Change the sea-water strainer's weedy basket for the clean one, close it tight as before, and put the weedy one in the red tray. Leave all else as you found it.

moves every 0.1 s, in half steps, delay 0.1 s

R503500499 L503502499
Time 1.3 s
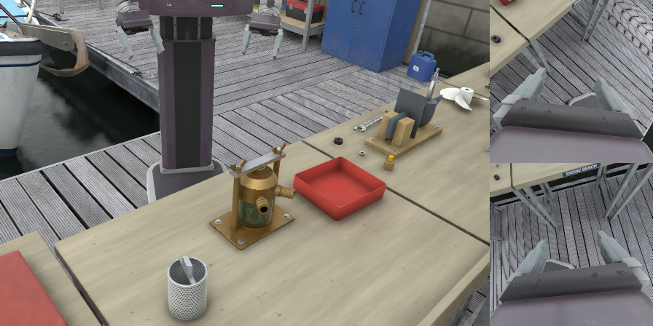C533 R431613572542575449423500437094e407501604 L518614593484576437403500525094e523502638

R503494499 L503496499
R503480499e497480501 L503480499e497478503
R503464499e497464501 L503464499e497462501
R503456497e498456499 L503458499e499454502
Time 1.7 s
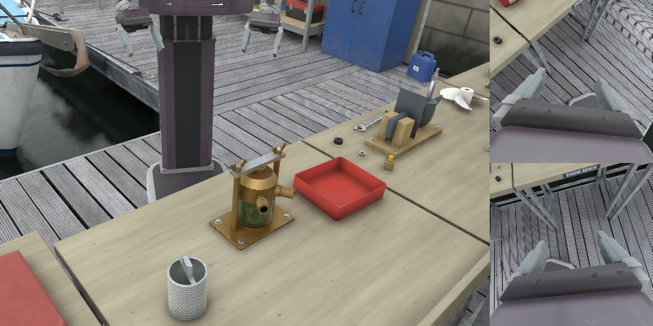C533 R431608572542575449423500437094e407496605 L518610593484576436403501525094e523498639

R503462497e498460499 L503462497e500458500
R503472499e497472495 L503472497e501470498
L503488499
hold
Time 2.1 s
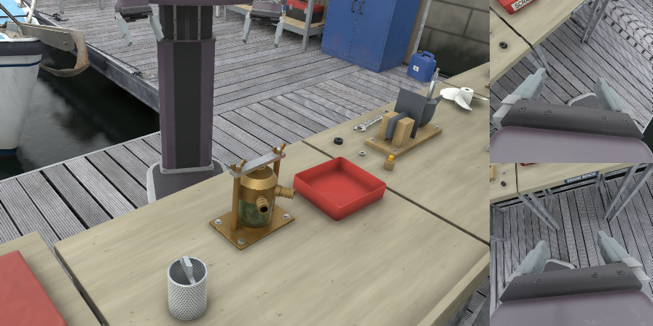C533 R431602572542575449423500436094e407490604 L518604593484576437403501525094e523492638

hold
hold
hold
hold
B504497502
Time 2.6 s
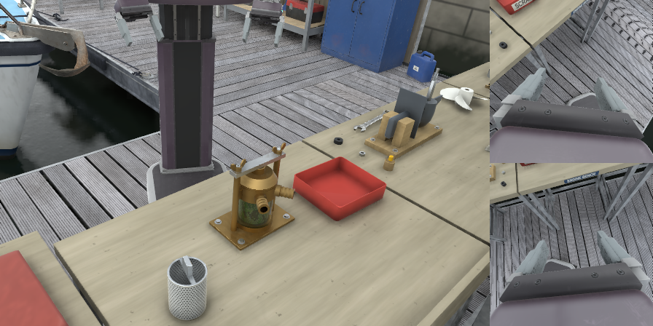C533 R431602572542575449423500437094e407490604 L518604593484576437403501525094e523492638

B510494506
B517489509
B523485512
B530481516
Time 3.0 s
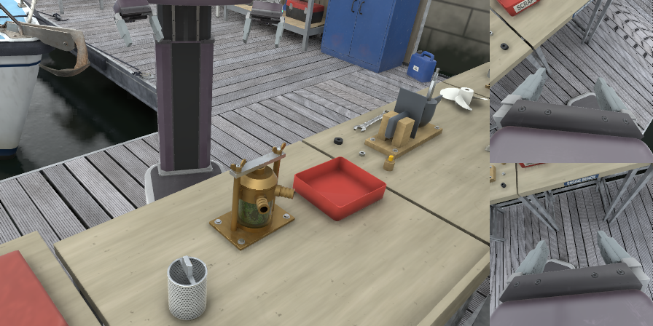C533 R432602565543575449424500435094e406491595 L518604588486575436403500522094e521492632

B535479520
B540476522
B545473524
B550470527
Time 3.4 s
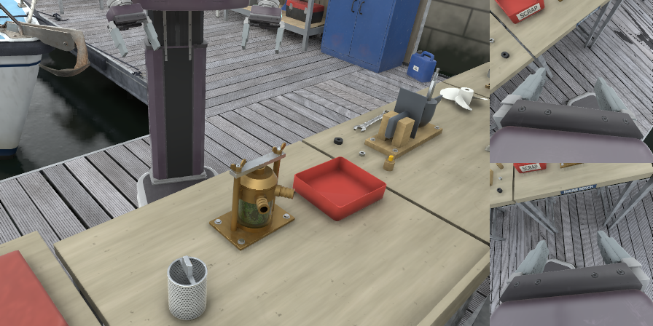C533 R433602544547575452428500430094e405490574 L518604573490576435401500516094e518492619

B554467529
B557465531
B561464533
B562463534
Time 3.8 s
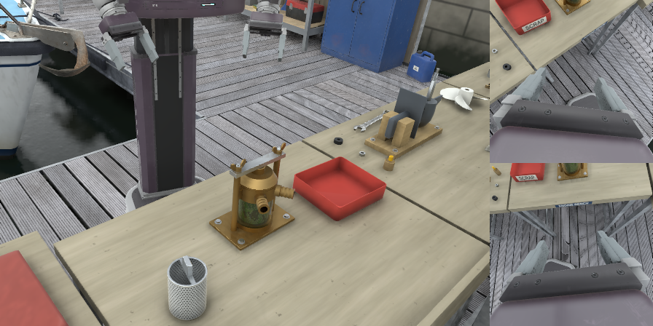C533 R437602516551575457435500424094e406490543 L519604553496576435400500507094e515492598

B563462534
B564462534
B564462534
B563463534
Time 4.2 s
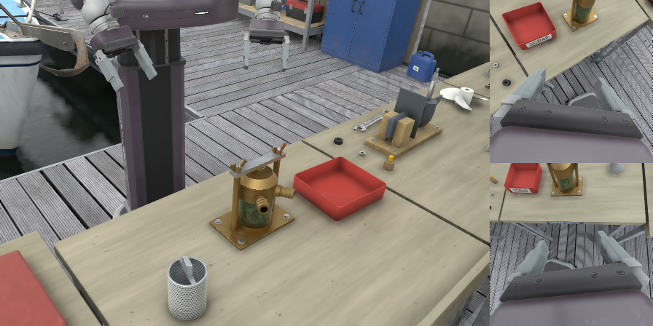C533 R444603484555575462443500418094e411490509 L522604529502576435400501497094e514492574

B561464533
B559465532
B556466530
B553468528
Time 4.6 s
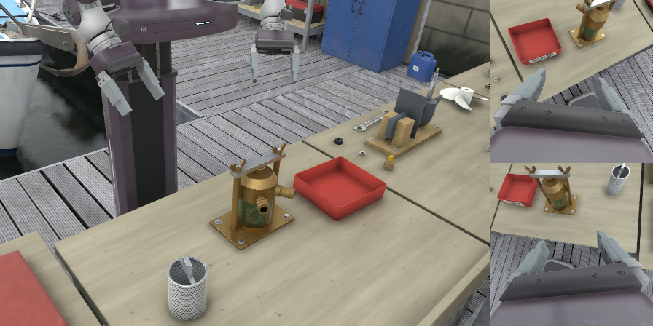C533 R454603456558575468451500413094e419490478 L527604508508576435401500488094e515492552

B549470526
B544473524
B538476521
B533479518
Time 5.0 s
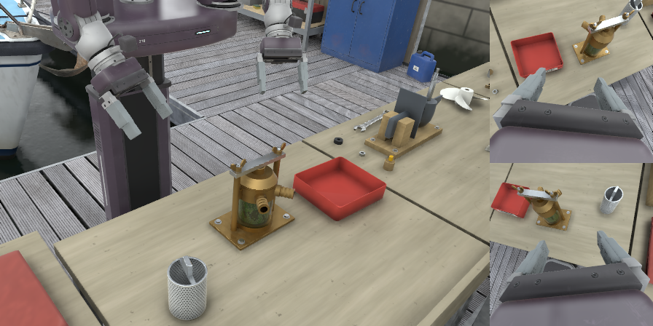C533 R461603437560575472457501410094e425490459 L531604493513576436402501482094e516492539

B529483515
B522487512
B514491508
B507495504
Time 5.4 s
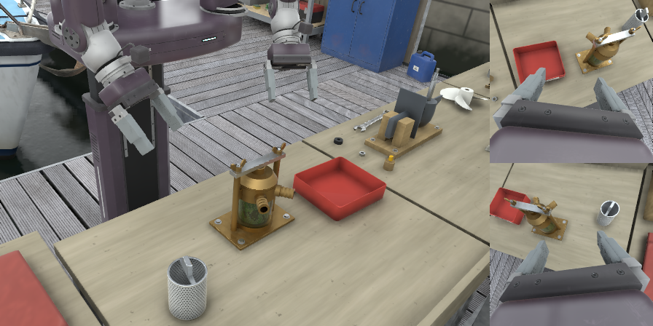C533 R468603425561575474461500408094e431490443 L535604484515576437403501477094e518492527

hold
hold
hold
hold
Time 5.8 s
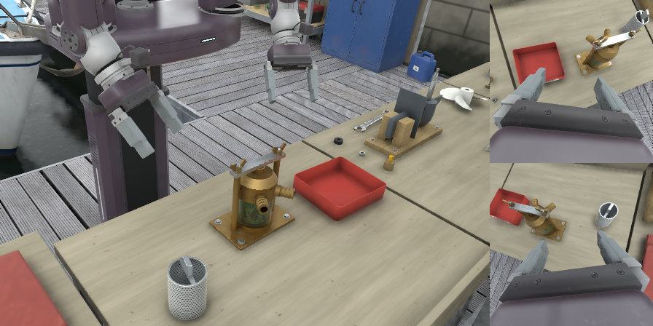C533 R468603425561575474461500408094e431490442 L536604484515576437403500477094e518492526

hold
hold
hold
hold
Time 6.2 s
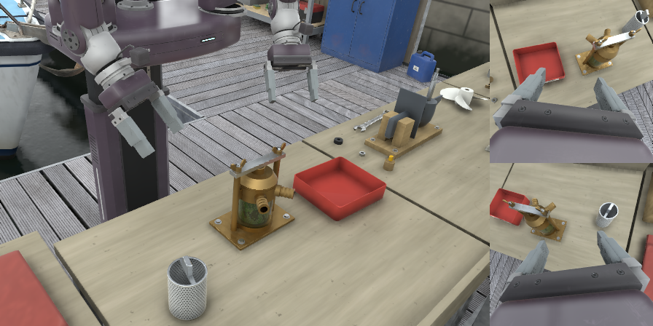C533 R468603424561575474461500408094e431490442 L536604483515576437403500477094e518492526

R492492480501504503500e499500502 L501498490511522485494e499490483
R481488454504510506500 L502500475524544470485
R473488428506514508500 L502502463536566461500
R467492414505518510500 L502506454541580457491
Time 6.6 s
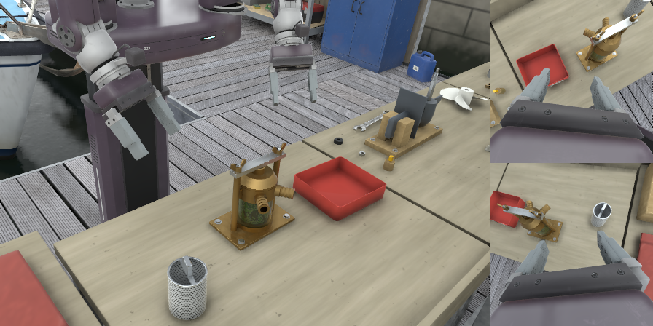C533 R465601416557577473456501410094e429488440 L536604479513583445402519506079e516490521

R464494409505520512500 L503506453541588457500
R467498414505518512500 L504506455539590462492
R474500431503514509500 L506506456538592468500
R482504452500510506500 L505508458536590474491
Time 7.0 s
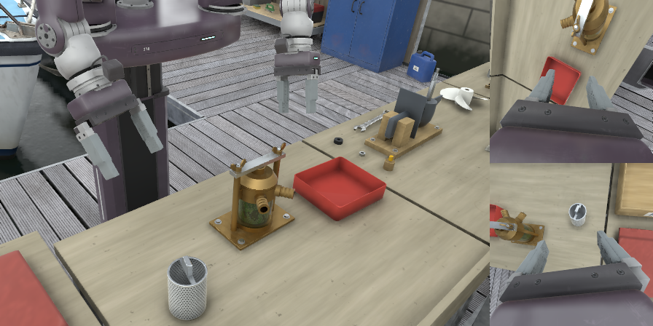C533 R459601398548582469445501416094e427487435 L536606469508593465436532570062e516488510

R491504476499506504500 L502508467526570483500
L502504480515546492500
L502500488510532495500
R498496506 L501498490509528497500
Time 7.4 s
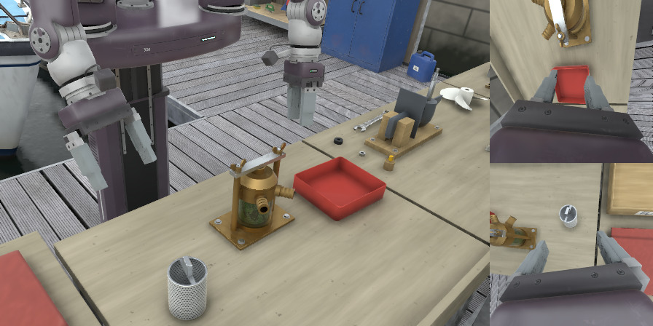C533 R458602395546583468443500418094e427487434 L537607463505597477472523593053e521486496

L500500487509528497500
L501504484509530497500
L502504480512538495491
L504506474520560496500
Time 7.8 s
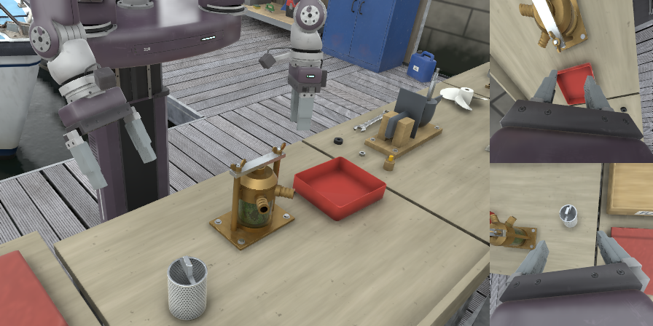C533 R458602395546583468443499418094e427487434 L537608460502599484495516599053e522488492

L506510468525578495487
L507516473522570497500
L504518480516550501500
L501510492508526501500
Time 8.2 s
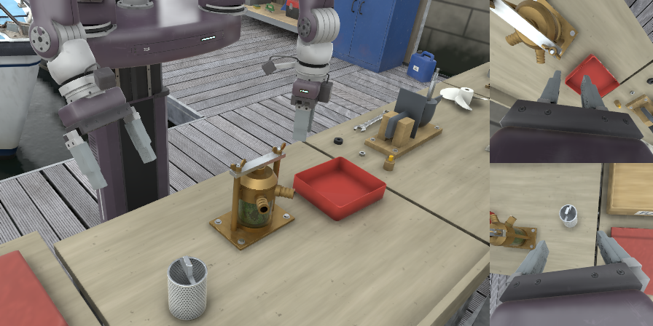C533 R457602395546583468443499418094e427487434 L537612454500600499541501591040e521495485

L500502500502510501500
hold
hold
hold
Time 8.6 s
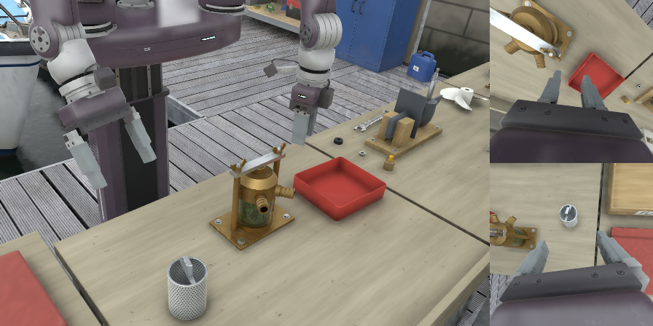C533 R457602395546583468443499418094e427487434 L537612453500600500545500589040e521495485

hold
hold
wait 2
R500496506 L498498506
hold
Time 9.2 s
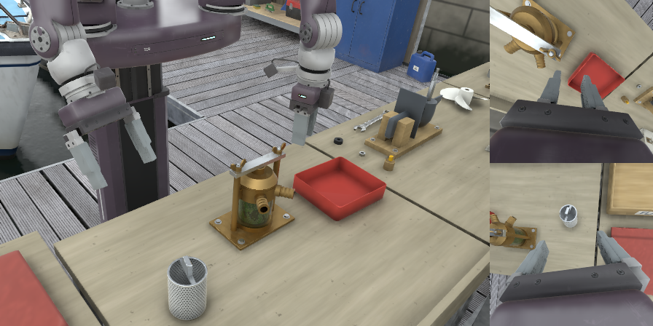C533 R457602395546583468443500418094e427487434 L537612453500600500545500589040e521495485

hold
hold
L495510503
L489522503
L480518508
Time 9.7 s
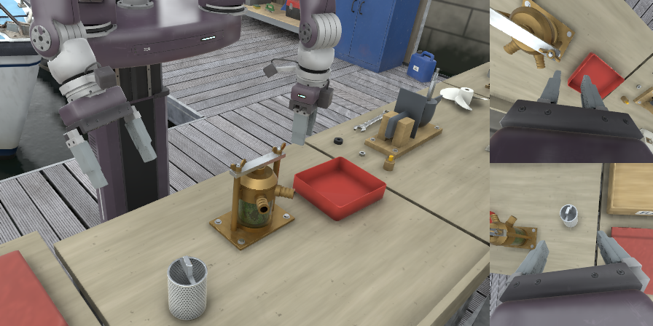C533 R458601395546583468443499418094e427487435 L537614454500600500545500589040e521497484

L474506515
L469498519
L461498523
L454498525500500500500
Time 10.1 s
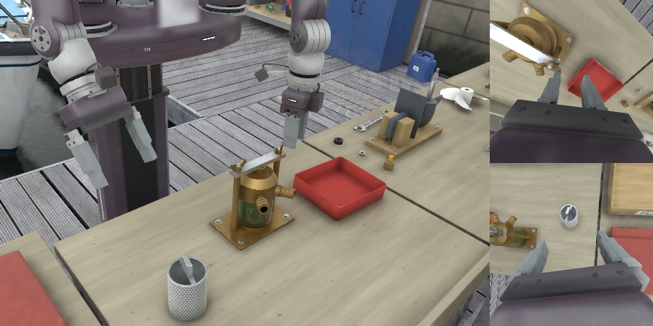C533 R458601395546583468443499418094e427487435 L532616456500600500545500589040e518495483

L448498523500498500500
L452496491500496500500
L467498458
R500498500 L503498453499496502500
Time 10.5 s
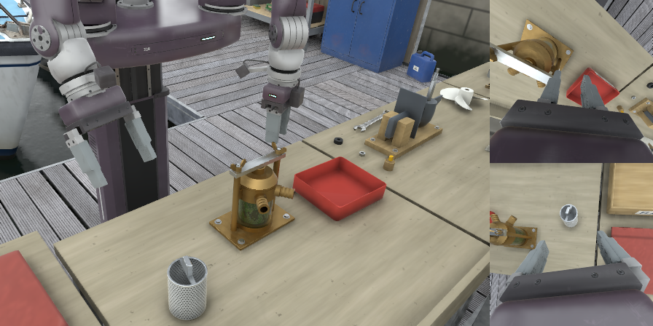C533 R457601396546583468443499418094e427487435 L523615458501600500543500590040e513494482

L533498464
L550498474
L556498482498498499500
L548498515500496500500
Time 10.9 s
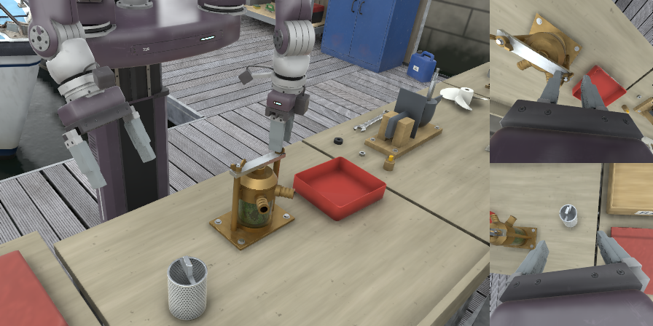C533 R457601395546583468443500418094e427487434 L528615449499600500542500591040e517498480

L528498549500494500500
L495498553
L463498543501498498500
L446496531501498498500
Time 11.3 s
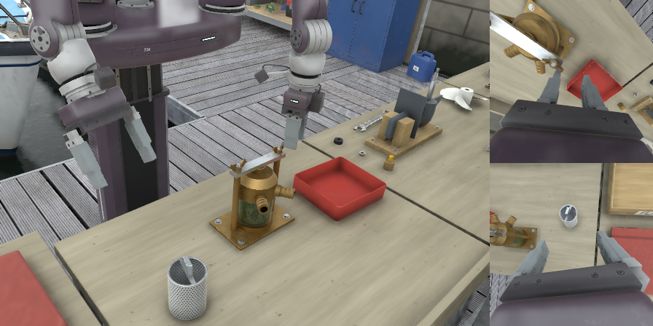C533 R458601395546583468443499418094e427487435 L532615456500600500539500592040e518495483

L443496521502498501500
L452498487502498501500
L470500457500496500500
L504500455499496502500
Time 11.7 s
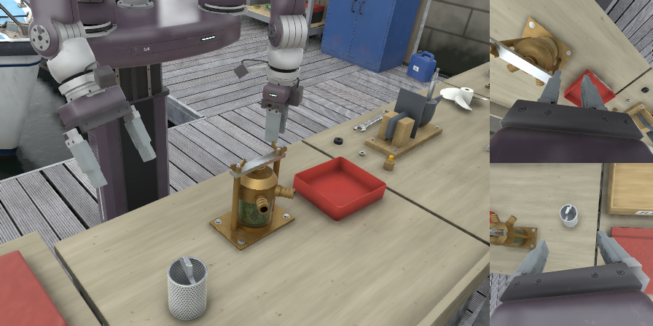C533 R457601396546583468443499418094e427487434 L521615456501600500537499593039e512494481

L536498467
L554498477499498502500
L557498487498496499500
L546498521
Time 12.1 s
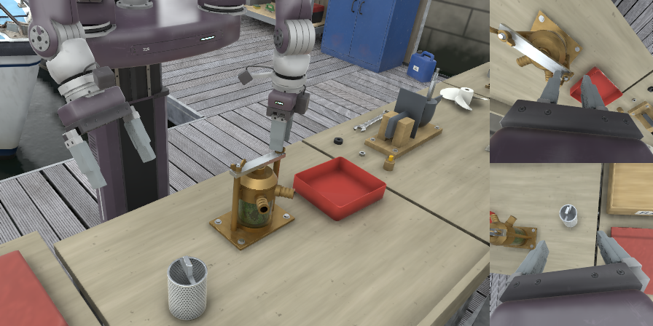C533 R457601395546583468443500418094e427487434 L528615449499600501535500594040e517497481

L526498550498496499500
L490496551500496500500
L460496540501496498500
L445498528
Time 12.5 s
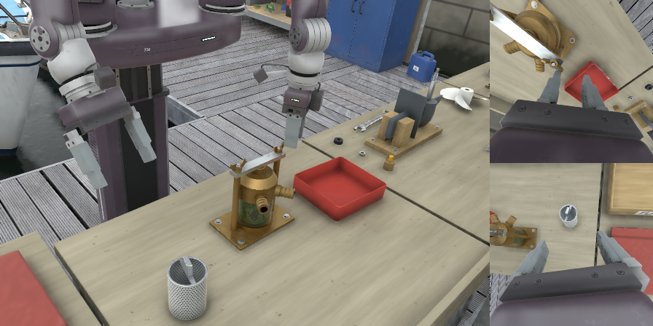C533 R458601395546583468443500418094e427487435 L532615455499600499532501595040e519495484

L442498517502498501500
L455498483502498501500
L475498454500496500500
L508498454499496502500
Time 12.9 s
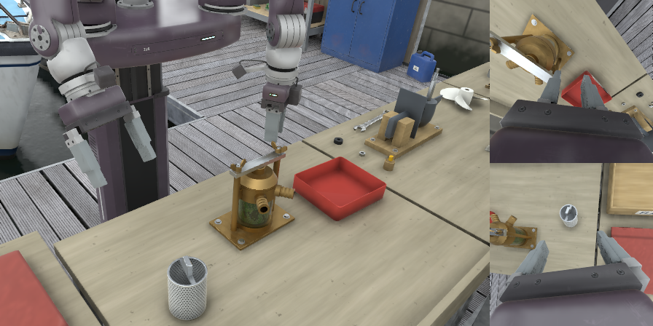C533 R457601396546583468443499418094e427487434 L521615456501600500530499595039e511494481

L537498470
L555498480497498501500
L557500491498496499500
L543498522
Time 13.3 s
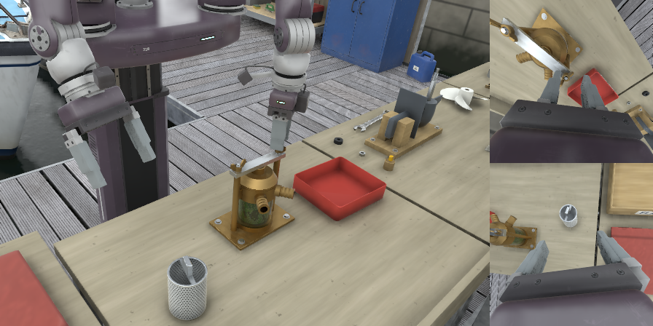C533 R457601395546583468443500418094e427487434 L528614449499600500528500596040e517497481

L521498553501496498500
L487496553501496498500
L459496537500496500500
L442498523
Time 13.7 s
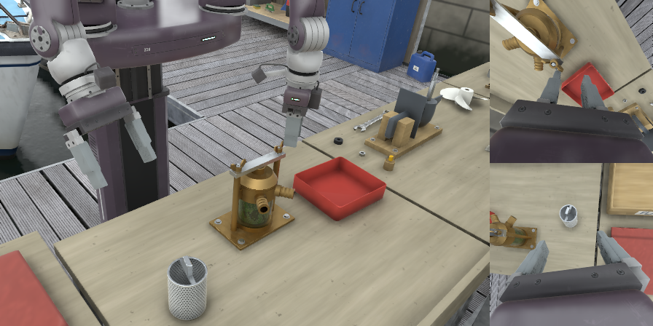C533 R458601395546583468443499418094e427487435 L530614457500600500525500597040e517494484

L441498513502498501500
L456498480500498500500
L480498451500496500500
L517500453
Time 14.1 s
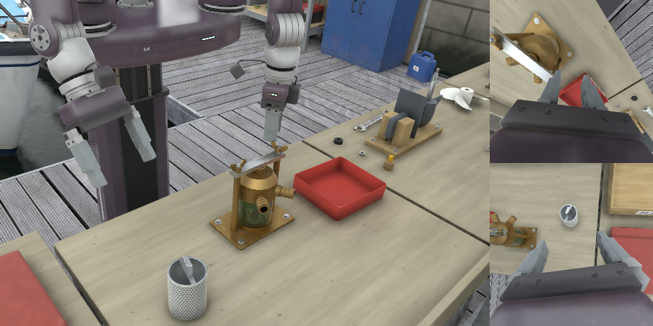C533 R457601396546583468443499418094e427487434 L520614456500600500523500597039e511494481

L545500470
L540498488
L520498498
hold
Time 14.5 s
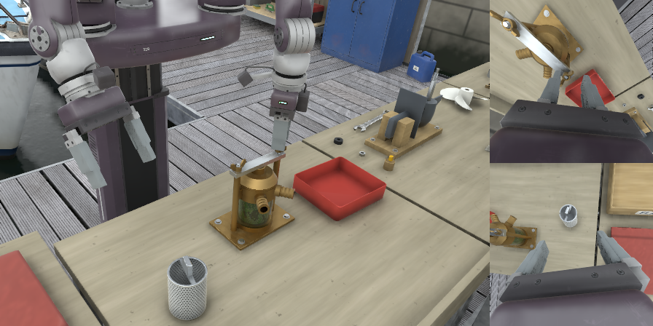C533 R457601395546583468443500418094e427487434 L526614450500600501522500598040e514496481

hold
L490510497
L487522489
L490518491
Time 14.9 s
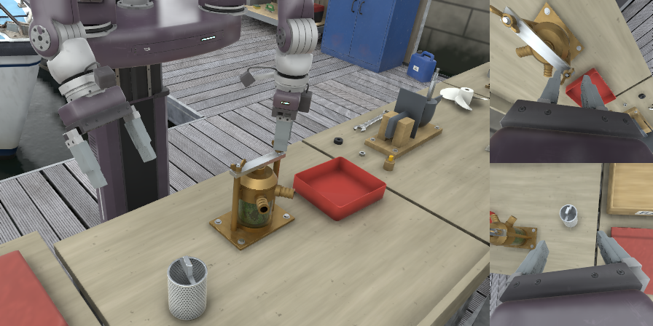C533 R457601395546583468443499418094e427487435 L525616449500600500522500598040e514498479

hold
hold
L501498504498500499460
hold
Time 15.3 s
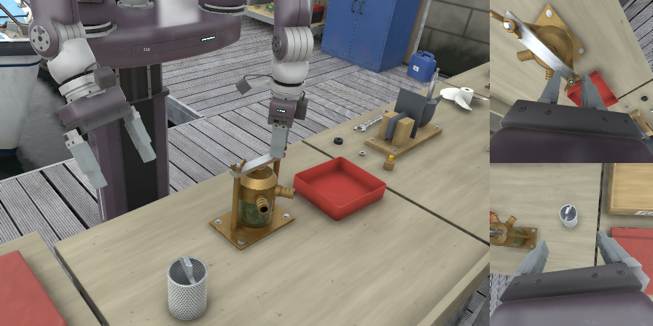C533 R457601395546583468443500418094e427487434 L525618448500600500522500598040e514499479

L499498502500500500500
hold
hold
hold
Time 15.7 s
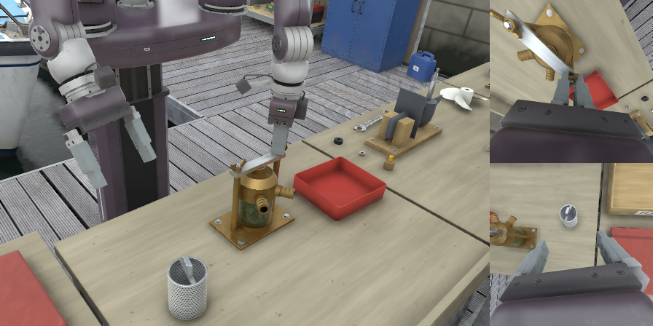C533 R457601395546583468443500418094e427487435 L525617448500600500522500598014e514499479

L499498504500462500500
L499496504500424500500
L501496504500408500500
L501496504501406498500
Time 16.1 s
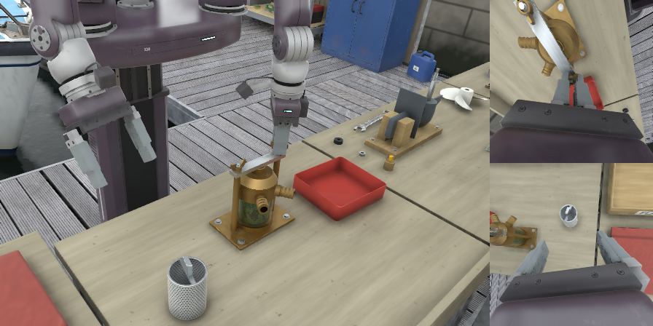C533 R457601395546583468443500418094e427487435 L525617448500600500480500598014e514499479

L501494504501404498500
L501494504501404498500
L501494504500406500500
L501492503501406498500
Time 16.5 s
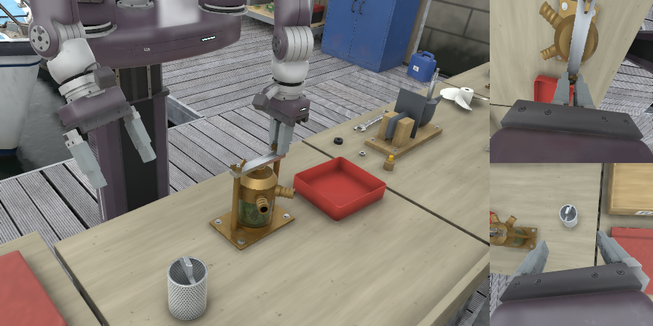C533 R457601395546583468443500418094e427487435 L525617448500600500423500563014e514499479

L501492503501406498500
L501492503501412498500
L501496504500444500500
L499498502
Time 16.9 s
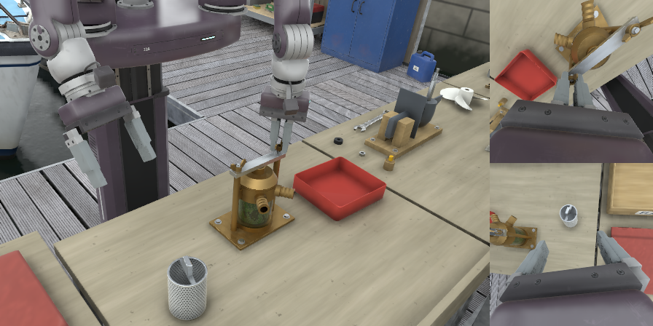C533 R457601395546583468443500418094e427487435 L525616448500600500401500511014e514498479

L499498502500496500500
hold
hold
L501494504
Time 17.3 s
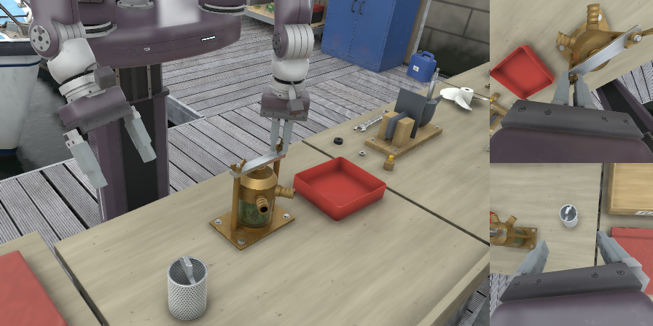C533 R457601395546583468443500418094e427487434 L525616448500600500400500509014e513498479

L501488504
L501484503
L501484503
L499484502
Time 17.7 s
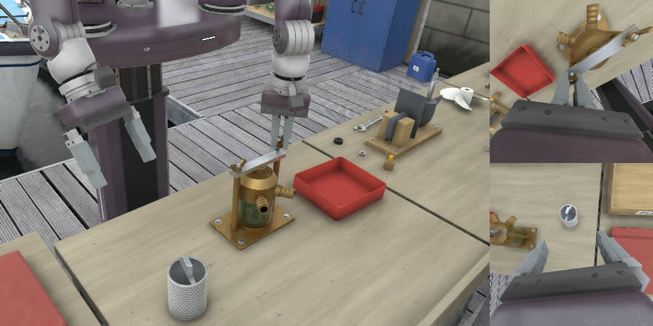C533 R457601395546583468443500418094e427487435 L525614448500600500400500509014e513497480

L499484504500504500500
L500478515500520500500
L502474532500542500500
L502492559499568502500
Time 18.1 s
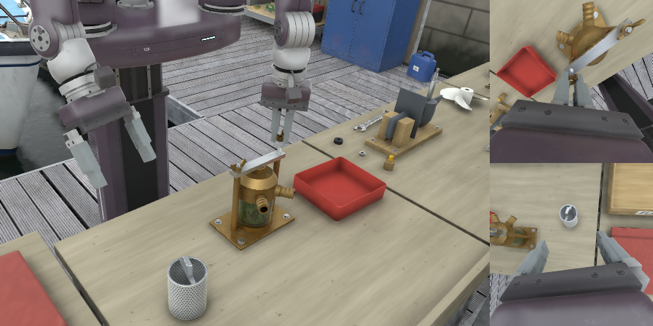C533 R457601395546583468443500418094e427487434 L525610451500600500403500524014e513492483

L503518583499588502500
L503542589499598502500
L502558585500600500500
L502572572500602500500
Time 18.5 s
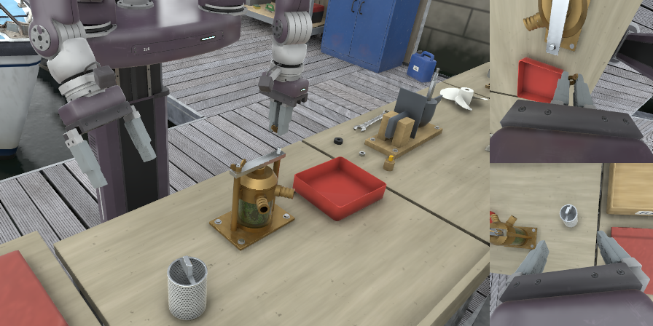C533 R457601395546583468443500418094e427487434 L526618468500600499439500579014e518494485

L501580561500602500500
Re499500502 L500586552499602502500e541576471
L499590544499600502500e539586471
L500594534500598500500e529596474
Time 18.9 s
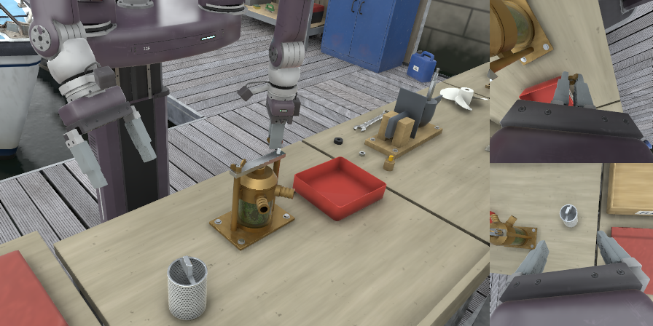C533 R457601395546583468443499418094e427487435 L526636479499600500508500600014e526510480

L499596523498590499500e525600481
L500582515498556499500e518588485
L499562510498522499500
L498534506
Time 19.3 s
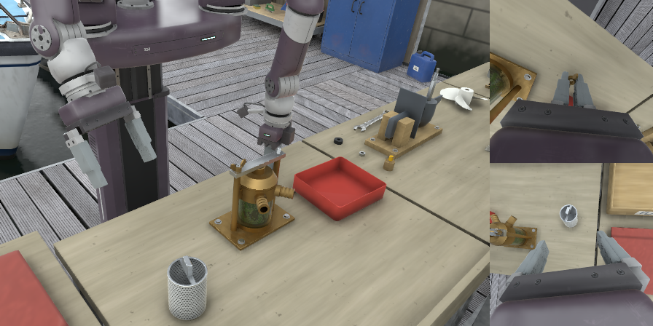C533 R457601395546583468443499418094e427487435 L526654482500600500549500587014e530528476

L499510502
hold
hold
hold
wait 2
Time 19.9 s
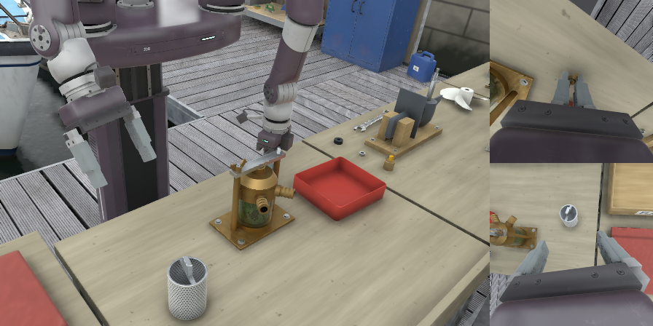C533 R457601395546583468443499418094e427487435 L526655482500600500549500587014e531529476

L500498500
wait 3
L500512500
L499524502
L499524502
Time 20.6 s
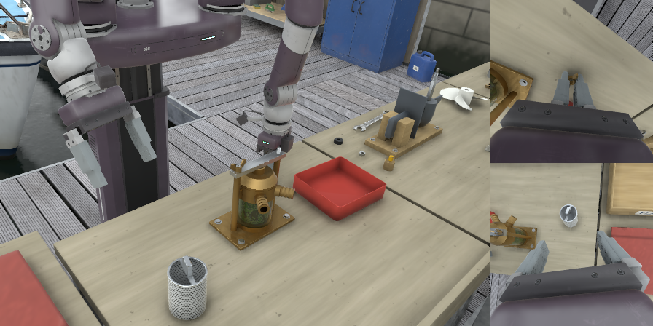C533 R457601395546583468443499418094e427487435 L526658482500600500549500587014e531532476

L499518502500500500500
hold
L499502502500500500536
hold
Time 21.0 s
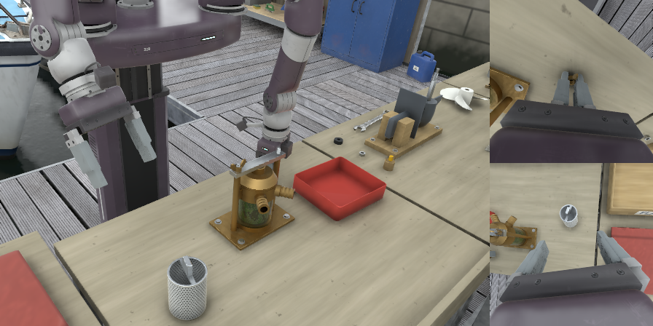C533 R457601395546583468443499418094e427487435 L526661482500600500549500587014e531534476

hold
hold
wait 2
L499478502
L499452502500506500500
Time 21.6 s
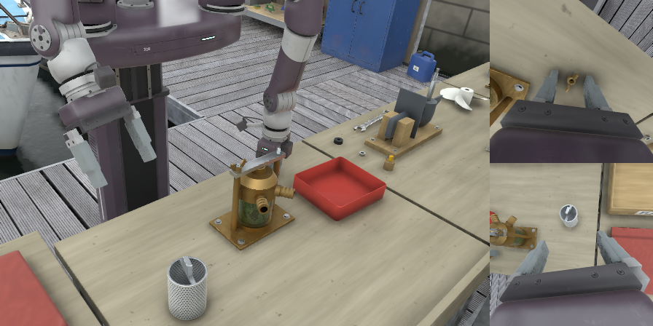C533 R457601395546583468443499418094e427487435 L526659482500600500549500587050e531533476

L498428499500534500500
L497412497500568500497
L492396491499590502500
L488388484499600502500
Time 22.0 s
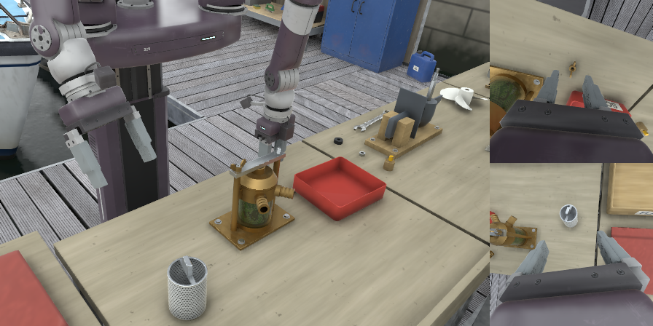C533 R457601395546583468443500418094e427487435 L525641480500600500580500560047e527515478

L483388474502604501500
L479394462502606501500
L470402448502606501500
L465412438500604500497
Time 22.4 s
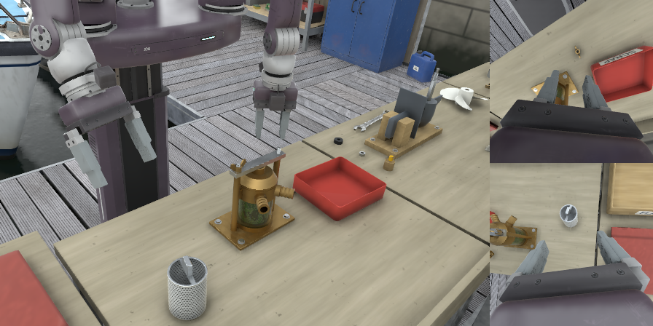C533 R457601395546583468443499418094e427487435 L521619472500600500599500489047e516494484

L456426427499604502500
L450440414501606503500
L446456407502606501500
L443470404500604500500
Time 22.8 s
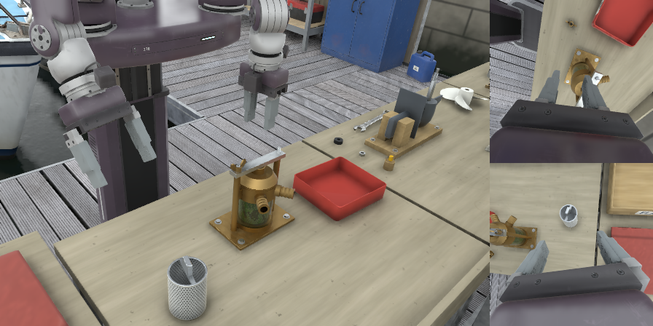C533 R457601395546583468443499418094e427487435 L511606455501600501564500423044e503487485

L441486401499604502500
L441500401499604502497
L441516401499604502500
L446526407499598502500
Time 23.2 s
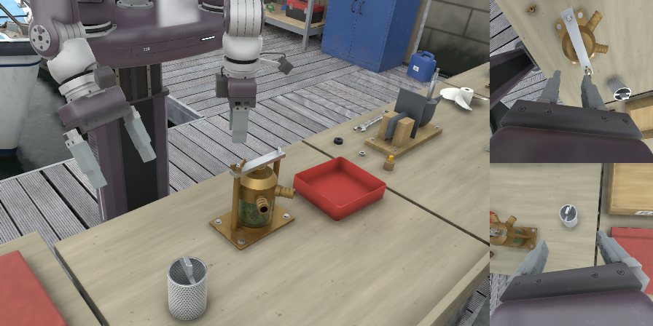C533 R457601395546583468443499418094e427487435 L498606434501600501495501400041e495495477

L458532430499576504500
L470534455497550503500
L486522479497526501500
hold
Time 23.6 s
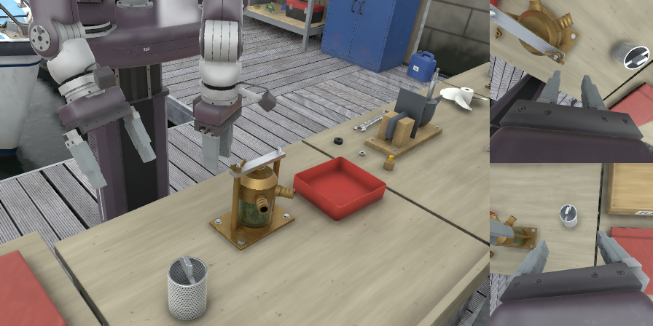C533 R457601395546583468443500418094e427487435 L491612423500600501456501410041e491505471

hold
hold
hold
hold
hold
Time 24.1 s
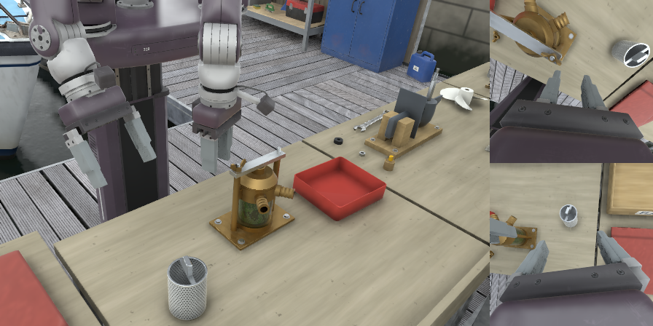C533 R457601395546583468443500418094e427487435 L491612423500600500455500411041e491505471

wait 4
L501498504
hold
hold
hold
L496512505
L496522507
L508518501
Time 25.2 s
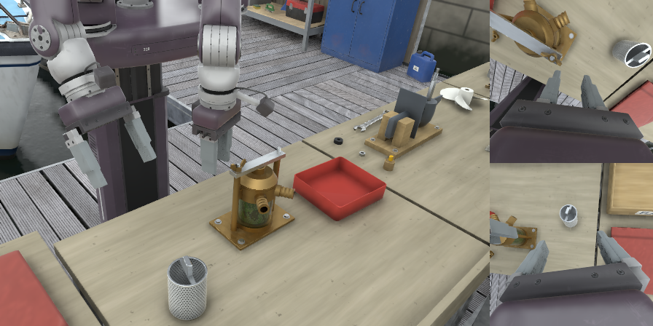C533 R457601395546583468443500418094e427487435 L491614423500600500455500411041e491506470

L521506492
L531500489
L538498485
L546498481498498499500
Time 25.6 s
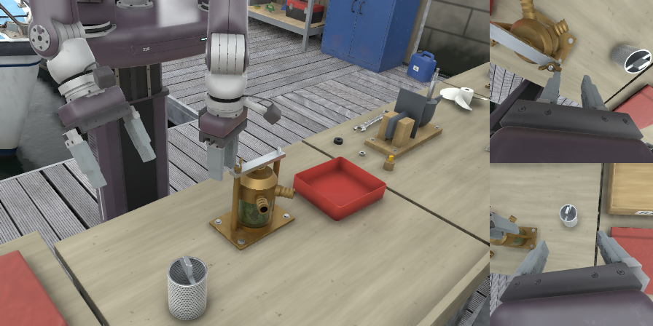C533 R457601395546583468443500418094e427487435 L496615421500600501455501410041e494509469

L554498482498496499500
L548498515500494500500
L531496548500492500500
L497496554
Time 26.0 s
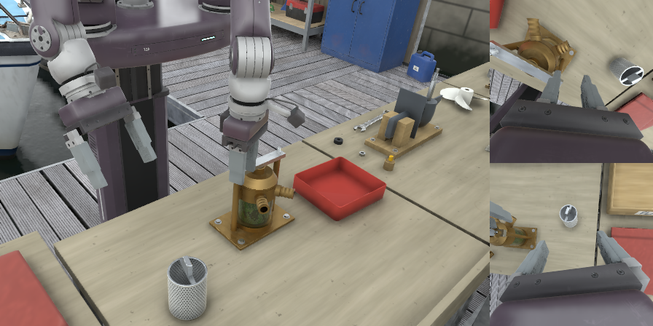C533 R458601395546583468443500418094e427487435 L505615421500600500459500409040e499510469

L466496541501496498500
L448498530501496498500
L445498520500494500500
L456498486500492500500
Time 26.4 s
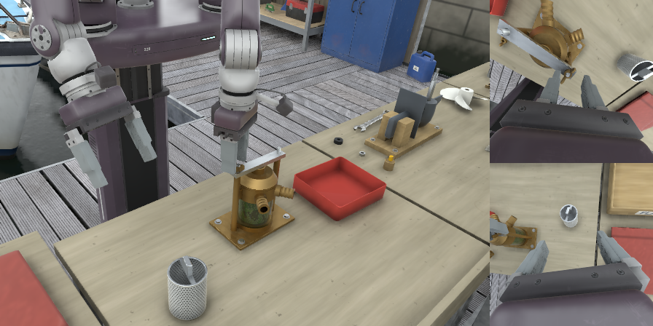C533 R457601395546583468443500418094e427487435 L497615428501600500463500407041e494504472

L475498454500492500500
L509498452500494500500
L538498466499494502500
L555498478
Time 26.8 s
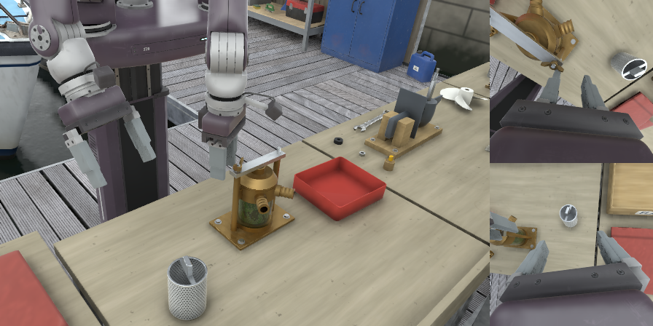C533 R457601395546583468443500418094e427487435 L497615421500600501468501405042e494509469

L559498486496496501500
L555496511496496499500
L531498548498494499500
L494496553501494498500
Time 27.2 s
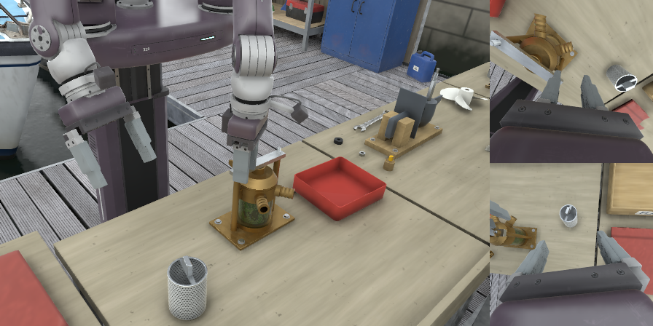C533 R458602395546583468443500418094e427487435 L506615421499600500471500404040e500509469

L460496540501494498500
L444496524501496498500
L443498513500496500500
L460498481500494500500
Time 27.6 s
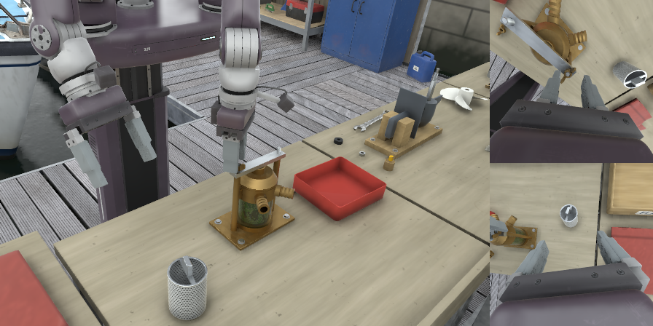C533 R457601396546583468443500418094e427487435 L497615428501600500475500403041e494504472

L482498450500492500500
L516498451500492500500
L543498470499494502500
L559498486497496501500
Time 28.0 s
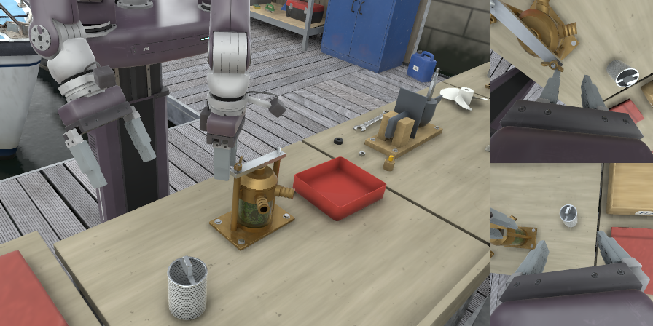C533 R457601395546583468443500418094e427487435 L498615420500600501481501402042e495509469

L561498494498496499500
L549500524498496499500
L523498554498494499500
L485496552498494499500
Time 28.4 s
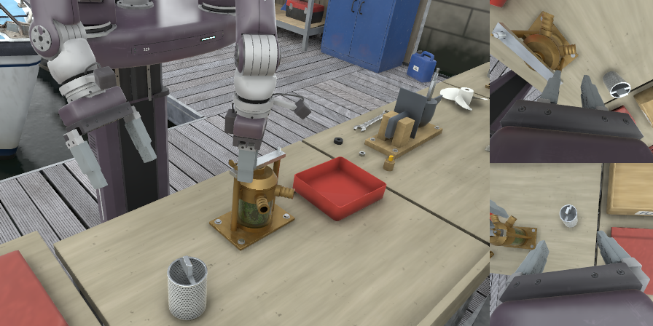C533 R458602395546583468443500418094e427487435 L508615423500600500485500401040e501507471

L458496533501494498500
L442496517503496499500
L442498504502496501500
L462498473500494500500
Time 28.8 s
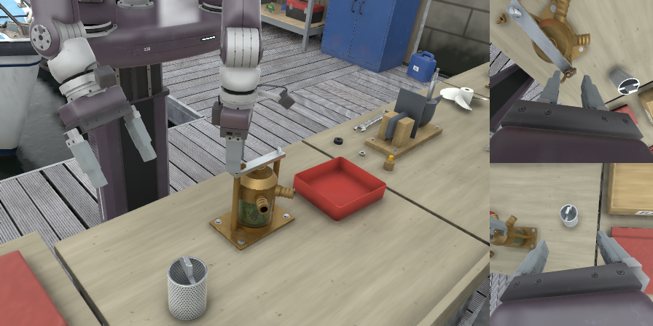C533 R457601395546583468443500418094e427487435 L497614427501600500489500401041e495504472

L489498448500492500500
L522498457499492502500
L547498477499494502500
L561498494498496499500
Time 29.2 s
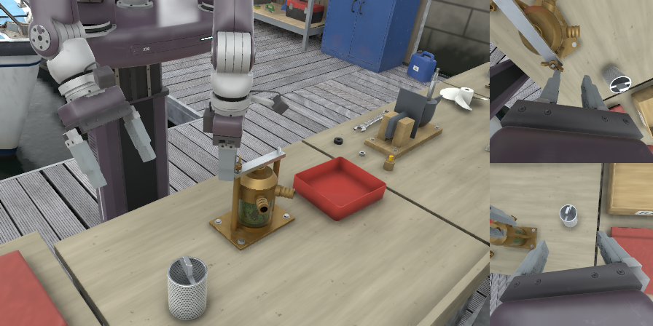C533 R457601395546583468443500418094e427487435 L500614420500600501494501400042e496509469

L562498503496496499500
L547498530498496499500
L516498556500494500500
L476496549
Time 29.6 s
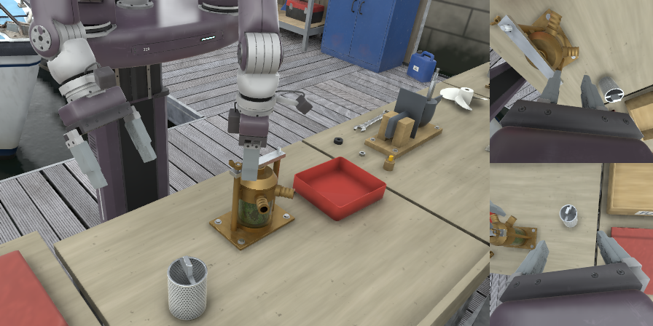C533 R458602395545583468443500418094e427487435 L508614424500600500499500400040e501506471

L447498527
L457498509
L480498502
L497498501500500500500
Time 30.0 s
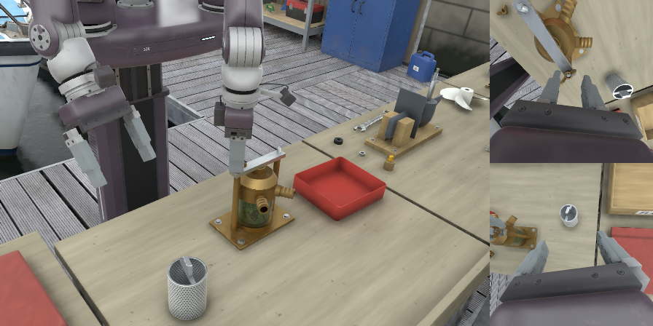C533 R457601395546583468443500418094e427487435 L501614427500600500499500400041e497504472

hold
hold
L505512512
L508522520
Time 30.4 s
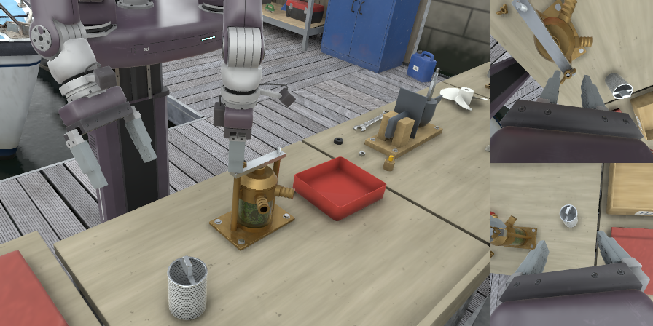C533 R457601395546583468443499418094e427487435 L501615428500600500499500400041e497504472

L507516517
hold
hold
L499498502500500500460
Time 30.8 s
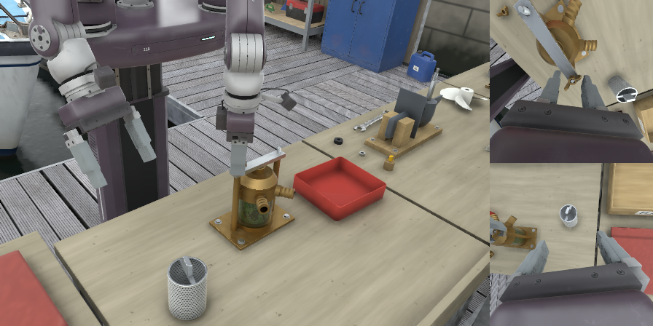C533 R457601395546583468443500418094e427487435 L502617429500600500499500400041e498505472

hold
hold
L500500506
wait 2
L500498506500458500500
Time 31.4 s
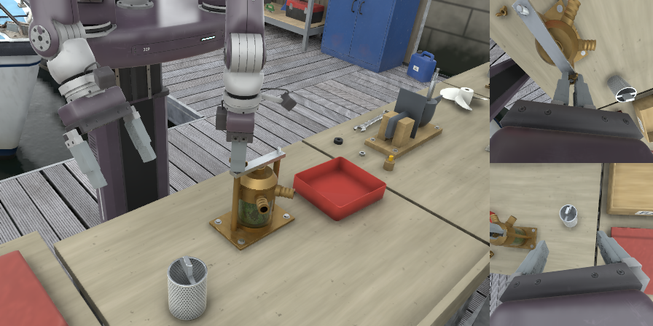C533 R457601395546583468443500418094e427487435 L502617429500600500499500400014e498505472

L500498506500418500500
L500496506500398500500
L500496506501396498500
L500494506501396498500
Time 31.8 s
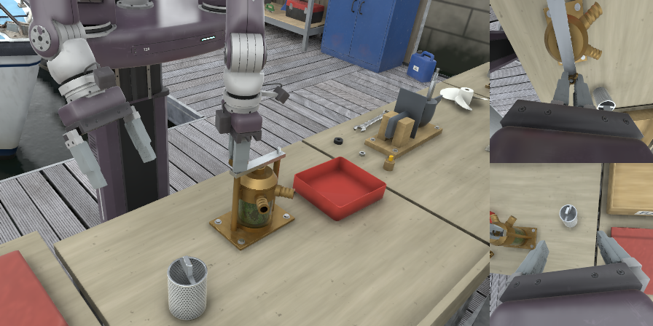C533 R457601395546583468443500418094e427487435 L502617429500600499544499410014e498505472

L499494508500398500500
L499492508500398500500
L499492508502404501500
L498494508500436500500
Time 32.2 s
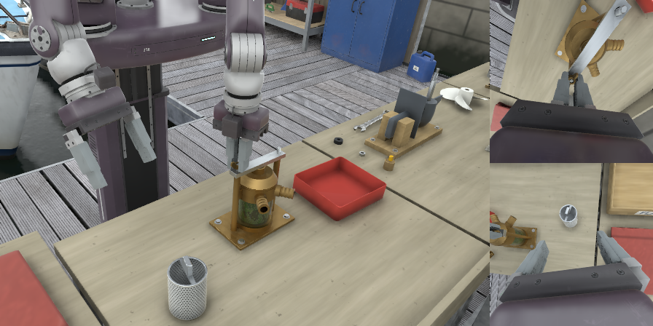C533 R457601395546583468443500418094e427487435 L502616429500600500596500472014e498504472

hold
hold
hold
L500492506502500501500
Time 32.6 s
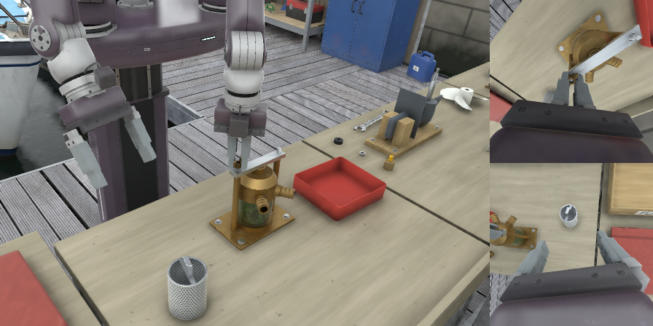C533 R457601395546583468443500418094e427487435 L502616429500600499600500491014e498504472

L500486506
L498484506
L498484506
L501484503
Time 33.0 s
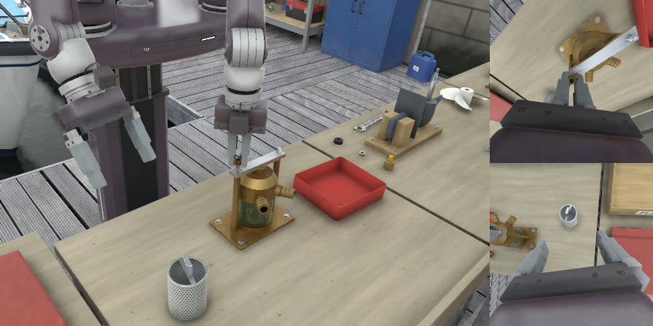C533 R457601395546583468443500418094e427487435 L502614429500600500600500491014e498503473

L499484502
L489478501500496500500
L474476502500490500500
L446494504500484500500
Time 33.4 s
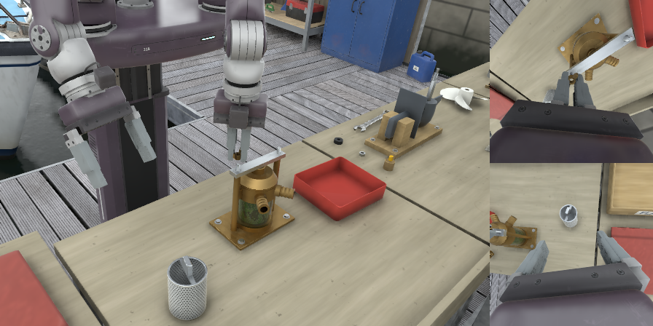C533 R457601395546583468443500418094e427487435 L501610429500600500600500493014e496500474

L425522505500480500500
L421550504500478500500
L428568502500476500500
L438580503499476502500
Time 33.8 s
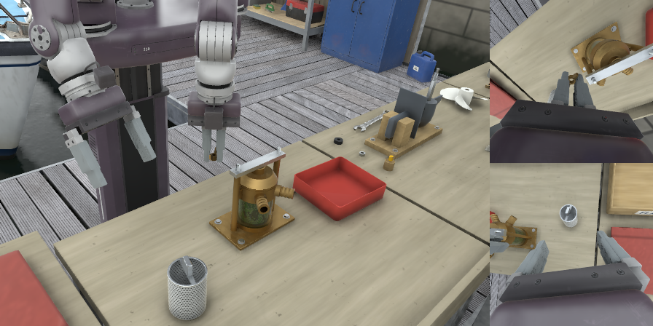C533 R457601395546583468443500418094e427487435 L486617430501600501600499507014e486506471

L448586504497476501500
L458592505497476501500
L467596504497476501500
L476598503497478501500
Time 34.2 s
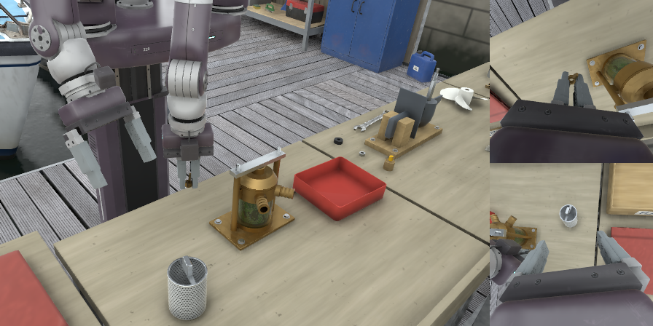C533 R457601395546583468443499418094e427487435 L475635430500600501597500525014e480522466

L484594503498482499500
L492576504498490499500
L497554503
L499528502
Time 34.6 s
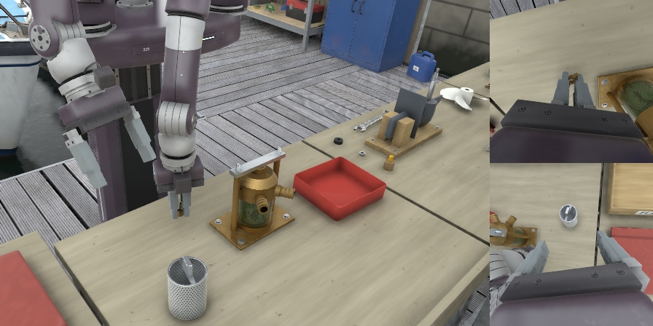C533 R457601395546583468443499418094e427487435 L472653430500600501594499535014e478537464

hold
hold
hold
L501510503
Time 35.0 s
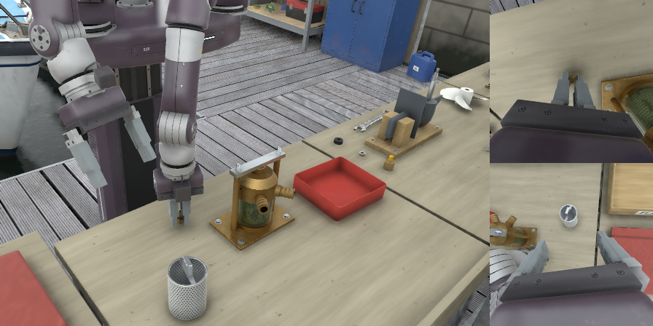C533 R457601395546583468443500418094e427487435 L472656430500600500594500535014e478538464

L501522503
L499522502
L499516502
hold
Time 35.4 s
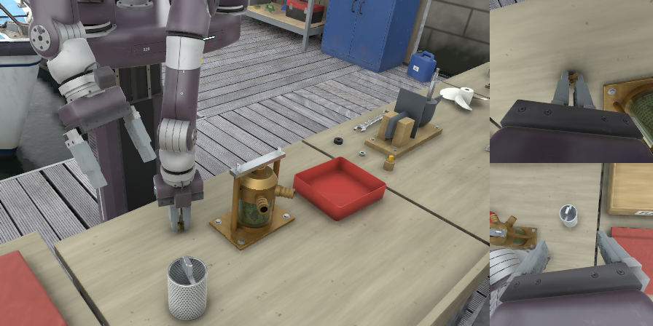C533 R457601395546583468443500418094e427487435 L472660430500600501594500535014e478542464

L501502504500500500536
hold
hold
hold
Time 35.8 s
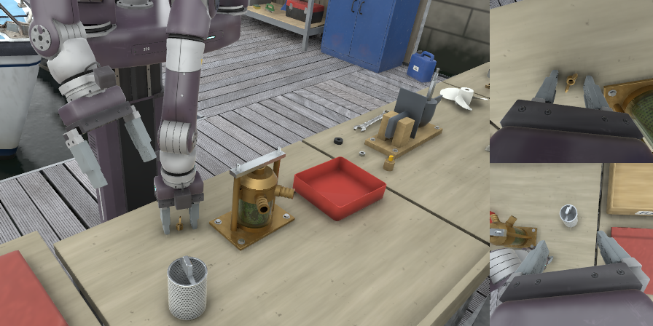C533 R457601395546583468443500418094e427487435 L472660430500600501594500535050e478543464

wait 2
L499478502
L499454502497496501500
L500426500494474506500
L502408501492450512500
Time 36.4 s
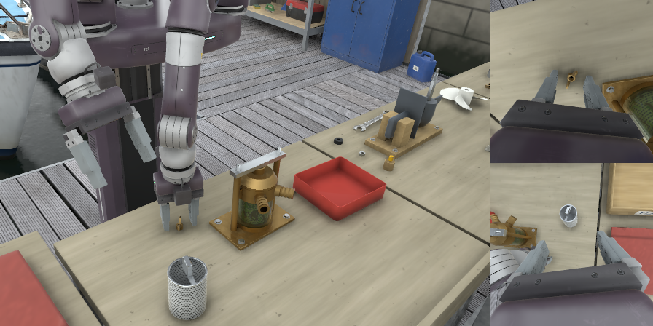C533 R457601395546583468443500418094e427487435 L472654430499600499593501538050e479534464

L506392500492434518500
L512386502493426523500
L520384504494424525500
L529384507496426526500
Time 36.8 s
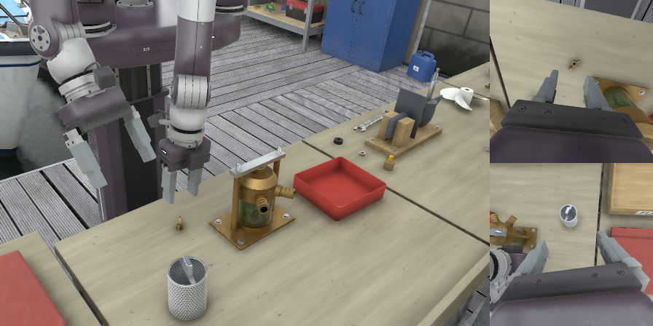C533 R457601395546583468443500418094e427487435 L473635430489599491569514571050e483517467

L542388512499426529500
L554396515501426530500
L565408519504426533500
L579420523505428535500
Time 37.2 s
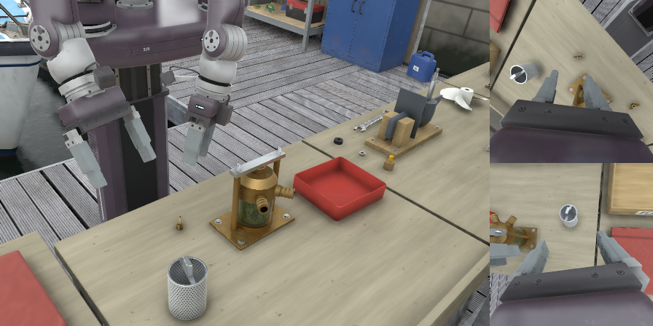C533 R457601395546583468443500418094e427487435 L484610432476595479512525596050e497494481

L593442526509430538500
L601468526510430539500
L596506527512432542500
L586540526512438540500
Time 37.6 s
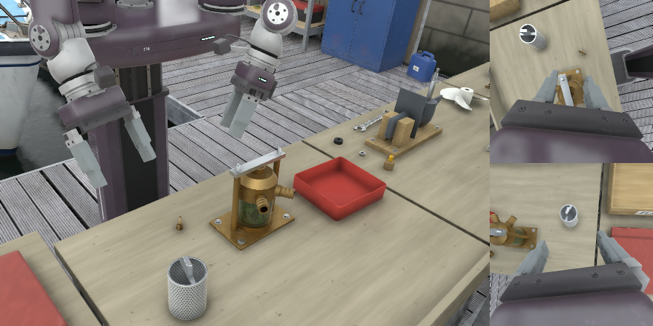C533 R457601395546583468443500418094e427487435 L500600436465589470464517592050e509490487

L558554517510456528500
L529552509506476514500
L507532504
L499510504500498500500
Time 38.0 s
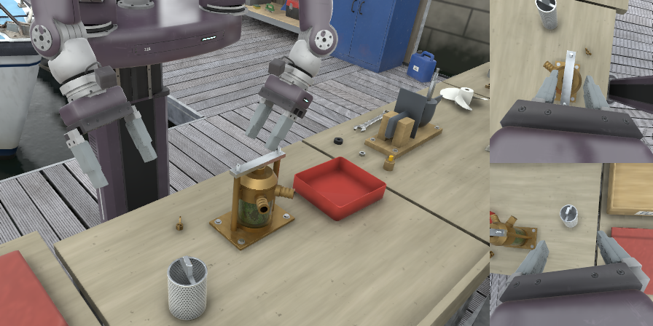C533 R458601395546583468443499418094e427487435 L514611439457582463434499575050e524501486

hold
hold
hold
hold
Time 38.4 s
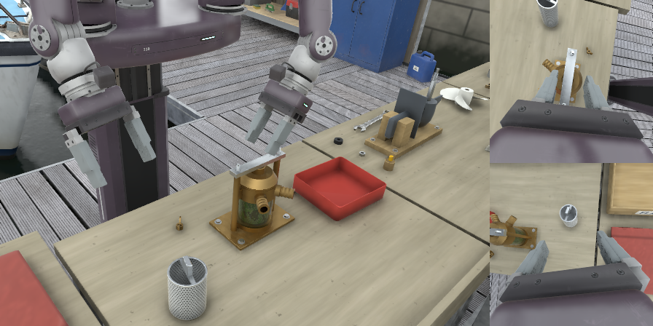C533 R457601395546583468443500418094e427487435 L514611439457582463434500575050e524501486

hold
hold
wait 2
L504516501
L506534500
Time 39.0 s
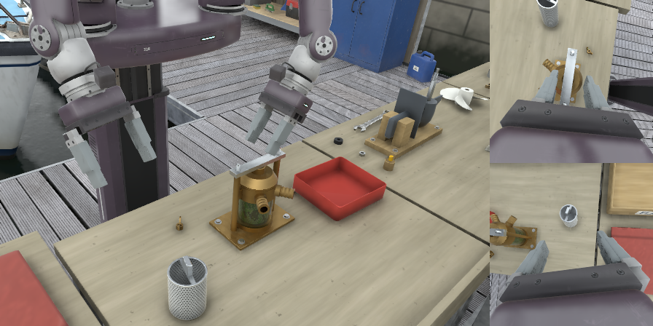C533 R457601395546583468443499418094e427487435 L514611439457582463434500575050e524502486

L504538499
L502530501
L501516503
hold
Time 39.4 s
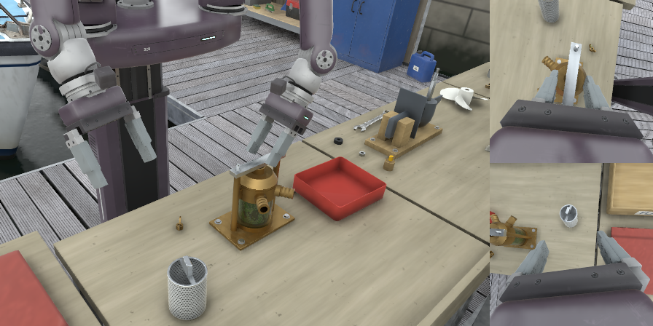C533 R458601395546583468443499418094e427487435 L515619439457582463434499575050e526508484

L499498504
L499498504500498500460
L499498502500498500460
L499498502500500500461
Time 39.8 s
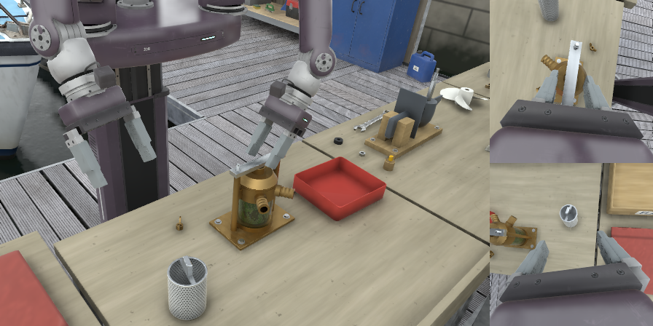C533 R457601395546583468443499418094e427487435 L515619439458583463433499575024e526508484

L499498502
hold
hold
L499486502
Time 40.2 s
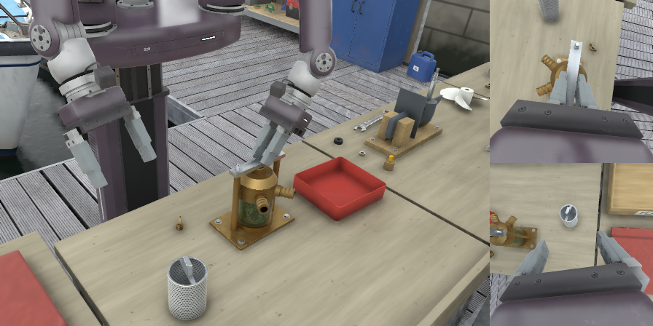C533 R457601395546583468443499418094e427487435 L515619439457583463434499575021e526508484

L501474503
L501468503
L499468504
L499466502
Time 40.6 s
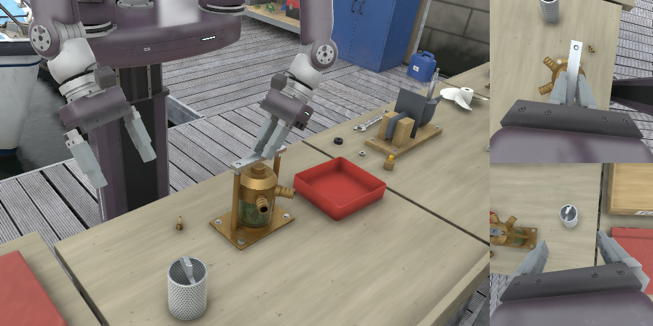C533 R457601395546583468443500418094e427487435 L515614439458583463433499575021e525503486

L496468505
L485468520
L468474540
L449506559
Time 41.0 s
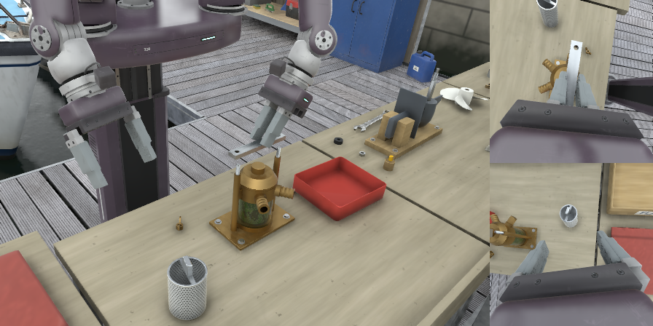C533 R458601395546583468443500418094e427487435 L512608443458583463433500575021e522497489

L439544571
L442572570499500502500
L451586560
L461598550
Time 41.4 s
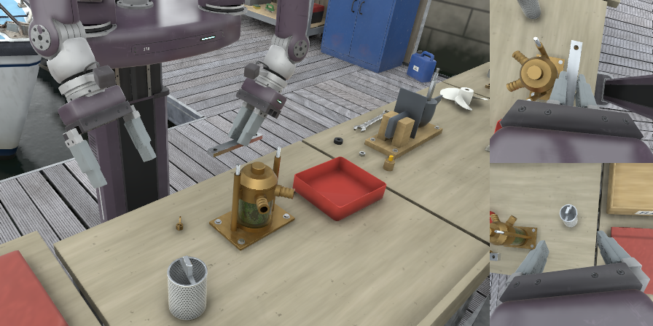C533 R457601395546583468443499418094e427487435 L500621456457582462433499574021e520506488

L468604540
L475608532
L484606524
L491588514499498497500
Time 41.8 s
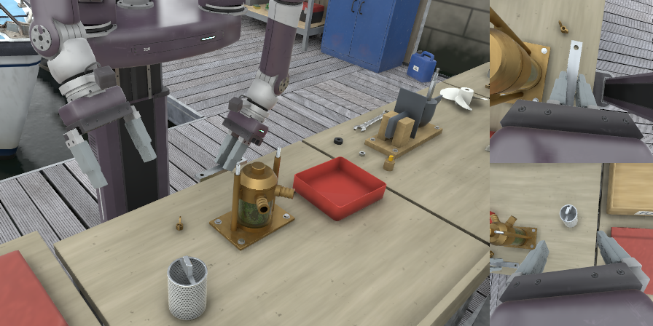C533 R457601395546583468443499418094e427487435 L495645462457582463433499575021e520528484

L498564508
L499534504
hold
hold
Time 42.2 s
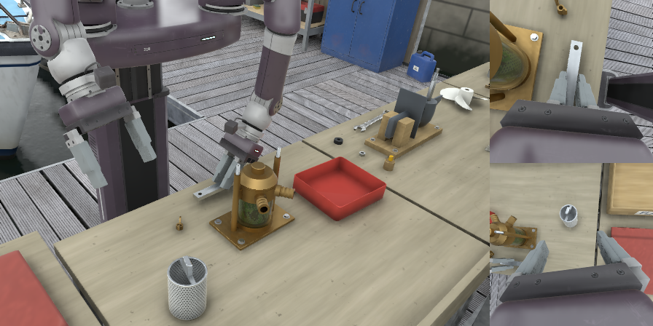C533 R457601395546583468443499418094e427487435 L494654463458583462433500574021e520537484

hold
L499496502499500502500
hold
L501498503
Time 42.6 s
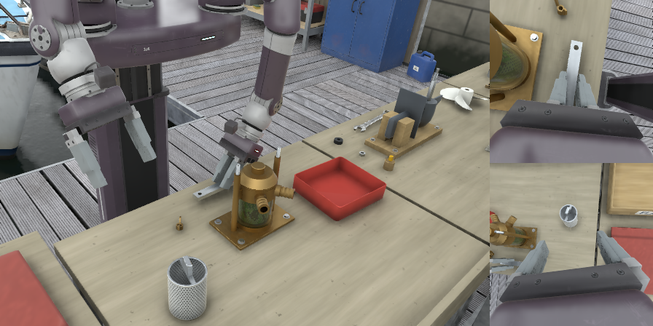C533 R457601395546583468443500418094e427487435 L494654463458582462433500574021e520537484

hold
L499500502
L499510502
L499520502
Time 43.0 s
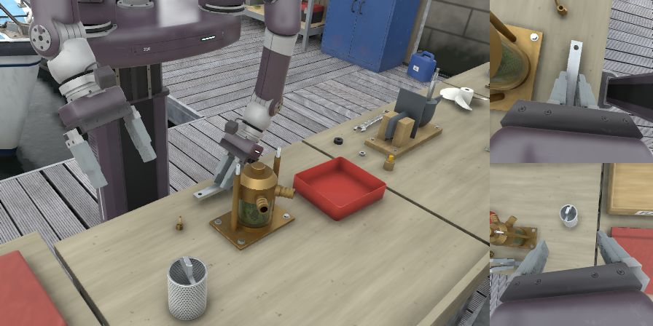C533 R457601395546583468443499418094e427487435 L494655463458582462433500574021e520538484

L501520503
L501516503
hold
L499502502500500500527
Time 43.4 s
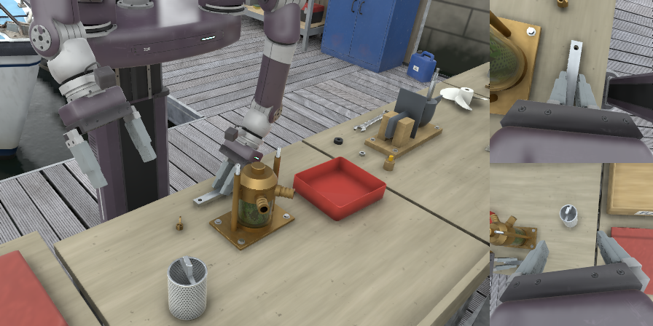C533 R457601395546583468443499418094e427487435 L494658463458582462433500574021e521542484

hold
hold
L499498502
hold
hold
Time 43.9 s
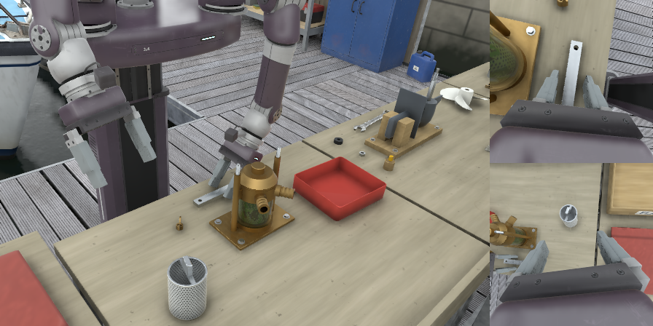C533 R457601395546583468443500418094e427487435 L494659463458582462433500574048e521542483

L499484502
L499466502500498500500
L503440499501490498500
L506420496503480497500
L510402489503472497500
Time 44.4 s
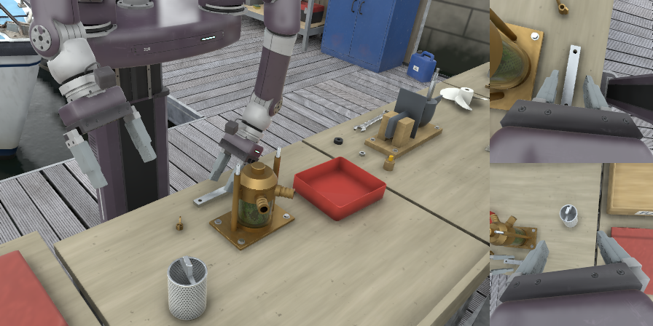C533 R458601395546583468443500418094e427487435 L495650462461583460429500571048e519530485

Re499500502 L512394483503468499503e477394512
L519394473502468501500
L527400462500468500500
L537410449500466500500
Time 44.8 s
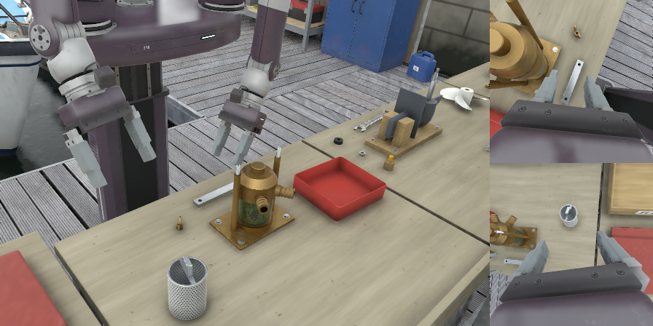C533 R457601395546583468443500418094e427487435 L498628458471584454415500553051e514508488

L544420434498466499500
L552442422498468499500
L556466417496470501500
L547494433497476501500
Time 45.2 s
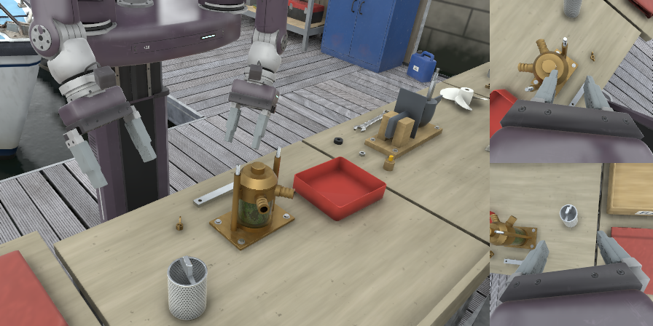C533 R457601395546583468443499418094e427487435 L507614443483583448405500531051e512499489

L534512454497482501500
L517512478
L506504496
hold
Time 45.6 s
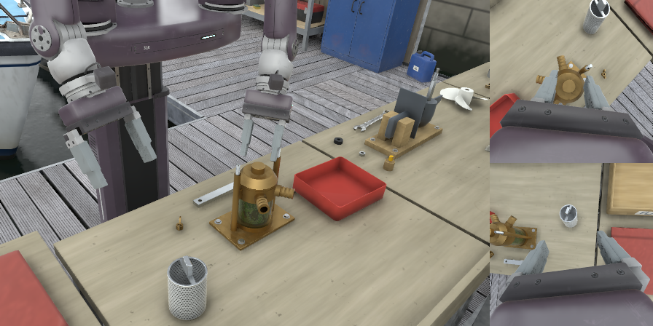C533 R458601395546583468443500418094e427487435 L513615435487583445402499521051e513502487

hold
hold
hold
hold
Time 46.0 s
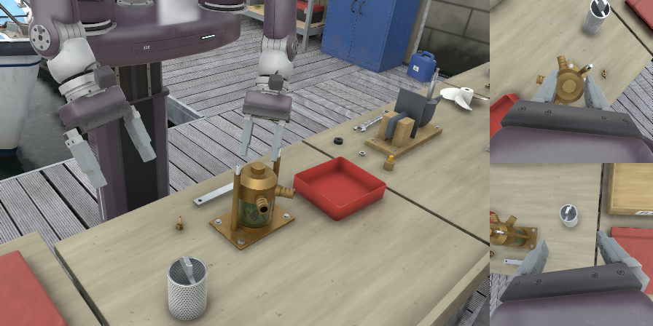C533 R457601395546583468443500418094e427487435 L513615435487582445402499521051e513502487

L499516504
L499532504
L499536504
L501528504
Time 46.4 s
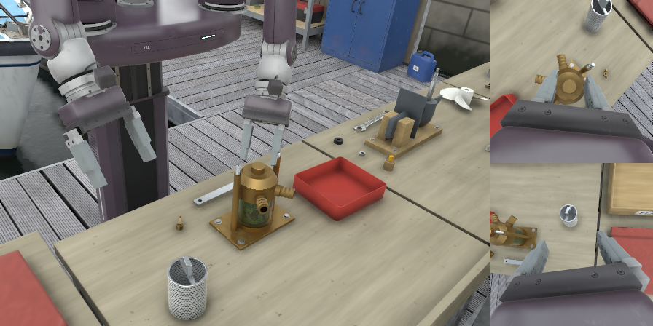C533 R457601395546583468443499418094e427487435 L513620435487583445402499521051e514507485

L501516504
hold
hold
L499498504500498500460
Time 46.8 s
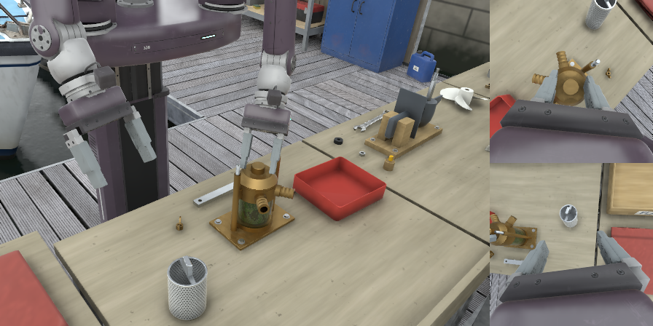C533 R457601395546583468443500418094e427487435 L513623435487582445402499521051e514509484

L499498502500498500460
L499498502500500500460
L499498502498500499490
L499498502498500499490
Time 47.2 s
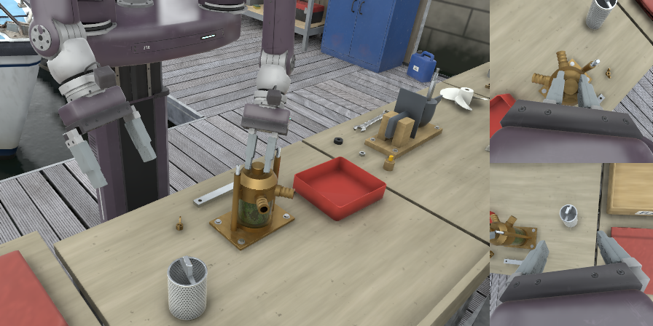C533 R457601395546583468443499418094e427487435 L513623435488583445402499521029e514509485

L499498502500500500490
hold
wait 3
L499480502
L499460502
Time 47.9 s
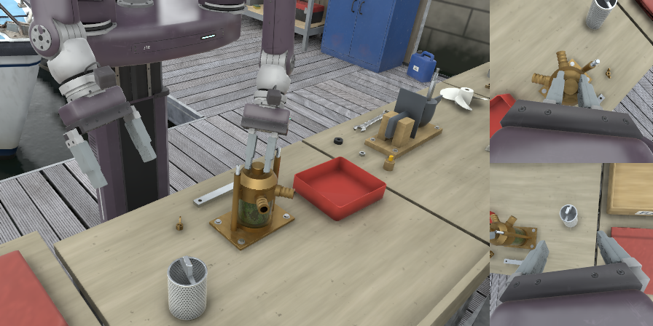C533 R457601395546583468443499418094e427487435 L513623435488583445402499520029e514508485

L502444501
R504496508500498500494 L501438503
R526492523500484506500 L501436503
R552486542502468513490 L503436505
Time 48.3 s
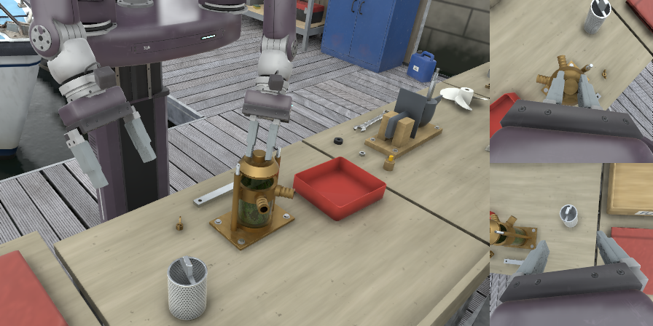C533 R458601396546583469444499417088e428487436 L513612435488583445402499520029e512498489

R577490561503454516500 L510426516501490498500
R592496572503444516490 L521418534503480499500
R599502578502438513500 L532422559503476499500
R600508581503436509490 L542438579504474501500
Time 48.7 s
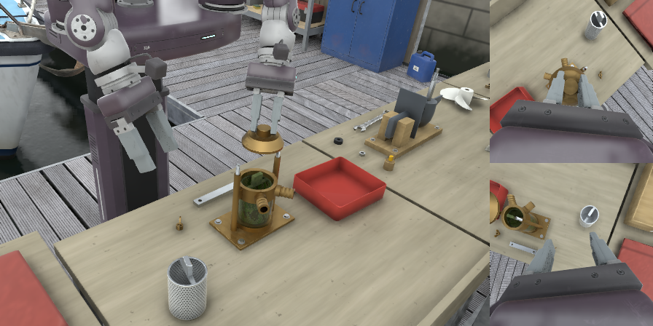C533 R472600406544588483471496404068e437484438 L515599438492583445401500514029e509488496

R600514581504436506500 L546456591504474501500
R599518578506434502490 L550470594502474501500
R598524576507434498500 L552482599503472499500
R594530574508436496490 L552488599503472499500
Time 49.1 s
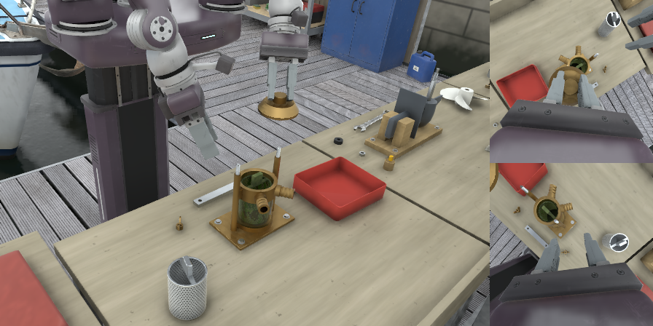C533 R495603424541591508523499403048e456487439 L526589458503585447400499493029e509476514

R589542571507436492500 L550496600501472498500
R578554565506440487500 L550502600500472500500
R552558546506458489500 L550508600498472499500e524502543
R528552524504476493500 L548514598499472497500e529508539
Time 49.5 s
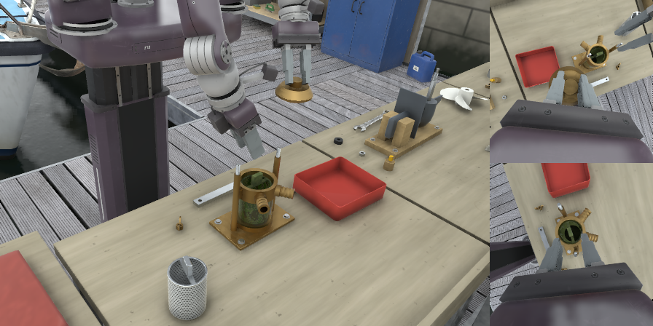C533 R513613438537588529562501421038e470500438 L537589479514585448404499473029e513475525

R511530510 L546520597499472497500
R501510503501498496500 L545526594498472499500
L545538590498472499500
L541548581497474497500
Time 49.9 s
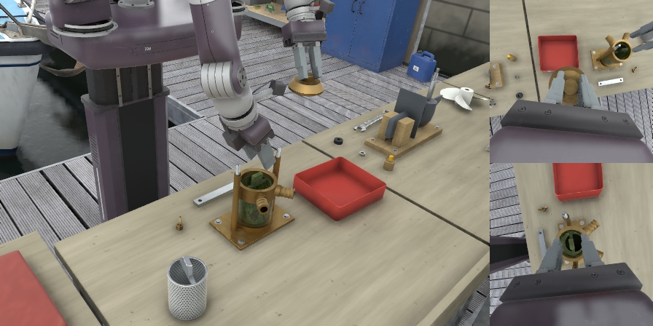C533 R515619440537587533567500426038e472505437 L548595499524583450411500455029e522480534

L528550557499482497500
L514542534500490500500
L504522514500496500500
R496498501
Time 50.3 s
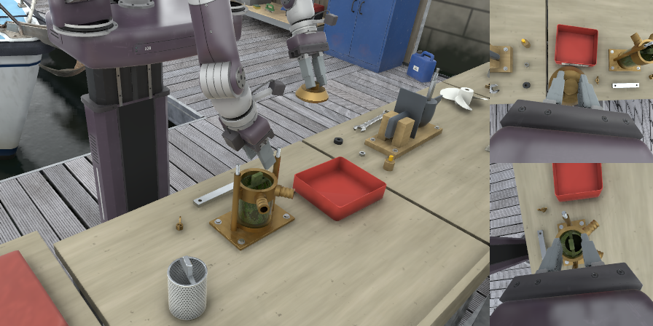C533 R516619440537587533567500425038e472505437 L554606509530583452416499446029e529489539

hold
hold
hold
hold
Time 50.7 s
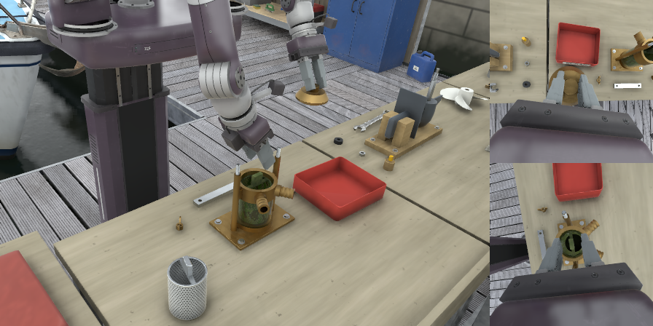C533 R515619440537587533567500425038e472505437 L554606509531582452416500446029e529489538

R496500499 L496496499
L494496498
R496498499
hold
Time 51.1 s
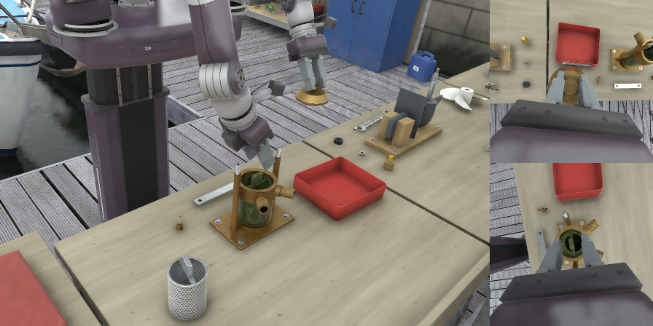C533 R515619439537587533567500425038e472505437 L553606509531582452416500446029e529489538

hold
L497496501
R497510501
R496528505
R495538509
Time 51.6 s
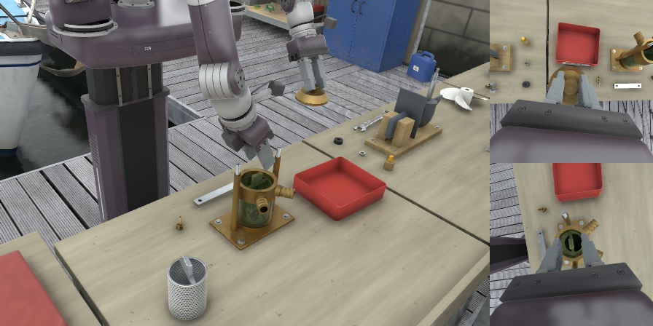C533 R515621440537587533567500425038e473507436 L553606509531582452416500446029e529489538

R498534508
R497528503
R497524501
R497516501
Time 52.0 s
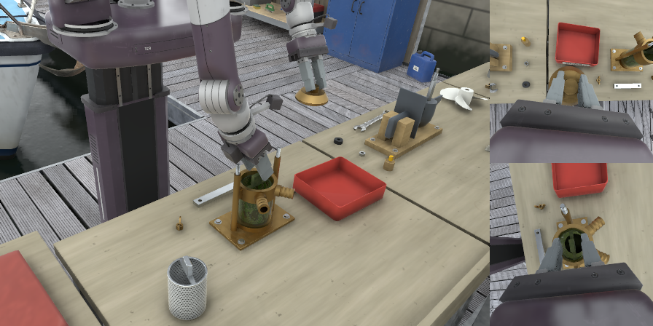C533 R515628441537587533567500425038e475513436 L553606509531582452416500446029e529489538

R496508501
hold
hold
R497498501500500500462
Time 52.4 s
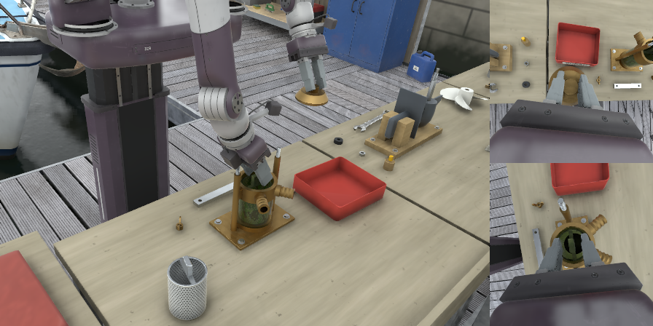C533 R515630441537587533567500425038e475514435 L553606509531582452416500446029e529489538

hold
hold
hold
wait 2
R497472501
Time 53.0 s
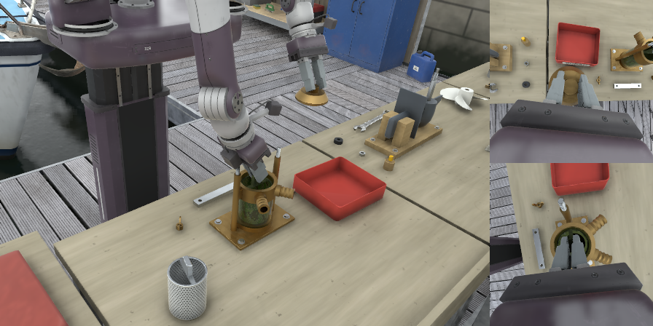C533 R515630441537587533567500425009e475514435 L553606509531582452416500446029e529489538

R497446501
R497426501
R497418501
R497414501
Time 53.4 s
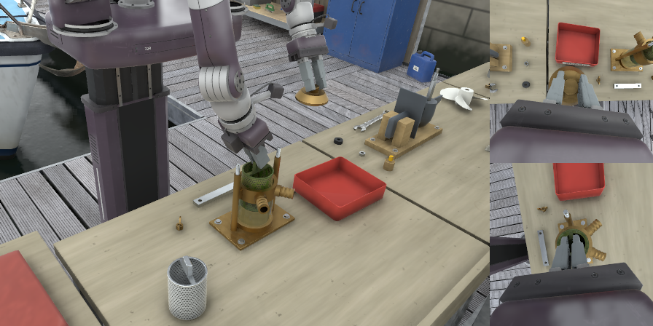C533 R515617441537587533566500425009e471503438 L553606509531582452416500446029e529489538

R498414499
R496414499
R496414501
R497414501
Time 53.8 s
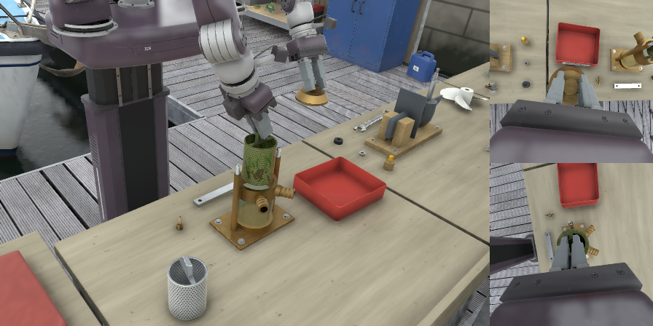C533 R515599441537587533566500425009e465489443 L554606509531582452416500446029e529489538

R501414503500500500500
R515414511500504500500
R532418523500506500500
R557444539500508500500
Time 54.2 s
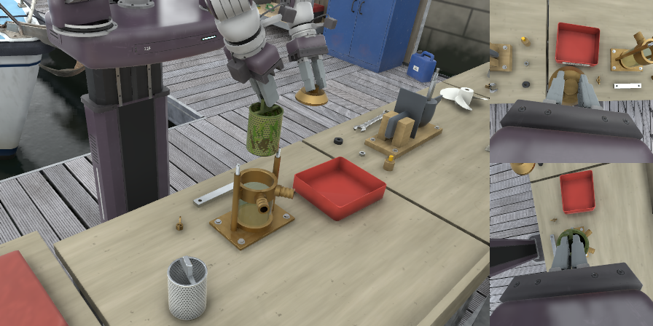C533 R517584442537587532565500424009e460481448 L553606509531582452416500446029e529489538

R576476552501510498500
R585504557501510498500
R583522556501510498500
R577536554501510498500
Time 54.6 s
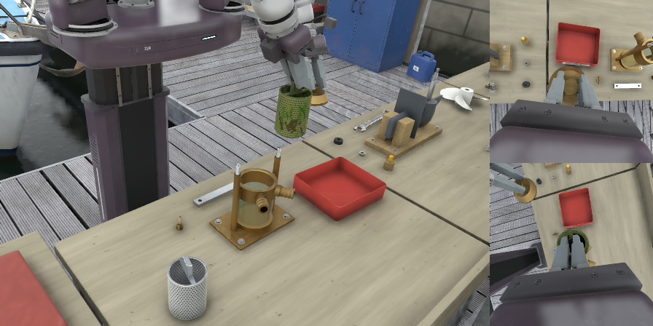C533 R536581454539587529559500419009e468482457 L554606509531582452416500446029e529489538

R574546551501510498500
R569554547501510498500
R566562544501510498500
R559572540499510497500
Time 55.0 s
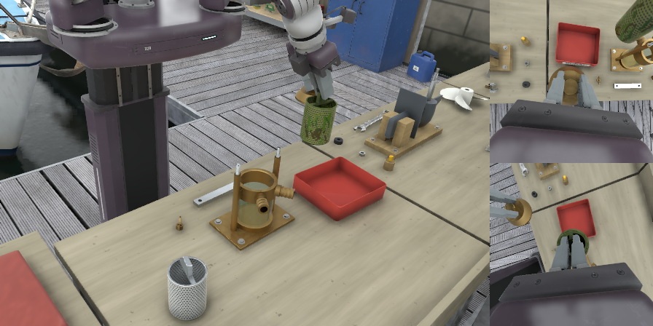C533 R551593464541587527553501415009e480493462 L553606509531582452416500446029e529489538

R552580536499510497500
R541586528501510498500
R529586520501508498500
R515574511
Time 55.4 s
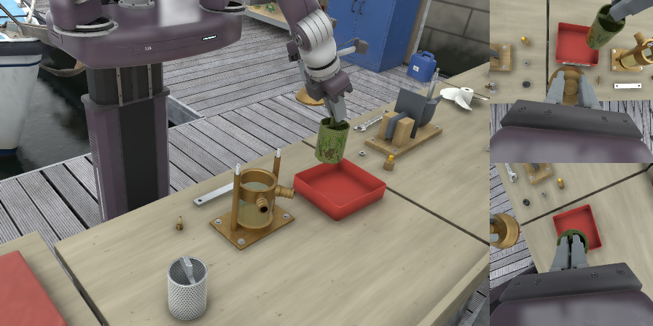C533 R560608470543587524548501413009e488504465 L554606509531582452416500446029e529489538

R505554504
R499528502501502498500
hold
hold
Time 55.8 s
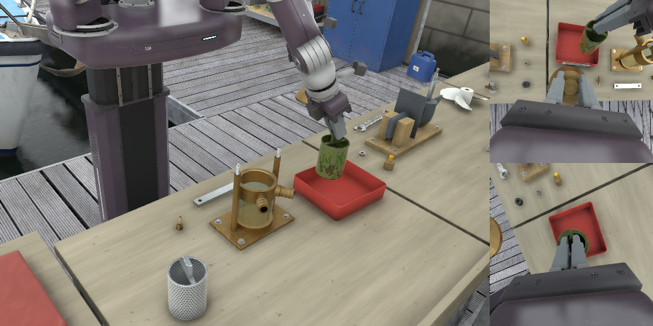C533 R562618472544587524547500412009e492515466 L553606509531582452416500446029e529489538

hold
hold
R496526499
R496554499
R496564501
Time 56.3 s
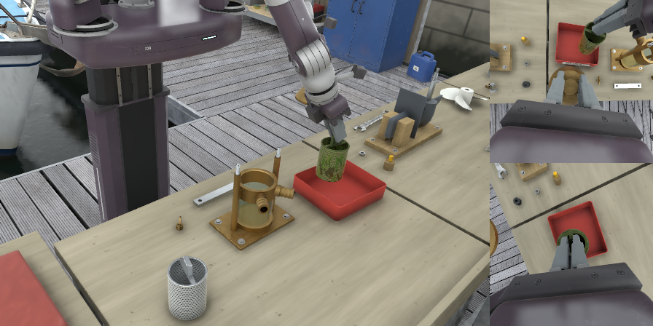C533 R562624471544587524547500412009e493520465 L553606509531582452416500446029e529489538

R496554501
R496538501
R496522499
R496512499
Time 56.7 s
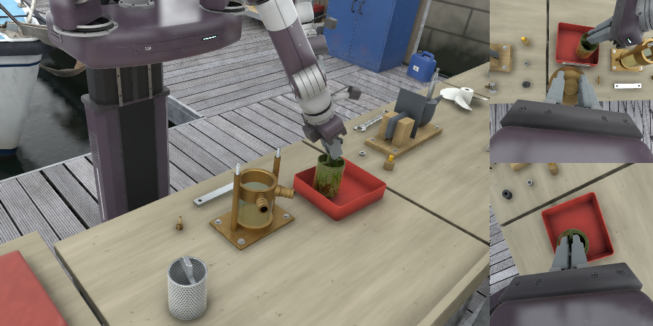C533 R562633471544587524547500412009e495527465 L554606509531582452416500446029e529489538

R496508501
R496504501
hold
hold
R496498501
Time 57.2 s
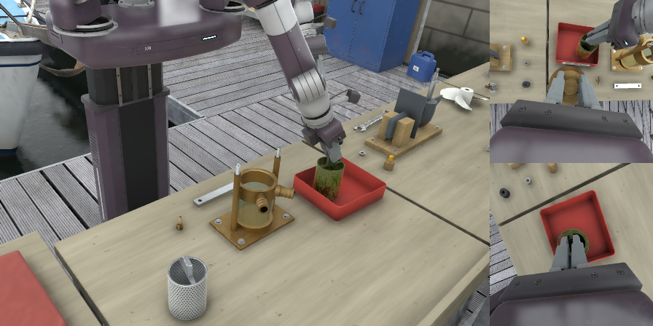C533 R562634471544587523547500412009e495529465 L554606509531582452416500446029e529489538

hold
hold
hold
R496496501
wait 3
R498498499500500500527
hold
hold
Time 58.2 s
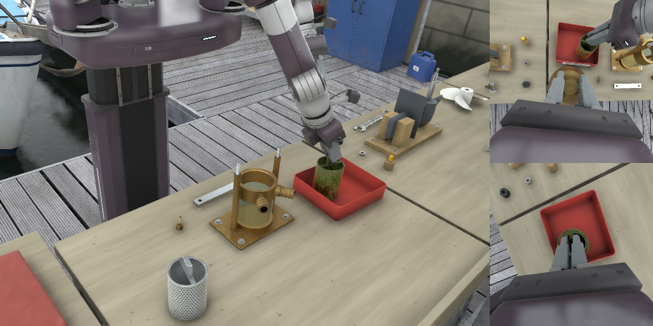C533 R562634471544587523547500412023e495529465 L553606509531582452416500446029e529489538

hold
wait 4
R496496501
R494496500
hold
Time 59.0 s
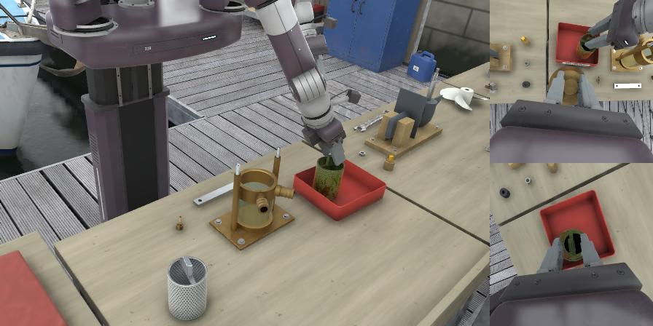C533 R562634471544587523547500412036e495528465 L554606509531582452416500446029e529489538

hold
R496496501
R497484501
R496466501
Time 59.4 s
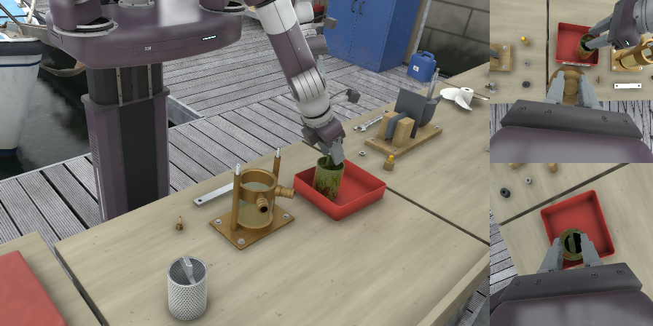C533 R562633471544587523547500412036e494527465 L554606509531582452416500446029e529489538

R493438496
R489416490500500500503
R479404481
R468400469
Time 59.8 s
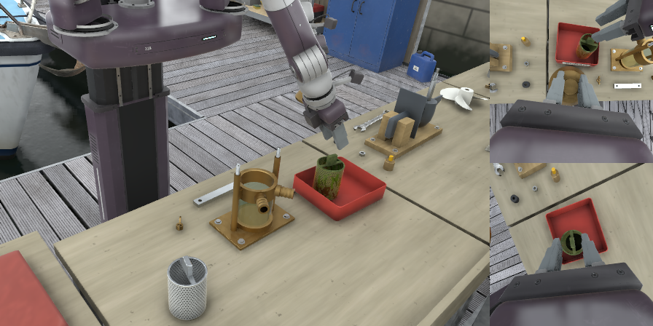C533 R560617469544587523547500412039e491513464 L554606509531582452416500446029e529489538

R457404457
R448414445
R439428434
R433440428499502502500
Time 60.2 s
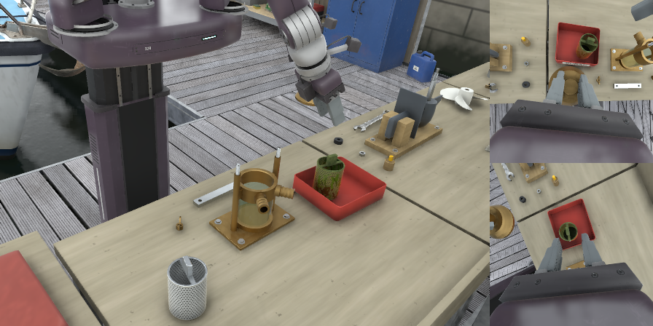C533 R552601460545586523547500412039e484500461 L553606509531582452416500446029e529489538

R428454422
R425464419500500500503
R424474417
R422482416499500502500
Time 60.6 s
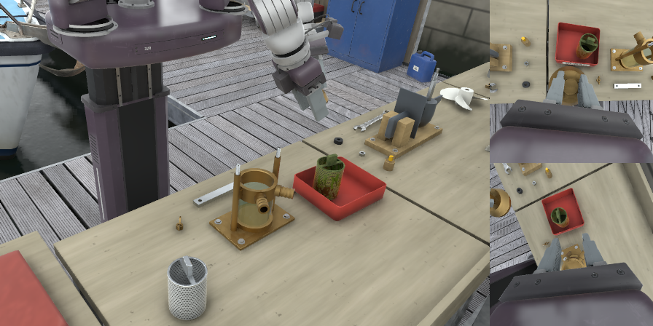C533 R536591442545586523546500411042e470489450 L553606509531582452416500446029e529489538

R422490416
R423496414
R421504413
R421512413499502502503
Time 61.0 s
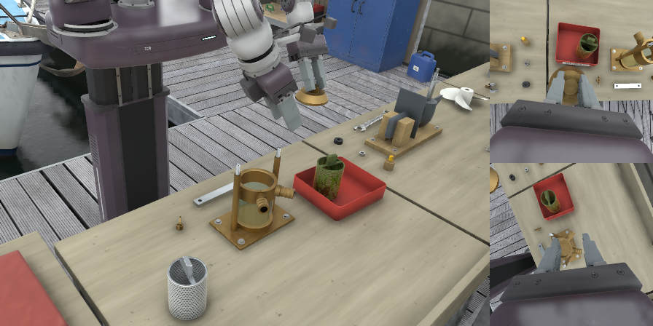C533 R521590424545586523546500411042e461487441 L553606509531582452416500446029e529489538

R423518414
R423522414
R424530417
R425536419
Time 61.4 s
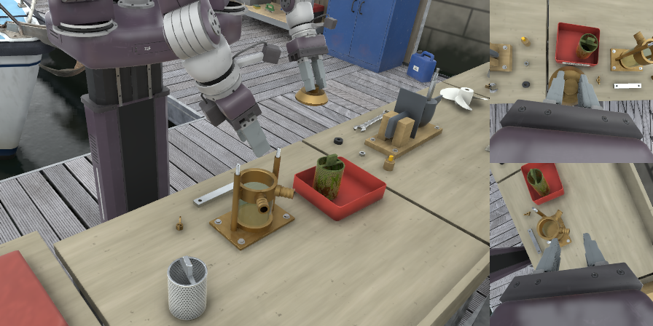C533 R506595406545587523545500411045e454492429 L553606509531582452416500446029e529489538

R428544422
R430552423498500499503
R435562429
R439570434499502502500
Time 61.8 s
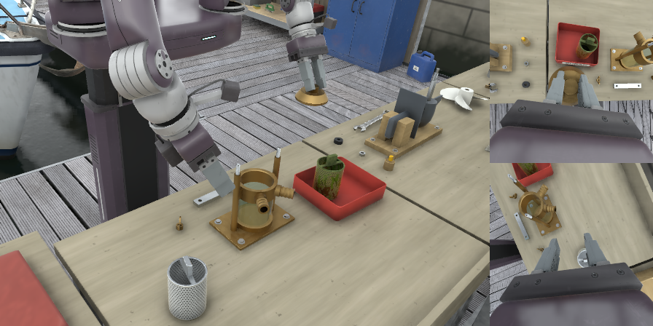C533 R492606391545586523546500411048e447502417 L553606509531582452416500446029e529489538

R450582446499502502500
R461590458
R473580474
R483560486
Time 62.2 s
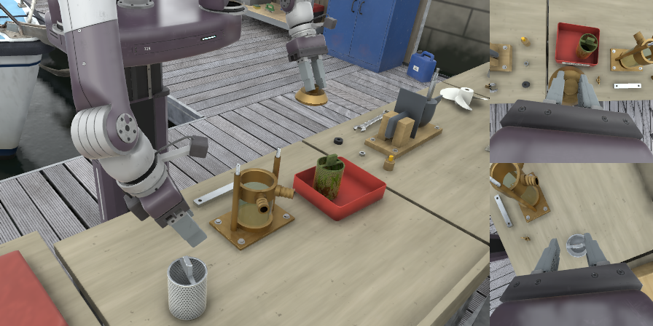C533 R484623381545586523545501411048e444518409 L553606509531582452416500446029e529489538

R491532495
hold
hold
hold
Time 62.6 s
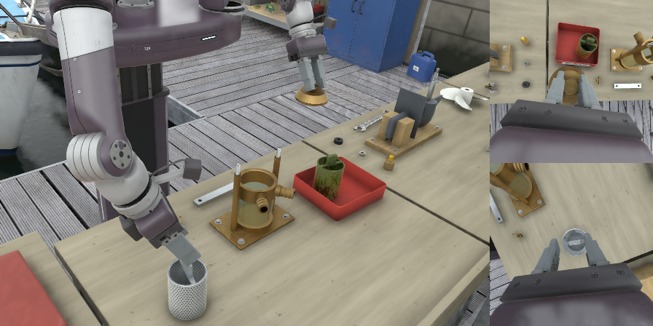C533 R484627381544587523545500411048e443522407 L553606509531582452416500446029e529489538

hold
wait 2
R501500503
hold
R499498502
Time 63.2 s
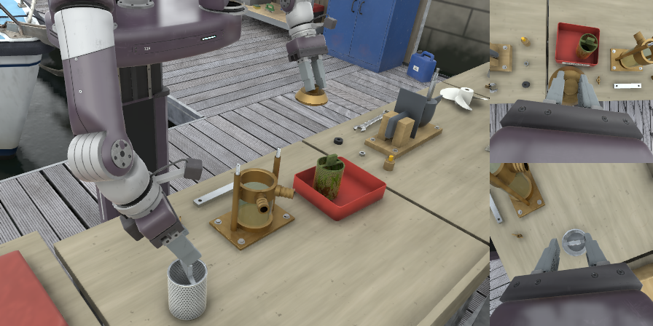C533 R484627381544587522545500411048e444522408 L553606509531582452416500446029e529489538

hold
hold
R506516500
R513532500
R510536501
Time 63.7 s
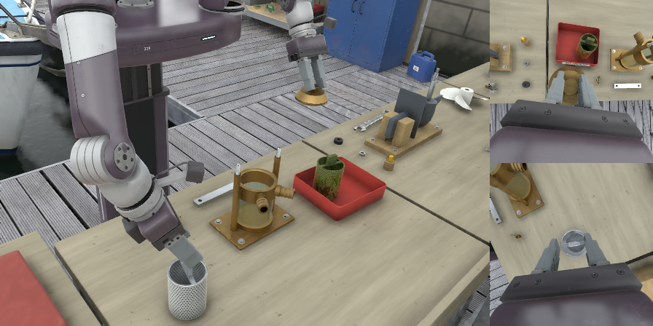C533 R485631381544587523545500411048e445526407 L553606509531582452416500446029e529489538

R504528499
R500514500
R497504501
hold
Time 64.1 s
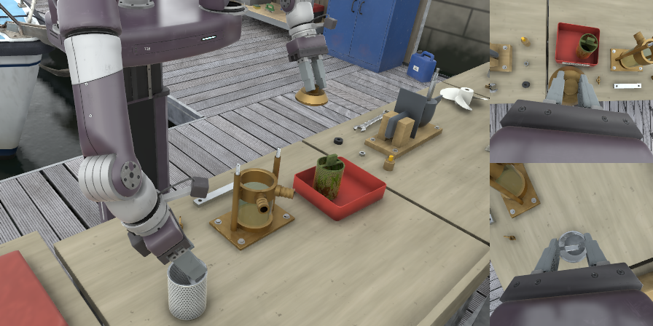C533 R486635380544587523545500411048e445529407 L553606509531582452416500446029e529489538

R497498501498502499460
R499498502500500500460
R499498502500500500463
hold
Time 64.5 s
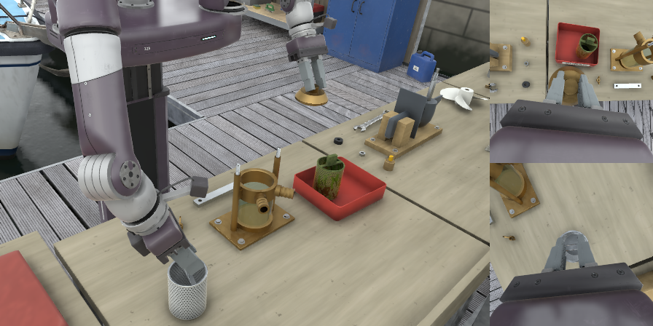C533 R486635380544587522545500411025e445529407 L553606509531582452416500446029e529489538

hold
hold
R497484501
R497466503
R500440506500496500500
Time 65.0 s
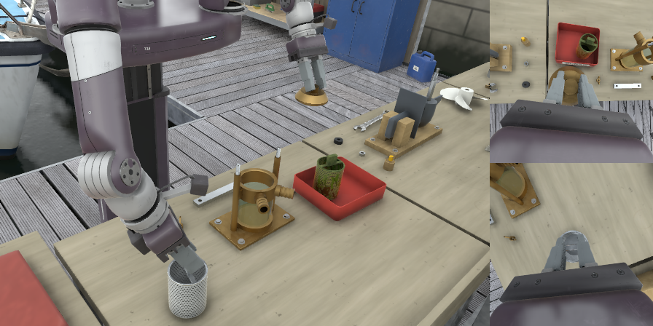C533 R486632380545587522544500410025e445526407 L553606509531582452416500446029e529489538

R502418513500494500500
R508402521500492500500
R512396533500490500500
R519398544502490501500
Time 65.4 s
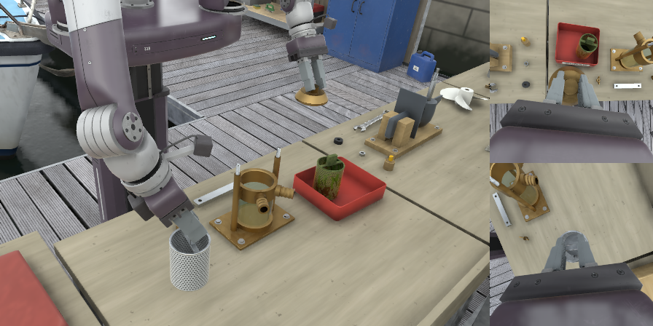C533 R488613384543587523549499413025e445510412 L553606509531582452416500446029e529489538

R525402552502492501500
R530410562502490501500
R532416569501490498500
R534424576501490498500
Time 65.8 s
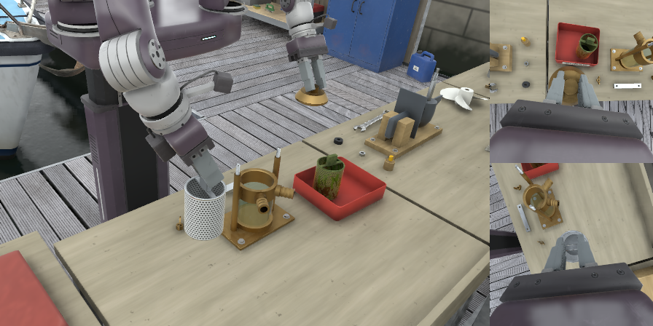C533 R494595396541587526554500416025e447494423 L553606509531582452416500446029e529489538

R539430582501490498500
R541438587502490501500
R542446591502492501500
R545456594503492499500
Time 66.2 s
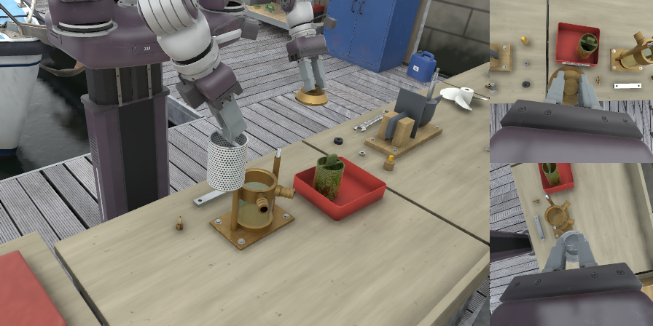C533 R502582414539587529559500419025e450483437 L553606509531582452416500446029e529489538

R546468597501490498500
R546486599501490498500
R545506596503492499500
R538538577503492499500
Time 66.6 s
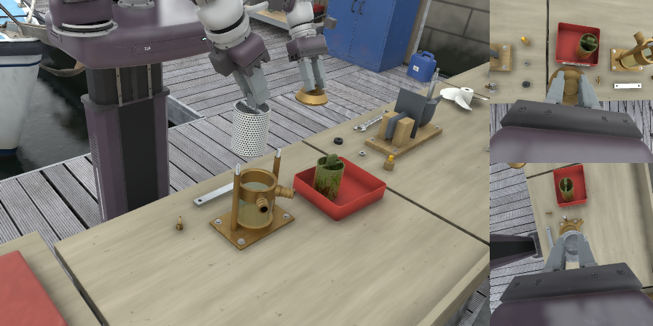C533 R511579431538587531564500423025e453479445 L553606509531582452416500446029e529489538

R526564555
R512576529501496498500
R501576511
R496566501
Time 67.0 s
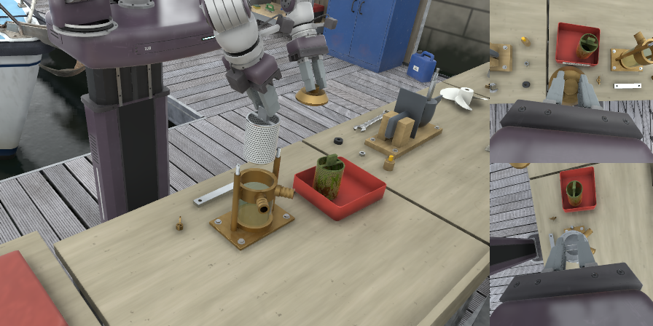C533 R516592441537587533567500425025e461485447 L554606509531582452416500446029e529489538

R496552501
R496530501
hold
hold
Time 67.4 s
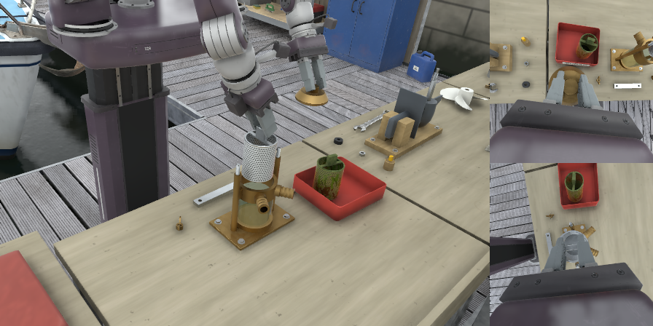C533 R516602441537587533567500425025e465492444 L553606509531582452416500446029e529489538

hold
hold
R498508499
R496518499
R496526499e515516486 Le496498499
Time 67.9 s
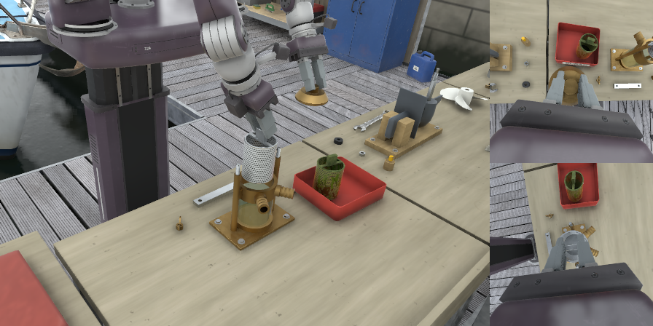C533 R516604441537587533567500426025e466494443 L553606509531582452416500446029e529489538

R496528499
R496540501
R496554501
R497562501
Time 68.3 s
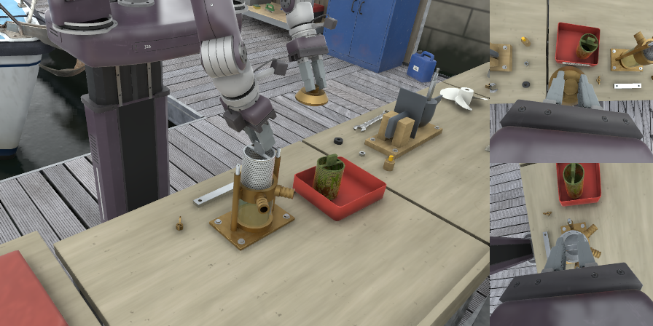C533 R516613441537587533567500426025e470500440 L553606509531582452416500446029e529489538

R497568501
R496562499
R496550499
R496532501
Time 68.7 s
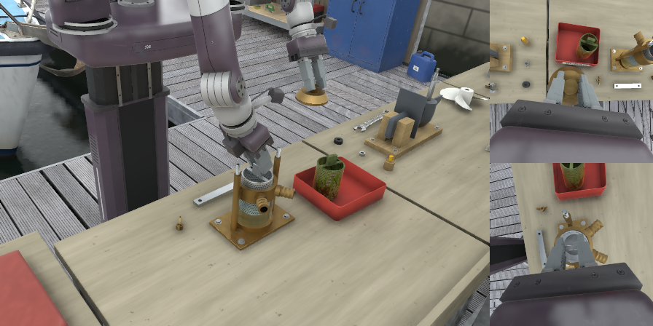C533 R516626441537587533567500426025e473511437 L554606509531582452416500446029e529489538

R497518501
R497512501
R497510501
hold
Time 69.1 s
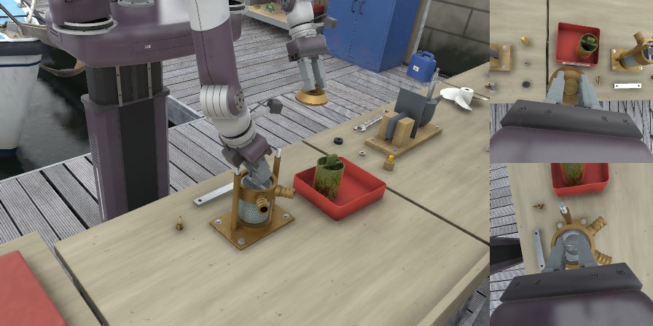C533 R516630441537587533567500425025e474514437 L553606509531582452416500446029e529489538

hold
hold
R496502499500502500516
hold
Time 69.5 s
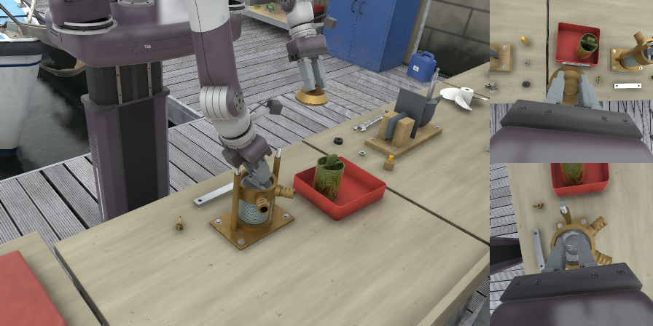C533 R516630441537587533567500425030e474515437 L553606509531582452416500446029e529489538

R497498501500500500500
R497496501
hold
hold
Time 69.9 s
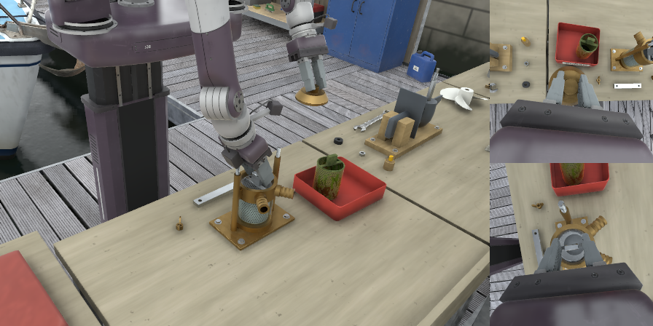C533 R516630441537587533566500425041e474515437 L553606509531582452416500446029e529489538

hold
hold
hold
R496498499
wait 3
R497474501 L485478481502508501500
R494448498500504500508 L472464455504516501500
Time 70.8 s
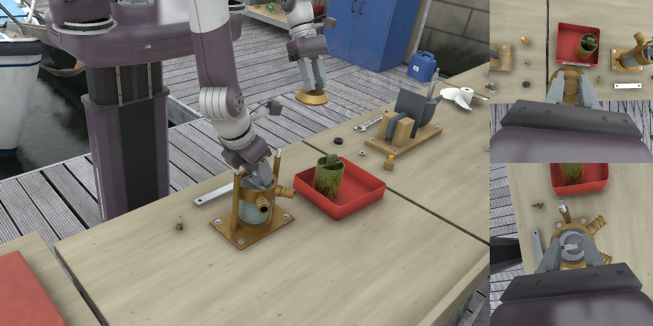C533 R516628441537587533566500425041e474513437 L553605508529583452415500447029e528488537

R476428484499520504500 L458458430504524499500
R454424466497540510509 L448462414502528501500
R432430449494554511500 L443468404502530501500
R417442438495558509508 L443474402502530501500
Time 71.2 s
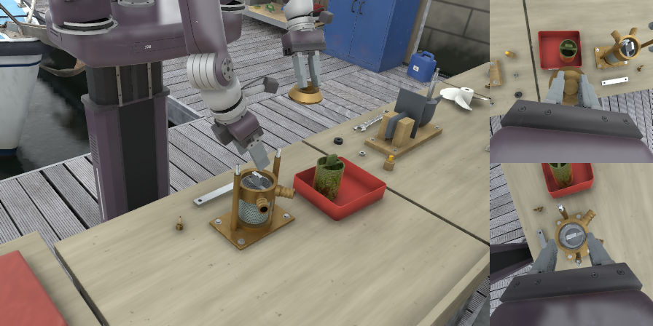C533 R508614435540589521546500411057e465497439 L543598490520585450407500464029e519482527

R409454431494560504500 L444478400502530501500
R405462429495560503509 L444482400500532500500
R401468428496560501500 L442486399497532501500
R402470426497560497508 L444490400497530501500
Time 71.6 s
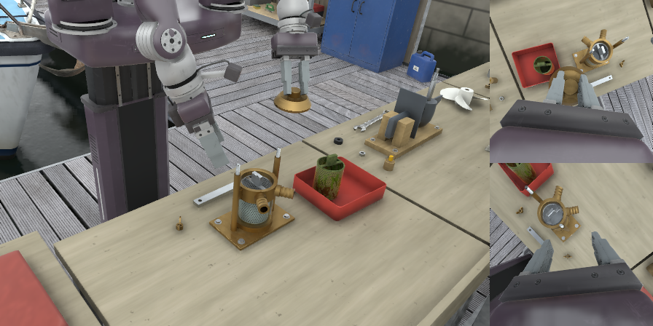C533 R489605420543590500504498400074e448488440 L532595469508585448401500485029e513480516

R400474426496560494500 L444494400496530501500
R400478426497560491508 L444500400496530501500
R400482426497560489500 L443510402496532501500
R403488429496556486504e439504493 L448522406494530500500
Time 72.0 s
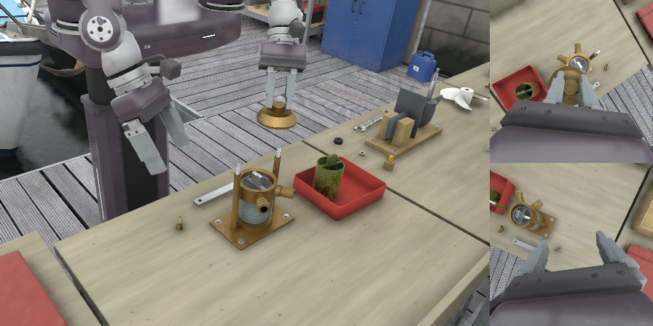C533 R471601406545587482467498406090e436486441 L521596450497584446400499504029e511482506

R420496443496544486500e454508485 L458540423494524500500
R442504458497530491500e467512485 L467554445494518500500e503560438
R468504477499516496500 L481554473e507554452
L496546494498504499500e508542469
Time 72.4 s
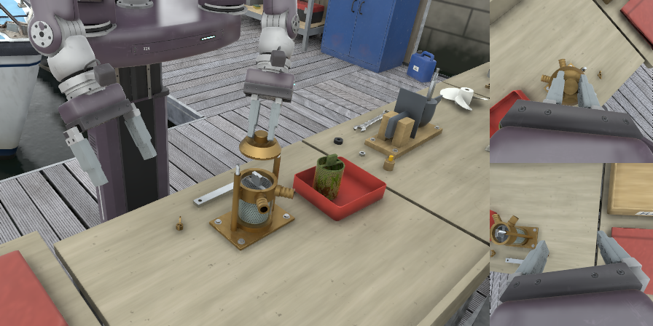C533 R456601394546583468442501419094e426488438 L513607434488582444402500520029e511495490

Re501502498 L500542506e508540482
Re503500497 L502540507e507540485
L501536504
L499528502
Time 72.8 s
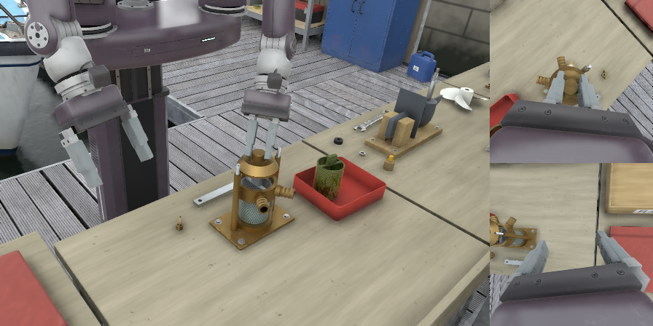C533 R456601395545583468441500419094e425488438 L513616435488582445402500521029e512502487

L499514504
hold
hold
L501496504
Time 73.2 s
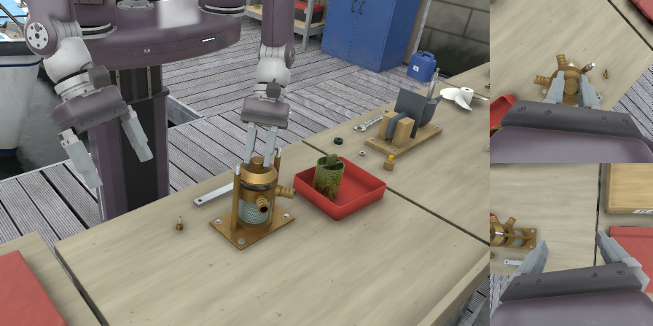C533 R456601394545583468441500419094e426488438 L513619435488582445402500521029e513505486

hold
hold
hold
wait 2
R502498507 L500494506
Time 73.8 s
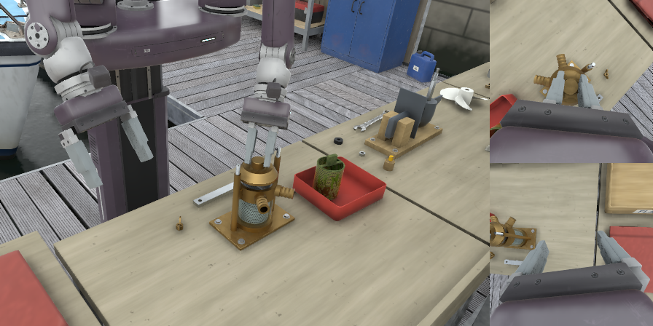C533 R456601394545583468441500419094e426488437 L513619435488582445402500521029e513506486

hold
hold
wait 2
L501498504
L501500504
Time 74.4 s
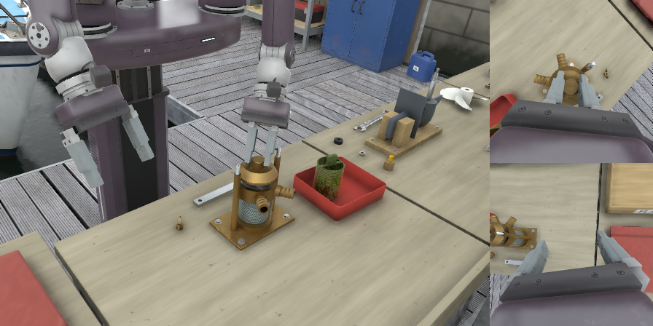C533 R456601395545583468441500419094e426488438 L513619435488582445402500521029e513505486

L501502504
L501504504
L501504504
L501502503
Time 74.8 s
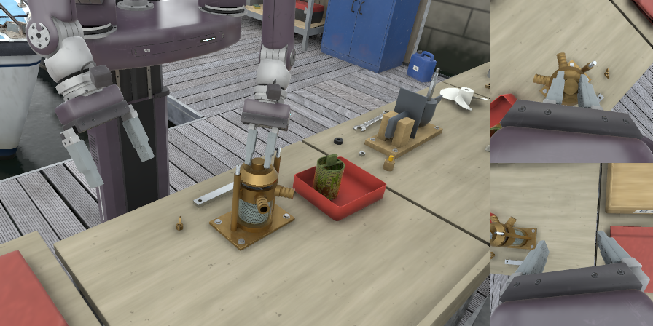C533 R456601395545583468441500419094e426488438 L513621435488582445402500521029e513507486

L499502502
L499502504
L499504504
L501504504
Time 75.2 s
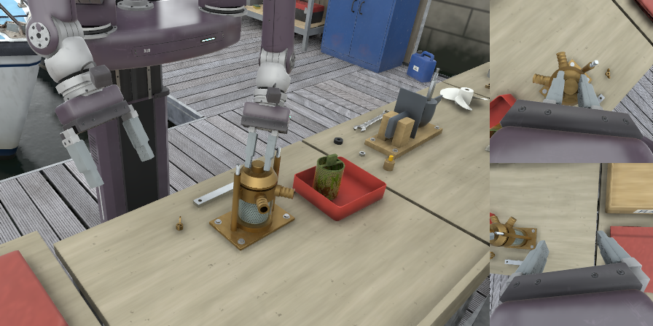C533 R456601395545583468441500419094e426488438 L513622435488582445402500521029e513508485

hold
L501498504
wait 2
L501496504500500500500
hold
L499496502
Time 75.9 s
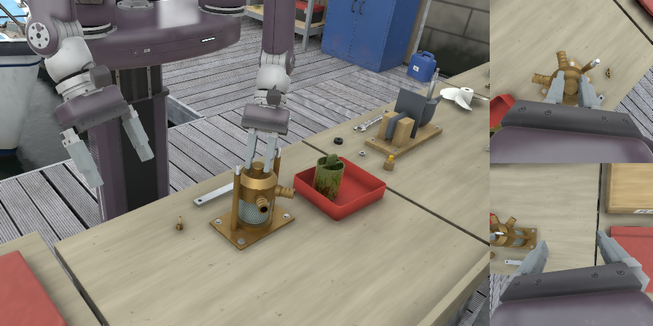C533 R456601395545583468441500419094e426488438 L513623435488582445402500521029e514509485

hold
L501496504
hold
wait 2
L499498502500500500524
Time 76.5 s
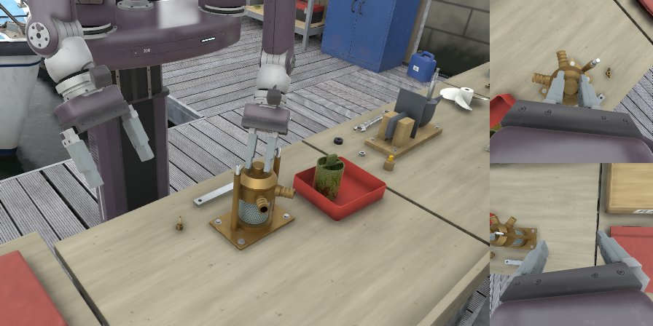C533 R456601395545583468441500419094e426488438 L513623435488582445402500521029e514509485

hold
hold
hold
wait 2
L499482502
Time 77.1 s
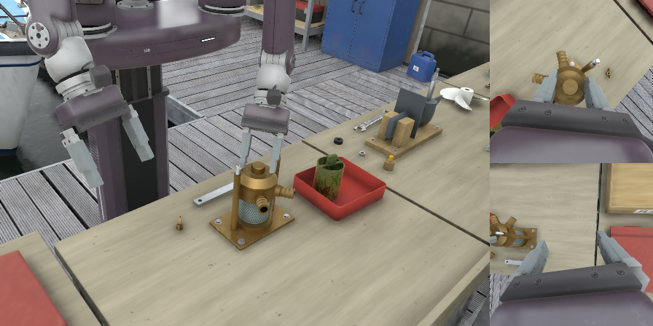C533 R456601395545583468441500419094e426488438 L513623435488582445402500521053e514509485

L497462503500502500500
L489440515501512498500
L479430533503524499497
L459458560504532499500
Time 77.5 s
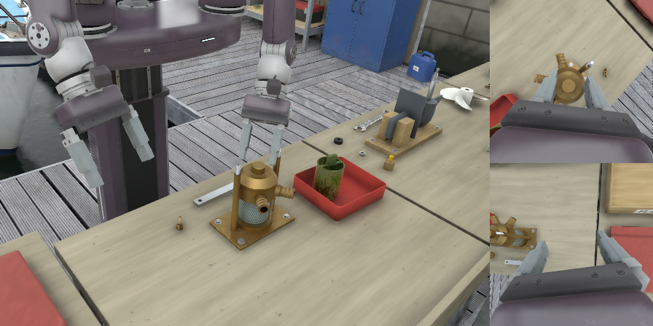C533 R456601395545583468441500419094e426488438 L512616436487583445403500524053e513502488

L444502583504536501500
R501496503 L441546586502536501500
L448576578501538503500
L458596564499538502500
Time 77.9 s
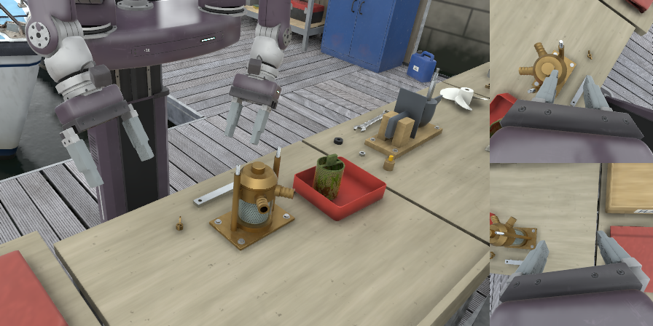C533 R456600395545583468441500419094e426487438 L501617452474584453413501549050e513503491

L467604550499536504500
L475610538497534503500
L483608528497532503500
L489590520497520501500
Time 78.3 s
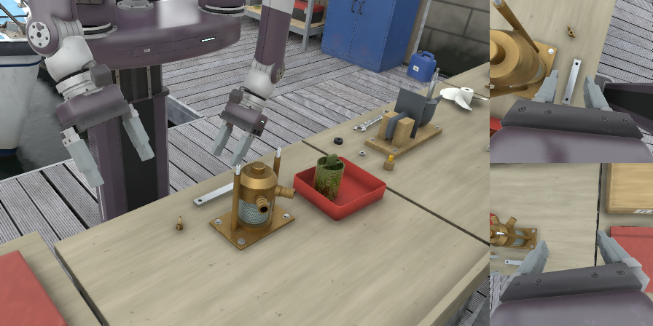C533 R457600395545583468441500419094e426487438 L495640461460583460429500570050e519526485

L494566511
L498534506
hold
hold
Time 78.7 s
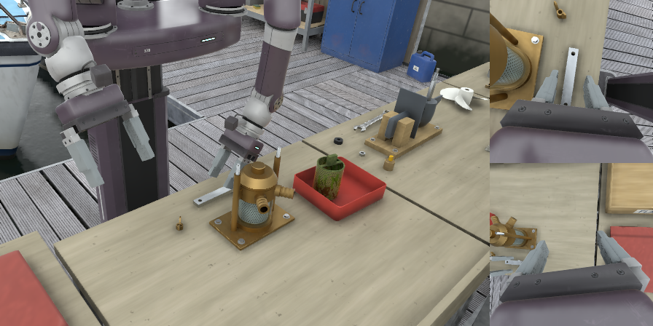C533 R457600395545583468441500419094e426487438 L494652463458582462433500574050e520535484

hold
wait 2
L499500502
L500500500
hold
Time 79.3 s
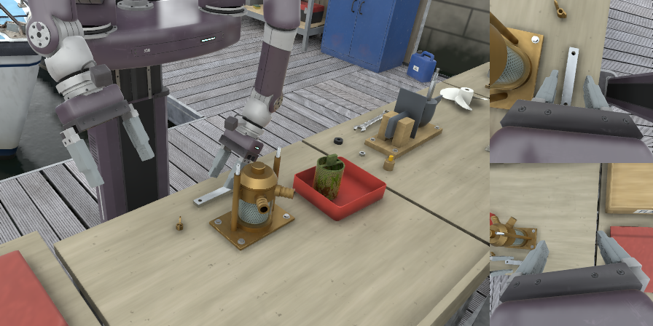C533 R457600395545583468441500419094e426487438 L494652463458583462433500574050e520535484

hold
hold
L501514503
L504528501
L504530501
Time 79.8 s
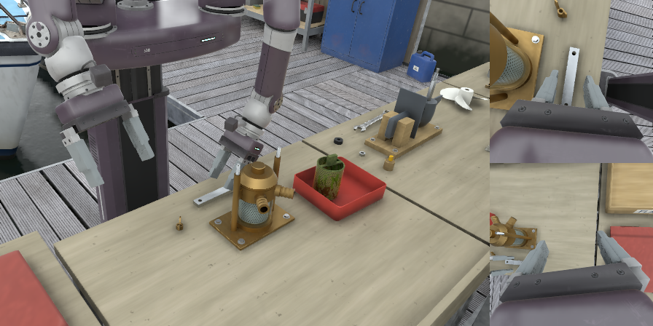C533 R456600395545583468441500419094e426487438 L494654463458583462433500574050e520538484

L501524503500498500500
hold
L499504504
hold
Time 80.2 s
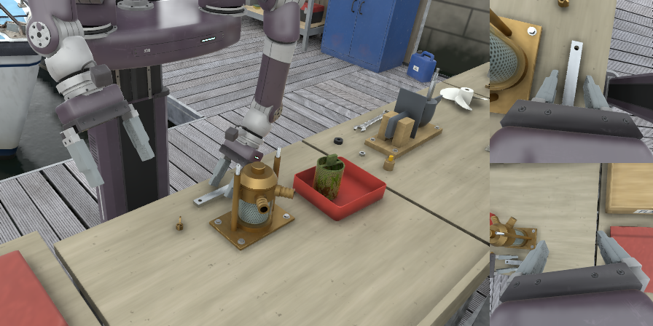C533 R457600395545583468441500419094e426487438 L494658463458583462432499574050e520542484

L499498502500500500460
L500498500500500500460
L502498501498500499460
L501498503498500499479
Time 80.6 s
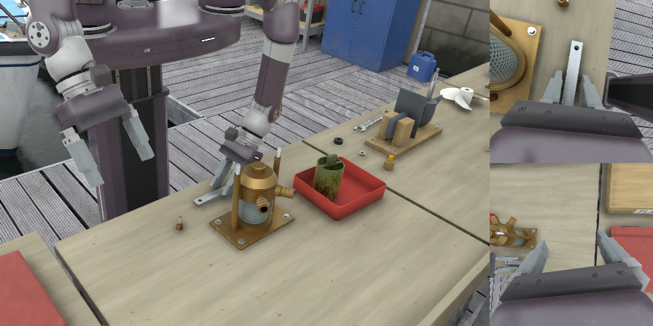C533 R457600395545583468441500419094e426487438 L494658463458583462432499574021e520542484

hold
hold
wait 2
L499488502
L499472502
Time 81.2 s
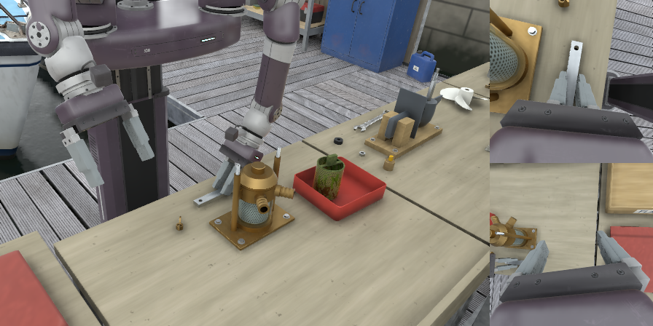C533 R457600395545583468441500419094e426487438 L495658463458583462432500574021e520541484

L503442499
L506416496
Re499500502 L511400487e506404502
L517392480499502502500
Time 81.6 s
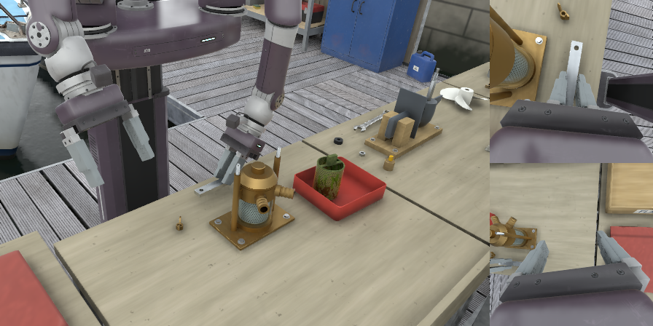C533 R457601395545583468441500419094e426487438 L495647462459583462432500573021e520531485

L526392471
L533398464
L540406454
L546412448500502500500
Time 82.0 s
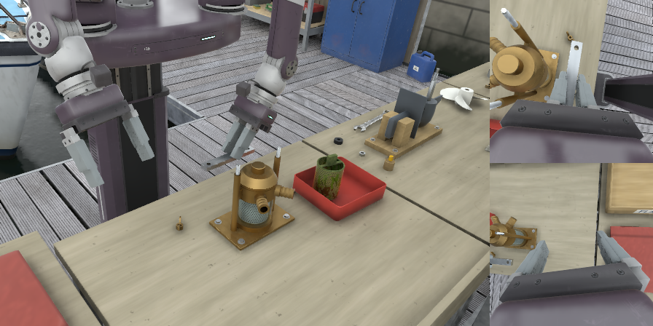C533 R457601395545583468441500419094e426488438 L500626456458582462433500574021e521510487

L554424437
L557442434
L546476448
L533506464
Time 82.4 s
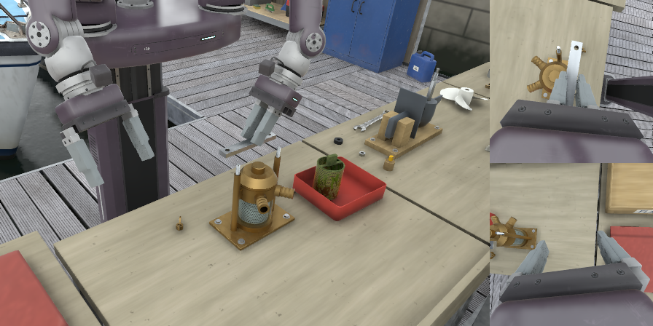C533 R457600395545583468441500419094e426488438 L512609442458583463434500575021e523499488

L516512484
hold
hold
L499498504
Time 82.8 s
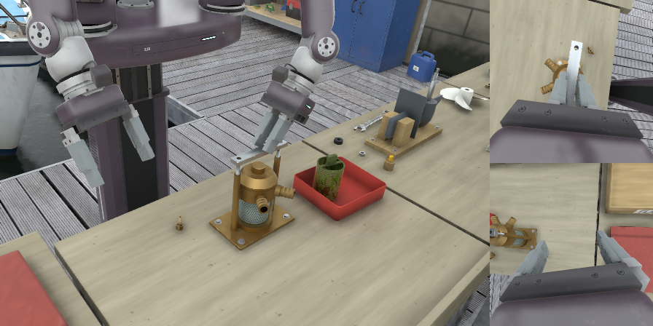C533 R457600395545583468441500419094e426487438 L515611439458582462433500575021e524502487

hold
hold
hold
hold
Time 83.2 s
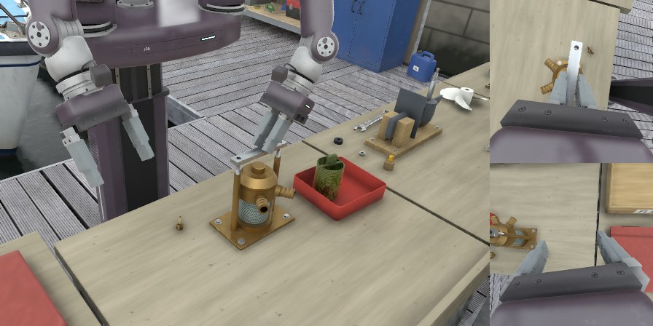C533 R457600395545583468441500419094e426488438 L515612439458582462433500575021e524502487

hold
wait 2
L499500502
L499502502500498500500
L499506502
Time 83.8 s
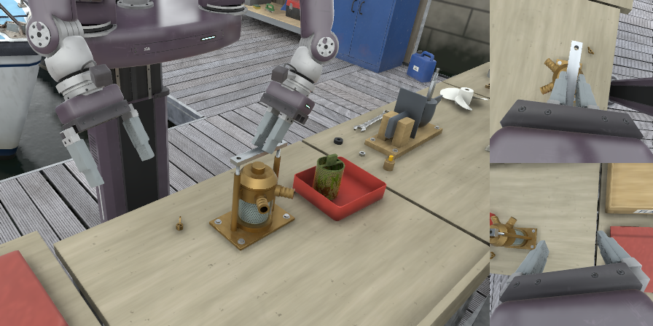C533 R457600395545583468441500419094e426488438 L515612439458582462433500574021e524502486

L499506504
L499506504
L499506502
L499508502
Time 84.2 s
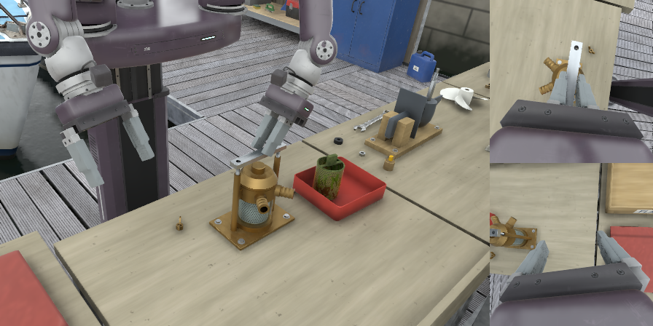C533 R457600395545583468441500419094e426488438 L515614439458583462433500574021e525504486

L499508502
L499508504
L499508504
L501510504
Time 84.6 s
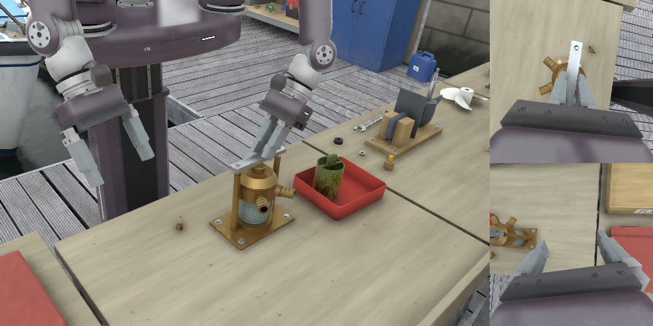C533 R457600395545583468441500419094e426488438 L514616439458583462433500574021e525506485

L501510503
L499508502
L499508502
hold
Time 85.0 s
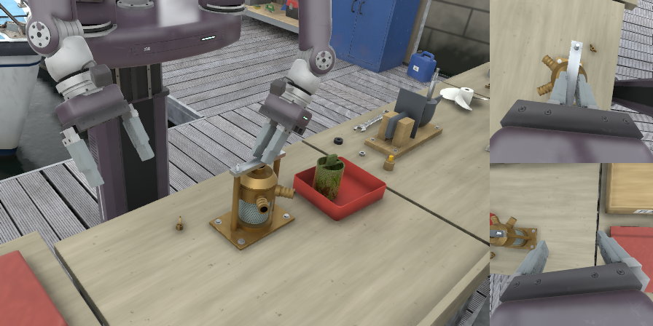C533 R457600395545583468441500419094e426487438 L515619439458583462433500574021e525508484

hold
hold
L501498503
hold
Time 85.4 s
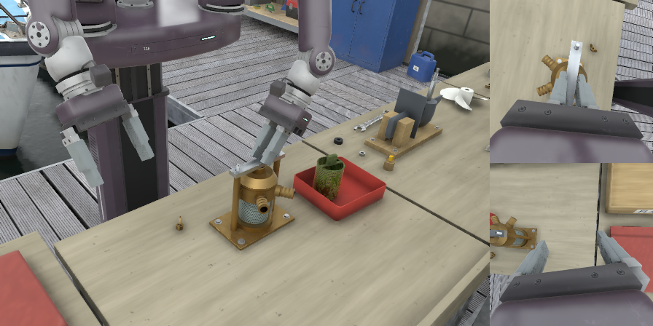C533 R457601395545583468441500419094e426488438 L515619439458582462433500574021e526508484

hold
hold
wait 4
L499498502500500500527
hold
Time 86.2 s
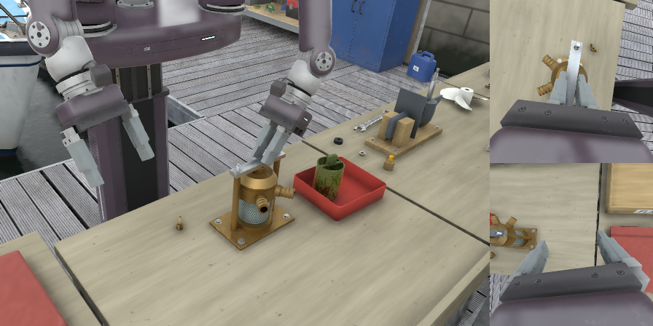C533 R457600395545583468441500419094e426488438 L515619439458582462433500574029e526508484

hold
hold
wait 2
L499480504
L497460503499504497500
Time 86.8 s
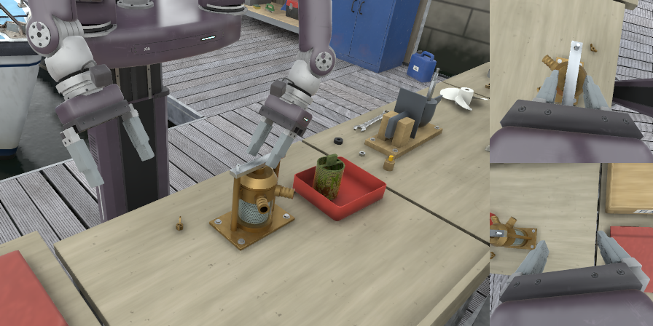C533 R457600395545583468441500419094e426488438 L515618439458582462433500574048e526508484

L487448500494522486500
L472450497488544471500
L449466490484562463500
L431486486486570460500
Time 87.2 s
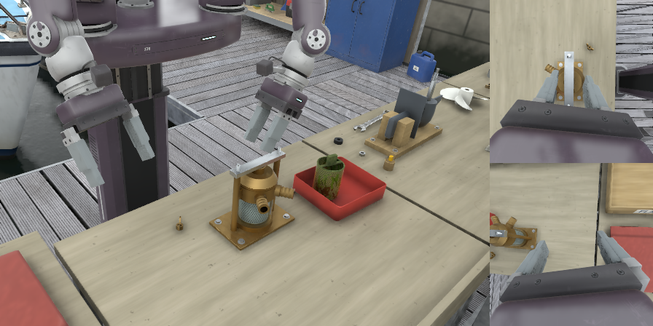C533 R457600395545583468441500419094e426488438 L509608438463587467457516589048e517497486

L425508484488574460500
L427522485489574463500
L431534486490576465500
L432542489493576468500
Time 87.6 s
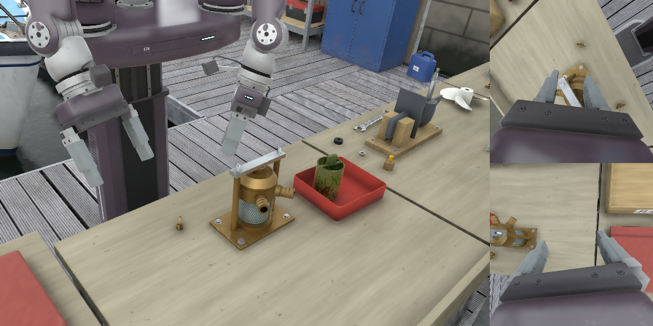C533 R456600395545583468441500419094e426488438 L493612434474594477515528595048e502498481

L438550490495578469500
L444556490497578472500
L450562492500578475500
L456566492502578475500
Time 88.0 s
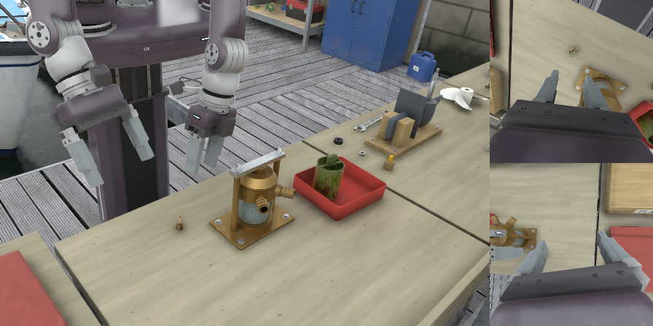C533 R456600395545583468441500419094e426488438 L482623431483598486563522574048e493504474

L464572495504580476500
L470576496505580478503
L477582501508578482500
L485584501509570486500
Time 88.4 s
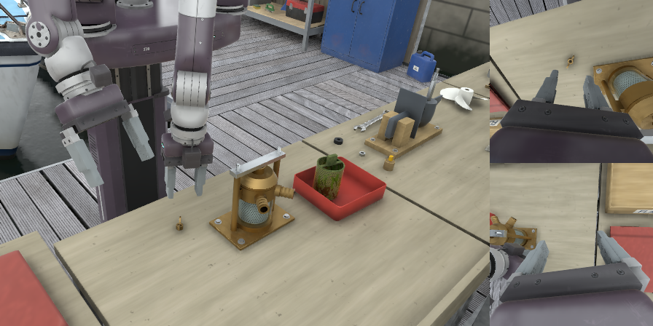C533 R456600395545583468441500419094e426487438 L474641430496600497598504520051e481524466

L492574504505544491500
L497556503
L499530504
hold
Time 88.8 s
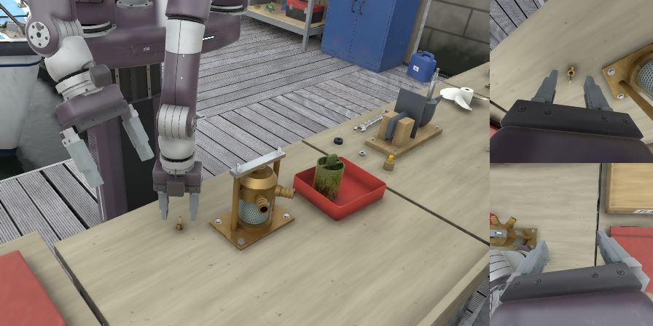C533 R457600395545583468441500419094e426487438 L472653430500600501600500501051e478536465

L499498502
L499498502500500500500
hold
hold
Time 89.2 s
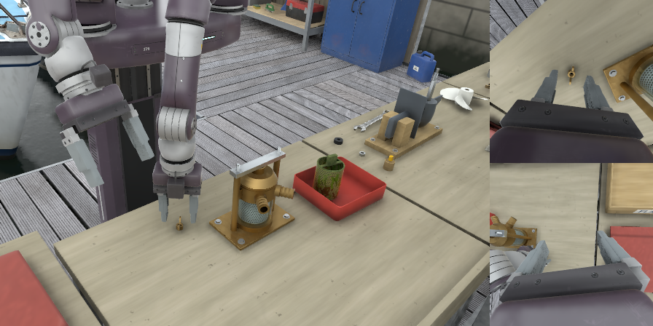C533 R456600395545583468441500419094e426488438 L472653430500600500600500501051e478537465

hold
L501512503
L499528502500498500500
L499532502
L499526502
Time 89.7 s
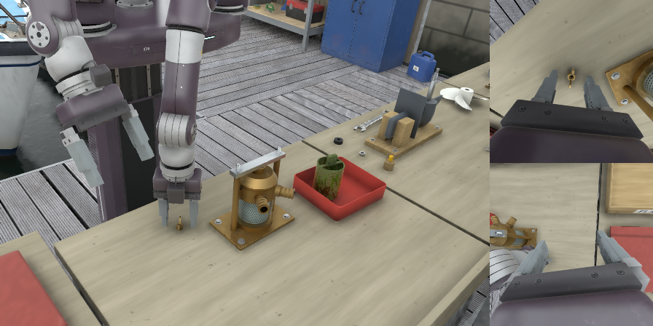C533 R456600395545583468441500419094e426488438 L472658430500600501600500502051e478541465

L501514503
L501504503
hold
L499498502500500500460
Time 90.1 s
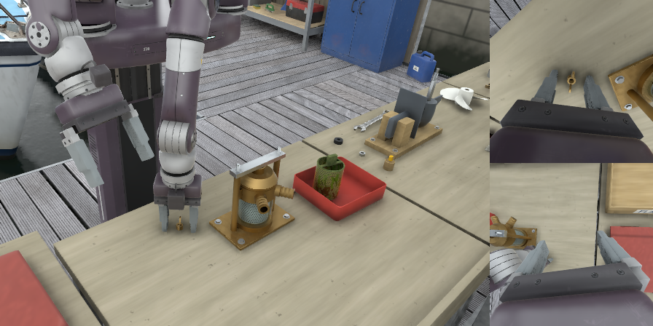C533 R456600395545583468441500419094e426487438 L472660430500600501600500502051e478544465

L499498502500500500460
L499498502500500500460
L499498502498500499481
hold
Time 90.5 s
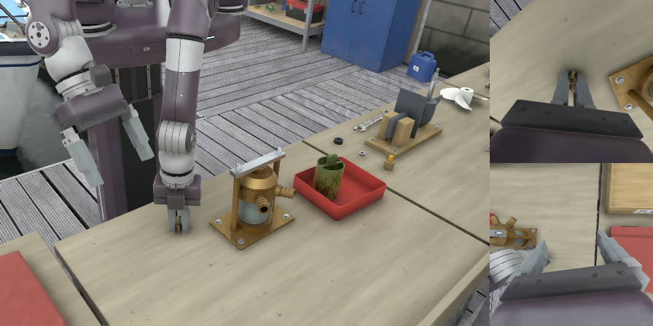C533 R456600395545583468441500419094e426488438 L472660429500600500600500502015e478544465

hold
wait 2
L501486503
L501470503500504500500
L503444503502528501500
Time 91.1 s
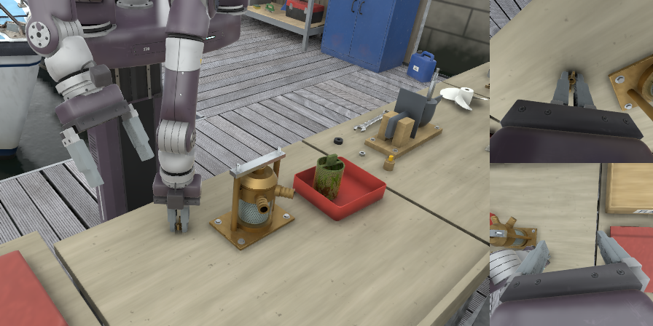C533 R457600395545583468441500419094e426488438 L472659429500600500600500501015e478541465

L508420502502554501500
L516400501501574503500
L525392500502582501500
L537392502502584501500
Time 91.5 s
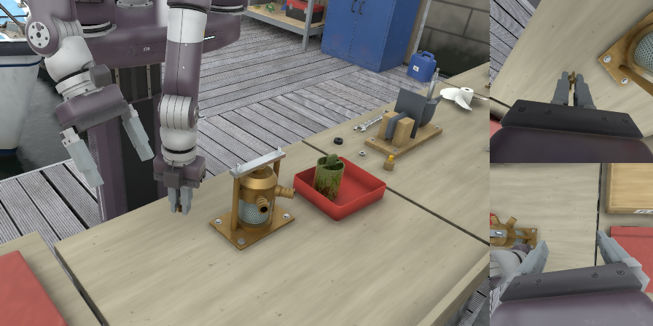C533 R456601395545583468441500419094e426488438 L474642429500600500592500461015e480523467

L546396500502586501500
L559402500500586500500
L567408501500586500500
L579420502503586499500
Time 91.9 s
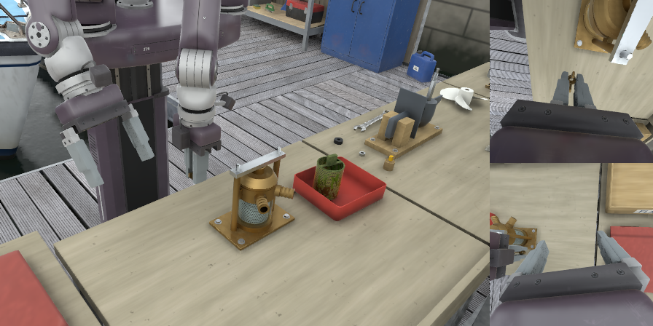C533 R457601395545583468441501419094e426488438 L485621429500600499553500415015e488506472

L584438500503580499500
L570472499500562500500
L548502501500540500500
L525512502500520500500
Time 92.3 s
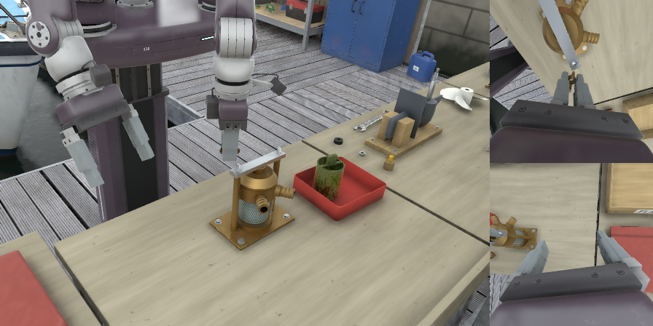C533 R457600395545583468441500419094e426488438 L500611429500600500505500400015e497502474

hold
hold
hold
L501498504
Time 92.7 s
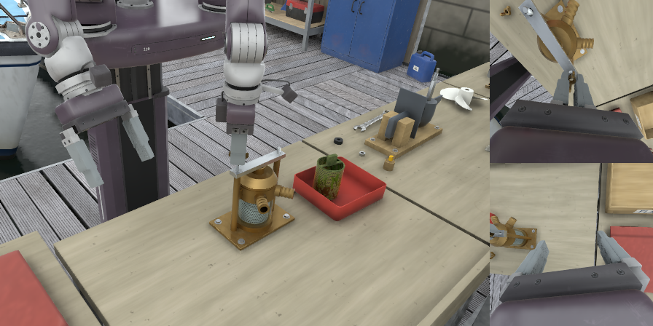C533 R456600395545583468441500419094e426487438 L502613429500600500499500400015e497503474

hold
hold
hold
L501500504
L501502504
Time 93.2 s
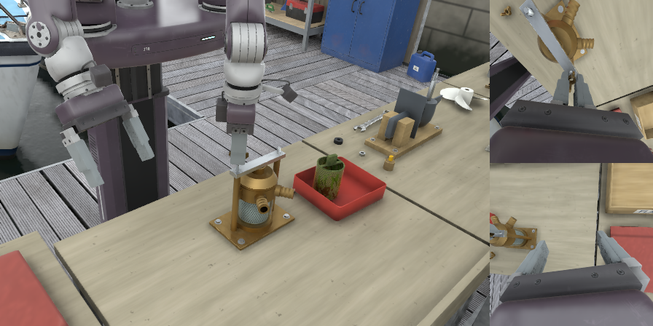C533 R457600395545583468441500419094e426488438 L502613429500600500500500400015e497503474

L499504504
L499506502
L499506502
L501506503
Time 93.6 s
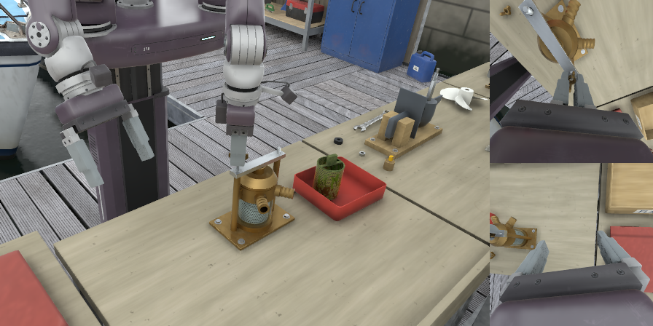C533 R456600395545583468441500419094e426488438 L502614429500600500500500400015e497504473

L501506503
L501506503
L499506502
L499506504
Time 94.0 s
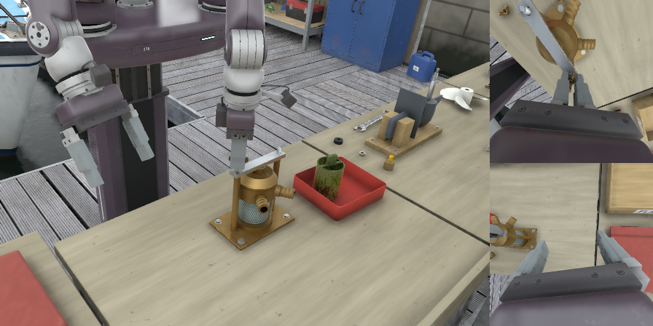C533 R456600395545583468441500419094e426488438 L502616429500600500500500400015e498505473

L499508504
L499508502
L499506502
hold
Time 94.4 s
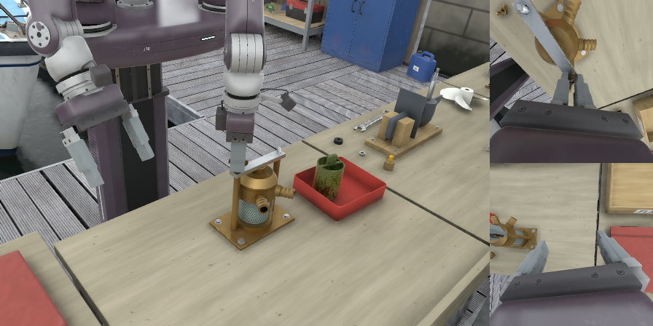C533 R457600395545583468441500419094e426488438 L502617429500600500500500400015e498506472

hold
hold
L499504502500534500500
L499504502500568500500
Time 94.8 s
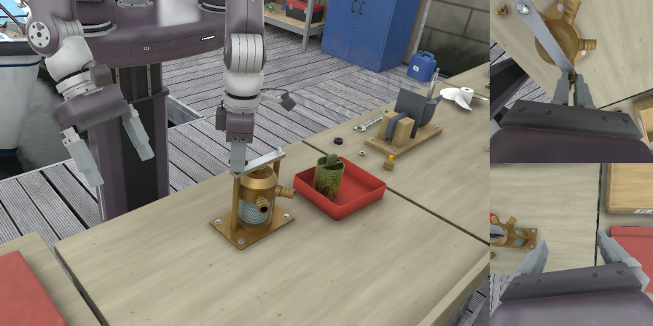C533 R457600395545583468441500419094e426488438 L502617429500600500491500400015e498506472

L499502502500582500500
L499502502500584500500
L499500502500584500500
L500498500499584502500
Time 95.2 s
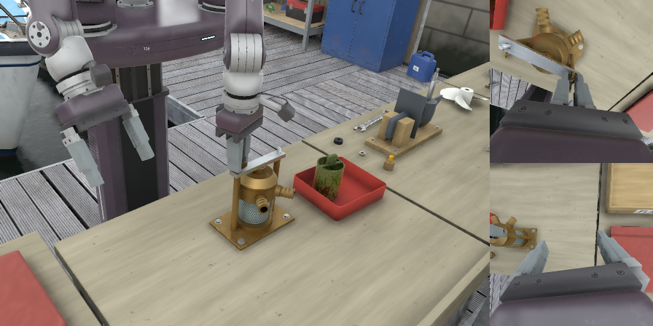C533 R457600395545583468441500419094e426488438 L502617429501600500437500422015e497506473

L498496499501586503500
L498494499500580500500
L498494499498552499500
hold
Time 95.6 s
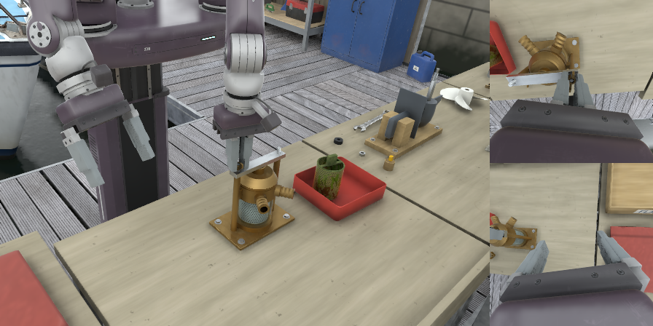C533 R457600395545583468441500419094e426488438 L502617429500600500408500461015e497506473

hold
hold
L499498502500500500500
hold
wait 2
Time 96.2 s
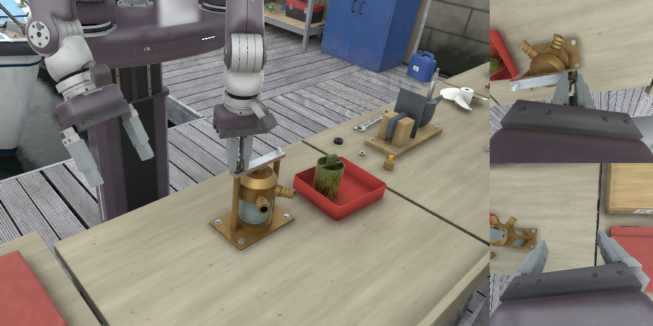C533 R457600395545583468441500419094e426488438 L502617429500600500406500465015e498506473

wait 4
L499498502500500500526
hold
hold
hold
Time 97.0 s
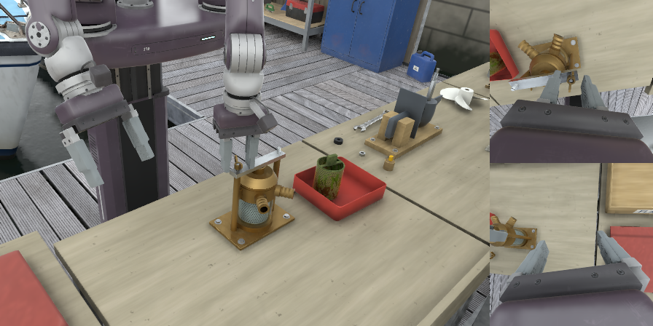C533 R456601395545583468441500419094e426488438 L502617429500600500406500465041e498506473

L501496498
L500488475
L494480452498498499500
L472484451498490499500
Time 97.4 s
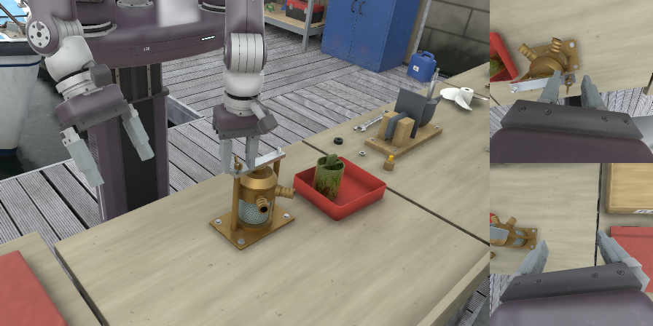C533 R457600395545583468441500419094e426488438 L502615424500600500407500464041e497508471

L453494470500482500500
L456498505500480500500
R499498504 L466498535497484501500
L473498552497486501500
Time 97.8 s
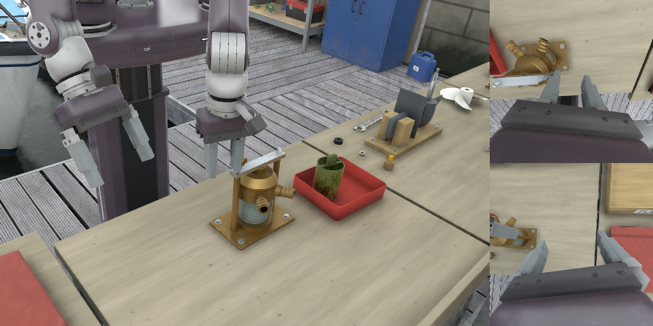C533 R456601395545583468441501419094e426488438 L494615422500600500412500453041e492507471

L481498553500486500500
L512498546500482500500
L540500532502478501500
L550500501502480501500
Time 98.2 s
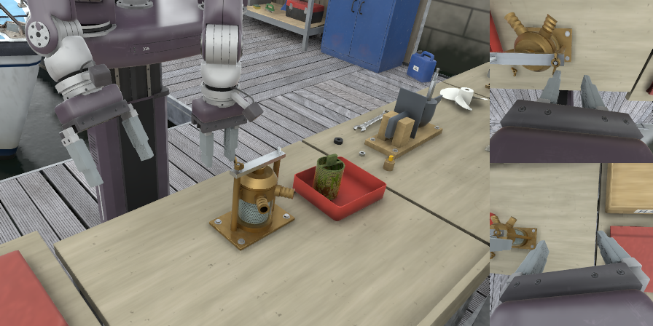C533 R456601395545583468441501419094e426488438 L495615431500600499418500442040e493503474

L544500474502484501500
L541500458500486500500
L534498452498486499500
L503500451499482497500
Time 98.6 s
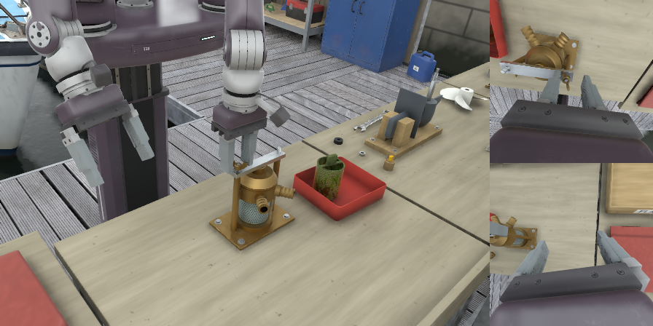C533 R457601395545583468441500419094e426488438 L503615424499600500425500434041e498508472

L472498457499478497500
L458498488498480499500
L455498521498486499500
L457498536500488500500
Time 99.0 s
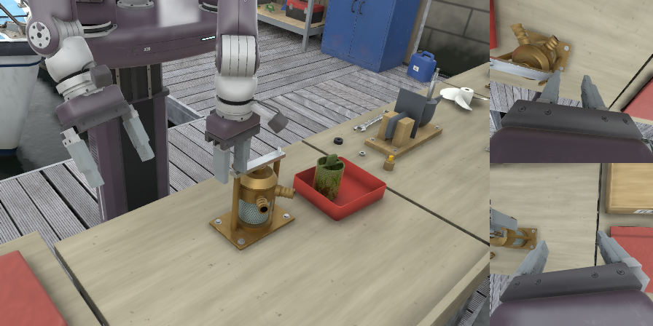C533 R457601395545583468441500419094e426488438 L497615420500600500435500424041e494510470

L464498541500486500500
L493498546500482500500
L528498545500478500500
L546498519499480502500
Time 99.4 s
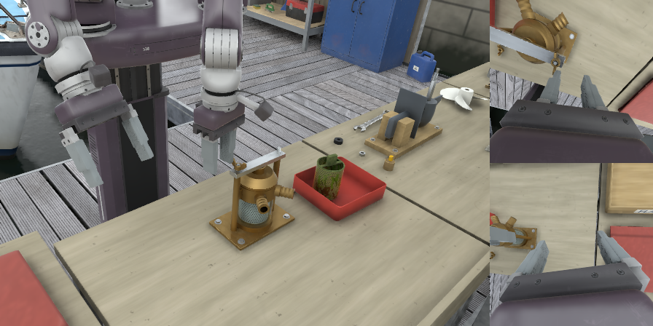C533 R456601395545583468441501419094e426488438 L494615428501600499445500416040e493505473

L552500494500484500500
L554500477502486501500
L550500468501486498500
L523500455501482498500
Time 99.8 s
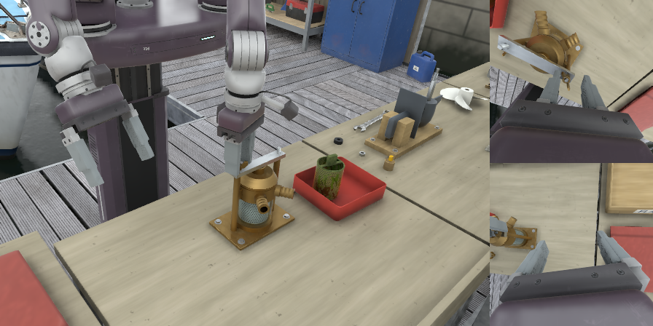C533 R457601395545583468441500419094e426488438 L505615424500600500455500411041e499508472

L491498451498478499500
L464498474498482499500
L451498503498486499500
L446498518498486499500
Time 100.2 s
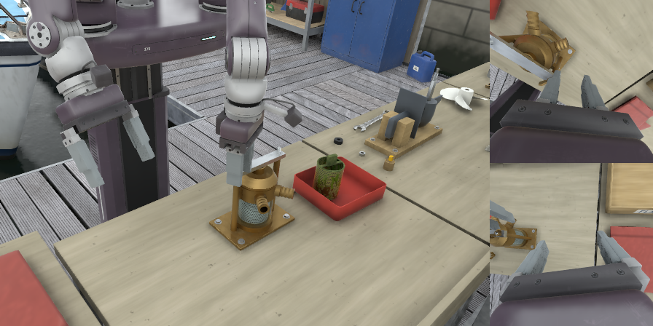C533 R457601395545583468441500419094e426488438 L500615419500600500467500406041e496511470

L452498524500486500500
L480498542500482500500
L511498552500478500500
L537498535500480500500
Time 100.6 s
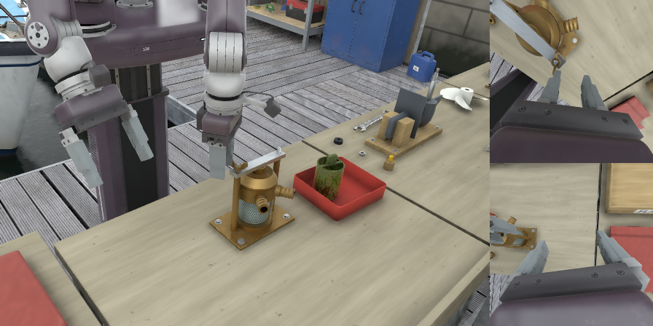C533 R456601395545583468441501419094e426488438 L495615425501600500480500402040e493507472

L553500513502484501500
L561498499502486501500
L558498489500486500500
L538500468498482499500
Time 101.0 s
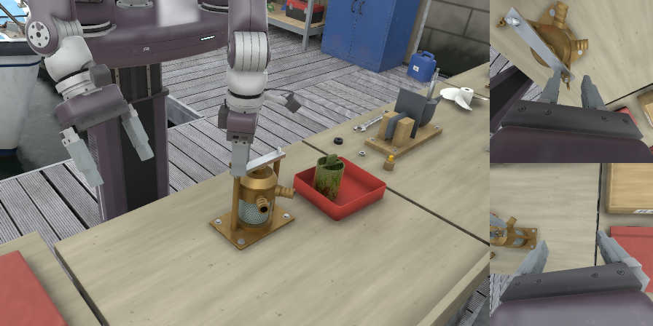C533 R457601395545583468441500419094e426488438 L506615426500600500491500400041e500508472

L509500452499478497500
L478498464499482497500
L455498483498486499500
L445498495498486499500
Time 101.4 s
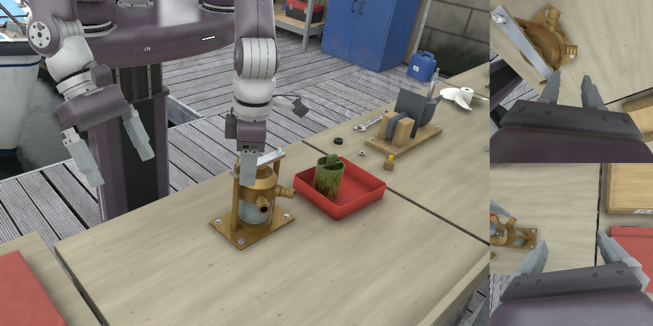C533 R457601395545583468441500419094e426488438 L505616419500600500503500400041e500512470

L448498504500486500500
L467498531500482500500
L485498552500480500500
L497498543500486500500
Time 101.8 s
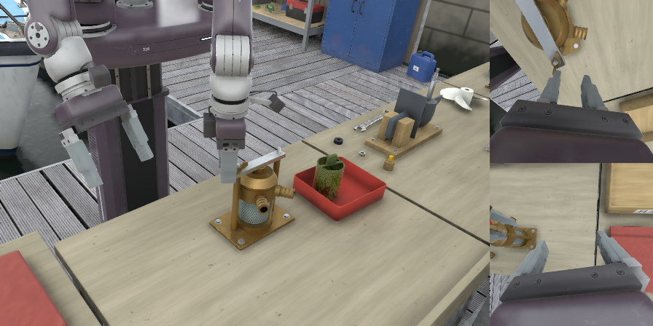C533 R456601395545583468441501419094e426488438 L497616422501600500515500401040e494510470

hold
L501498504
hold
L507498504
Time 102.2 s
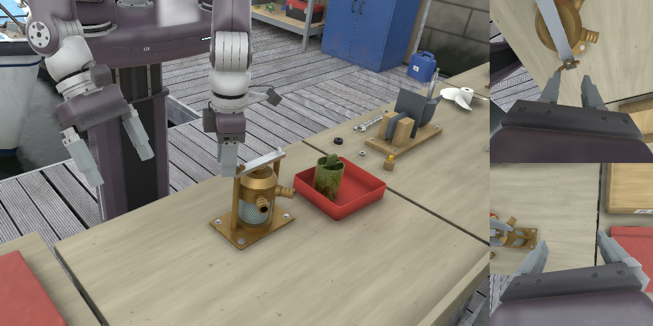C533 R456601395545583468441500419094e426488438 L496616425501600500519500402041e494507472

L531498508
L548500513
L534508519
L508516521500500500500
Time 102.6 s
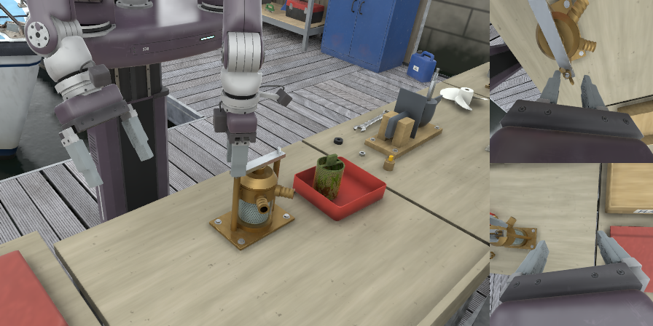C533 R456601395545583468441500419094e426488438 L503617427500600500519500402041e498507472

L494512513
hold
L497498503
L501498504500500500460
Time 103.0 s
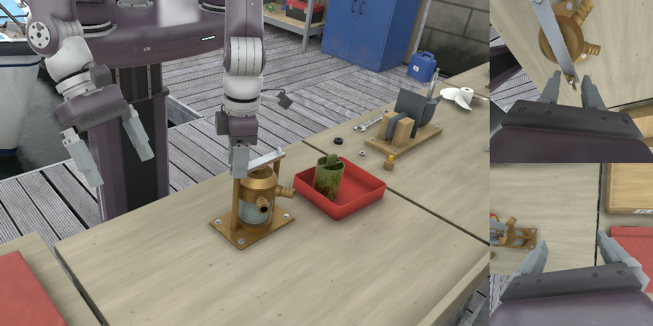C533 R456601395545583468441500419094e426488438 L502618429501600500519500402041e497508472

hold
L501498503
hold
hold
L499498502500520500500
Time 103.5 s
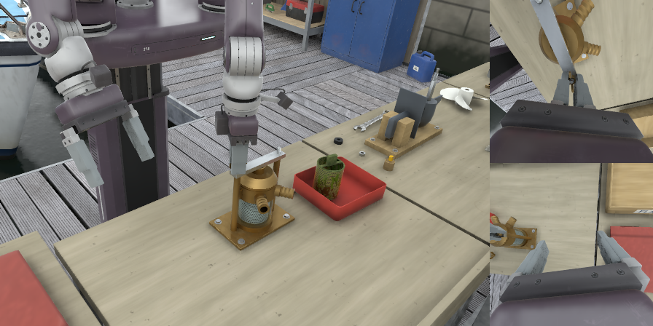C533 R457601395545583468441500419094e426488438 L502618429500600501519500402014e497508472

L499498502499552502500
L499498502499570502500
L499498502499570502500
L499498502499562502500
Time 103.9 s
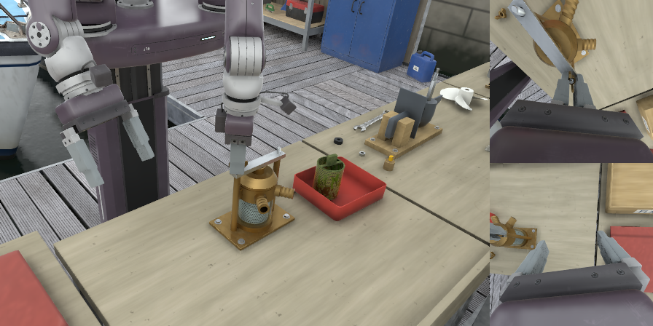C533 R457601395545583468441500419094e426488438 L502618429500600500482500402014e497508472

L499498502499556502500
L499498502500548500500
L500498500500540500500
L500498500500530500500
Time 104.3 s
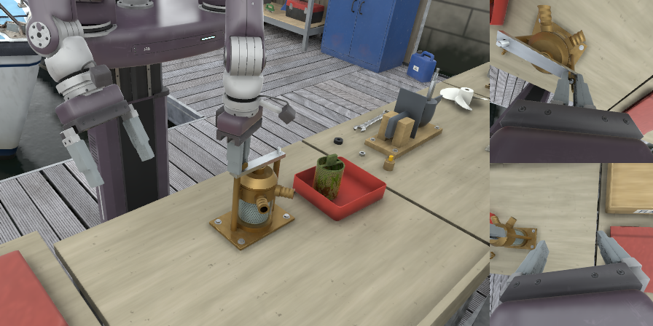C533 R457601395545583468441500419094e426488438 L502618429500600500451500413014e497508472

L500498500497524501500
L500498500497518501500
hold
hold
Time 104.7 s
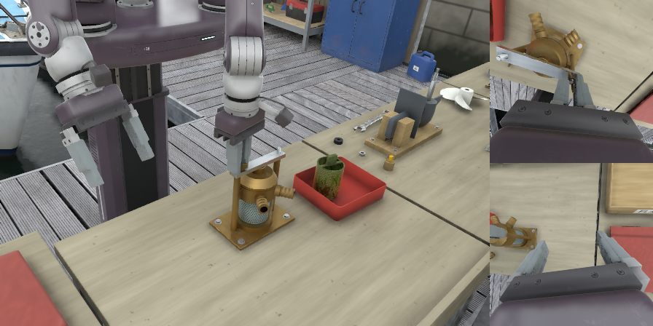C533 R456601395545583468441500419094e426488438 L502618429500600500437500422014e497508472

L500498500500504500526
hold
hold
hold
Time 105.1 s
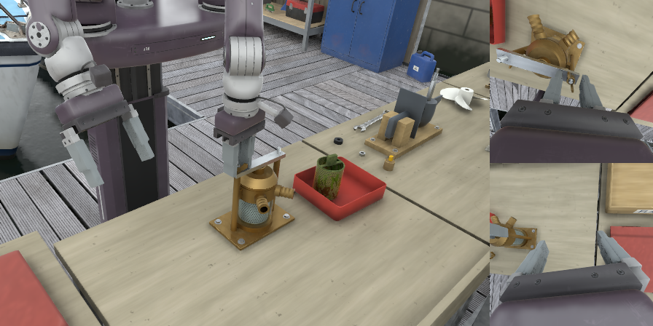C533 R456601395545583468441500419094e426488438 L502618429501600501436501423040e497508472

hold
hold
hold
L499494504
L499478502
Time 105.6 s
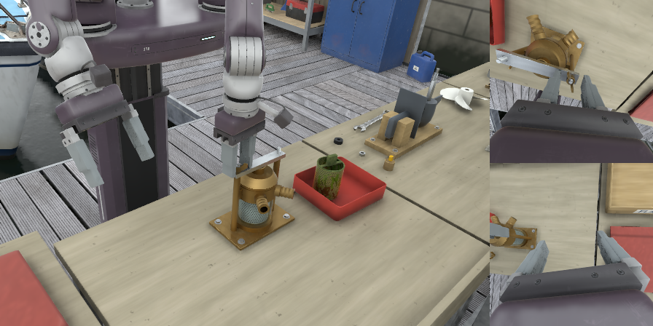C533 R456601395545583468441500419094e426488438 L502618429500600500435501424040e497507473

L501458504498494499500
L507450517498472499500
L514450534500446500503
L523462552500426500500
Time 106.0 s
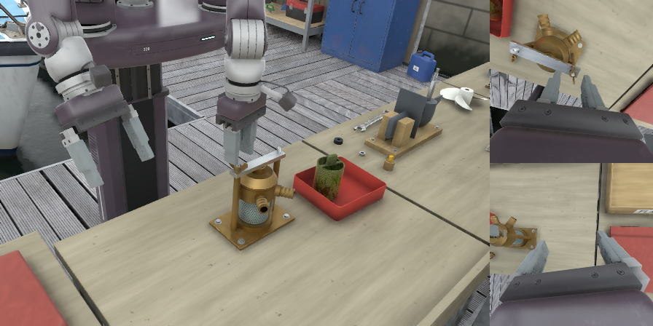C533 R456601395545583468441500419094e426488438 L503610431501600499446500416040e497502475

L529476566500418500500
L531490573500416500500
L532500576502414501500
L532508576502414501500
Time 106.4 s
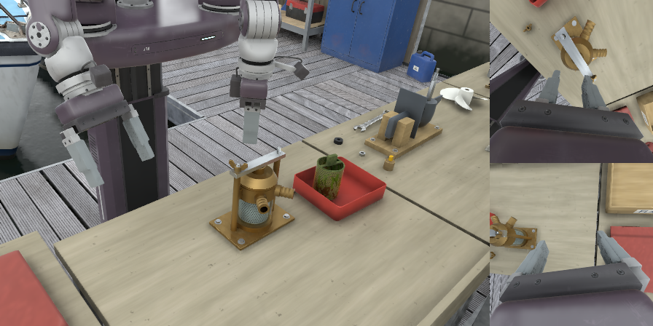C533 R457601395545583468441500419094e426488438 L510606446500600499510499401043e502492484

L531516573503416499500
L530522571503416499503
Re499500502 L528528568501416498500e530502505
L529536566501416498500
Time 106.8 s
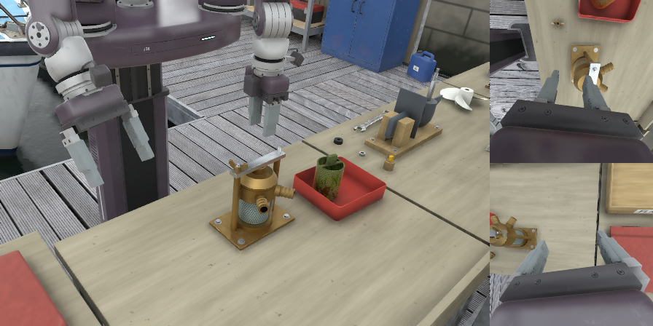C533 R457601395545583468441500419094e426488438 L516611460500600500566500425046e508491488

L526542563500416500500
L523548558500416500500
L522552555501416498500
L520558549501416498503
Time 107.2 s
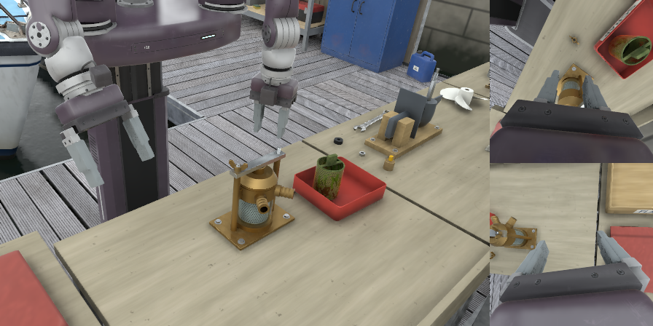C533 R457601395545583468441500419094e426488438 L522622472500600500597500477046e515497487

L516562541500414500500
L514566534500414500500
L512572529501418498500
L508580526501424498500
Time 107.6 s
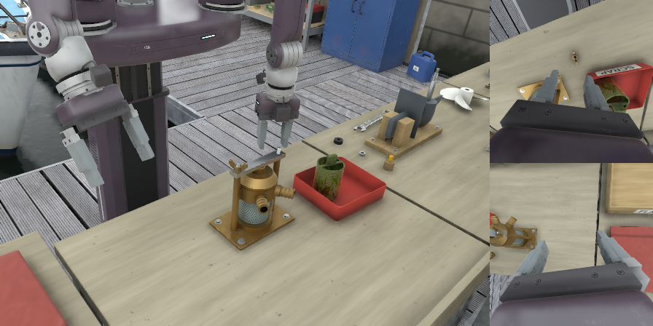C533 R457601395545583468441500419094e426488438 L525634478500600501595500531049e521506486

L506584521498434499500
L502572513498460499500
L499554508
L501530504
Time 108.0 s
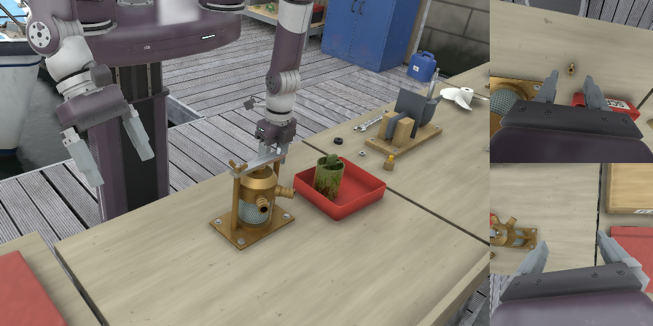C533 R457600395545583468441500419094e426488438 L526652482500600500576500565049e525525485

L499510502500500500500
hold
hold
hold
L497512501500498500500
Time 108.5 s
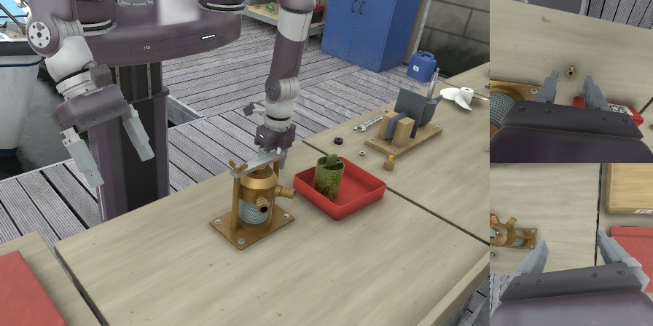C533 R457601395545583468441500419094e426488438 L526653482500600501576500565049e525527485

L496528501
L495532503498498499500
L497526501
L499514502
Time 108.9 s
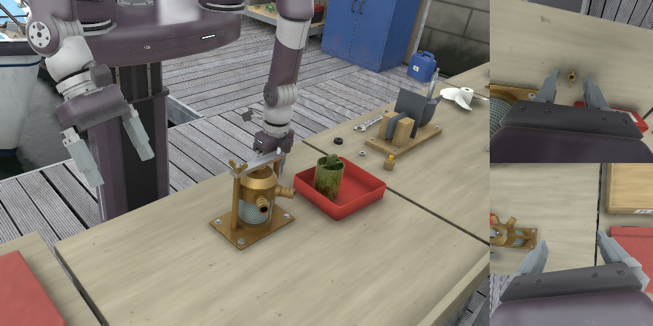C533 R457601395545583468441500419094e426488438 L526659482500600500575500566049e525533484

L499504502500500500500
hold
L499498502500500500460
L499498502500500500460
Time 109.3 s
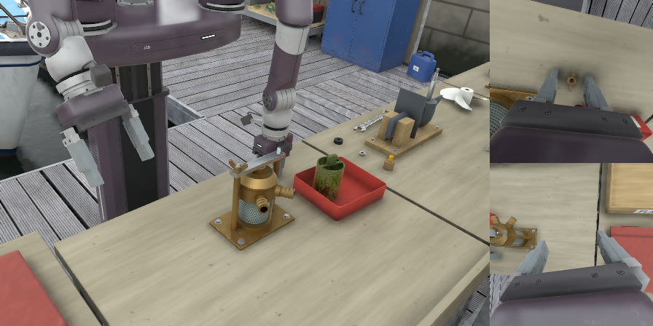C533 R457601395545583468441500419094e426488438 L526660482500600500575500566049e525533484

L499498502500500500462
hold
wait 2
L501488503
L501472503
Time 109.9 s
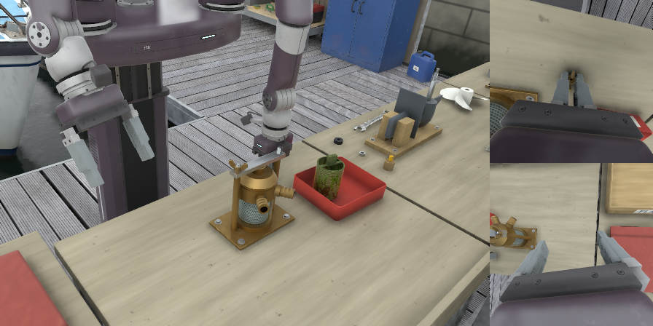C533 R457601395545583468441500419094e426488438 L526660482500600500575500566015e525532484

L500448500500492500500
L499426497500482500500
L501410492500474500500
L500402487500472500500
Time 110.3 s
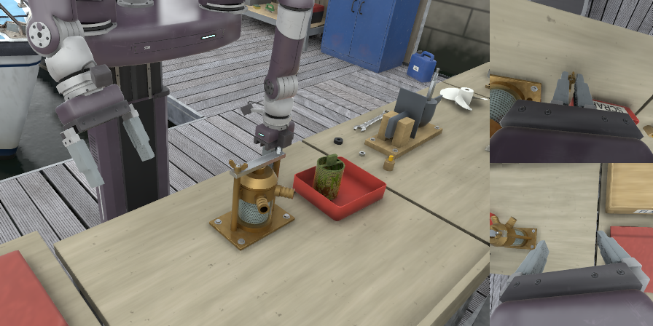C533 R457601395545583468441500419094e426488438 L526647481500600500569500572015e523518486

L500400481502472501500
L500400473502472501500
L500404460502472501500
L500412449500472500500
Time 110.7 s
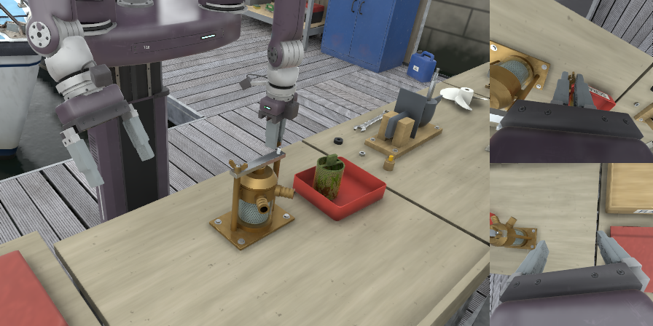C533 R457601395545583468441500419094e426488438 L526627476500600500553500585015e517500491

L499424437500472500500
L499436424500472500500
L499456411500472500500
L498478409500474500500
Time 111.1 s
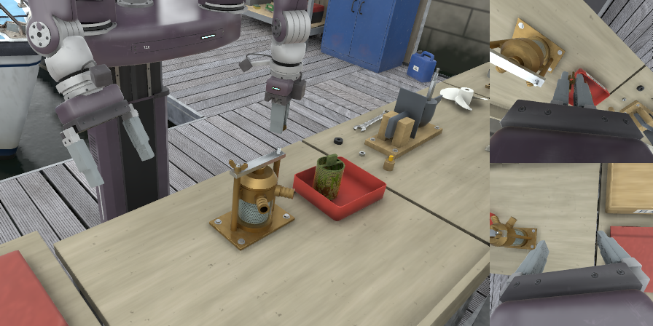C533 R457601395545583468441500419094e426488438 L525612462500600500535500594015e512493490

L498502428500480500500
L500514454498486499500
L500512479
hold
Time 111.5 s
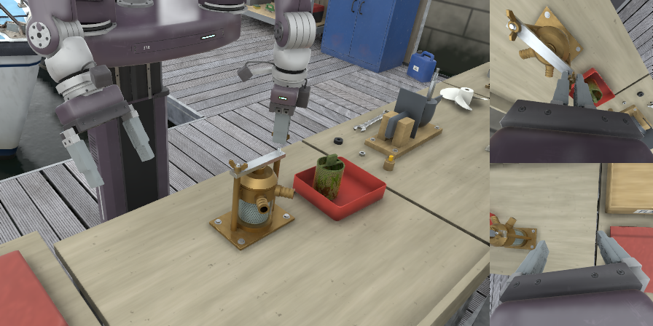C533 R457601395545583468441500419094e426488438 L525612448500600501522499598015e511498485

hold
hold
hold
hold
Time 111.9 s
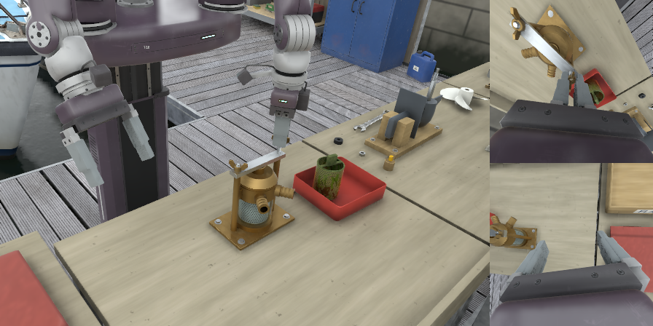C533 R456601395545583468441500419094e426488438 L525613448500600500522500598015e511498485

L499500502
L499502502
L499506504
L499506504
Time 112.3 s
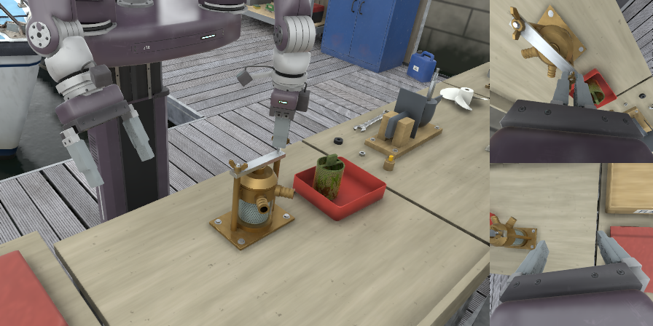C533 R457601395545583468441500419094e426488438 L525613448500600500522500598015e511499484

L499506502
L499508502
L499508504
L499510504
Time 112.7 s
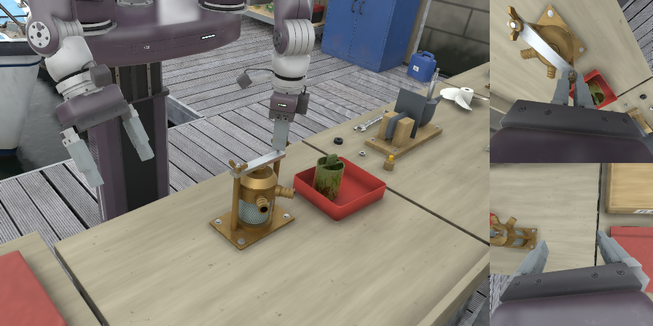C533 R456600395545583468441500419094e426488438 L525615448500600500522500598015e512500484

L501512503
L502510501
L499506502
hold
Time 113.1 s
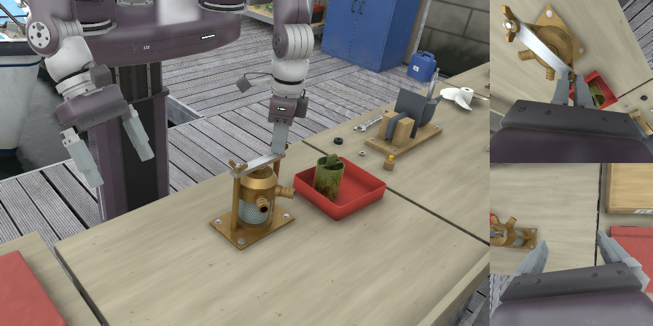C533 R456600395545583468441500419094e426488438 L524617448500600500522500598015e512501483

hold
L501504503499546502500
L501504503499592502500
L503502503499614502500
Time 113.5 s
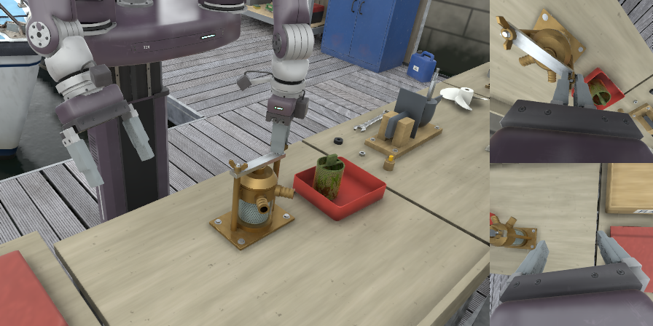C533 R456601395545583468441500419094e426488438 L524617448499600500551500586015e512501483

L503500503500616500500
L503498503500616500500
L503496503499616502500
L505496504499616502500
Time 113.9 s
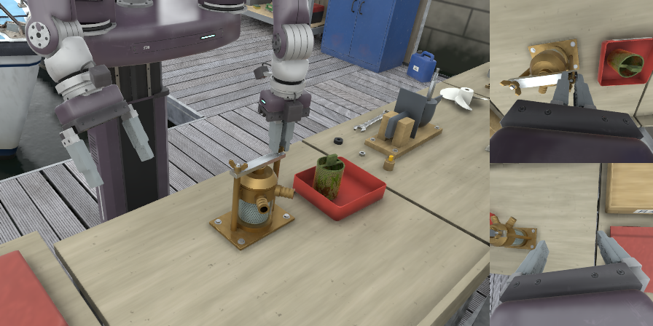C533 R456601395545583468441500419094e426488438 L525617448500600501595500530015e512501483

L505494504499608502500
L505494504498570499500
hold
hold
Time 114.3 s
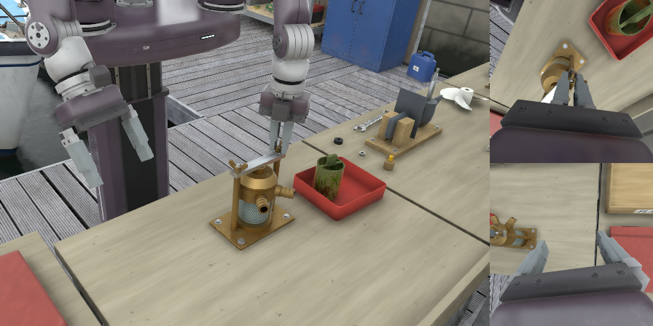C533 R456601395545583468441500419094e426488438 L525617448500600500595500469015e512501483

hold
L501498504500500500500
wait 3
L499498502
hold
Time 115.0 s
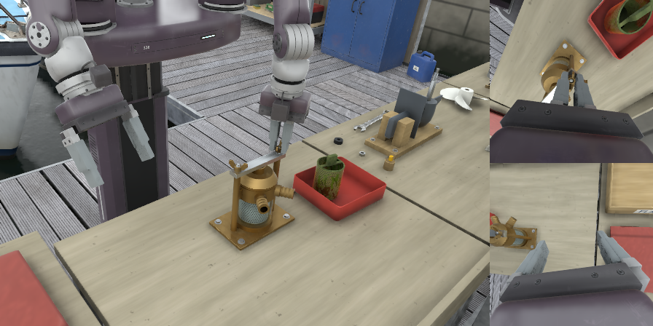C533 R457601395545583468441500419094e426488438 L525617448500600500595500469015e512501483

hold
hold
L501498503500500500526
hold
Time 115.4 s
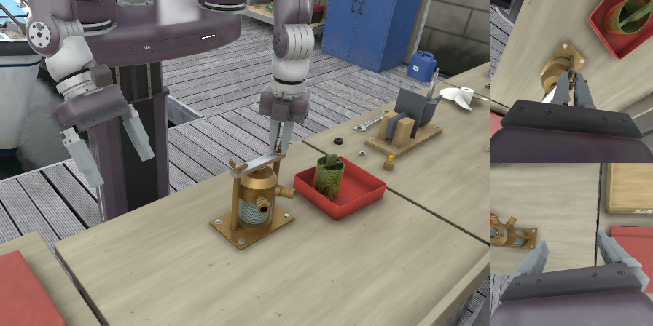C533 R457601395545583468441500419094e426488438 L525617448500600500595500469015e512501483

hold
hold
L504496508
L517490524
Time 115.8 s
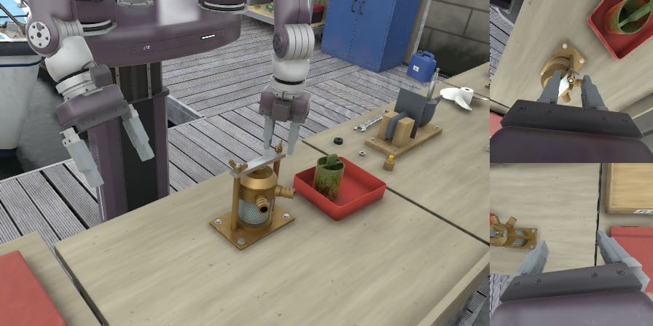C533 R457601395545583468441500419094e426488438 L525617448500600500595501469041e512501483

L535486534500498500500
L551488523501486498500
L556496501501474498500
L533500475500474500500
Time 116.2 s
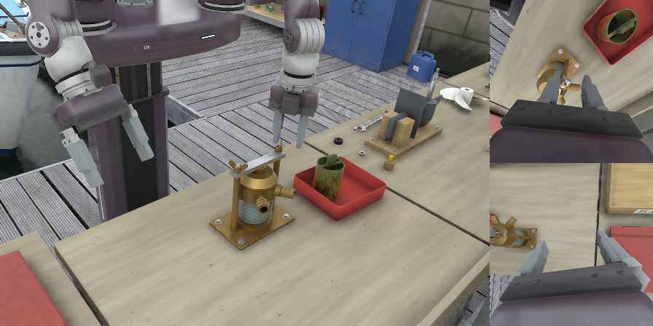C533 R456600395545583468441500419094e426488438 L533615452500600500597500475041e517500486

L508500456500478500500
L496498448501482498500
L488498452499482497500
L466498476498476499500
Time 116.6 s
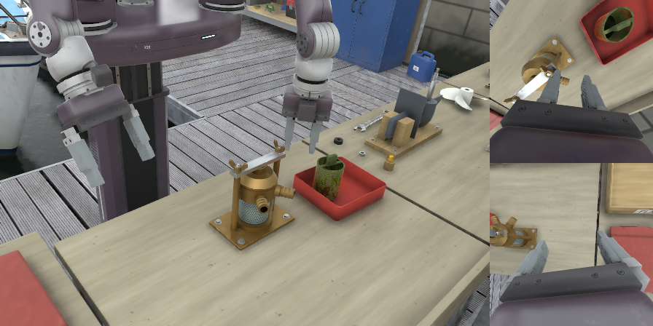C533 R457601395545583468441500419094e426488438 L535615443500600501600500490041e517504482

L450498505498470499500
L462498534498474499500
L478498554500480500500
L488498563502482501500
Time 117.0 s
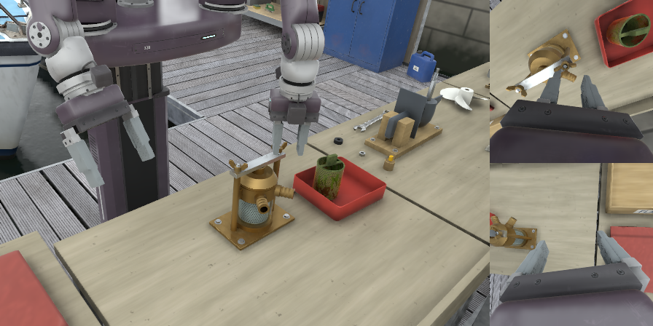C533 R457601395545583468441500419094e426488438 L528615445501600499600499509041e513500484

L496498564501482503500
L524500548499476502500
L546500527500472500500
L542500495502474501500
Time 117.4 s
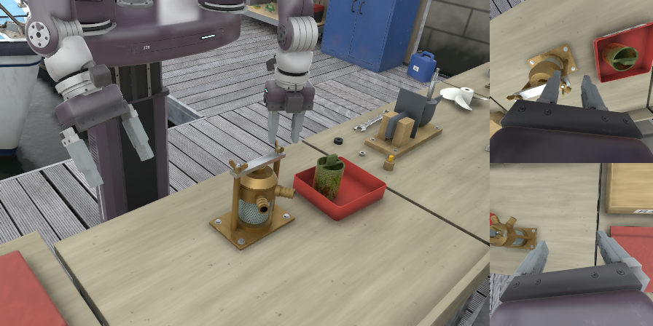C533 R456600395545583468441500419094e426488438 L530615456500600500597500525041e516498488

L528500465503480499500
L522500452501482498500
L515498452499480497500
L484500463498474499500
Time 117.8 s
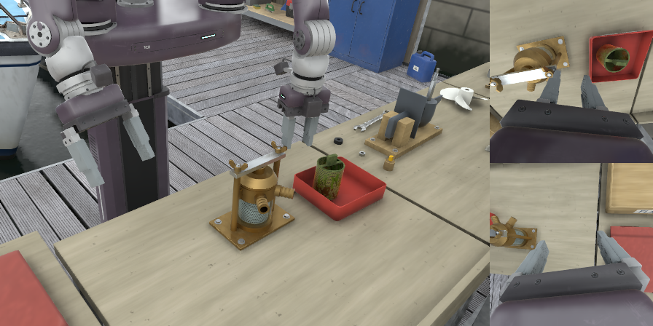C533 R457601395545583468441500419094e426488438 L536615449500600501592500539041e518502484

L456498480498472499500
L450498511498476499500
L456498538500480500500
L463498551500482500500
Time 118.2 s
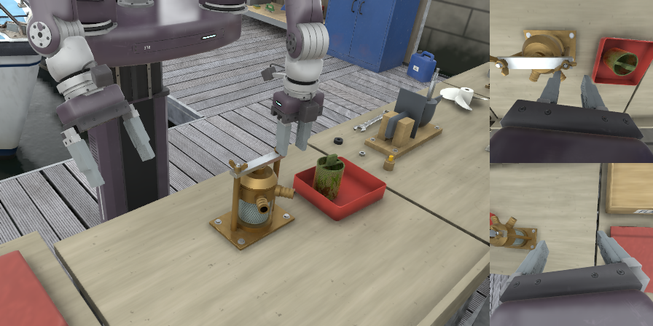C533 R457601395545583468441500419094e426488438 L529615447500600500583500555040e513500484

L470498555502482501500
L497498554500476500500
L528500545499472502500
L541500515499474502500
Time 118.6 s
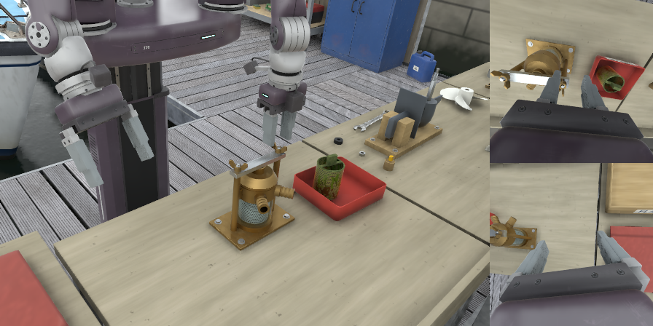C533 R456601395545583468441501419094e426488438 L525615457500600500573500568041e514497488

L543500484502480501500
L543498470501482498500
L536498465501480498500
L504500461500474500500
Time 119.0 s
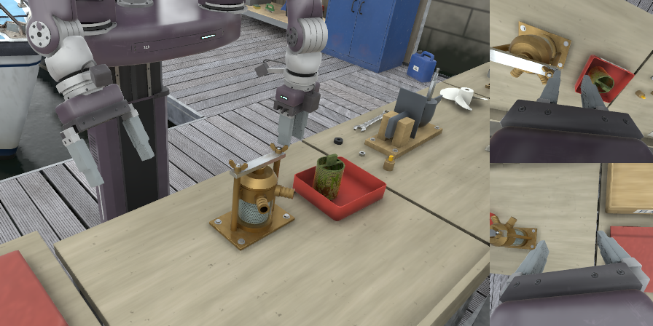C533 R457601395545583468441500419094e426488438 L534615454500600500562500579041e518500487

L472500462500472500500
L454498485499474497500
L448498513499480497500
L443498526500484500500
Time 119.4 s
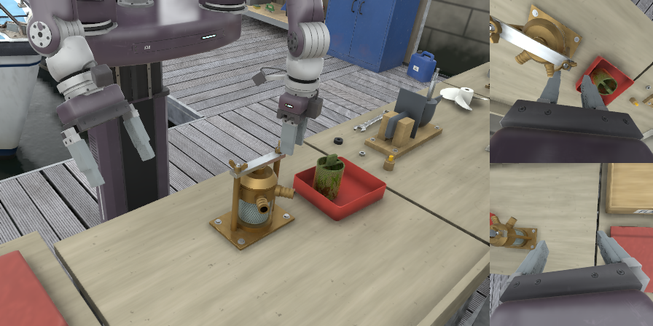C533 R457601395545583468441500419094e426488438 L530615448500600501548500588040e515501484

L447498533499482502500
L473498546499476502500
L504498554499472502500
L531500535500474500500
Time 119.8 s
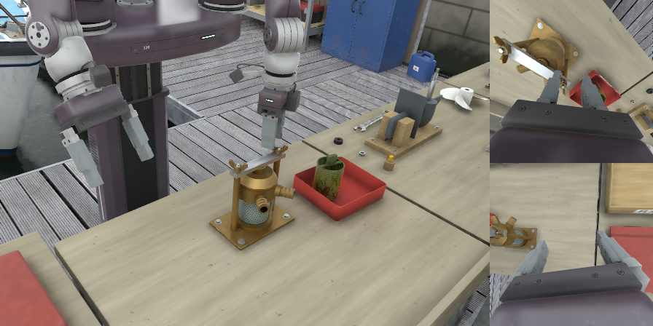C533 R456601395545583468441501419094e426488438 L521615456500600500532500595042e511496487

L546500508502478501500
L552500494502482501500
L550500487500482500500
L525500468499476497500
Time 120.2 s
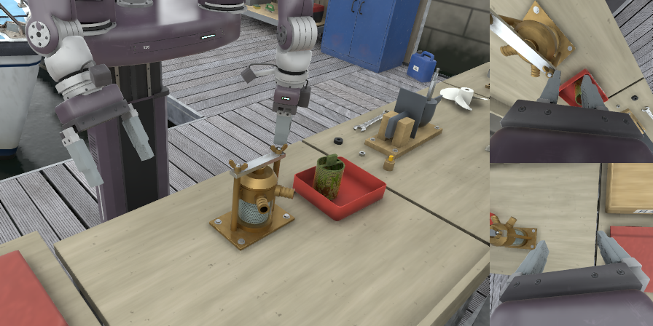C533 R456601395545583468441500419094e426488438 L530615457499600500517500599041e517498488

L500498454499472497500
L493496464499482497500
hold
hold
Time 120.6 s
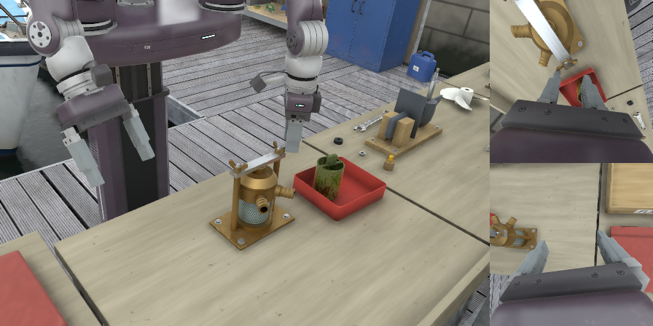C533 R457601395545583468441500419094e426488438 L531615450500600500502500600041e516500485

hold
L472498503
L449500502
L459510495
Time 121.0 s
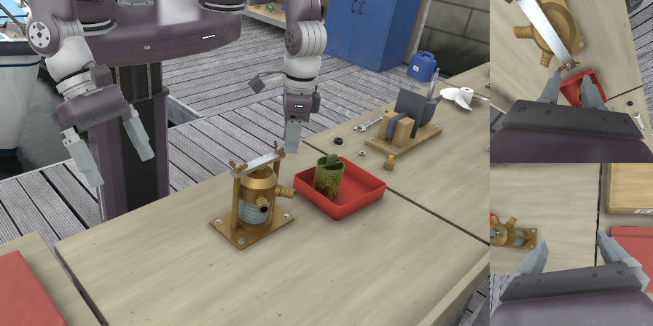C533 R457601395545583468441500419094e426488438 L528615450500600500502500600041e513500485

L487518489
L503514490
L505504497
hold
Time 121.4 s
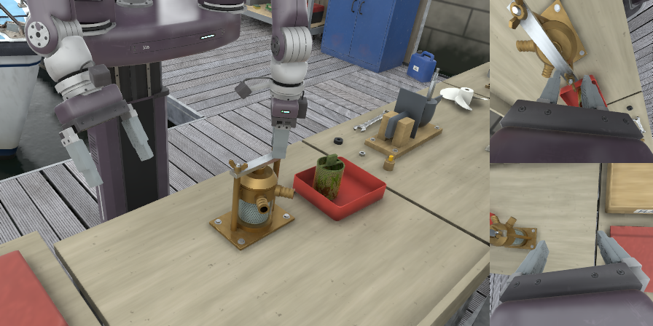C533 R456601395545583468441500419094e426488438 L525618448500600500502500600041e512502483

hold
hold
L499498502500500500460
hold
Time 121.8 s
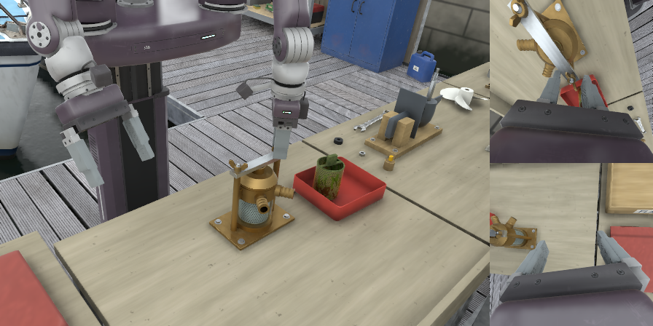C533 R456601395545583468441500419094e426488438 L525618448500600500502500600040e512502483

hold
hold
L499498502500504500500
L499500502500532500500
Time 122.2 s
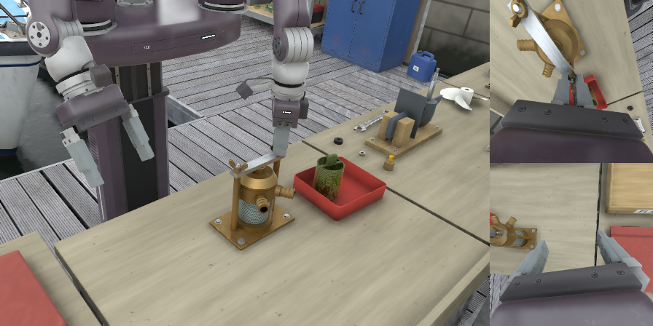C533 R457601395545583468441500419094e426488438 L525618448500600500503500600014e512502483

L499500502499562502500
L499500502499572502500
L501500503500568500500
L501498503500558500500
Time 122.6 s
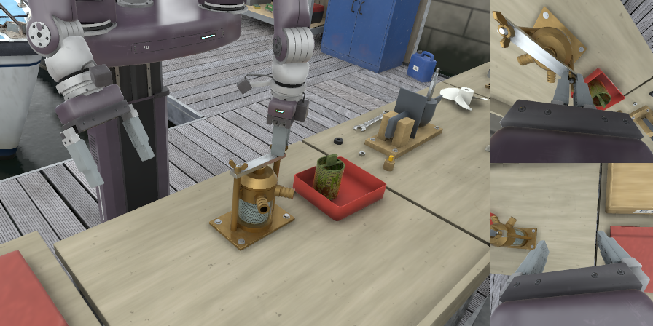C533 R457601395545583468441500419094e426488438 L525618448500600500537500593014e512502483

L501498503500550500500
L501498503500542500500
L501498503500536500500
L501498503502528501500
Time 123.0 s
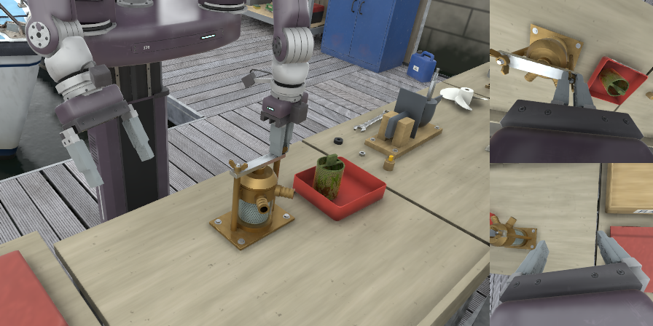C533 R456601395545583468441500419094e426488438 L525618448500600500568500573014e512502483

L501498503502522501500
hold
L501498503500506500500
hold
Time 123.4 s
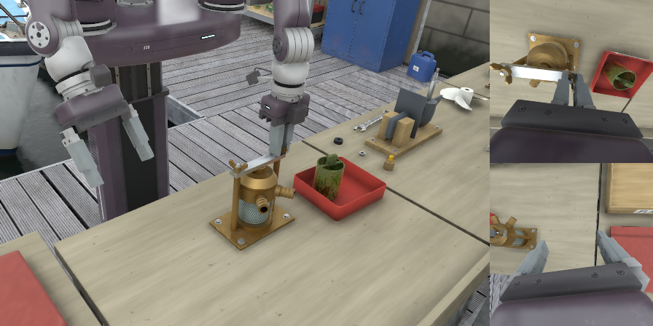C533 R456601395545583468441500419094e426488438 L525618448500600500578500563014e512502483

hold
L501498503501502498526
hold
hold
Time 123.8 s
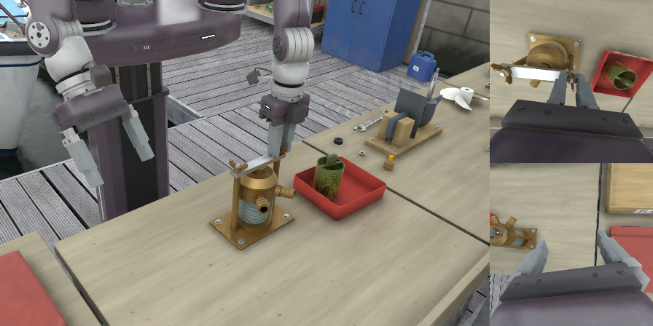C533 R457601395545583468441500419094e426488438 L525618448500600500579500562040e512502483

hold
L499500504
hold
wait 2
L501476503
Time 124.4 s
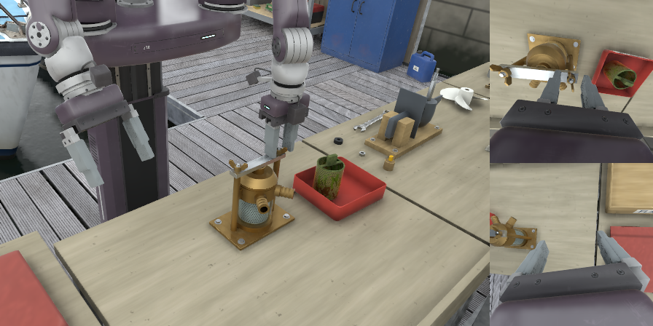C533 R457601395545583468441500419094e426488438 L525618448500600500579500561040e512502483

L504454506498498499509
L519444521490488497500
L535444541480478496519
L552452559475472494500
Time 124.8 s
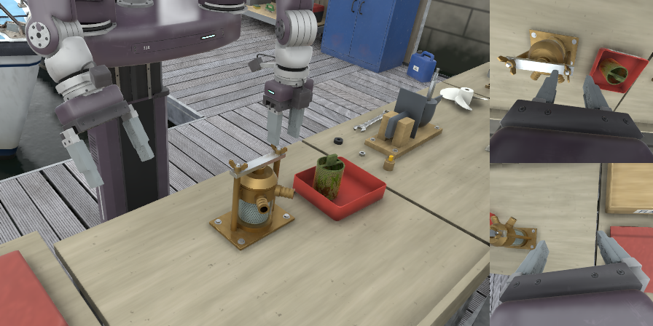C533 R456601395545583468441501419094e426488438 L529608451502600493574503567059e512493491

L565462571471470493510
L570470577470468495500
L573476580470468496511
L575482581470468496500
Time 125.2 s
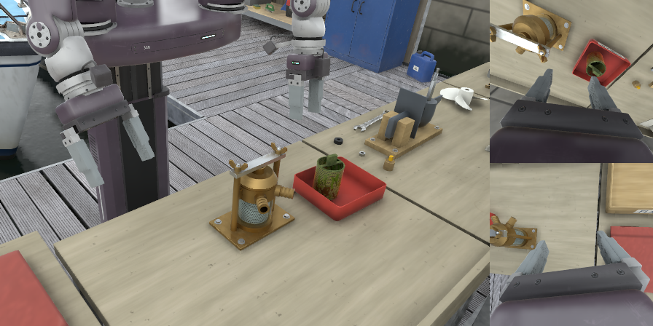C533 R457601395545583468442501419094e426488438 L543601467510596473557517580080e515487511

L572488582467468498510
L568492581466470502500e491530585
L568494575468472502504e518514554
L561500558475478500500e529508533
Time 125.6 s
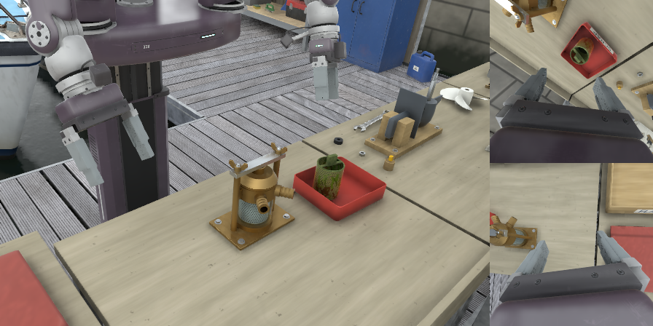C533 R456600395546583468441500419094e426488438 L558599484517587454539537584094e513493530

L543508541483484501500e524514523
L522506522492492499500e515510511
hold
hold
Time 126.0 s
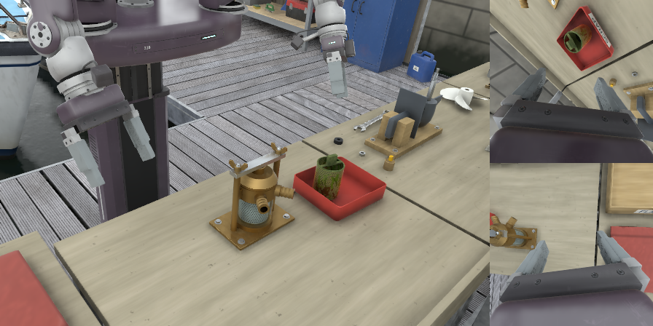C533 R457600395545583468441500419094e426488438 L564601489520583448533544584094e517495533

hold
hold
hold
hold
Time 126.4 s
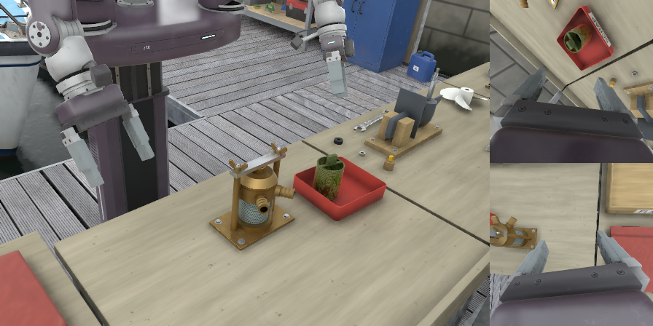C533 R457600395545583468441500419094e426488438 L564600489521583448533544584094e517495533

hold
hold
hold
hold
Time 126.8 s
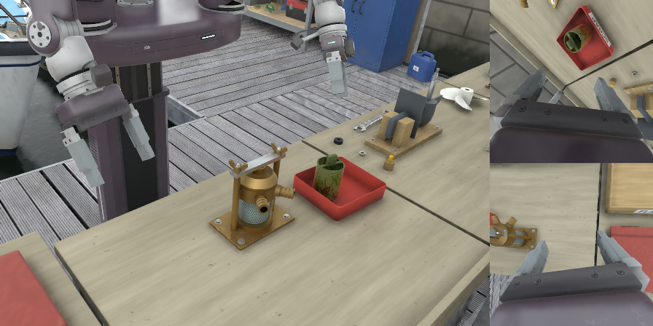C533 R457600395545583468441500419094e426488438 L564600489521583448533544584094e517495533

hold
hold
hold
hold
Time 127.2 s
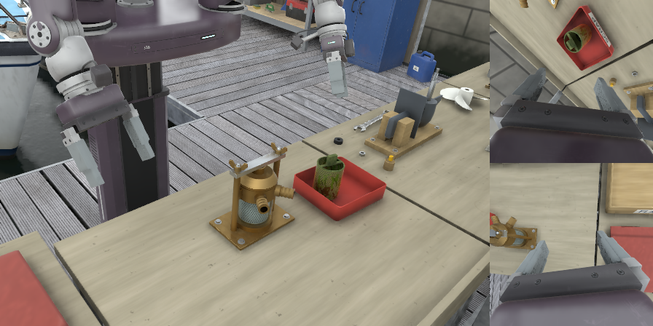C533 R457600395545583468441500419094e426488438 L564600489521583448533544584094e517495533

done
